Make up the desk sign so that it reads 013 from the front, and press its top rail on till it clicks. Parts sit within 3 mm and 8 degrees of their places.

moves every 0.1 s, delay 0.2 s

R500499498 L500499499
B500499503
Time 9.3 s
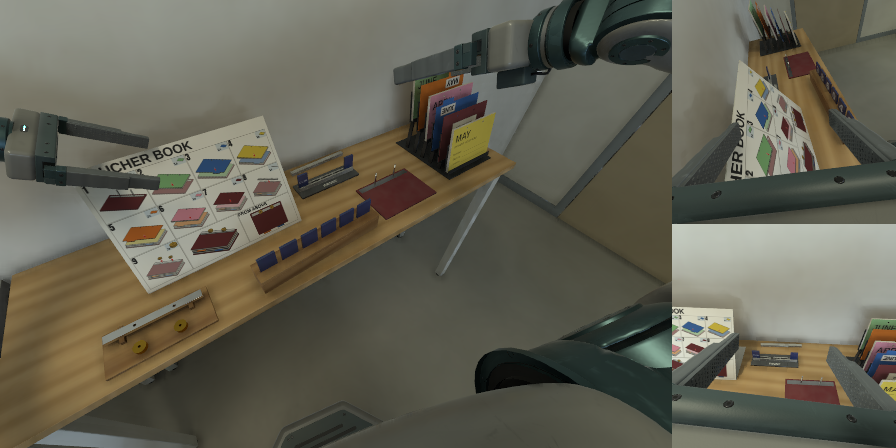C549 R534547378449546573584510553128e646536300 L406581358571554546551506414128e350593258

B498496511
R500499499 B497492523
B495488535
B494484546
B493480555
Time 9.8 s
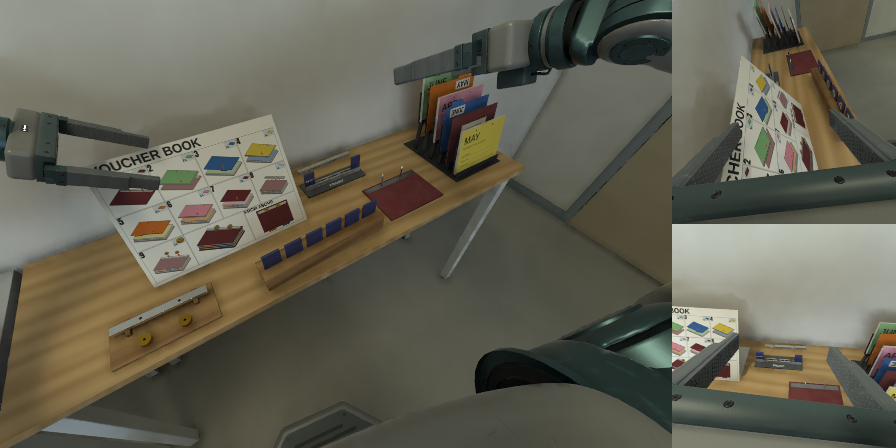C549 R534547378448546572584510553128e647536298 L407581358571554546551506414128e350593260

B493477563
B492475570
B491473576
B490472579
L500499498 B491472580
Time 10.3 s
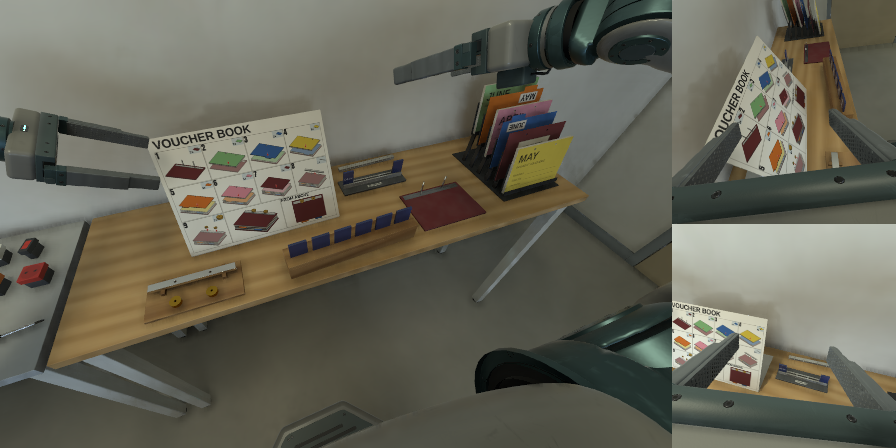C549 R534547378448546572584510553128e647536296 L407581358571554546551506414128e350593263

B491472580
B491472578
B491474574
B492476568
B493479560
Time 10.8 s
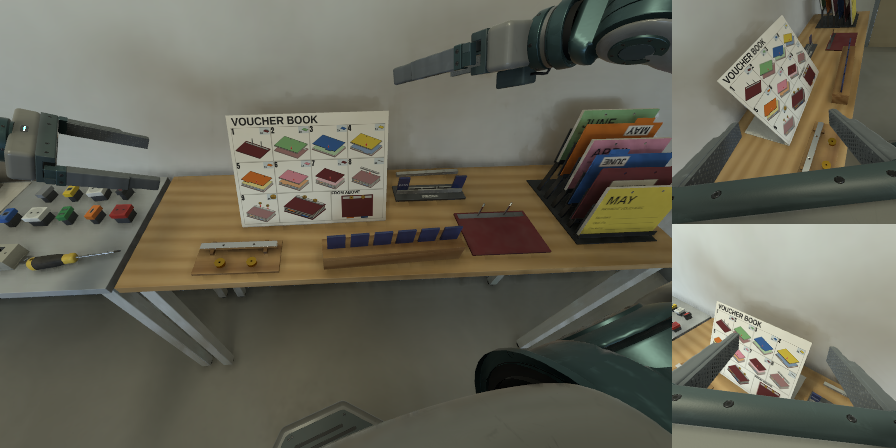C549 R534547378449546572584510553128e647536296 L406581358571554546551506414128e350593262

B494482551
B495486542
B496489531
B497493519
hold
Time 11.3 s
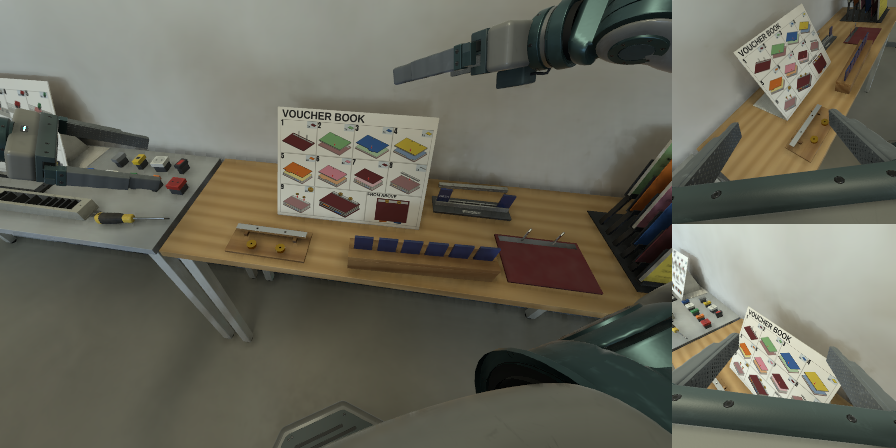C549 R534547378448546572584510553128e646536298 L406581358571554546551506414128e350593260

hold
hold
hold
hold
hold
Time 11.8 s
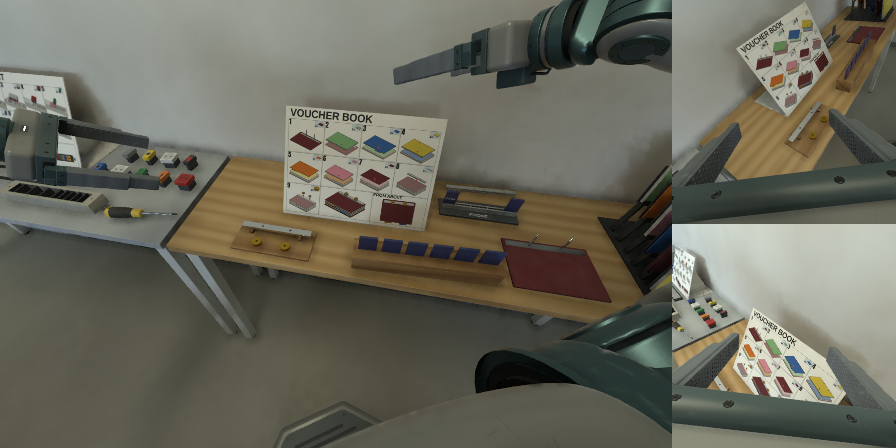C549 R534547378449546572584510553128e646536300 L407581358571554546551506414128e350593258

R500500498 L500500499
R500505498e499503500 L500505499e501506501
R500513499e499511500 L500514499e501514501
R500522499e500521501 L500523499e501523500
R500529499e500527501 L500529499e501528499
R500529499e500527501 L500529499e501528500
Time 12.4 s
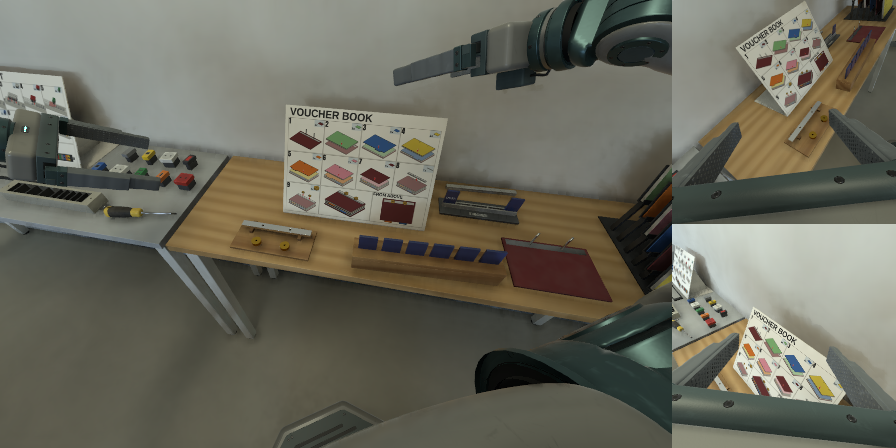C549 R534548378448546572584510553128e646536300 L407581358571554546551506414128e350593258

R500527498e500526500 L500527498e501528500
R500521498e499520500 L500522498e500525502
R500513498e499512499 Le500518503
hold
L499500499
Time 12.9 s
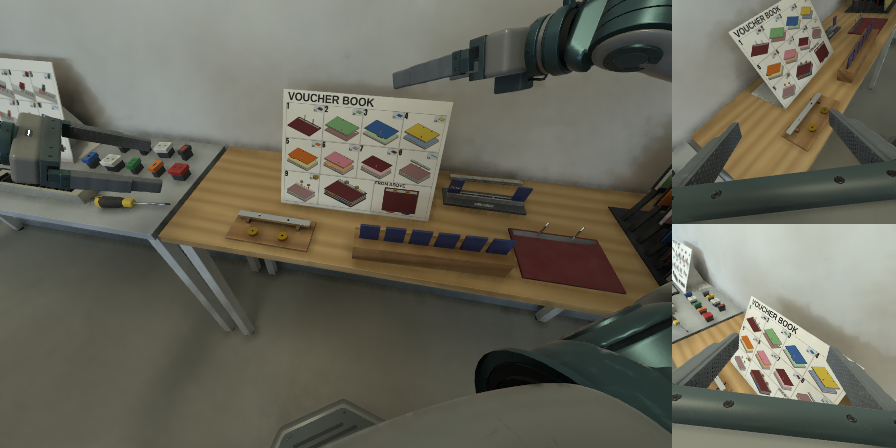C549 R534549378448546572584510553128e646538301 L407582358571554546551506414128e350594258

hold
hold
R501506495499497497494 L500500499
R502513491497494494485
R503522486495490490500
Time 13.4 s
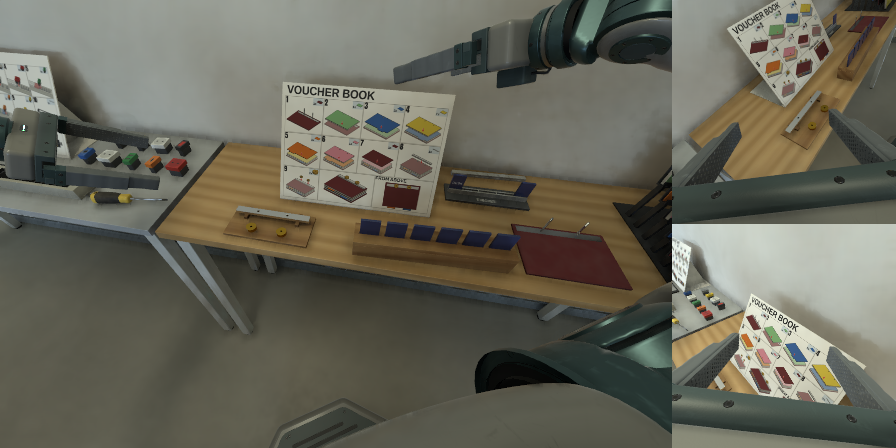C549 R534547378448546572584510553128e646536300 L406581358571554546551506414128e350593258

R504527482493488487489
R505531480492486485500
R505533478492485484490
R505533477492484484500
R506533477491484484490
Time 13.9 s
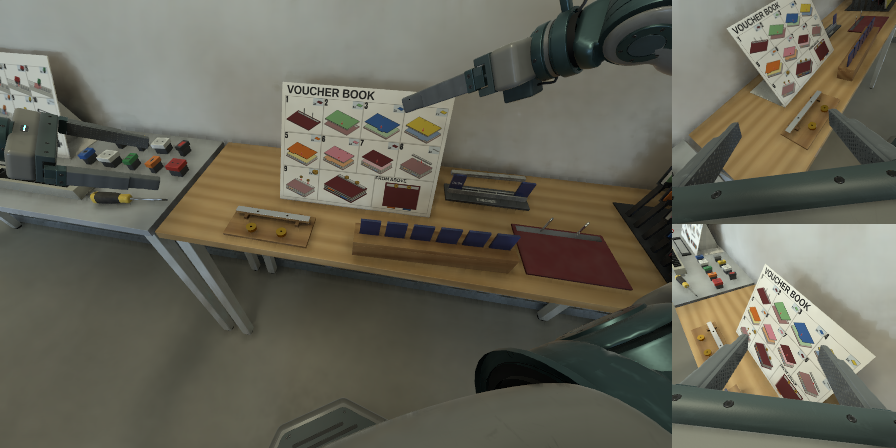C549 R535557372447559560576502565092e647540300 L406581358571554546551506414128e350593258

R506533477491484484500
R507533477491485484490
R507533477492485484500
R508533478492485484490
R508533478491484484500
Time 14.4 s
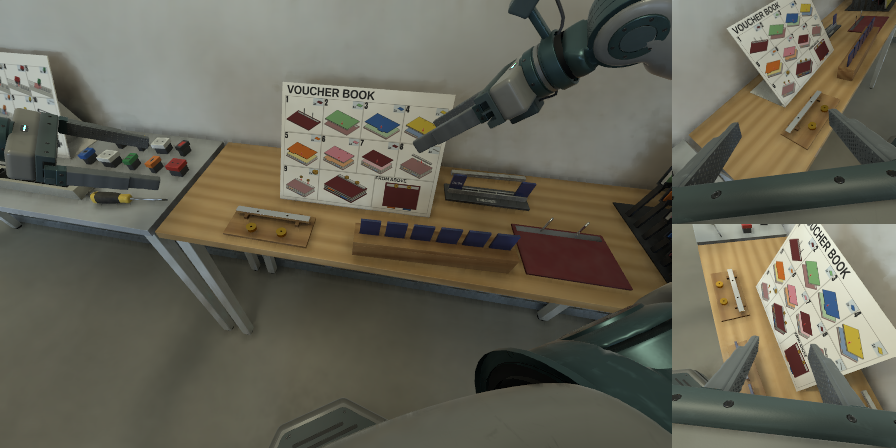C549 R538571363451577541559495581072e646538300 L407581358571554546551506414128e350593258

R508532478491484484490
R508532478491484484500
R508532478492485484490
R509532478492485484500
R509531478492485484490
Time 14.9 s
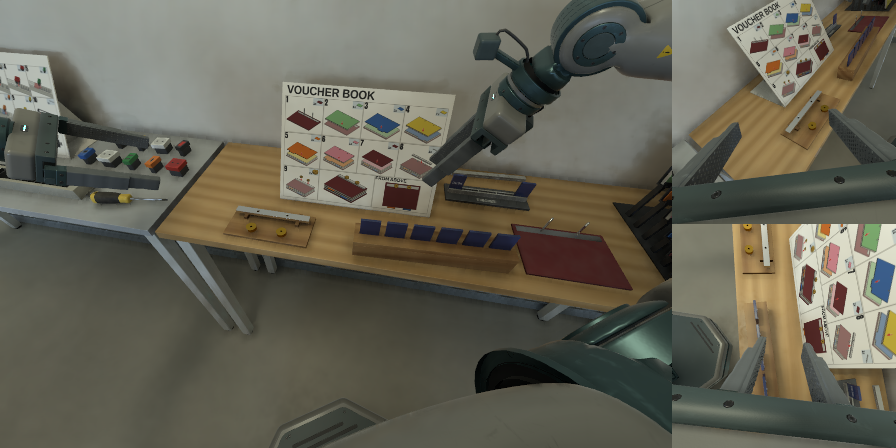C549 R541585355463591521538494592042e643525302 L407581358571554546551506414128e350593258

R509533479492485485500
R507535481493486486500
R504534485494490490500
R501530491497494493500
R500520495498497497500
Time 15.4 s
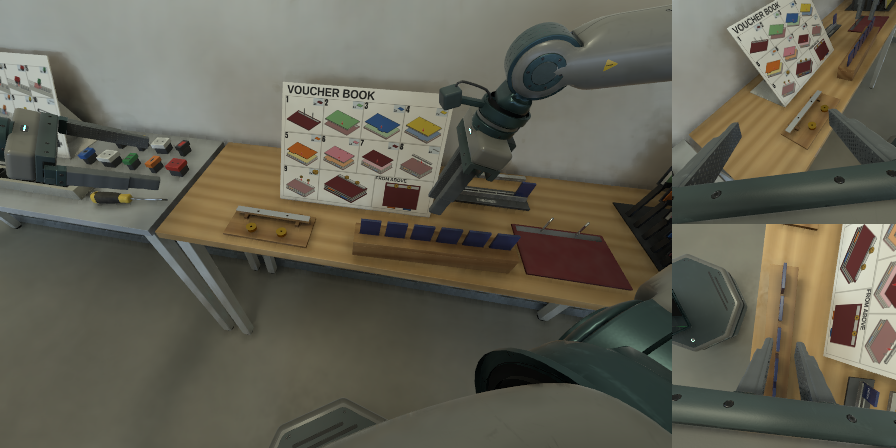C549 R545599347481598505517498598032e634513309 L407581358571554546551506414128e350593258

hold
hold
hold
hold
hold
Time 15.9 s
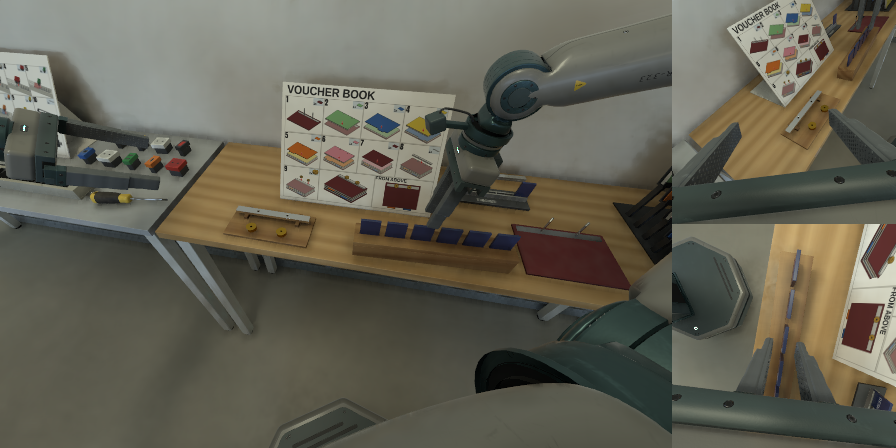C549 R545606345485599501513501599032e629510314 L407581358571554546551506414128e350593258

hold
hold
R500498499
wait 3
R499508499501500500500
R498516500501500500492
R497523500e492505514
R497525500500500500494e491507516
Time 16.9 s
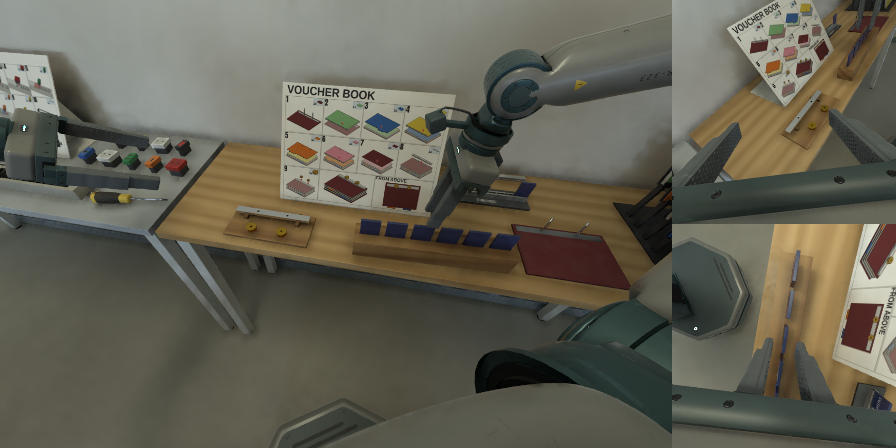C549 R545606345485599502513500599032e629510314 L407581358571554546551506414128e350593258

R496523500e492507515
R497520499
R498513499501500500500
hold
hold
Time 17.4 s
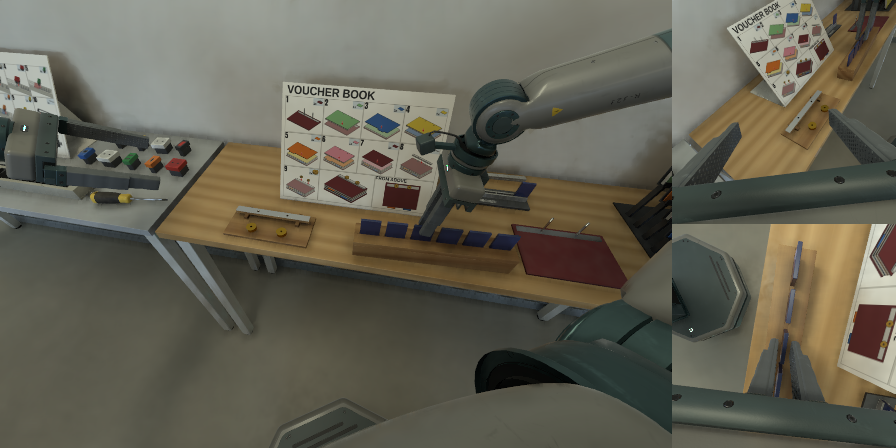C549 R543616346485599502513500599018e626513320 L407581358571554546551506414128e350593258

R500499499500500500495
hold
hold
hold
R500499499500500500487
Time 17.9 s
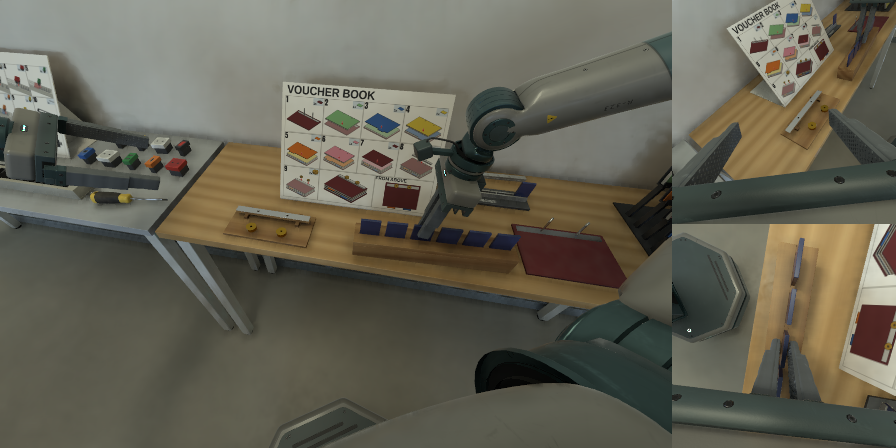C549 R543618346486599502513500599013e625513321 L407581358571554546551506414128e350593258

hold
hold
hold
R500498499
R500493499
R500485499
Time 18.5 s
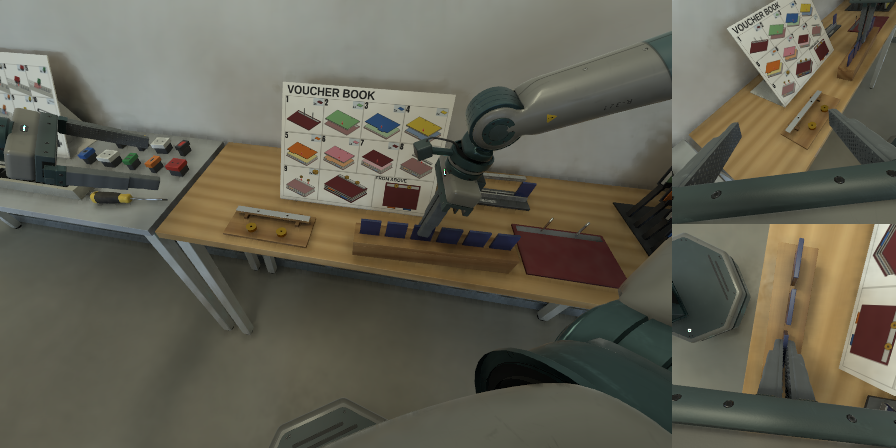C549 R543618346486599502513500599005e625513321 L407581358571554546551506414128e350593258

R500477499
R500472498
R500471498
R500475499
R500483499
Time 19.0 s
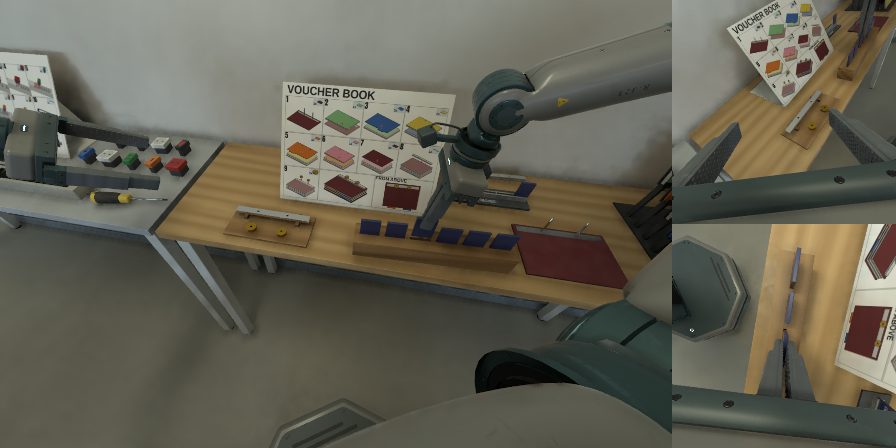C549 R543611346485599502513500599005e627511318 L407581358571554546551506414128e350593258

R500491499
hold
hold
hold
R501487499501502500500
R502478500501506500500
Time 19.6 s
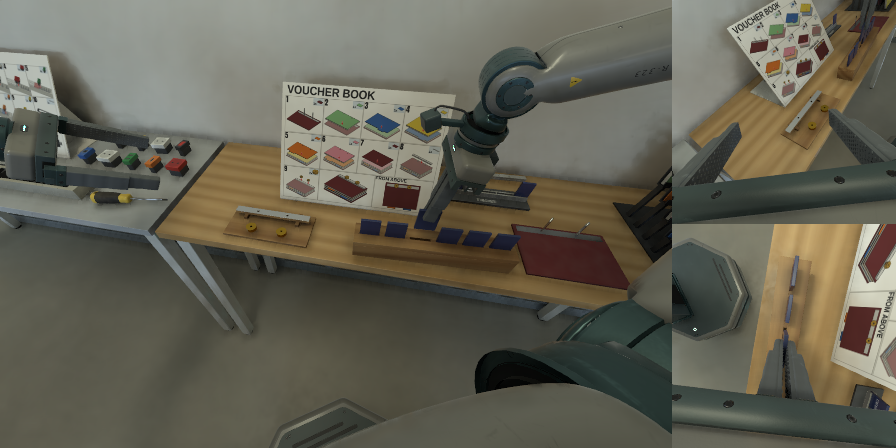C549 R543605346486599502513500599005e627509316 L407581358571554546551506414128e350593258

R503478502500512500500
R505486503500518500500
R506494505500522500500
R506498505500524500500
R507499505500524500500
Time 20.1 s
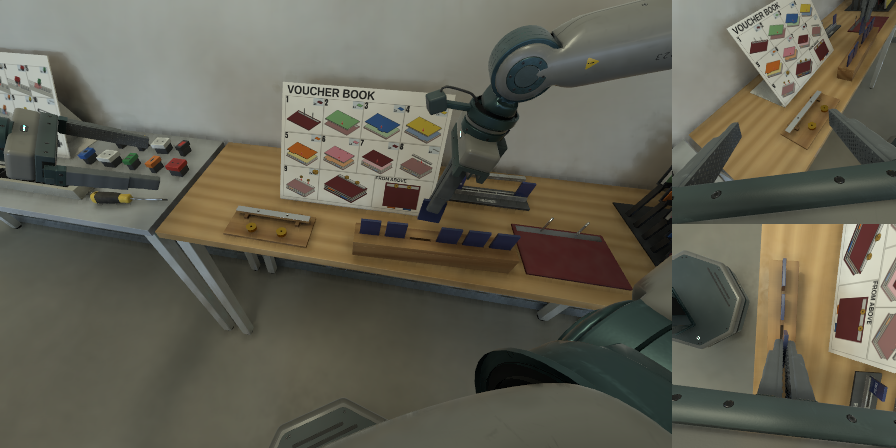C549 R544599347486599505527500596005e628507313 L407581358571554546551506414128e350593258

R507500505500524500500
R507500505500525500500
R507499505501525500500
R507499505501525500500
R507499505501524500500
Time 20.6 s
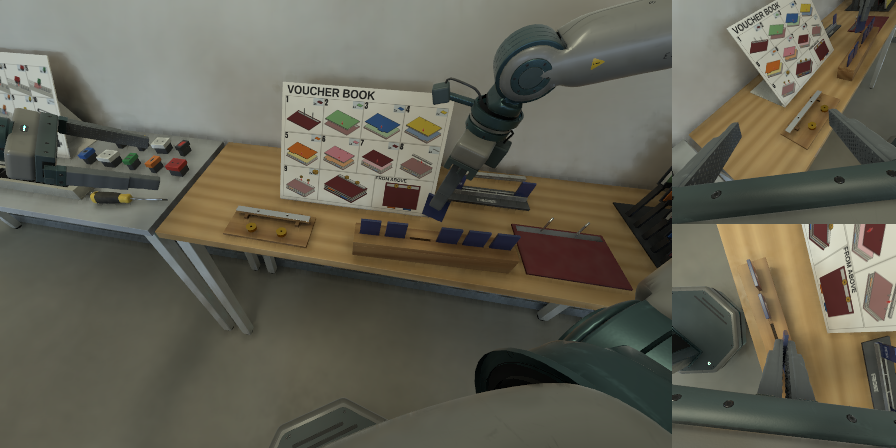C549 R547599349488599509559500581005e628504311 L407581358571554546551506414128e350593258

R507499505500524500500
R507500505500525500500
R507500505500525500500
R507500505500525500500
R507499505500524500500e494494503
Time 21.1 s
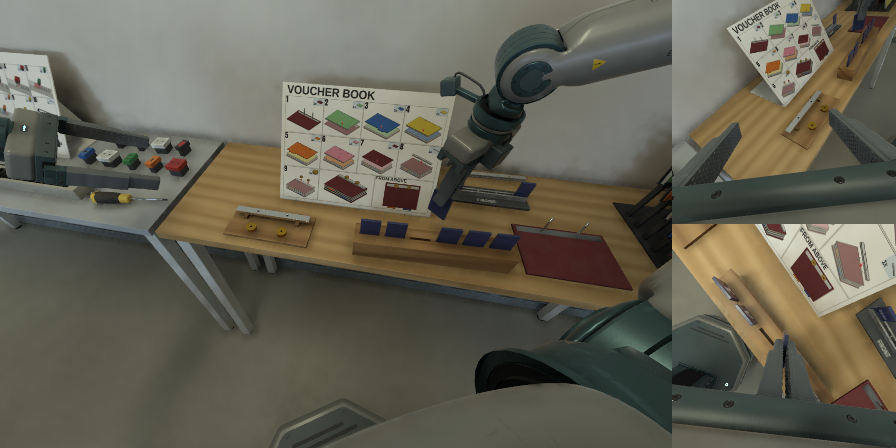C549 R549600352491599512581500558005e627501310 L407581358571554546551506414128e350593258

R507499505500525500500e494494503
R508499504500525500500e493493502
R508500504501525500500e491490502
R507499504501524500500
R507499504500524500500
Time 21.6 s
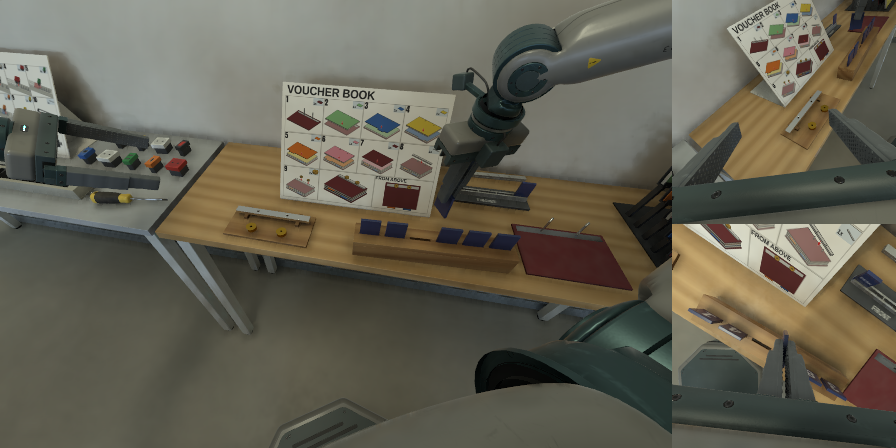C549 R553600354497599514597500522005e624498310 L407581358571554546551506414128e350593258

R507500504500524500500
R507500504500525500500
R508500505500525500500
R508499505500525500500
R509499506500525500500
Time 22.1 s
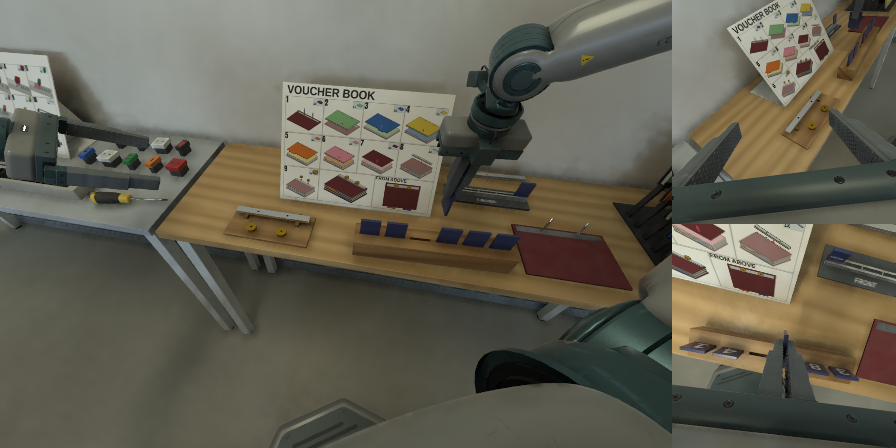C549 R555600356502599515599500487005e621494310 L407581358571554546551506414128e350593258

R510499506500524500500
R511500508500524500500
R512500509500524500500
R513500511501525500500
R514499513501525500500
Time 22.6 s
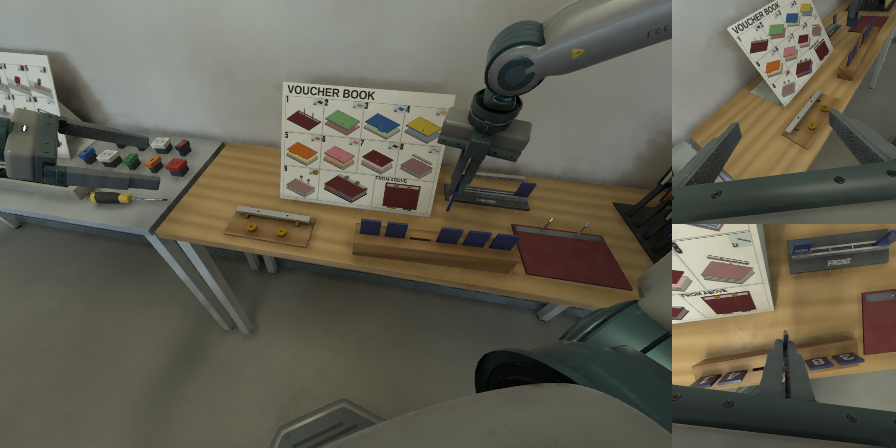C549 R559600360507599513589500454005e617491311 L407581358571554546551506414128e350593258

R515499514501525500500
R516499516500525500500
R518500517500524500500
R519500519500524500500
R520499520501525500500
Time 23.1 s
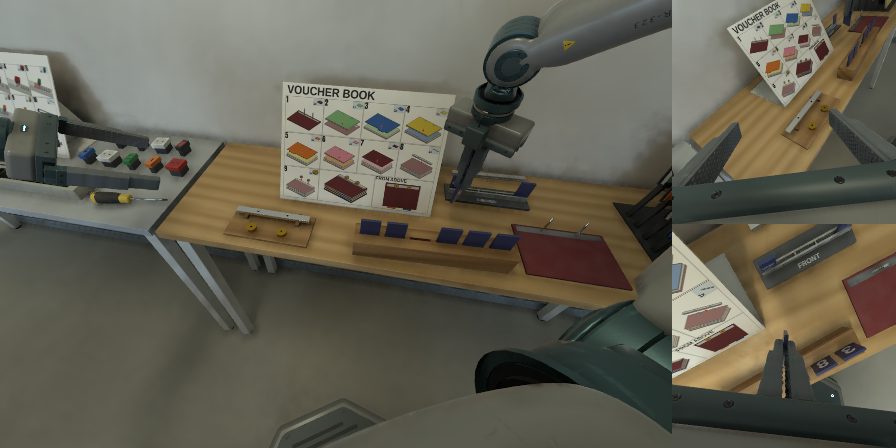C549 R565601366511599510567501426005e615489312 L407581358571554546551506414128e350593258

R521499522501525500500
R523499523501525500500
R524500525500524500500
R525499527500524500500
R526499528500525499500
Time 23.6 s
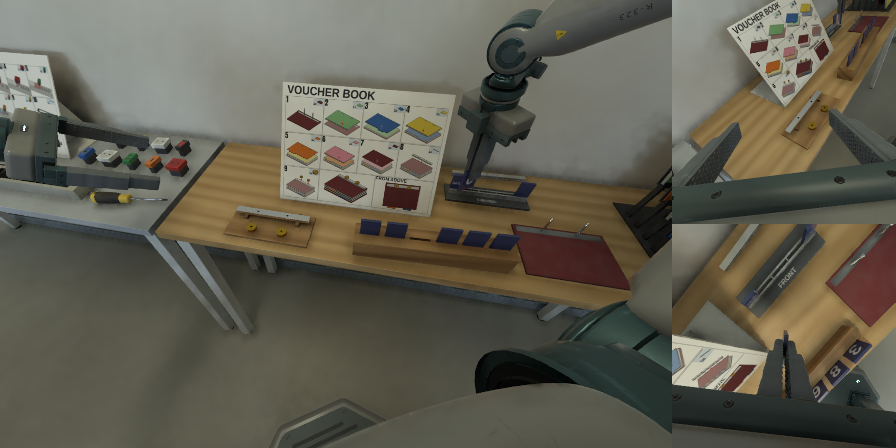C549 R574601375513599506537501407005e613489315 L407581358571554546551506414128e350593258

R527499530501525499500
R529500531501525499500
R530501532501524500500
R529505531500523500500
R522515525501517500500
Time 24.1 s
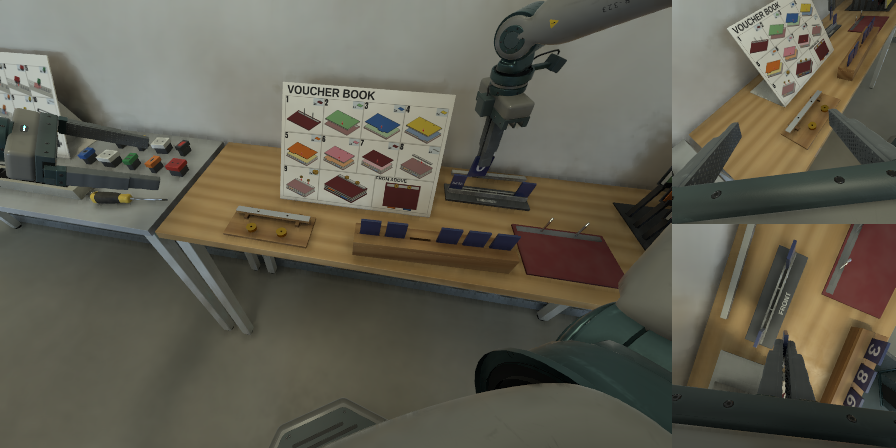C549 R585601387515599501502500400005e610492320 L407581358571554546551506414128e350593258

R514525516501511500500
R507531507
R503532502
R501530500
R500527499500500500500
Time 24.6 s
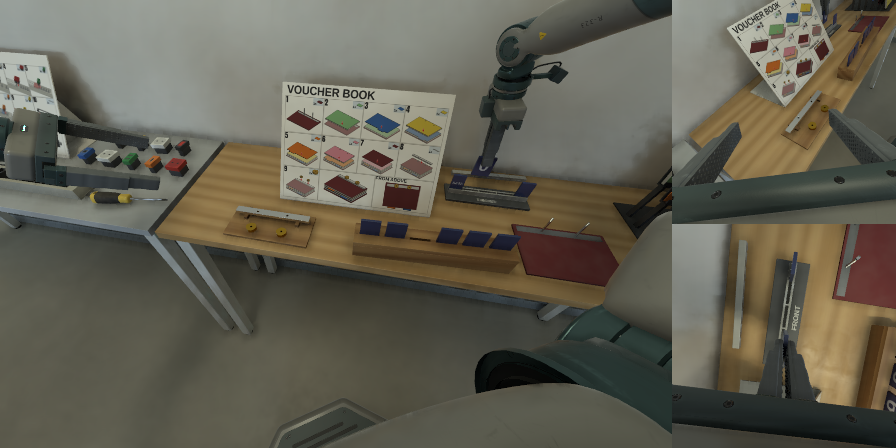C549 R592610396514599498482501402005e608498327 L407581358571554546551506414128e350593258

R499518499
hold
hold
hold
hold
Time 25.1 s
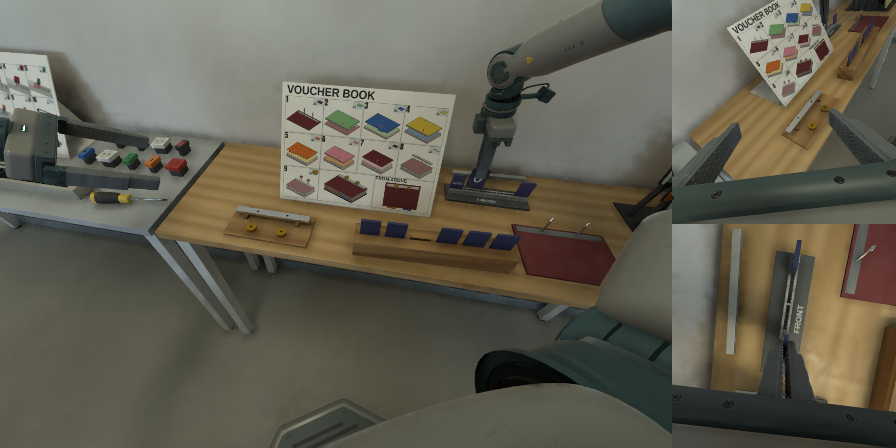C549 R592618396514599498482500402005e607502331 L407581358571554546551506414128e350593258

hold
R498502500
R496506501e497508508
R495508501
R497509500
R499508499500500500500
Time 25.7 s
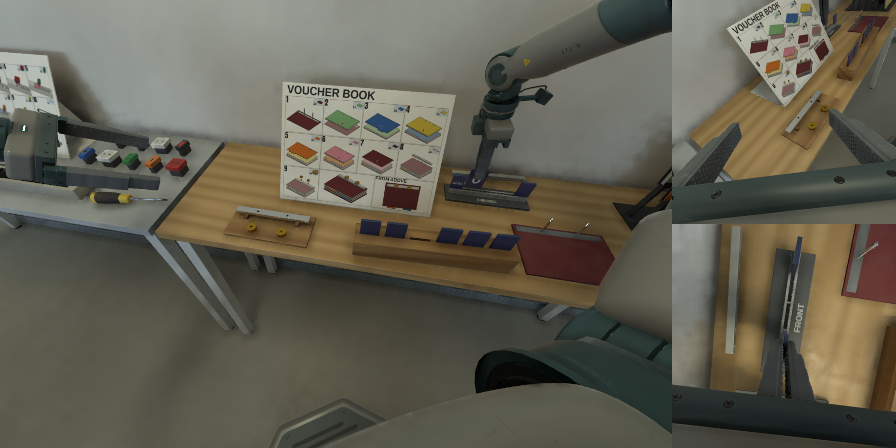C549 R591620396514599498482500402005e606503332 L407581358571554546551506414128e350593258

R500509498
R500508499
R500508499
hold
hold
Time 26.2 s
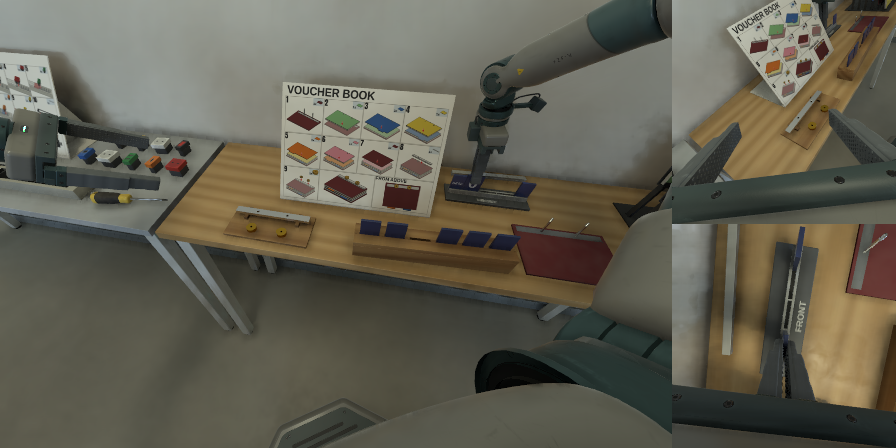C549 R591624396514599498482500402005e606506334 L407581358571554546551506414128e350593258

R499500499
hold
hold
R500500499500500500527
hold
hold
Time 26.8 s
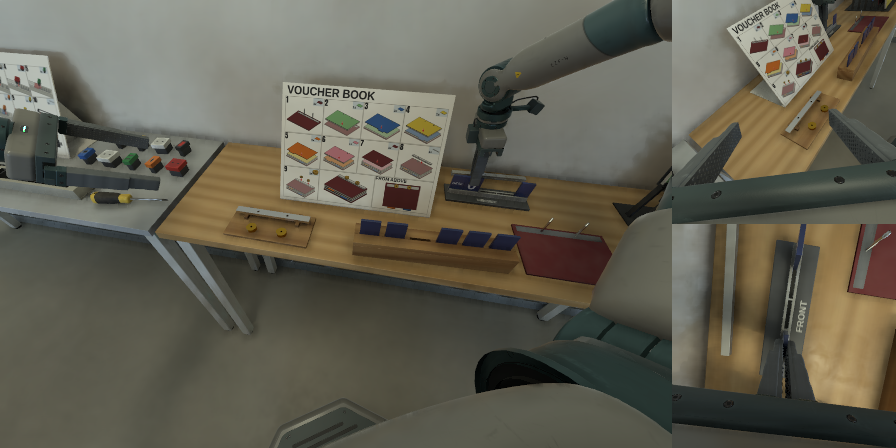C549 R591625397515599498482500402005e606506335 L407581358571554546551506414128e350593258

R500498498
R500496498
R499485499
R498471498
R498455495500498500500
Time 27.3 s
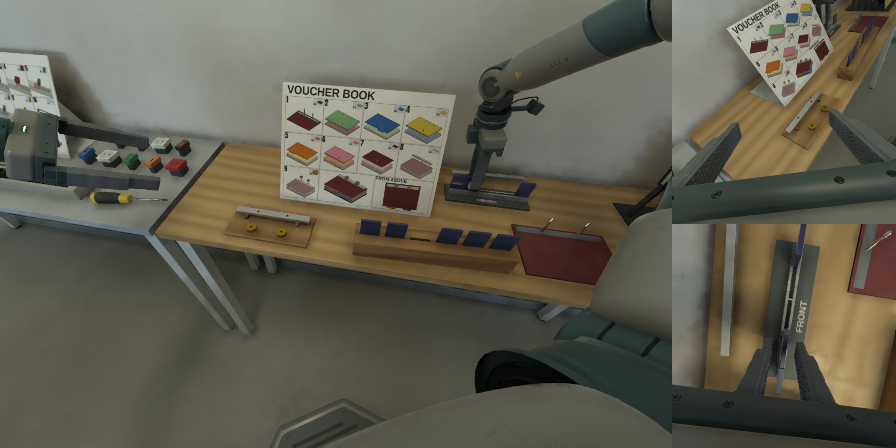C549 R591625396515599498482500402032e606506334 L407581358571554546551506414128e350593258

R499447488500494500500
R501456477500488499500
R503471467500482499500e520483469
R505486461500478498500e523490469
R505493462500476498500
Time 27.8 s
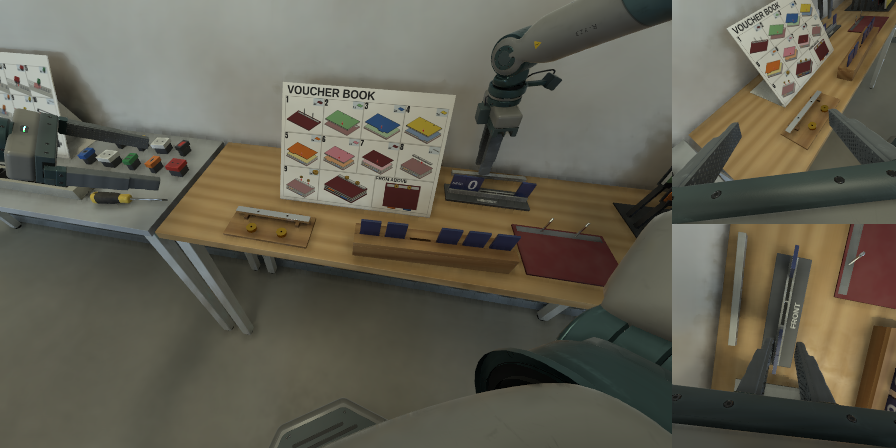C549 R590610394514599499488501401032e608498327 L407581358571554546551506414128e350593258

R504495465501475498500
R504495468501475499500
R503495470501475499500
R503496472501476499500
R502497475501476499500
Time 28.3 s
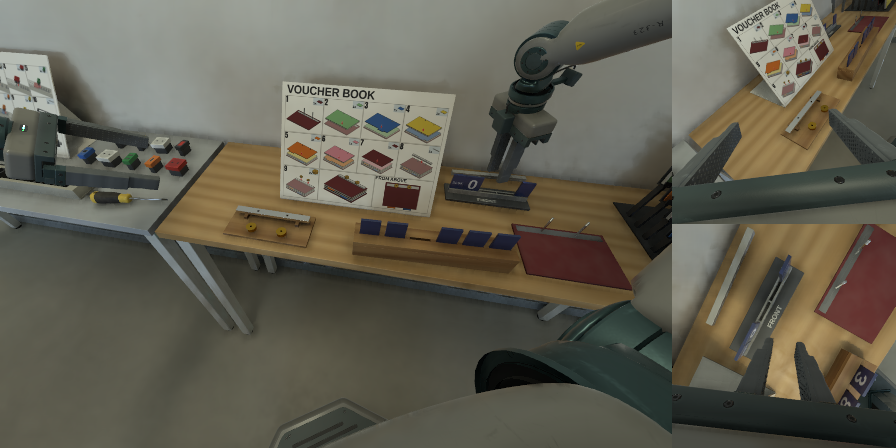C549 R592605379516599506521502402032e619494313 L407581358571554546551506414128e350593258

R501497478501476499500
R501496480502475499500
R501497481502476499500
R501497482502476499500
R501497484502476500500
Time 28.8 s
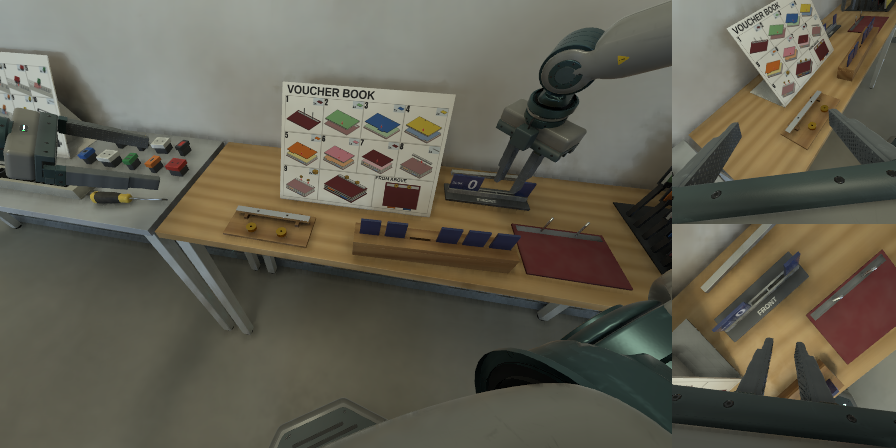C549 R593604370514598513554504416032e627494301 L407581358571554546551506414128e350593258

R500497486502476500500
R500498487502475500500
R500498488502475500500
R500498489503475500500
R499497490503476500500
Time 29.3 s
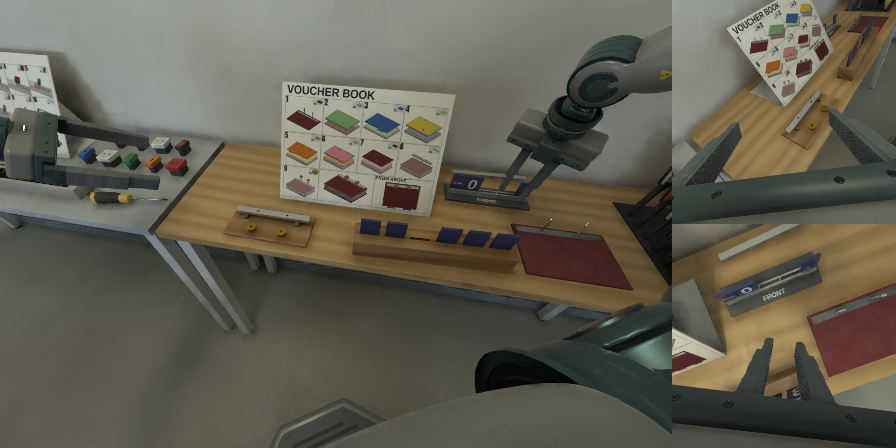C549 R594603364508598520579506439032e634497291 L406581358571554546551506414128e350593258

R499497490503476500500
R499497491503476500500e508503482
R499498490502476500500
R499498490502476500500
R499498490503476500500
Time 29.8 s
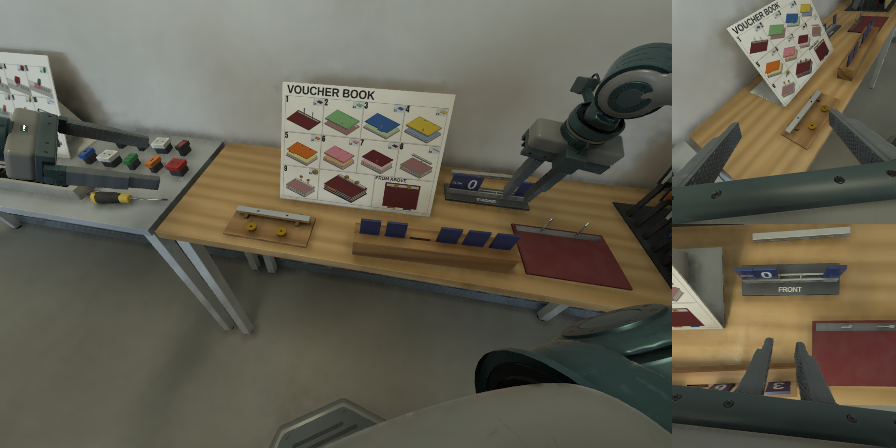C549 R593603360500597526595508471032e639499281 L406581358571554546551506414128e350593258

R499498490503475500500
R499497489503475500500
R499497489503475500500
R499497489503476500500
R499498489502476500500
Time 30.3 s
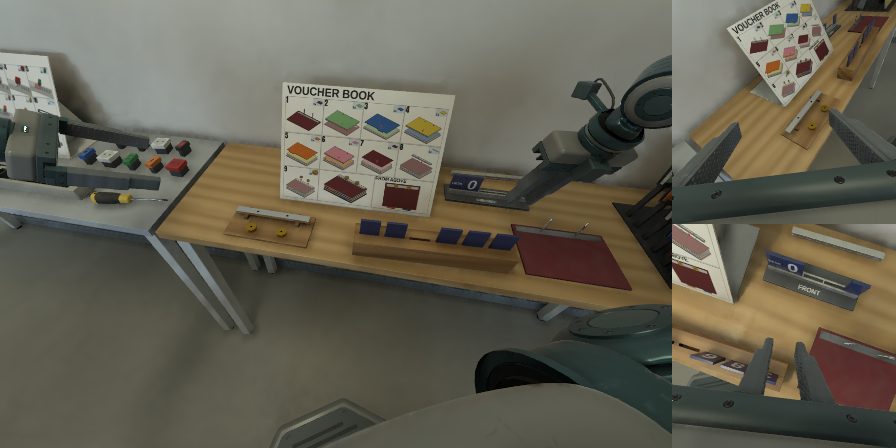C549 R593603356490596528599508506032e643502273 L406581358571554546551506414128e350593258

R499498489502476500500
R499498489502475501500
R499498489503475501500
R499498489503475501500
R499498488503476500500
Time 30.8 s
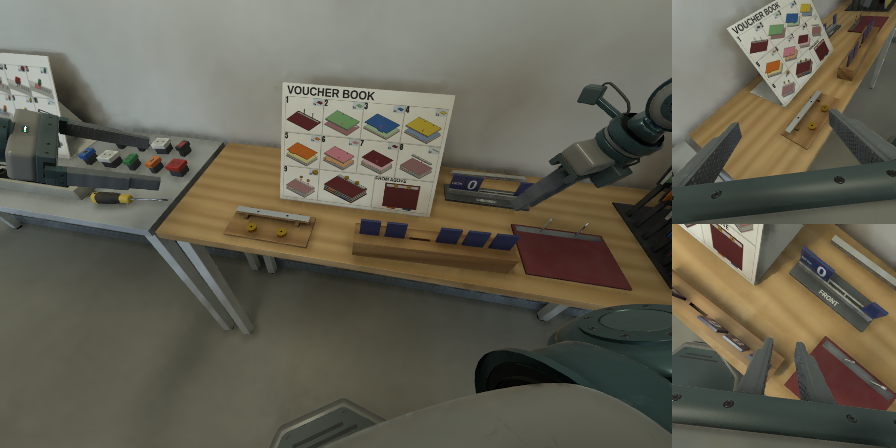C549 R593602352480595526591508540032e646506266 L406581358571554546551506414128e350593258

R499498488502476500500
R499497488502476500500
R499498488502475500500
R499498488503475500500
R499498488503475500500
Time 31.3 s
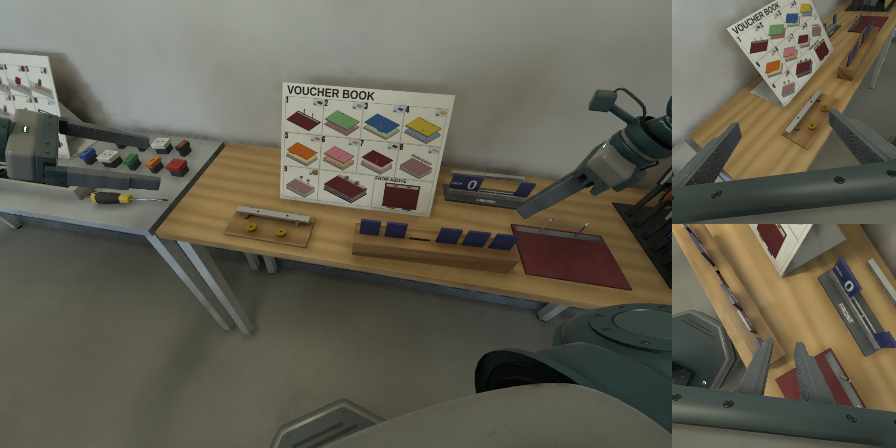C549 R593602348471593521572507569032e649512261 L406581358571554546551506414128e350593259

R500497488503475500500
R500498488503476500500
R499498487502476500500
R499500487502476500500
R498503488502477500500
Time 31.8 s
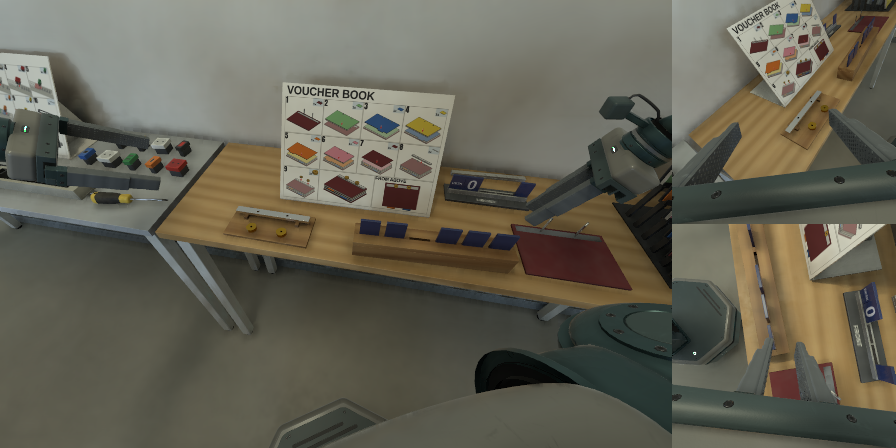C549 R592601343465593514543503590032e651518259 L406581358571554546551506414128e350593258

R495511492502483501500
R492517495501489500500
R492515497
R495509498
R498502499500499500500
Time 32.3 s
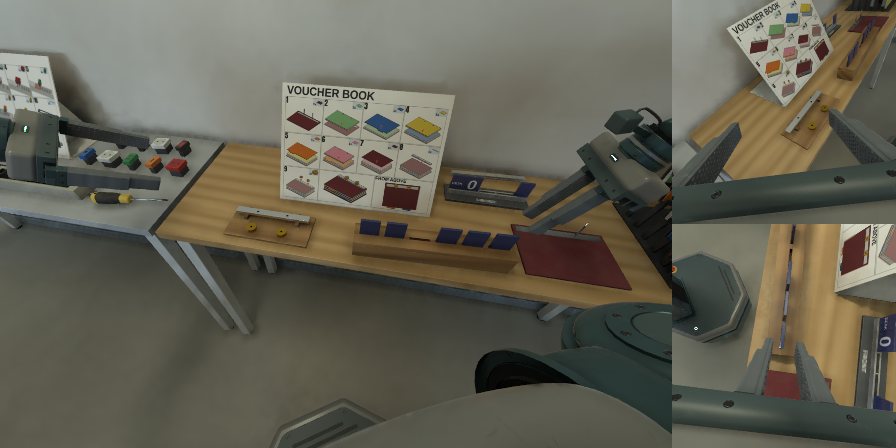C549 R591604340461592506516501599032e653522261 L406581358571554546551506414128e350593259

hold
hold
hold
R496507500501500500500
R493515500501500500493
R490522500
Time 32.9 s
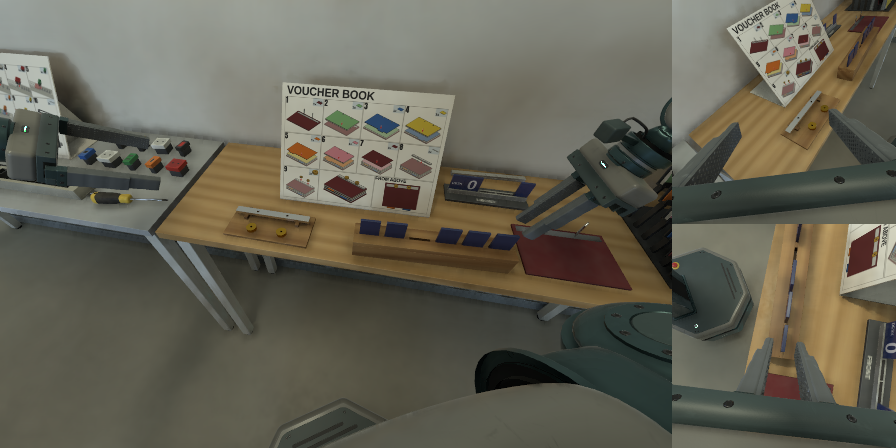C549 R590606340462592504514501599032e653523262 L406581358571554546551506414128e350593258

R489524500501500500486
R490522500
R491519500
R494511500
hold
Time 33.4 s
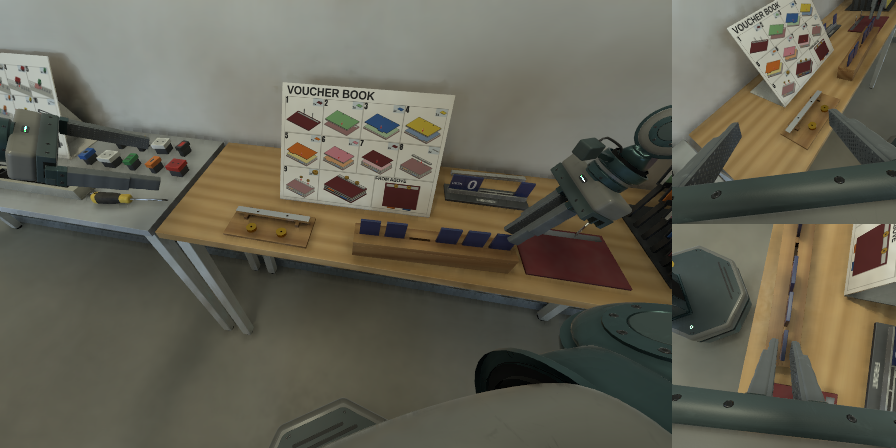C549 R587615340461592505514500599018e653525266 L406581358571554546551506414128e350593258

R499501499
R500500499500500500495
hold
R500499499
hold
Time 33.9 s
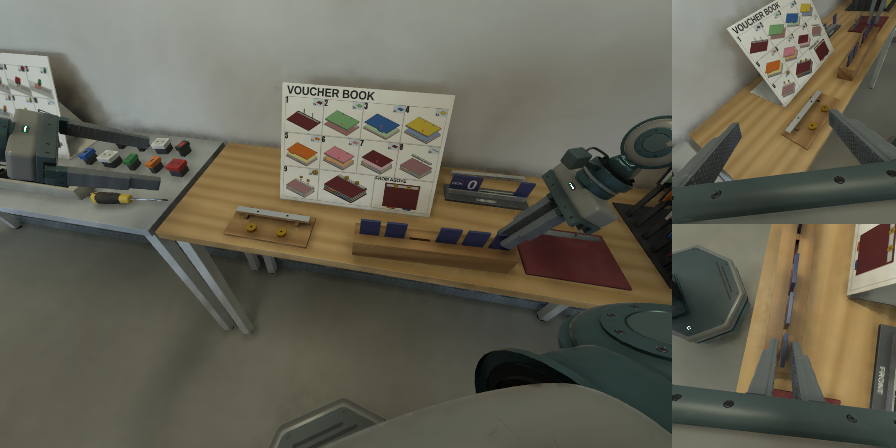C549 R585618340461592506514500599012e653526268 L406581358571554546551506414128e350593258

R500499499500500500487
hold
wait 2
R499498499
R499492498
R499485498
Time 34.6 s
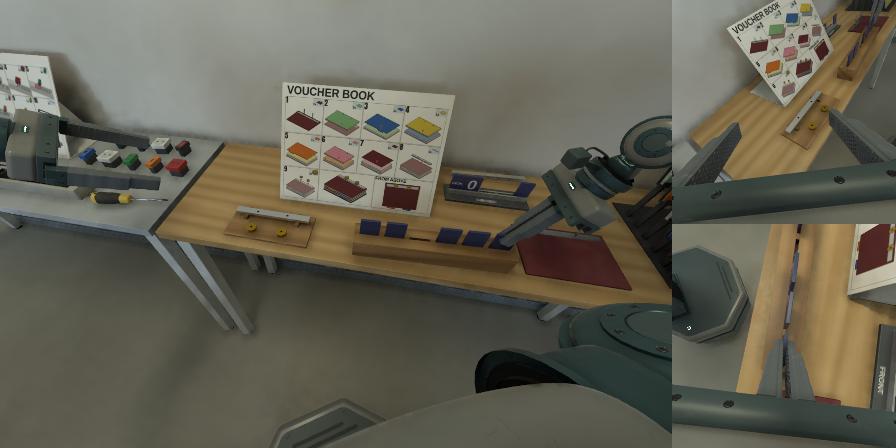C549 R585618340461592505514500599005e653526268 L406581358571554546551506414128e350593258

R500476498
R500471499e500499493
R500471499
R500475499
R499483499
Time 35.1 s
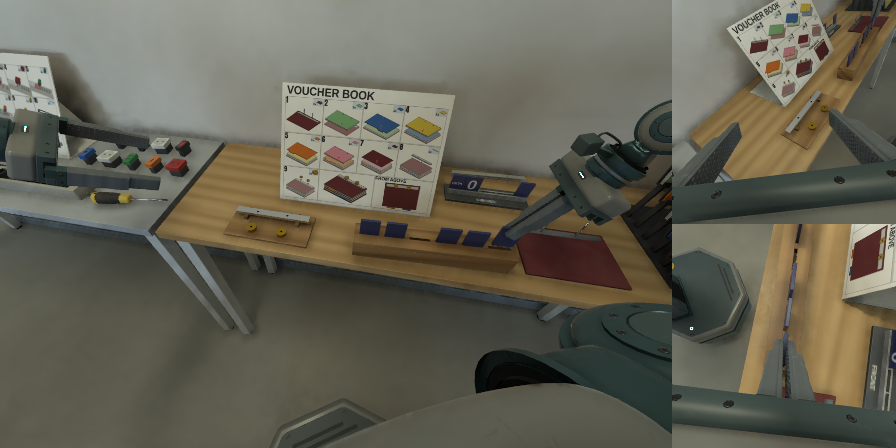C549 R585610340462592506514500599005e653525266 L406581358571554546551506414128e350593258

hold
R499496499
hold
hold
R501487502500502500500
R503477507500505500500
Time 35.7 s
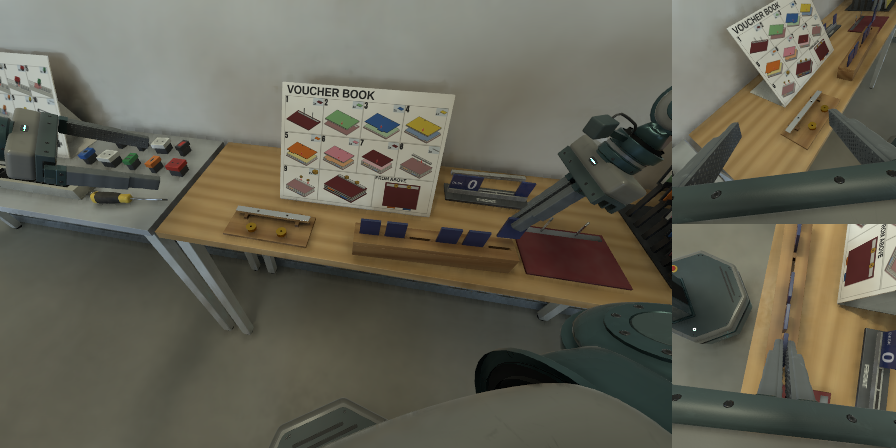C549 R585605340461592505514500599005e653524265 L406581358571554546551506414128e350593259

R508477518500511500500
R512487528500517500500
R514496535500522500500
R514499537501524500500
R514499534501525499500
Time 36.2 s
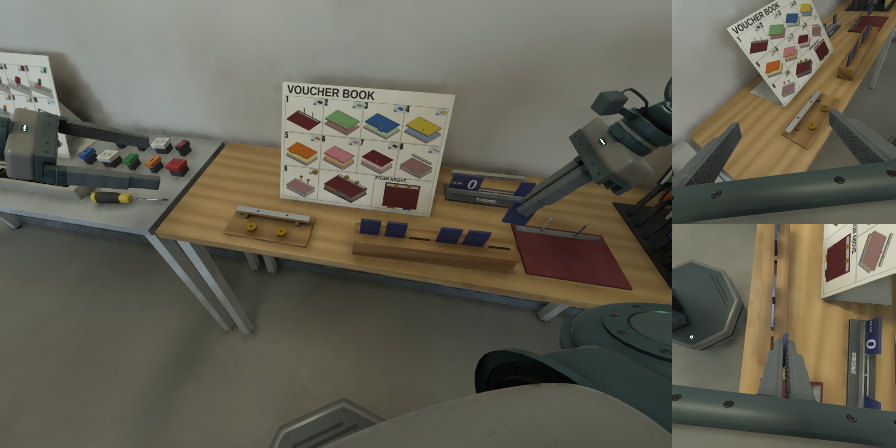C549 R588599347462592510527500596005e653523265 L406581358571554546551506414128e350593259

R513499531501525499500
R513499529501525499500
R512499527501525500500
R511500525501525500500
R510499522501525500500e498499510
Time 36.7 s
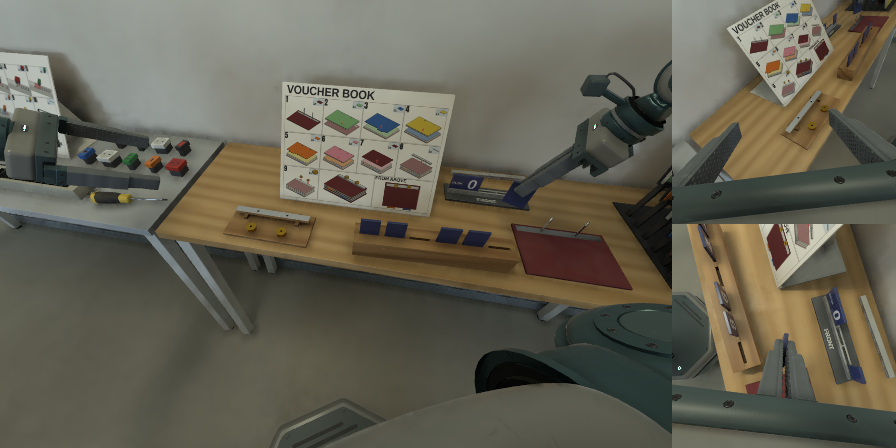C549 R594599361469592522558500581005e652522270 L406581358571554546551506414128e350593259

R510499520501525500500e498499511
R509499518501524500500e498498510
R509499517501524500500
R508499515500525500500
R508499514500525500500
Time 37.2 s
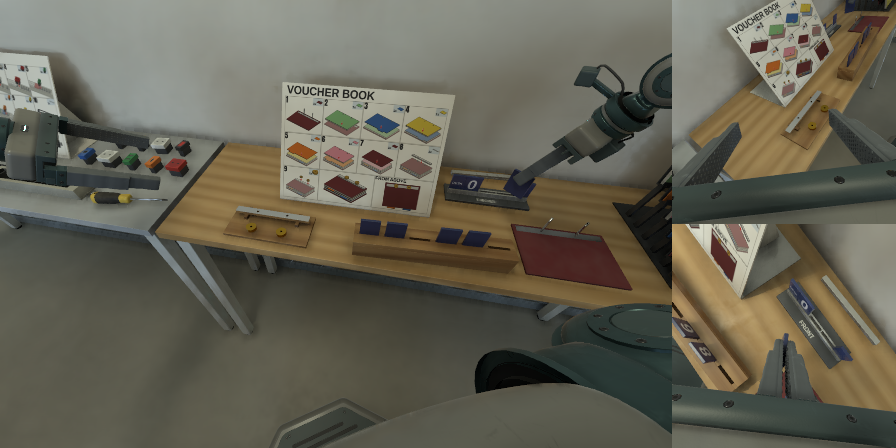C549 R598600370478592532583500556005e651521274 L406581358571554546551506414128e350593258

R507499512500525500500
R507499511501525500500
R506499510501525500500
R506499509501525500500
R506499508500525500500
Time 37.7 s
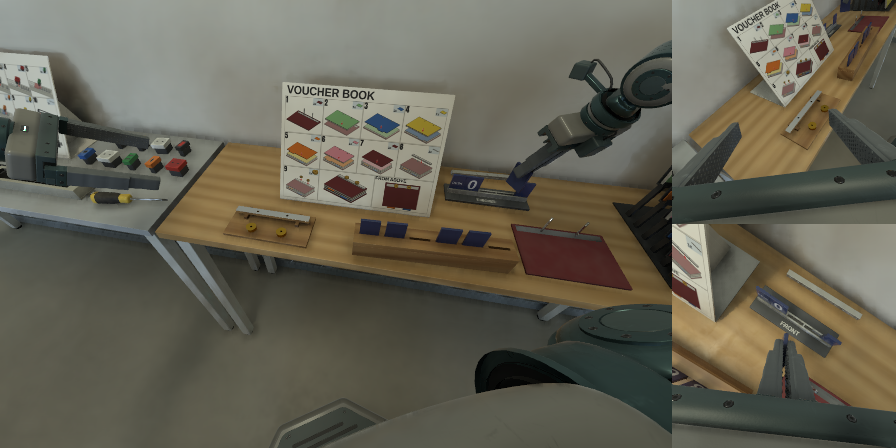C549 R601600376491592538597500523005e649519278 L406581358571554546551506414128e350593258

R506498507501525500500
R506499507500525500500
R506499507501524499500
R507499507500524499500
R506499507500525500500
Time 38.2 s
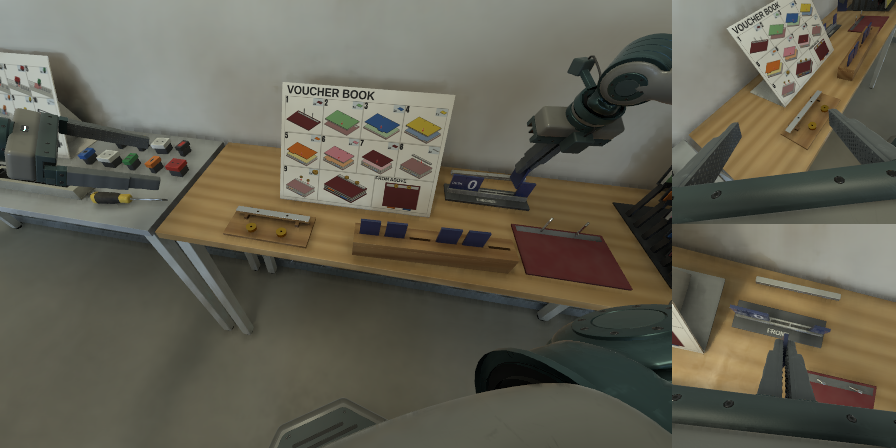C549 R604600380505592539599500488005e648521284 L406581358571554546551506414128e350593258

R506499506500525500500
R506499506501525500500
R506499505501524500500
R505499505501523500500
R505499504500522500500
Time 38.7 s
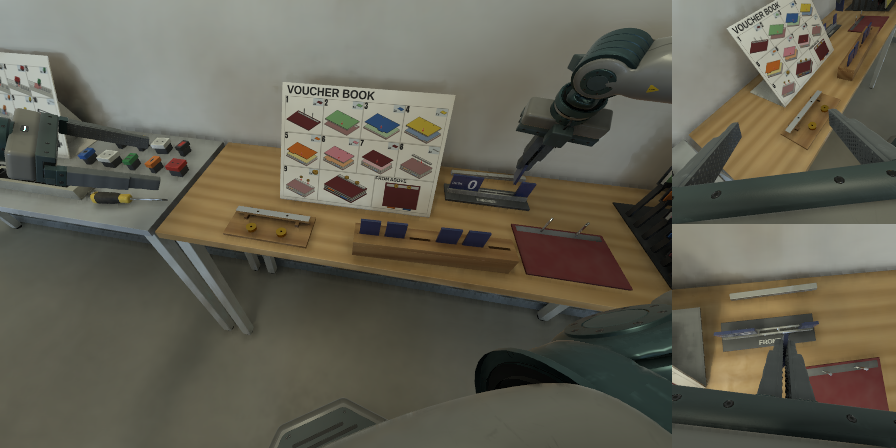C549 R606600383518592535589500454005e647528293 L406581358571554546551506414128e350593258

R506499504500522500500e492512523
R506499504500522500500e487481519
R506499504500523500500e482462519
R503498504500523500500
R503498505501524500500
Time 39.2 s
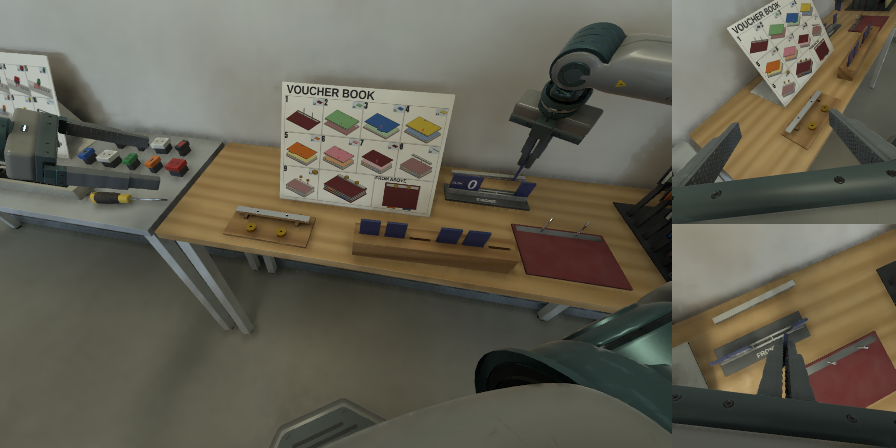C549 R609600385528592527570500428005e645535301 L406581358570554546551506414128e350593258

R503499505501524500500
R504499505501524500500
R504499505500524500500
R504498505500524500500
R504499505500525500500
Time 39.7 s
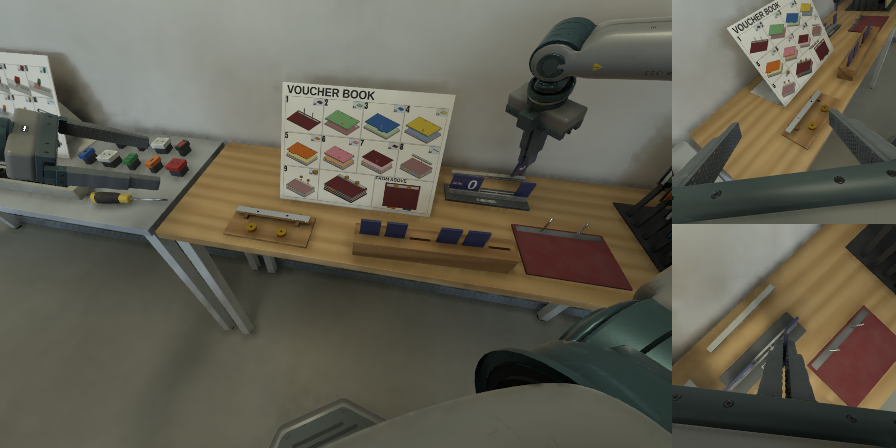C549 R610601388536592516541500409005e637521309 L407581358570554546551506414128e350593258

R504498505501525500500
R504499504501525500500
R503499504501524500500
R503501504500524500500
R503507504500521500500
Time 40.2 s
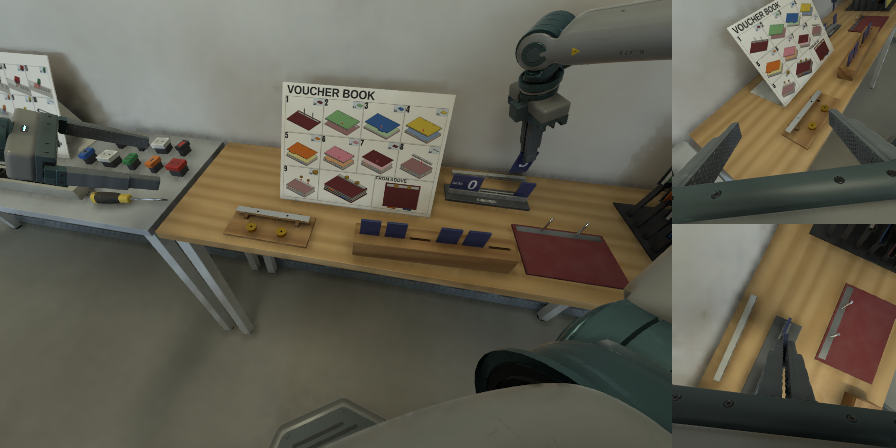C549 R612601390539592503506500400005e629514317 L407581358571554546551506414128e350593258

R502519503500515500500
R501528501501509500500
R501532499e496515513
R500531499
R500529498
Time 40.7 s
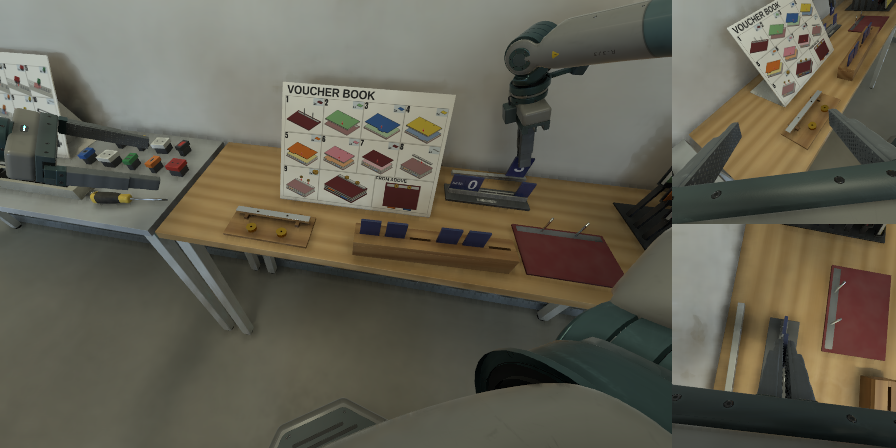C549 R613607392539592493483500402005e623514324 L407581358571554546551506414128e350593258

R500524499
hold
R499506499
hold
hold
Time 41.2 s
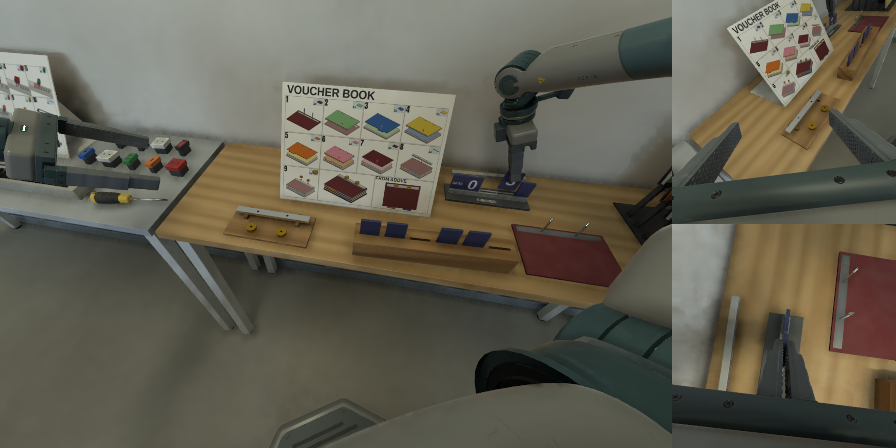C549 R613618392539592494482501402005e622519327 L407581358571554546551506414128e350593258

hold
R503502498499500500500
R505505498
R506508498
R504509498
R502509499
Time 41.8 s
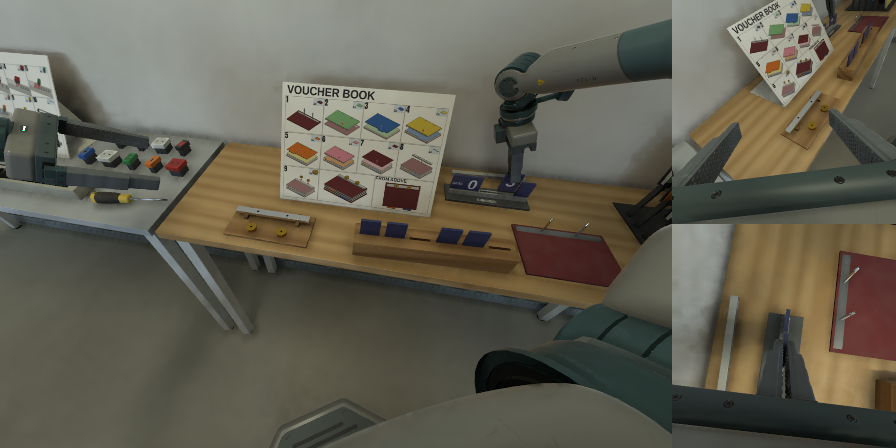C549 R614618392538592493482500402005e622519327 L407581358571554546551506414128e350593258

R500508499
R500508499
R499508498
hold
R499502499
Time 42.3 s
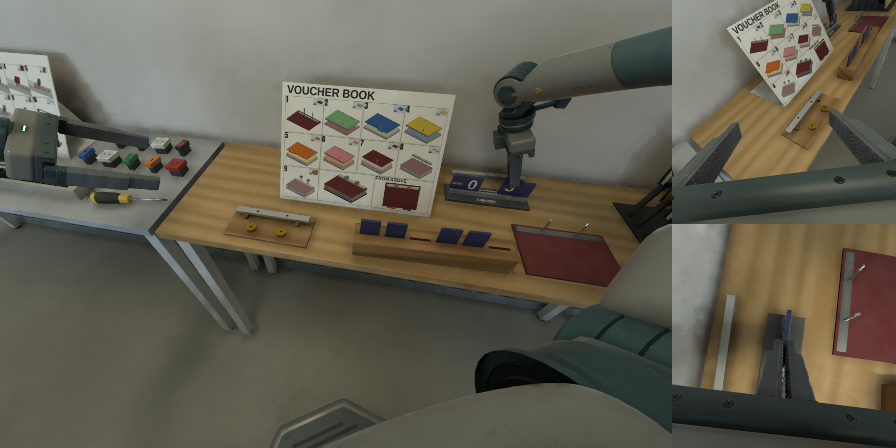C549 R615623392538592493482500402005e622521328 L407581358571554546551506414128e350593258

R500500499
hold
hold
R500499499500500500527
hold
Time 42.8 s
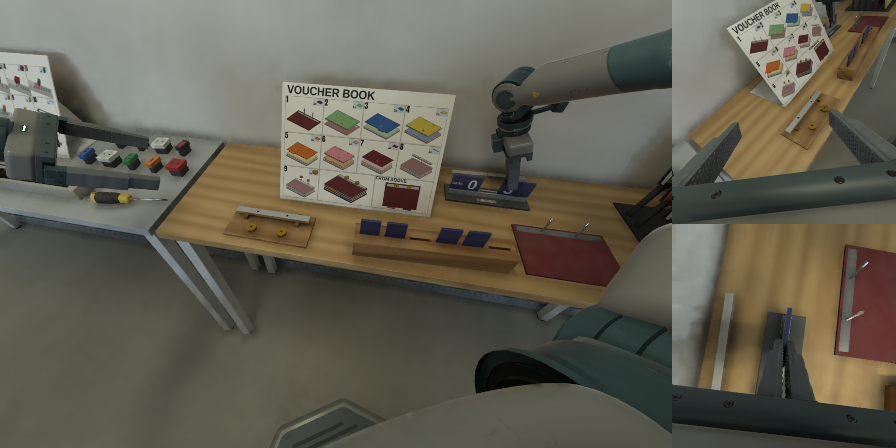C549 R615625392538592493482500402005e622522329 L407581358571554546551506414128e350593258

hold
hold
R499491498
R497479499
R493463499500498500500
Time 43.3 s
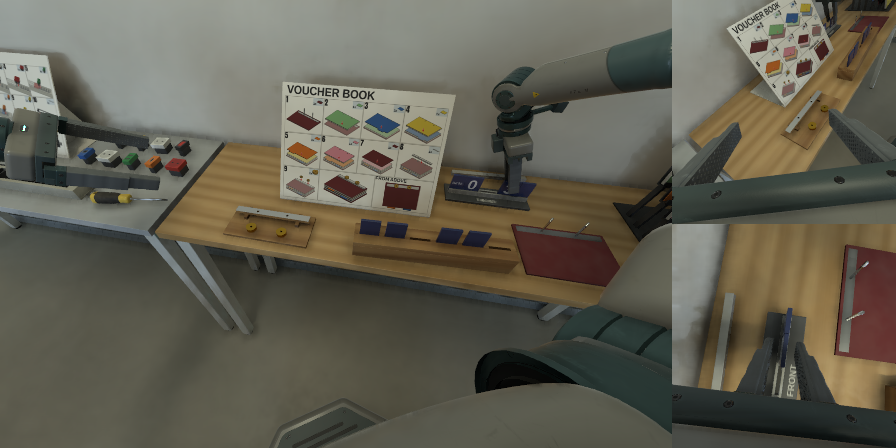C549 R615625392538592493482500402032e622522329 L407581358571554546551506414128e350593258

R488450498500495500500e501482490
R483452496500490501500
R479466493499484501500
R478482491499479500500
R477492490499476500500
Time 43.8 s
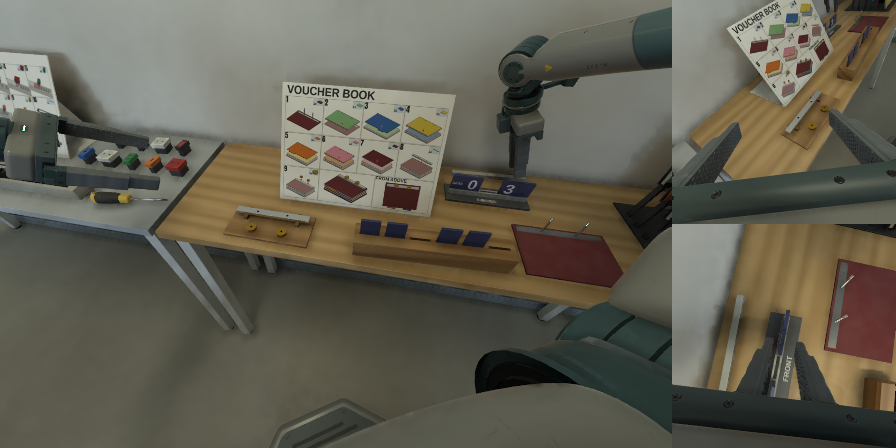C549 R611610392538592496489500401032e623516325 L407581358571554546551506414128e350593258

R476496490500476500500
R476497489500476501500
R476497489500476501500
R476496490500475501500
R475497490499475501500
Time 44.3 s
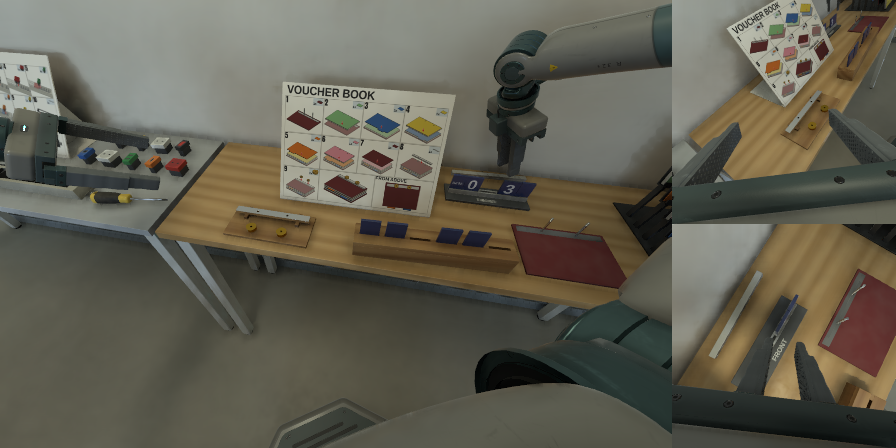C549 R601607388537592508522499403032e626514321 L407581358571554546551506414128e350593258

R475496490499475501500
R475497489500476500500
R475496489500476501500e507505494
R475497489500476501500e507506494
R475497489500475501500e507506494
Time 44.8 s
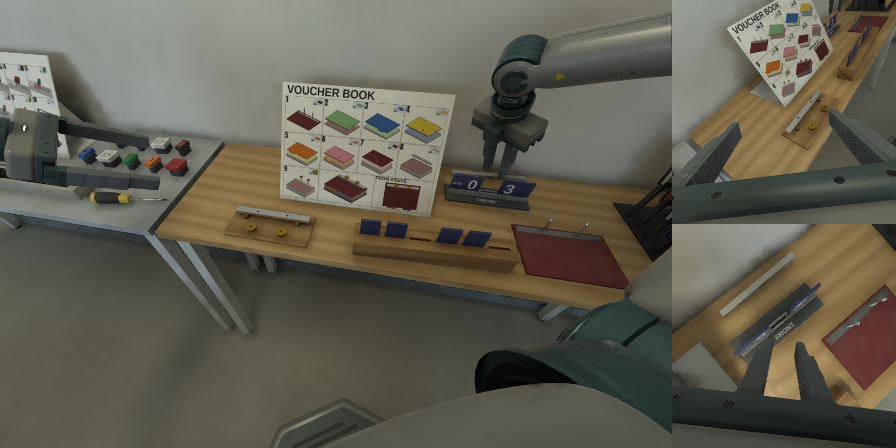C549 R591606384532593520555499416032e629514317 L407581358571554546551506414128e350593258

R475497489500475501500e505504495
R475497489500476500500e505504496
R474497489499476500500
R474497488499476501500
R474496488499475501500
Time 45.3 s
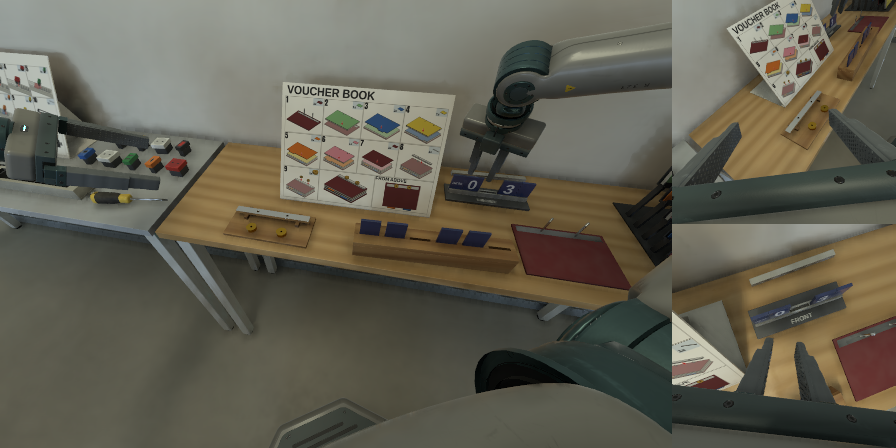C549 R581605380522593529580499440032e632516314 L407581358571554546551506414128e350593258

R475496488500475501500
R474497488500475501500
R474497488500476500500
R474497488500476500500
R474497488500476500500
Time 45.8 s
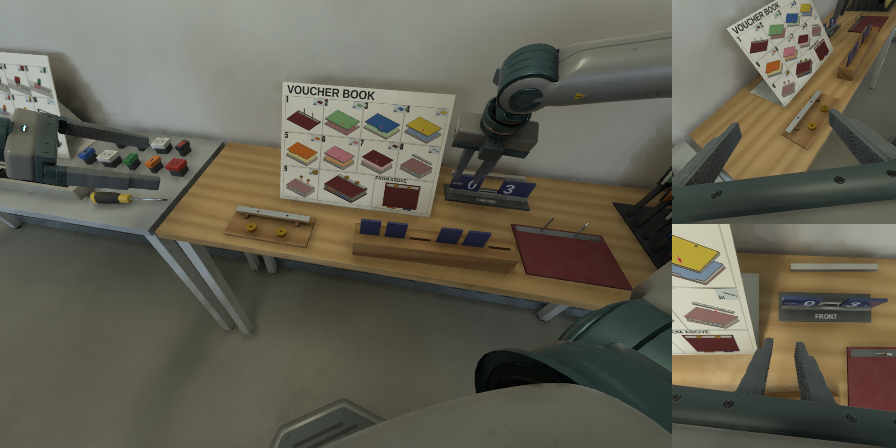C549 R570604376510593534596499472032e635519312 L407581358571554546551506414128e350593258

R474497487499475501500
R474497487499475501500
R474497486499475501500
R474497486499476500500
R474497486500476500500
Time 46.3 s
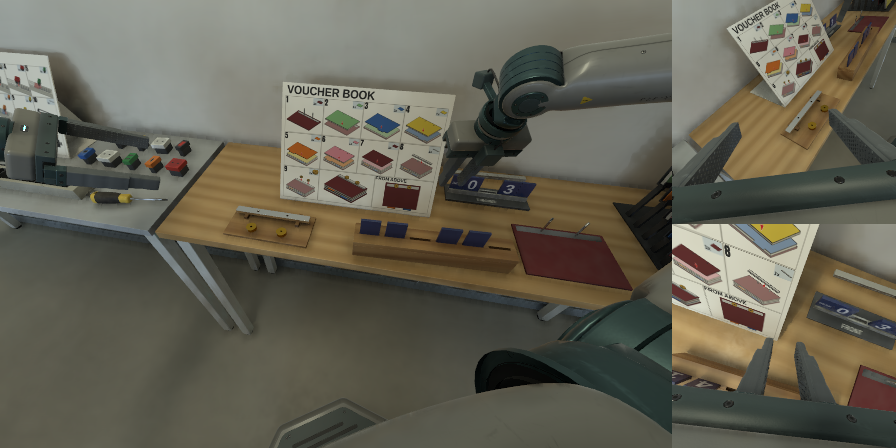C549 R560603371498594535600499507032e635519311 L407581358571554546551506414128e350593258

R474496487500476500500
R474497486500475501500
R475497486499475500500
R475497486499475500500
R475496486499475500500
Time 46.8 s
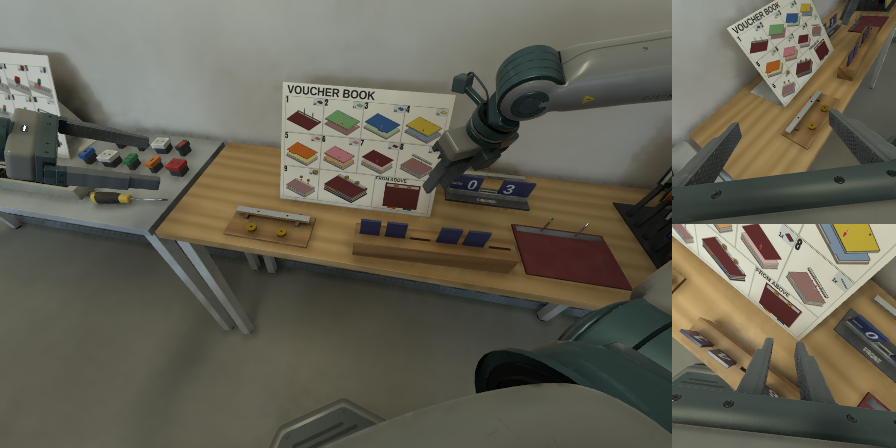C549 R549602365486594532591499541032e635518312 L407581358571554546551506414128e350593258

R475497485500476500500
R475497485500476501500
R475497485500475501500
R475497485499475500500
R475497485499475500500
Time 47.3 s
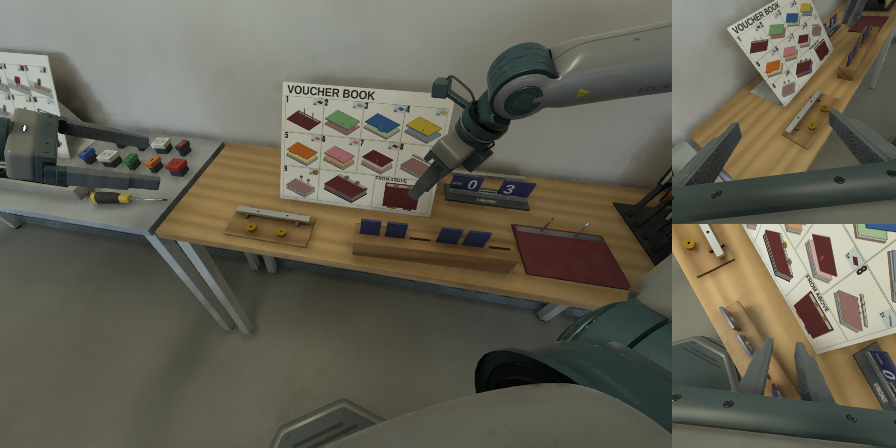C549 R539601360477594525572499570032e632515314 L407581358571554546551506414128e350593258

R475496486499476500500
R475497485500476500500
R476496485500476500500
R476498485500475501500
R476500485499476501500
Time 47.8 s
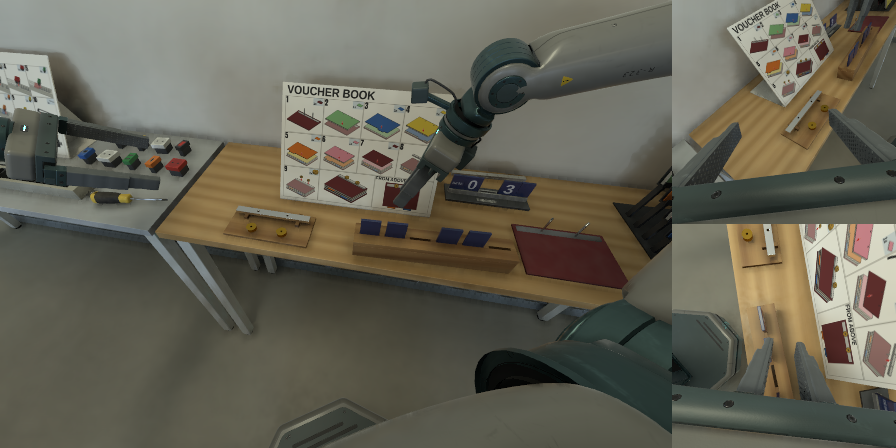C549 R529600354470594514543500590032e626511318 L407581358571554546551506414128e350593258

R477507488499480501500
R480515491499486500500e480501522
R486517495500492500500e483503519
R492512497
hold
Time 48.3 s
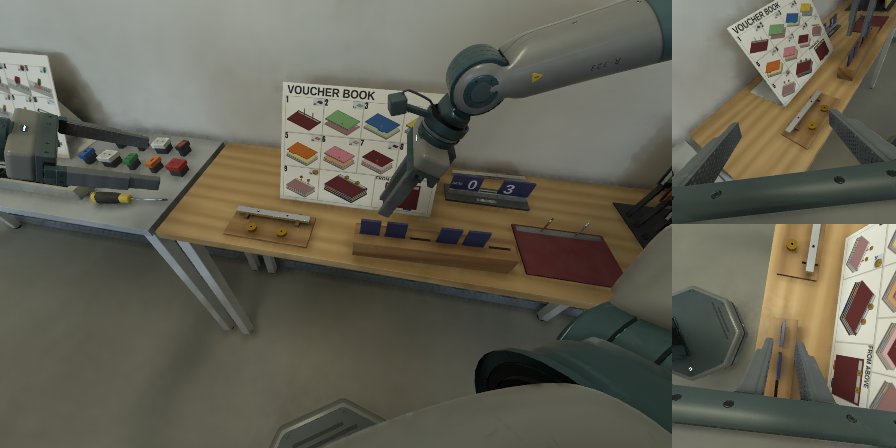C549 R519603349468594504516501599032e619509325 L407581358571554546551506414128e350593258

hold
hold
R500500499
R500501500
R497509500
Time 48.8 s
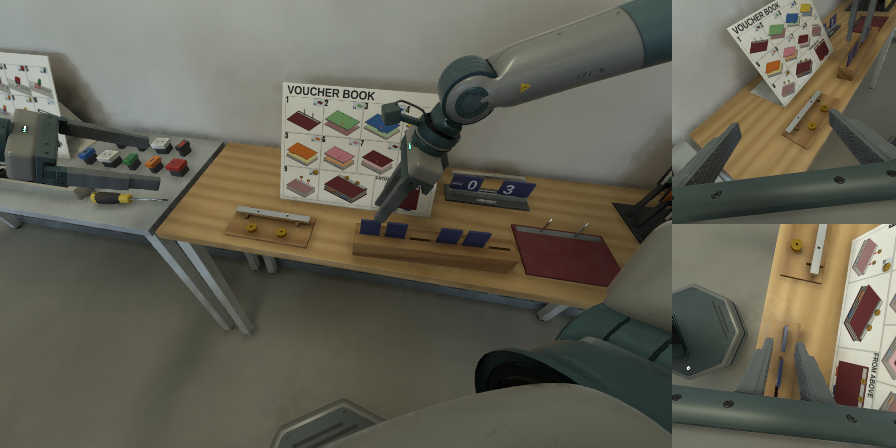C549 R518606349467594504514500599032e617509328 L407581358571554546551506414128e350593258

R495517500500500500493
R492524501
R491525501500500500491
R492524501
R493520500
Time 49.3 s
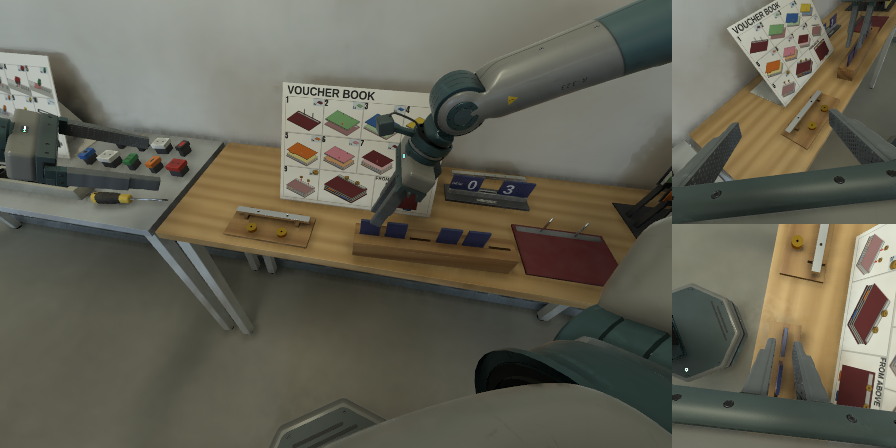C549 R516611350467594504514501599018e614510330 L407581358571554546551506414128e350593258

R495513499
R498506499
hold
R500500499501500500495
hold
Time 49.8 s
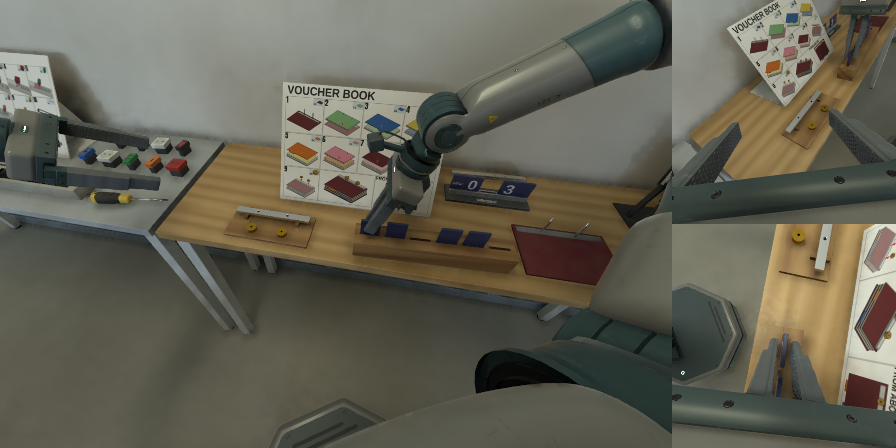C549 R514618350467594504514501599018e609511335 L407581358571554546551506414128e350593258

R500499499
hold
hold
R500499499500500500487
hold
hold
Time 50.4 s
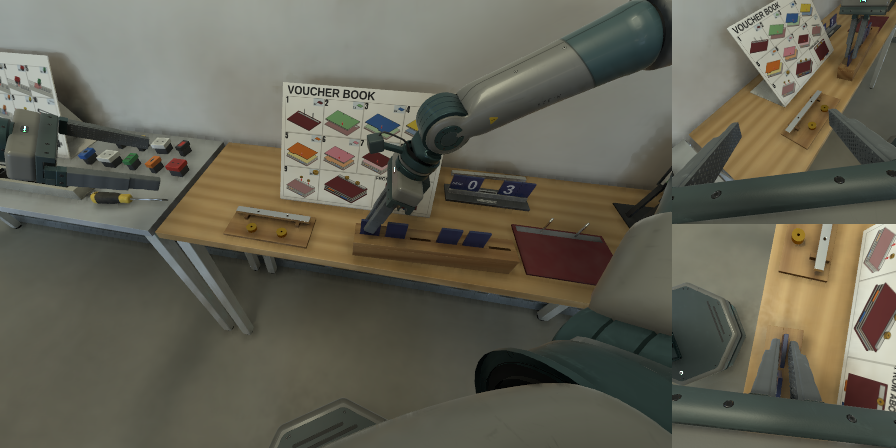C549 R514618350467594505514500599013e609511335 L407581358571554546551506414128e350593258

hold
R501496499
R501489499
R501481499
R500474499
R500471499
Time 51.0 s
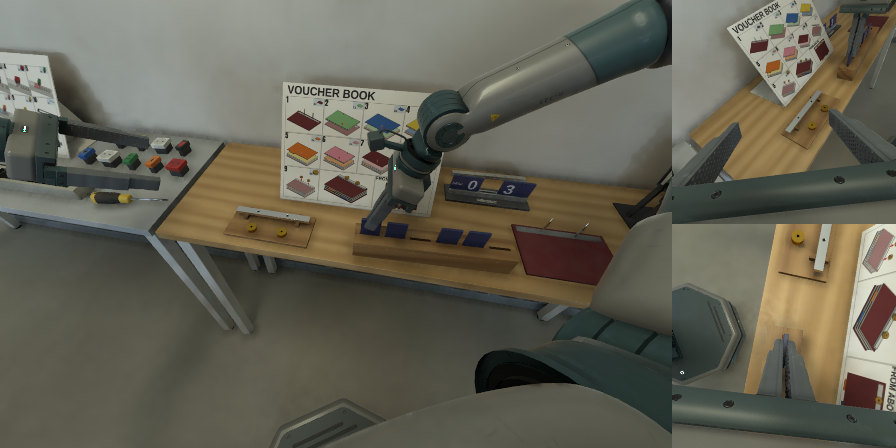C549 R514616350467594505514500599005e609511335 L407581358571554546551506414128e350593258

R500472499
R500478499
hold
hold
hold
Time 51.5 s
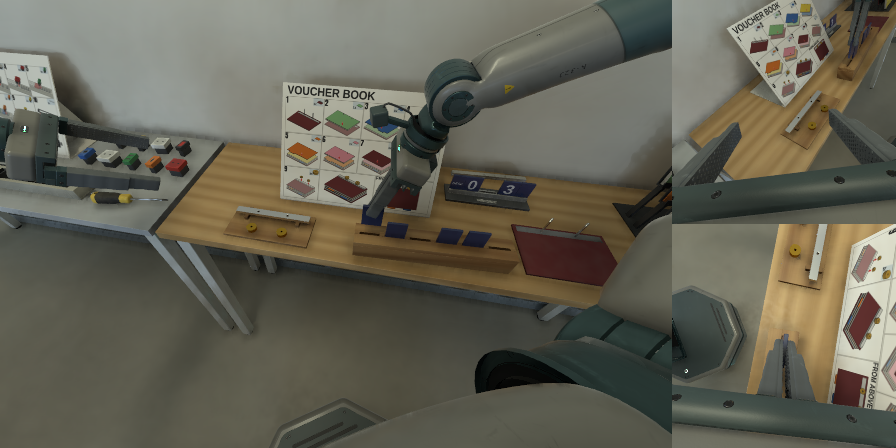C549 R514606350467594505514500599005e611507331 L407581358571554546551506414128e350593258

hold
R502487500500502500500
R505477501500505500500
R510477505500512500500e512497487
R516486508500518500500e513499487
R520495510500522500500
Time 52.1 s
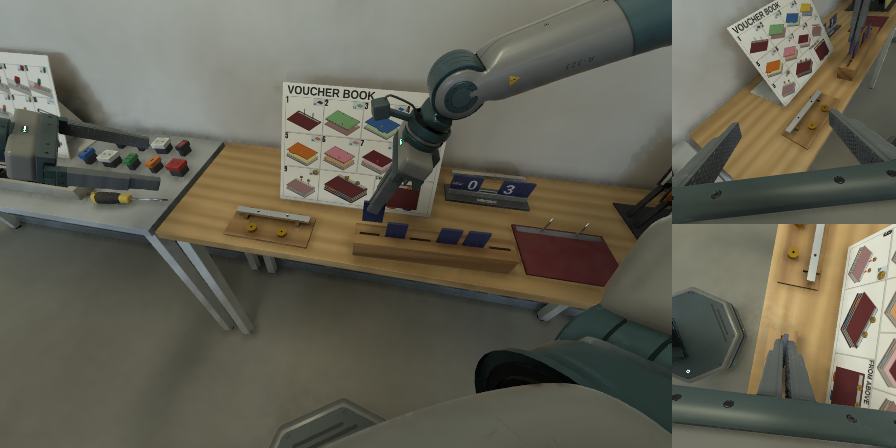C549 R515603350467594505516500599005e613505328 L407581358571554546551506414128e351593258

R522498512500524500500
R522499512500525500500
R523499511500525500500
R523499511500525500500
R523499511500525499500
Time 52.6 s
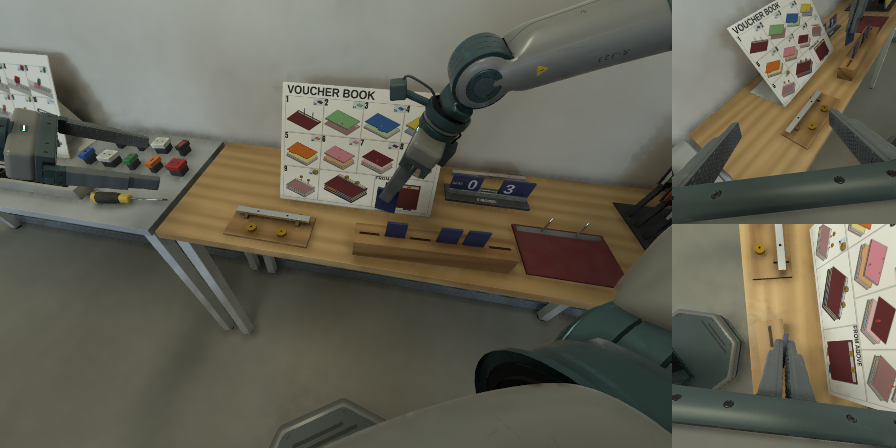C549 R522599355470594514544501590005e619505323 L407581358571554546551506414128e350593258

R523500511500525499500
R523500511500525499500
R523499511501525500500
R523499510500525500500
R523499510501525500500
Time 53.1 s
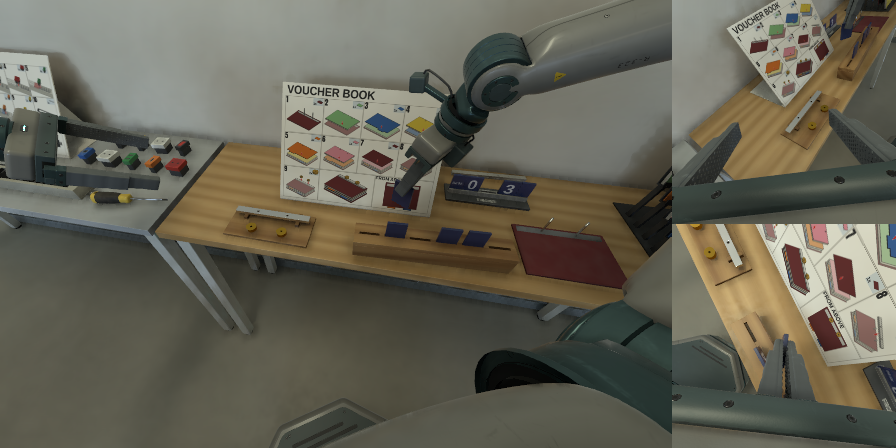C549 R531599360477594523573501569005e622505319 L407581358571554546551506414128e350593258

R524500510500524499500
R524499511500524499500
R524499511500525499500
R524499510500525499500e500498500
R523499509500525500500
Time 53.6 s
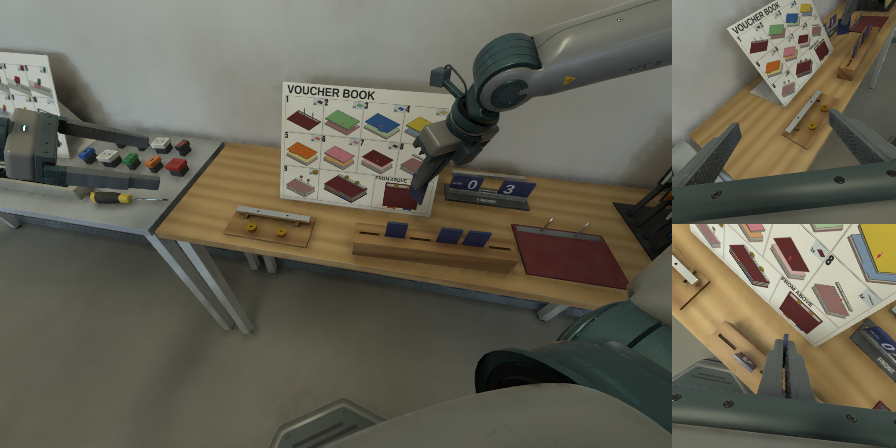C549 R541600365486594530592501540005e624504316 L407581358571554546551506414128e350593258

R524499509500525500500
R524499509500525500500
R524499509501525499500
R524499509501525499500
R523499509500525499500
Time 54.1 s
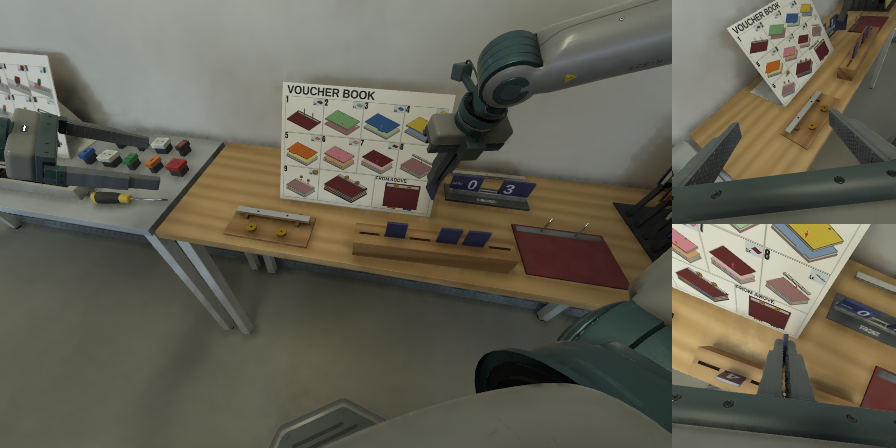C549 R551600369498595532600501505005e625504315 L407581358571554546551506414128e350593258

R524500509500525500500
R523500509500525500500
R524499508500525500500
R524499508500525499500
R524499508500524499500
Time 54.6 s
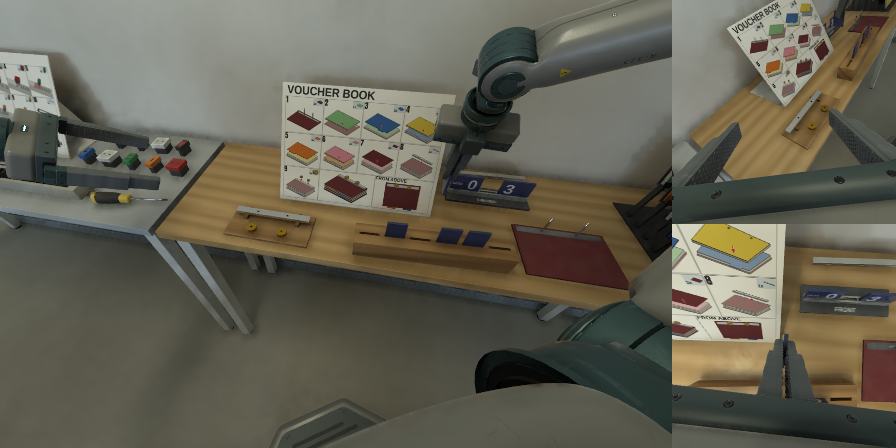C549 R560600373509595531595501469005e623503316 L407581358571554546551506414128e350593258

R524499508500524499500
R523499509500525500500
R524499509500525500500
R524499509500525500500
R525499509501525499500
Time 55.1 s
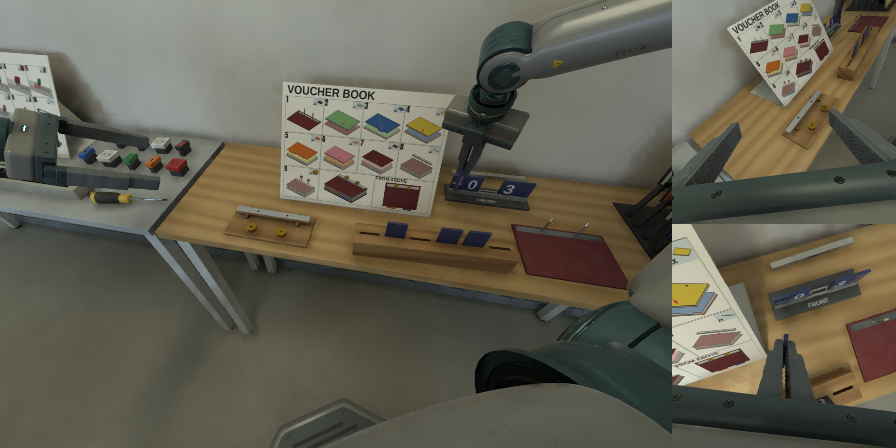C549 R570600377520595525579500438005e621501317 L407581358571554546551506414128e350593258

R525499509501525499500
R525500510501525499500
R525500511500524500500
R526500511500524500500
R526499512500524500500
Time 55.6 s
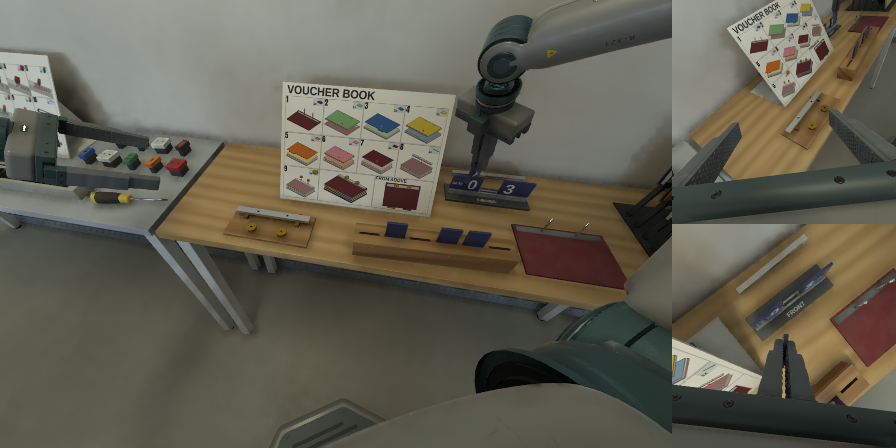C549 R580600382528595517552500414005e619501318 L407581358571554546551506414128e350593258

R526499513500525499500
R526499513500525499500
R527500514500525499500
R527500515501525500500e494509512
R528503515501524500500
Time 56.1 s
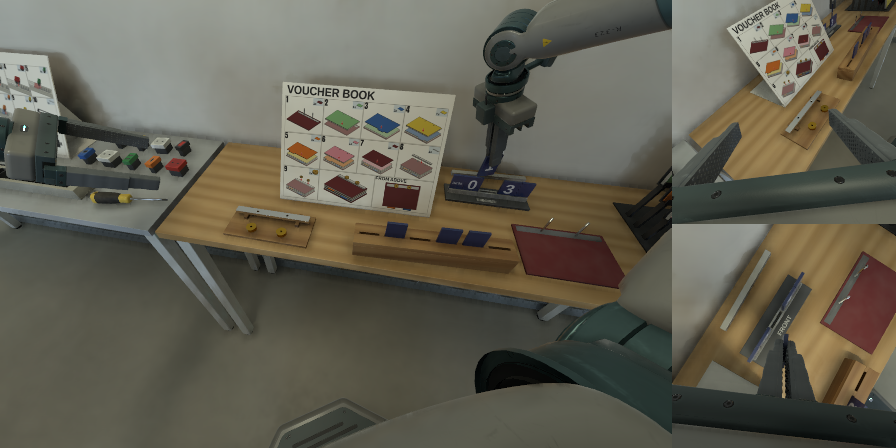C549 R591601387532595505518499402005e617501322 L407581358571554546551506414128e350593258

R526507514501522500500
R519515511501516499500
R511520506500510499500
R505517502
hold
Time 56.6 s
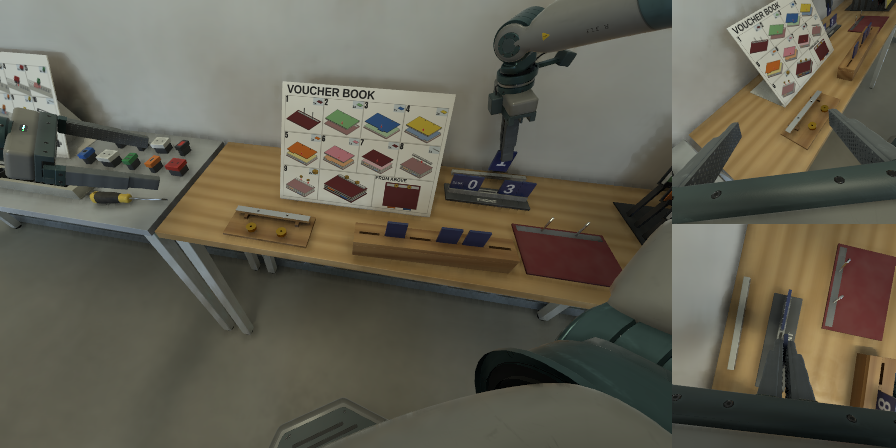C549 R601603394532595495486500401005e615505326 L407581358571554546551506414128e350593258

hold
hold
R499499499
R499499499
R499503499
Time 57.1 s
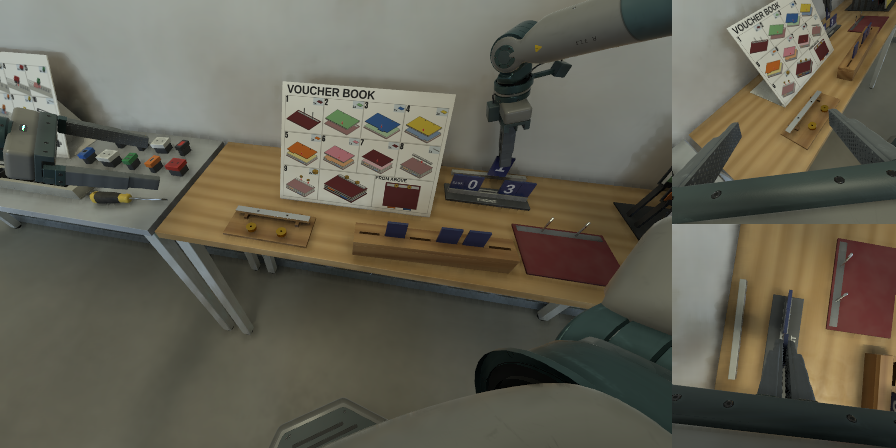C549 R603608394532594494482500402005e614507328 L407580358571554546551506414128e350593258

R500509498
R501516497
R501520498501500501500
R500522498
R500521499
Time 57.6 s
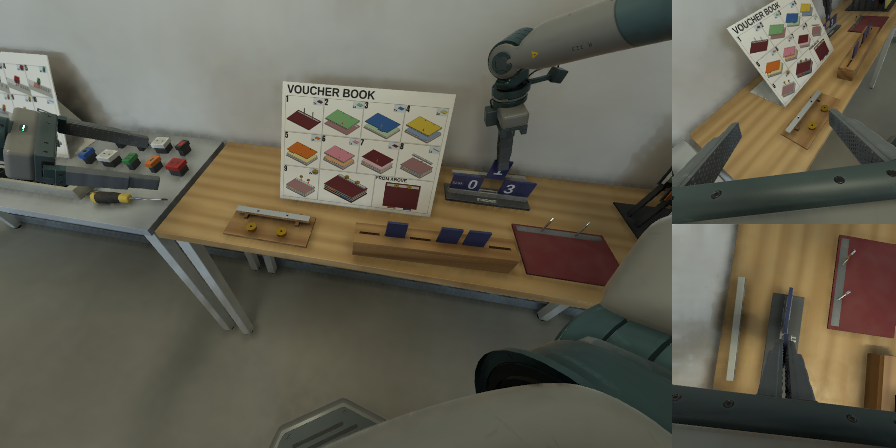C549 R603610394532594494482500402005e614508329 L407581358571554546551506414128e350593258

R500516499
R500509499
hold
hold
hold
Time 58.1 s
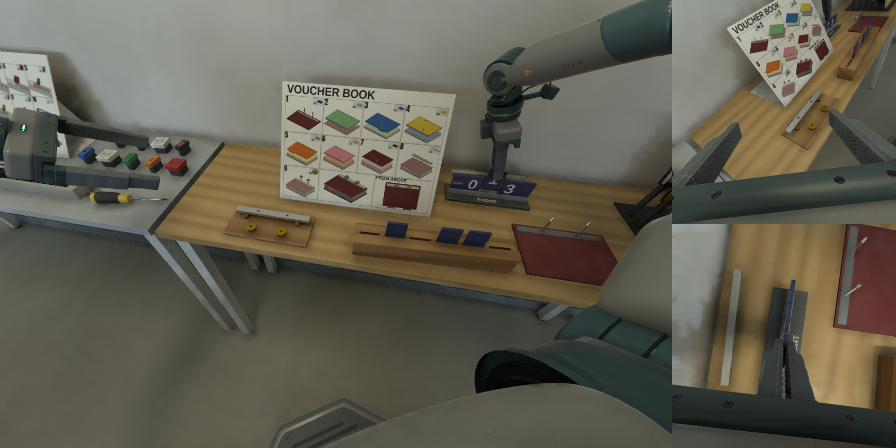C549 R603618394532595494482500402005e614511331 L407581358571554546551506414128e350593258

R500502498500500499500
R500505498499500499500
R500508498
R500508499
R500508499
R500507499
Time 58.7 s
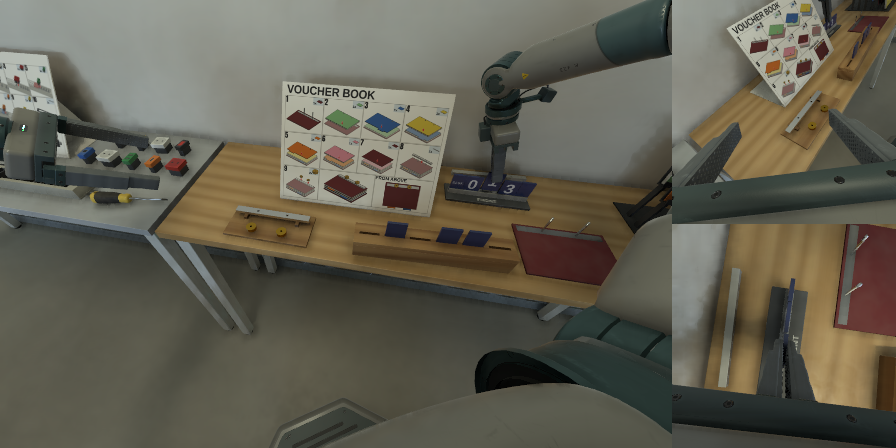C549 R603620394532594494482500402005e613512332 L407581358571554546551506414128e350593258

R499507498
R499507498
hold
hold
hold
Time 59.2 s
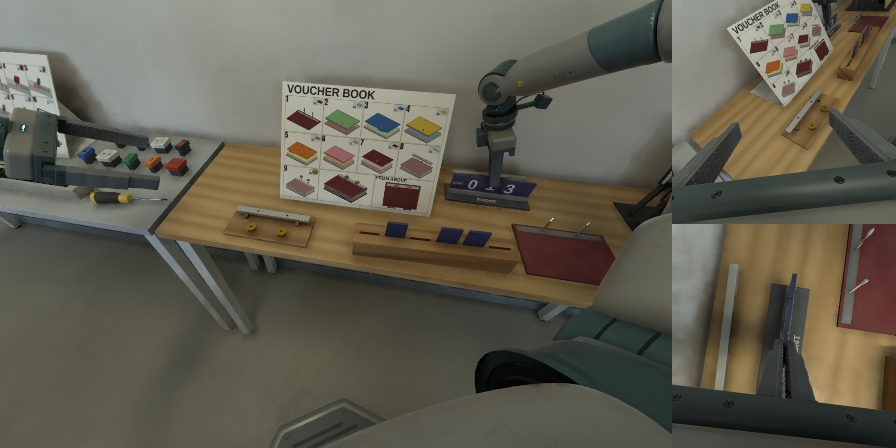C549 R603624394532594494482500402005e612513333 L407581358571554546551506414128e350593258

hold
R500499499500500500527
hold
R500499499
hold
R499493499
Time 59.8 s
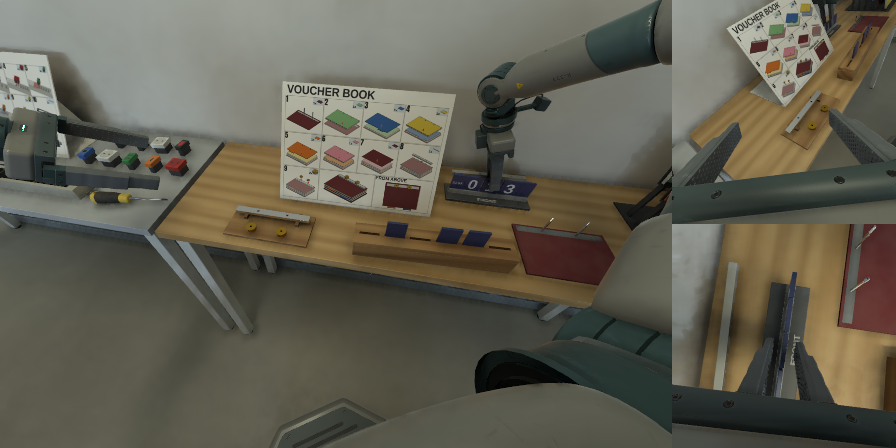C549 R603625394532594494482500402032e612514334 L407581358571554546551506414128e350593258

R498483499e501496498
R496468500
R495454501
R498452511502499499508
R504461527506499499500
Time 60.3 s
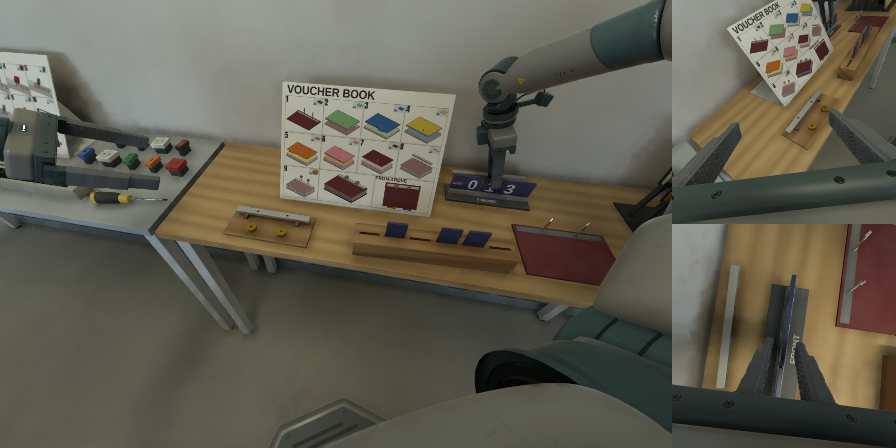C549 R603621394532594494482500402032e613513332 L407581358571554546551506414128e350593258

R510481539511499498505
R513504545516498497500
R513523540518498496500
R512535531518497496500e500518510
R510537521514498497500
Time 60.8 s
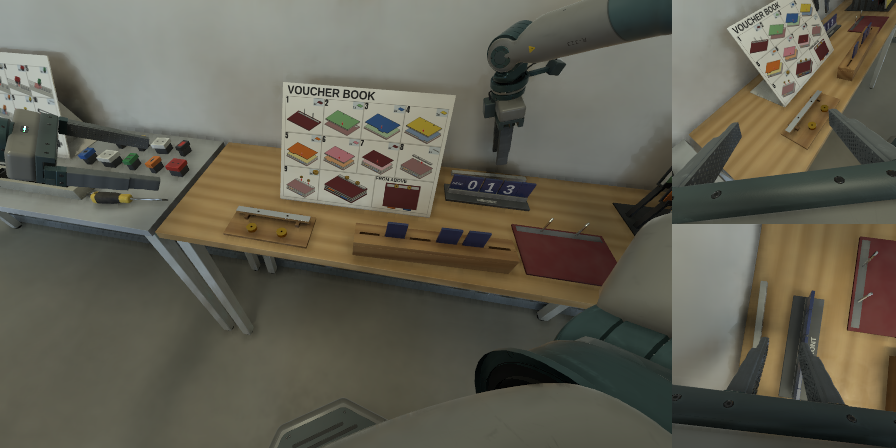C549 R604609405534594503483510402044e611508331 L407581358571554546551506414128e350593258

R509534513509498498500
R507524508505499499504
R505513503
R502504500501500500497
hold
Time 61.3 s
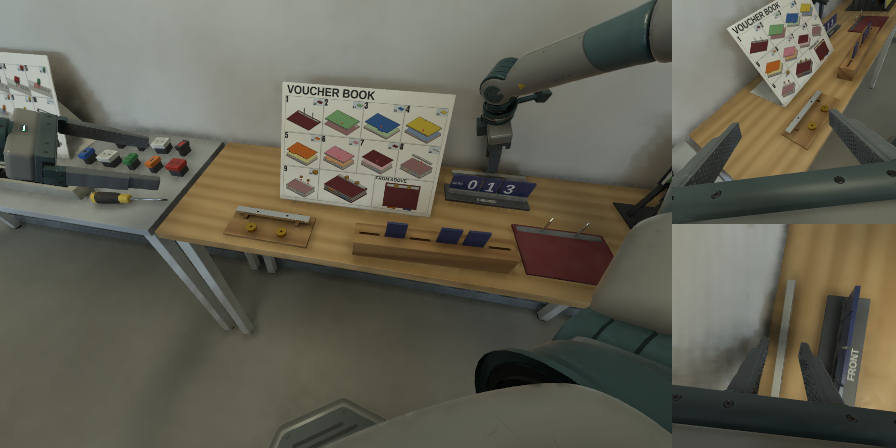C549 R608622415537591520486527405048e611514335 L407581358571554546551506414128e350593258

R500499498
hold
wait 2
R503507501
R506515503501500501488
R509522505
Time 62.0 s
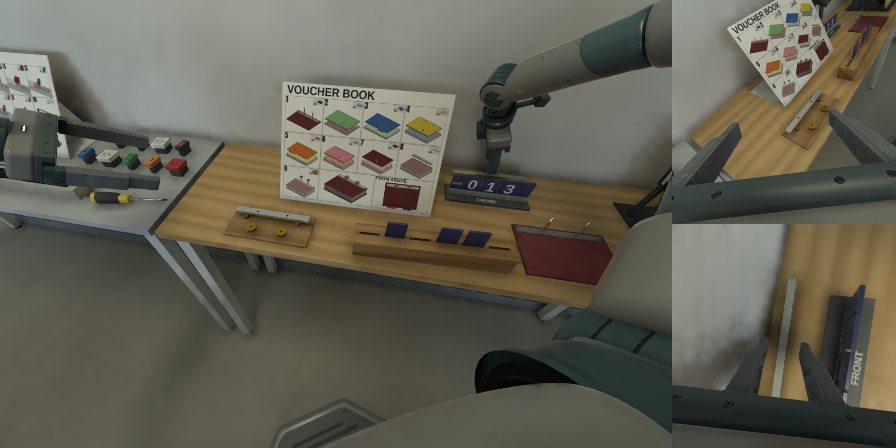C549 R609624415537590521486528405045e611515335 L407581358571554546551506414128e350593258

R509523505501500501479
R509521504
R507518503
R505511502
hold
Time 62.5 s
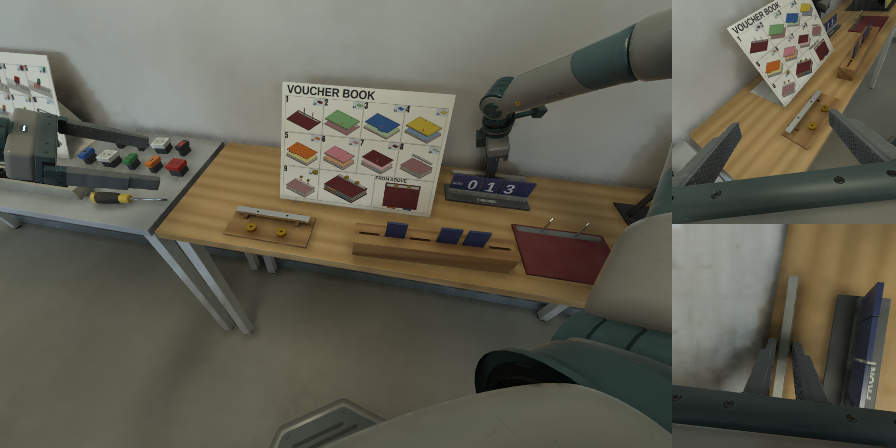C549 R612632417536591521486528405023e611520337 L407581358571554546551506414128e350593258

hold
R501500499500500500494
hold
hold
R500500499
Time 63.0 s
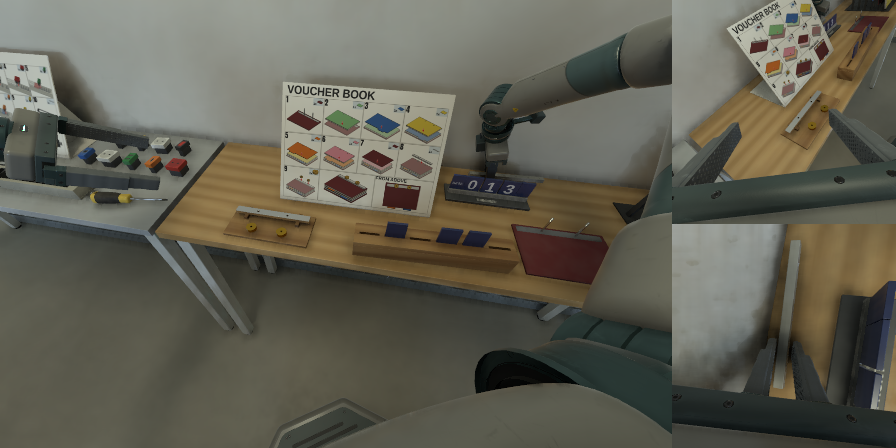C549 R614635418536591521486528405022e611522339 L407581358571554546551506414128e350593258

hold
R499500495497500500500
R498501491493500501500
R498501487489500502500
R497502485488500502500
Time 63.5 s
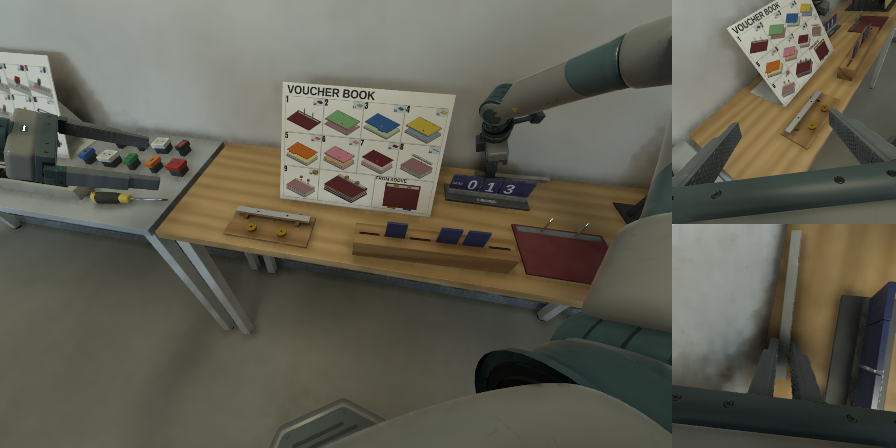C549 R614635418536591520486526405017e611522339 L407581358571554546551506414128e350593258

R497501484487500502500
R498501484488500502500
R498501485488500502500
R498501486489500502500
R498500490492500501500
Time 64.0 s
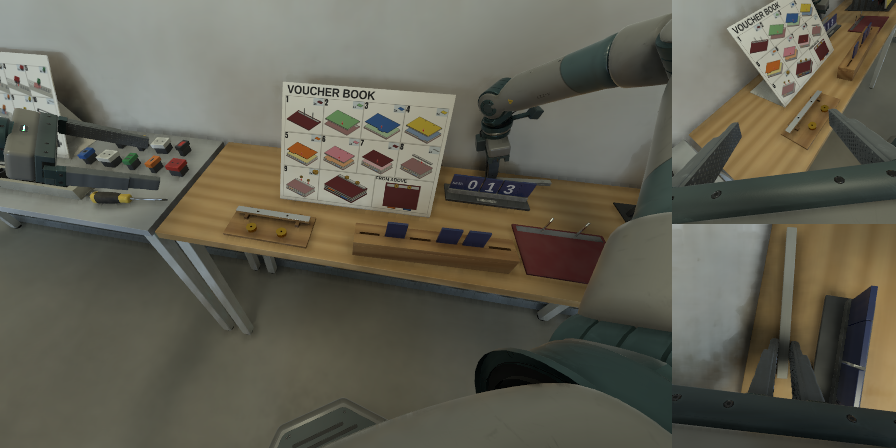C549 R613636412534594504485509402017e609524341 L407581358571554546551506414128e350593258

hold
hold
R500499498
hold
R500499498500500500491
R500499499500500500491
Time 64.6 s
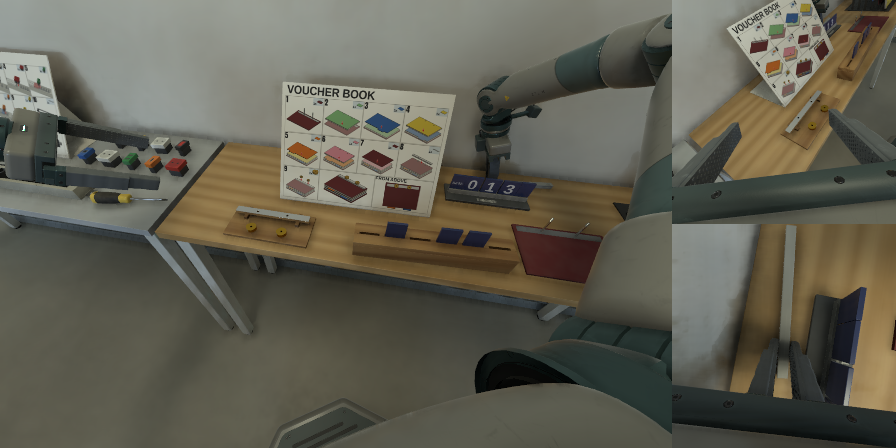C549 R612636409533594496485500401017e607526342 L407581358571554546551506414128e350593258

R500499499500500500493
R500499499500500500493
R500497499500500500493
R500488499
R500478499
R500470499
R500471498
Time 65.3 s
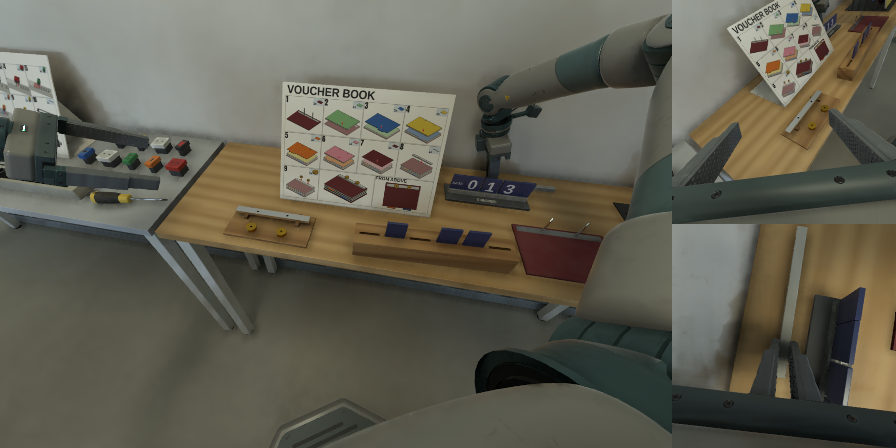C549 R612636409533594495485500401014e607526342 L407581358571554546551506414128e350593258

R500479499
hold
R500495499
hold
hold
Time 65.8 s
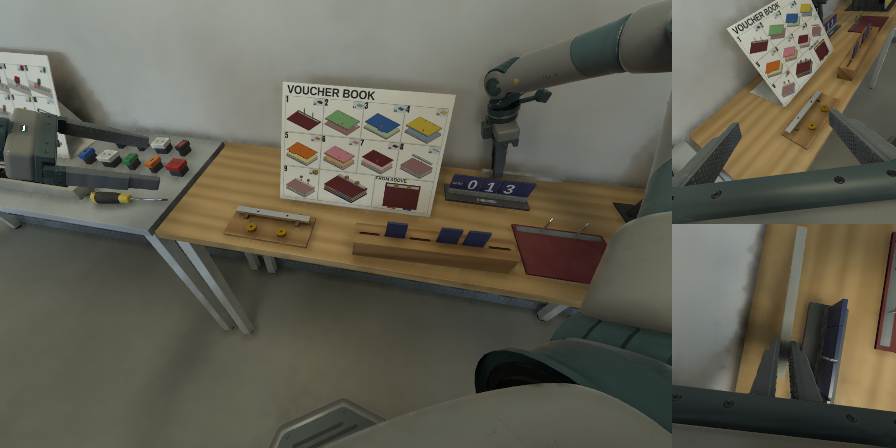C549 R612627409532594495485500401014e608521340 L407581358571554546551506414128e350593258

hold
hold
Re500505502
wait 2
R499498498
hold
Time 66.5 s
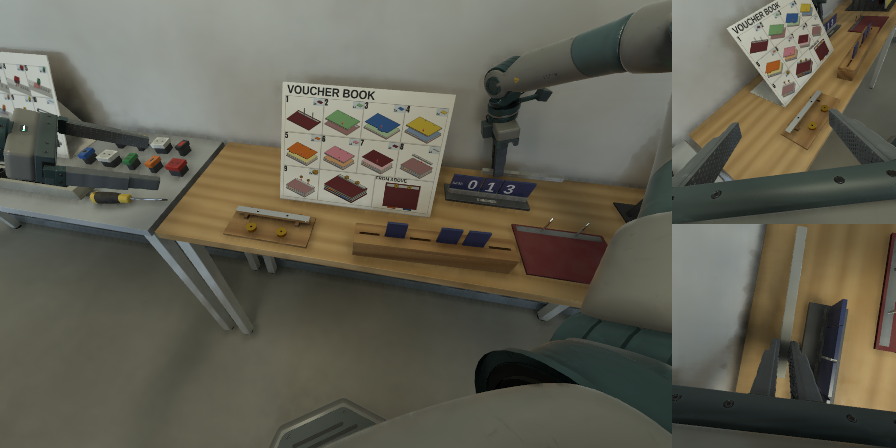C549 R612626409532594495485500401014e609521339 L407581358571554546551506414128e350593258

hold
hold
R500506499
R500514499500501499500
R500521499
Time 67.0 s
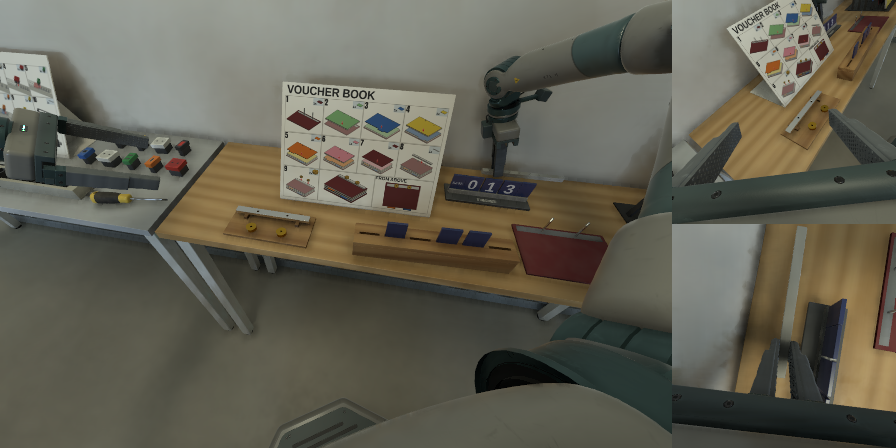C549 R612626409532594495485500401014e609521339 L407581358571554546551506414128e350593258

R500522499500502499500
R500519499501501500500
R500513499501501500515
R500507498501500500509
hold
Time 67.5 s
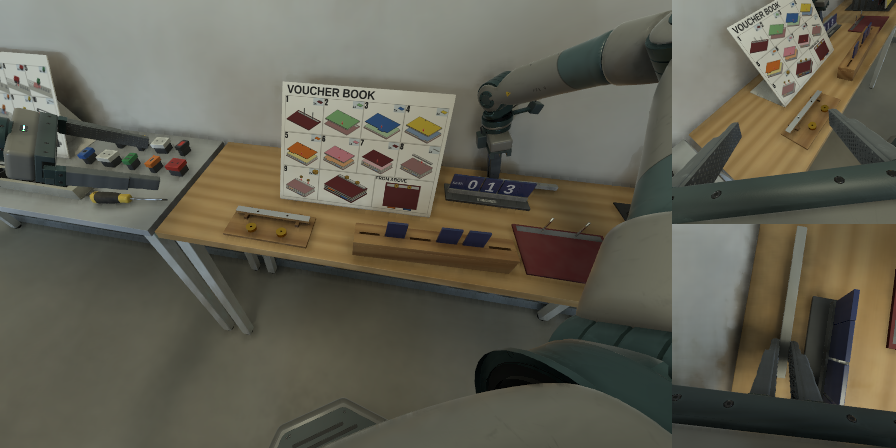C549 R612635409533594494484500401014e607525342 L407581358571554546551506414128e350593258

R499500499500500500500
R501498499
R509495497
R520491495
R533492492
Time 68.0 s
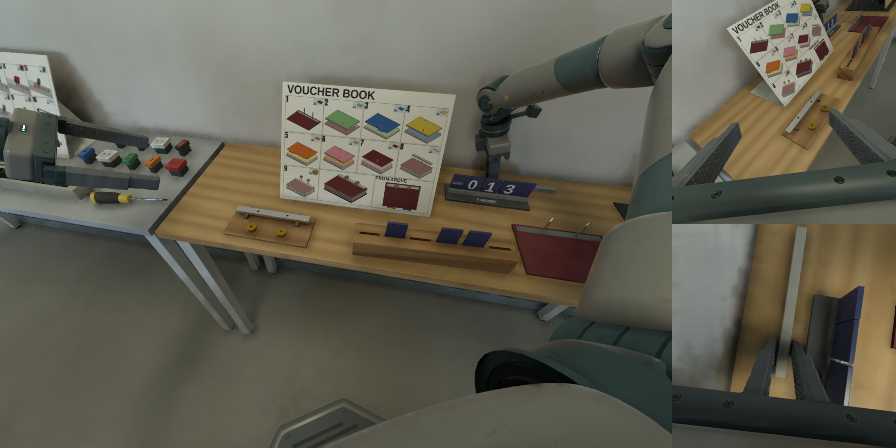C549 R612636409533594495484500401023e607526342 L407581358571554546551506414128e350593258

R541494491
R539499491
R532501493
R520501496
hold
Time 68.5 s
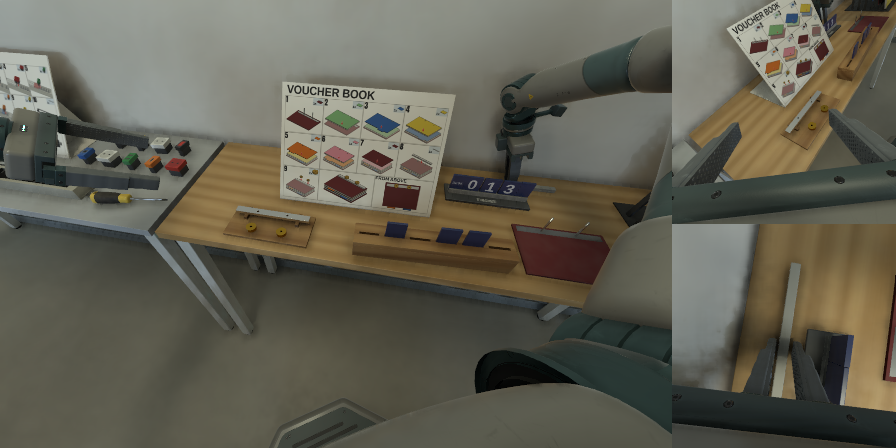C549 R626634407533594495483500401023e614527338 L407581358571554546551506414128e350593258

hold
hold
hold
R499501498
R499503497500501500477
hold
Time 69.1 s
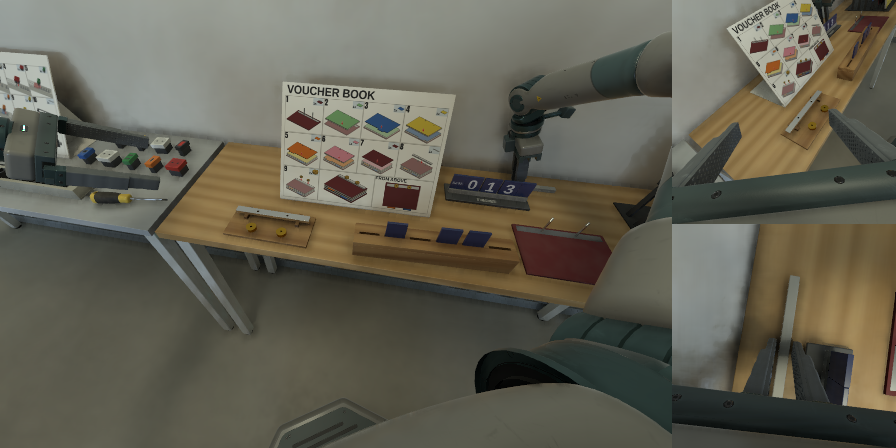C549 R630635406533594495483500401023e616528336 L407581358571554546551506414128e350593258

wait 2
R500499498
R500490498
R500479498e502494497
R499471499e503491495
R499470499
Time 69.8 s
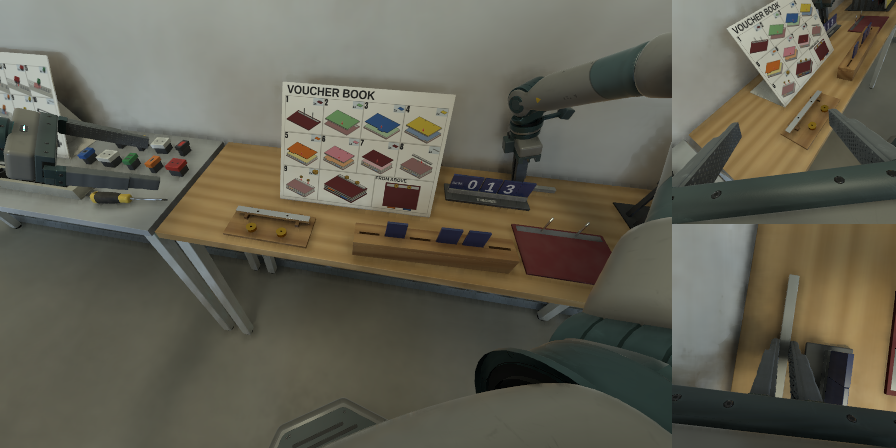C549 R630635406533594494483500401014e616528336 L407581358571554546551506414128e350593258

R499479498
R500488499
hold
hold
hold
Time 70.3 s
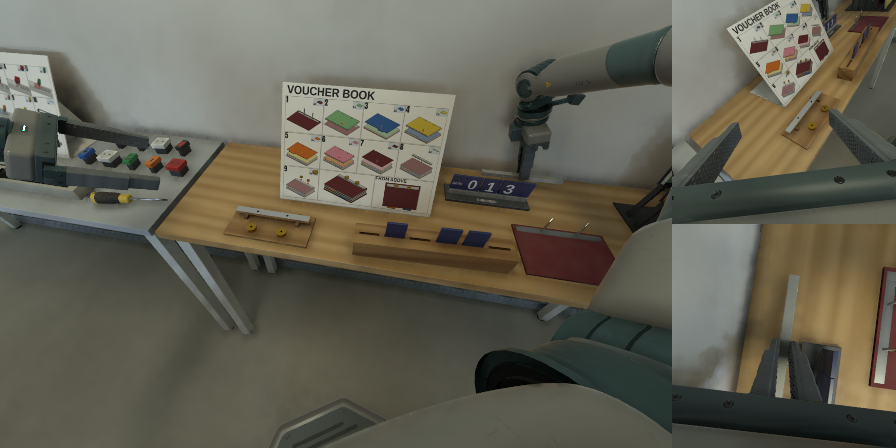C549 R630626406533594494483500402014e618524334 L407581358571554546551506414128e350593258

hold
R498488495
R496477491
R489464488
R480456486
R468457484
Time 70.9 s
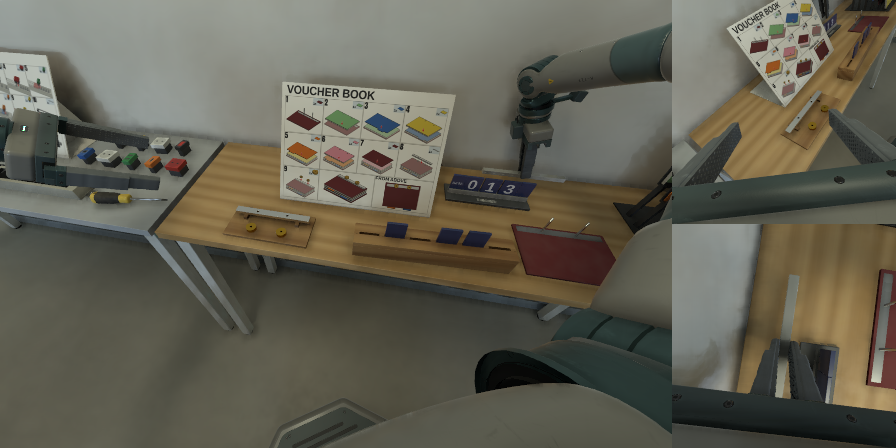C549 R629624405533594494483500402014e618523332 L407581358571554546551506414128e350593258

R458463482499500499500e493476494
R450476480
R448488479
R454503481
R465515485
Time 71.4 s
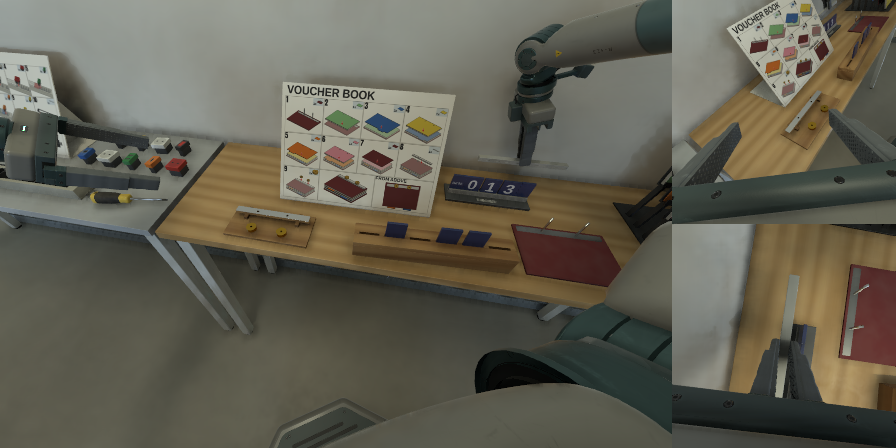C549 R617609399533594495483501401014e619512327 L407581358571554546551506414128e350593258

R479521491
R490521495
R496514498
hold
hold
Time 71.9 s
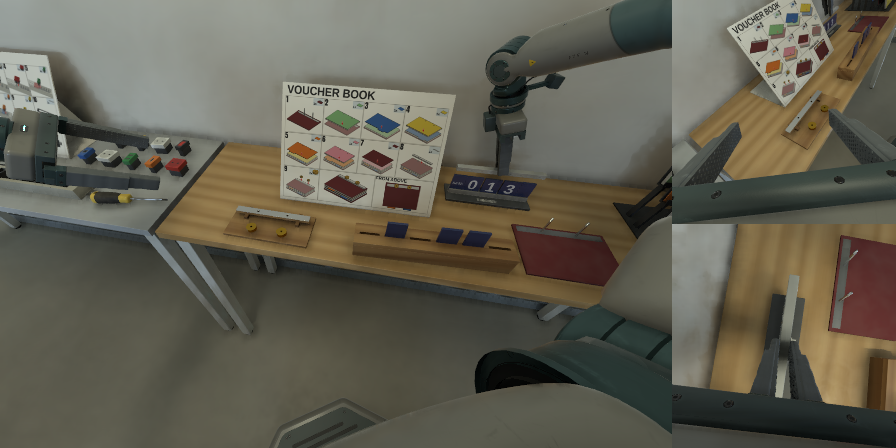C549 R603614394534594494483500401014e614510330 L407581358571554546551506414128e350593258

hold
R500502499
R500505500
R500507500
R500506500
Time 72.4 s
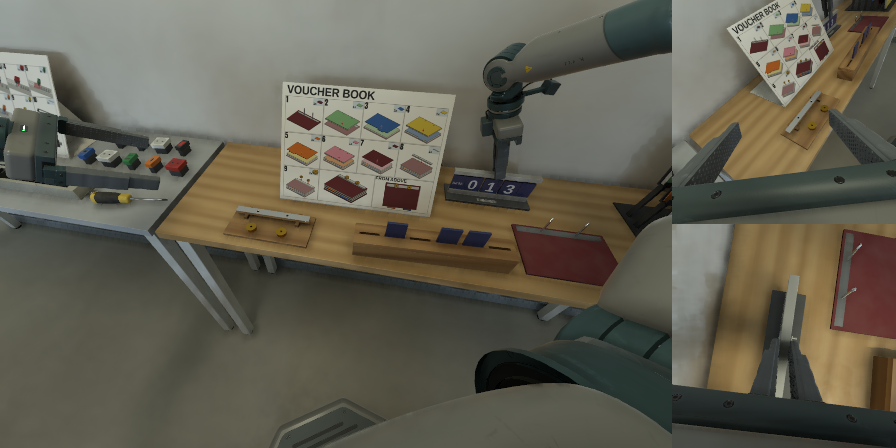C549 R603616394533594494483500402014e614511331 L407581358571554546551506414128e350593258

R500506499
R500506498
R501506498
R501507498
hold
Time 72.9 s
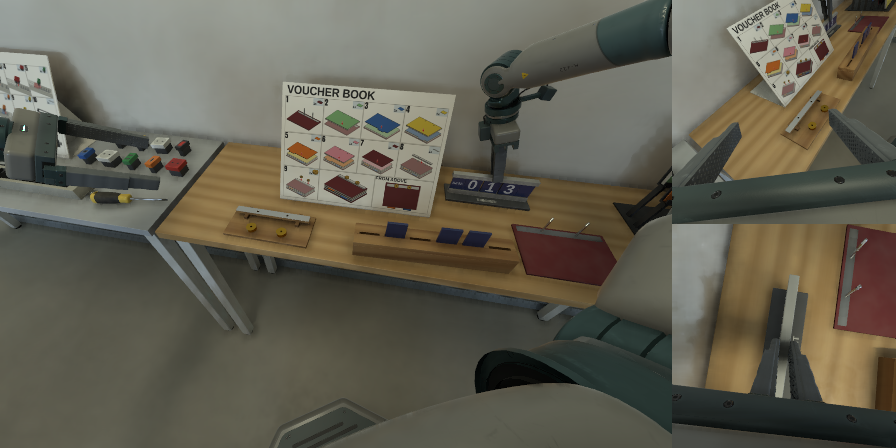C549 R603619394533594494483500402014e614512332 L407581358571554546551506414128e350593258

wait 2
R501504498
R501502498
R500499499
R500497499
hold
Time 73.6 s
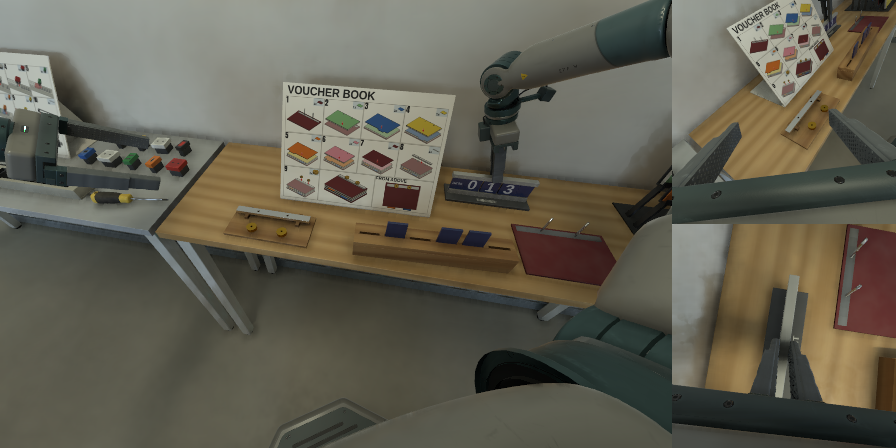C549 R603619395533594494483500401014e614513332 L407581358571554546551506414128e351593258

hold
hold
R500497499500501500531
hold
hold
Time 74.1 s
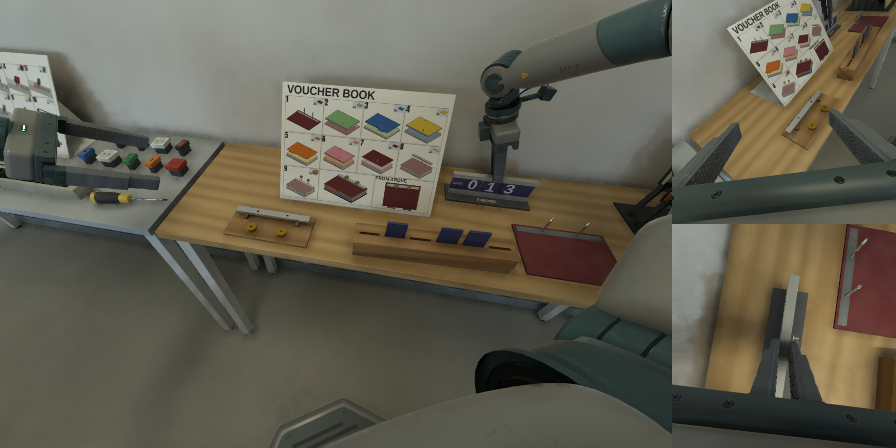C549 R603619394533594494483500402014e614512332 L407581358571554546551506414128e350593258

hold
R499493498
R498482499
R495467498e501489493
R493453496
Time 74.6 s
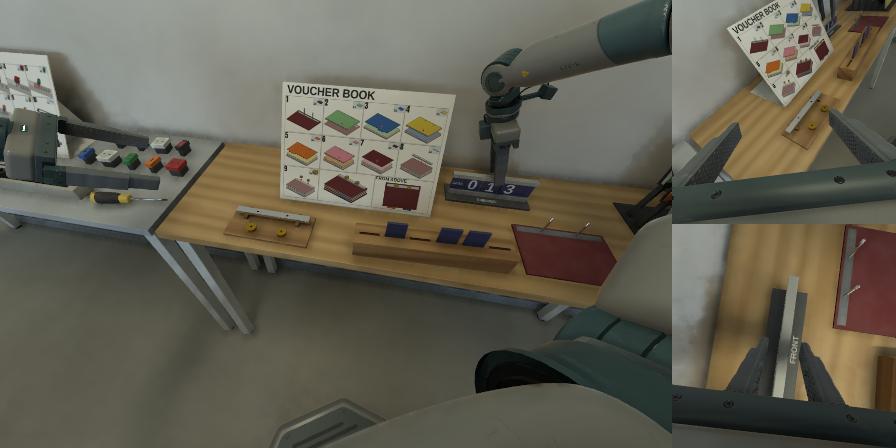C549 R603618394533594494482500402045e613512332 L407581358571554546551506414128e350593258

R490445489
R488443479
R487446470
R486451463
R487459464
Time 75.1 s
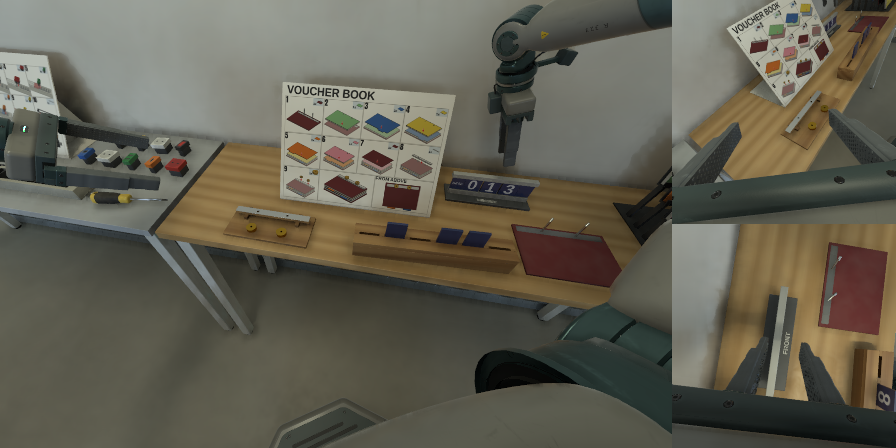C549 R600599391533594494482500402045e615505325 L407581358571554546551506414128e350593258

R489468469499500500500
R493479479
R496488488
hold
hold
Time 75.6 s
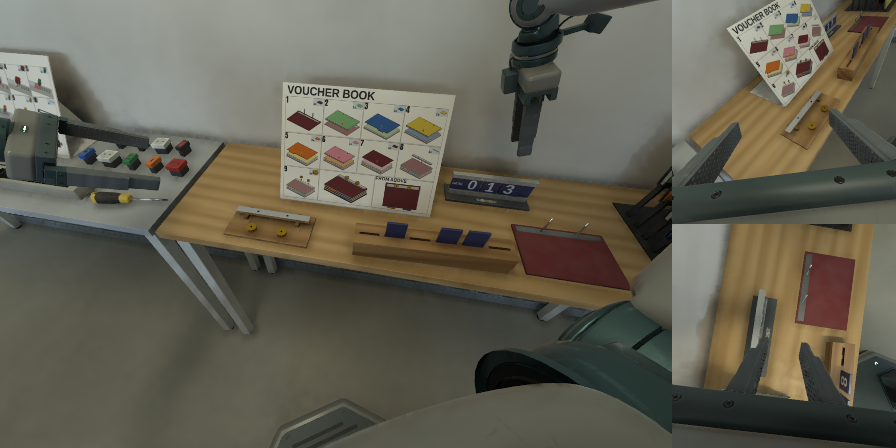C549 R595585379533594495482500402045e619496315 L407581358571554546551506414128e350593258

hold
hold
hold
hold
hold
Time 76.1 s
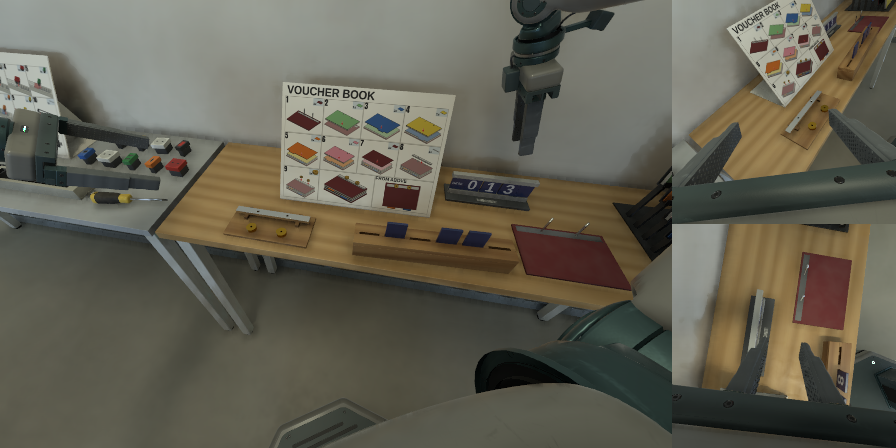C549 R595584378533594494482500402045e619495314 L407581358571554546551506414128e350593258

hold
hold
hold
hold
hold
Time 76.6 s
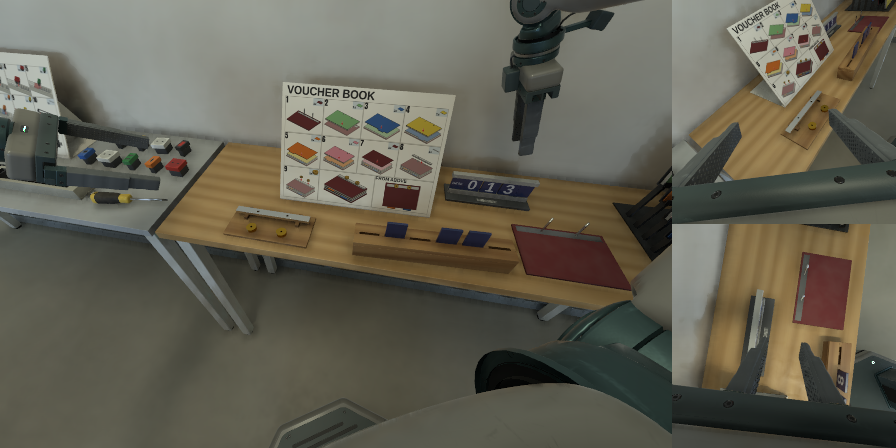C549 R595584378533594494482500402045e619495315 L407581358571554546551506414128e350593258

done
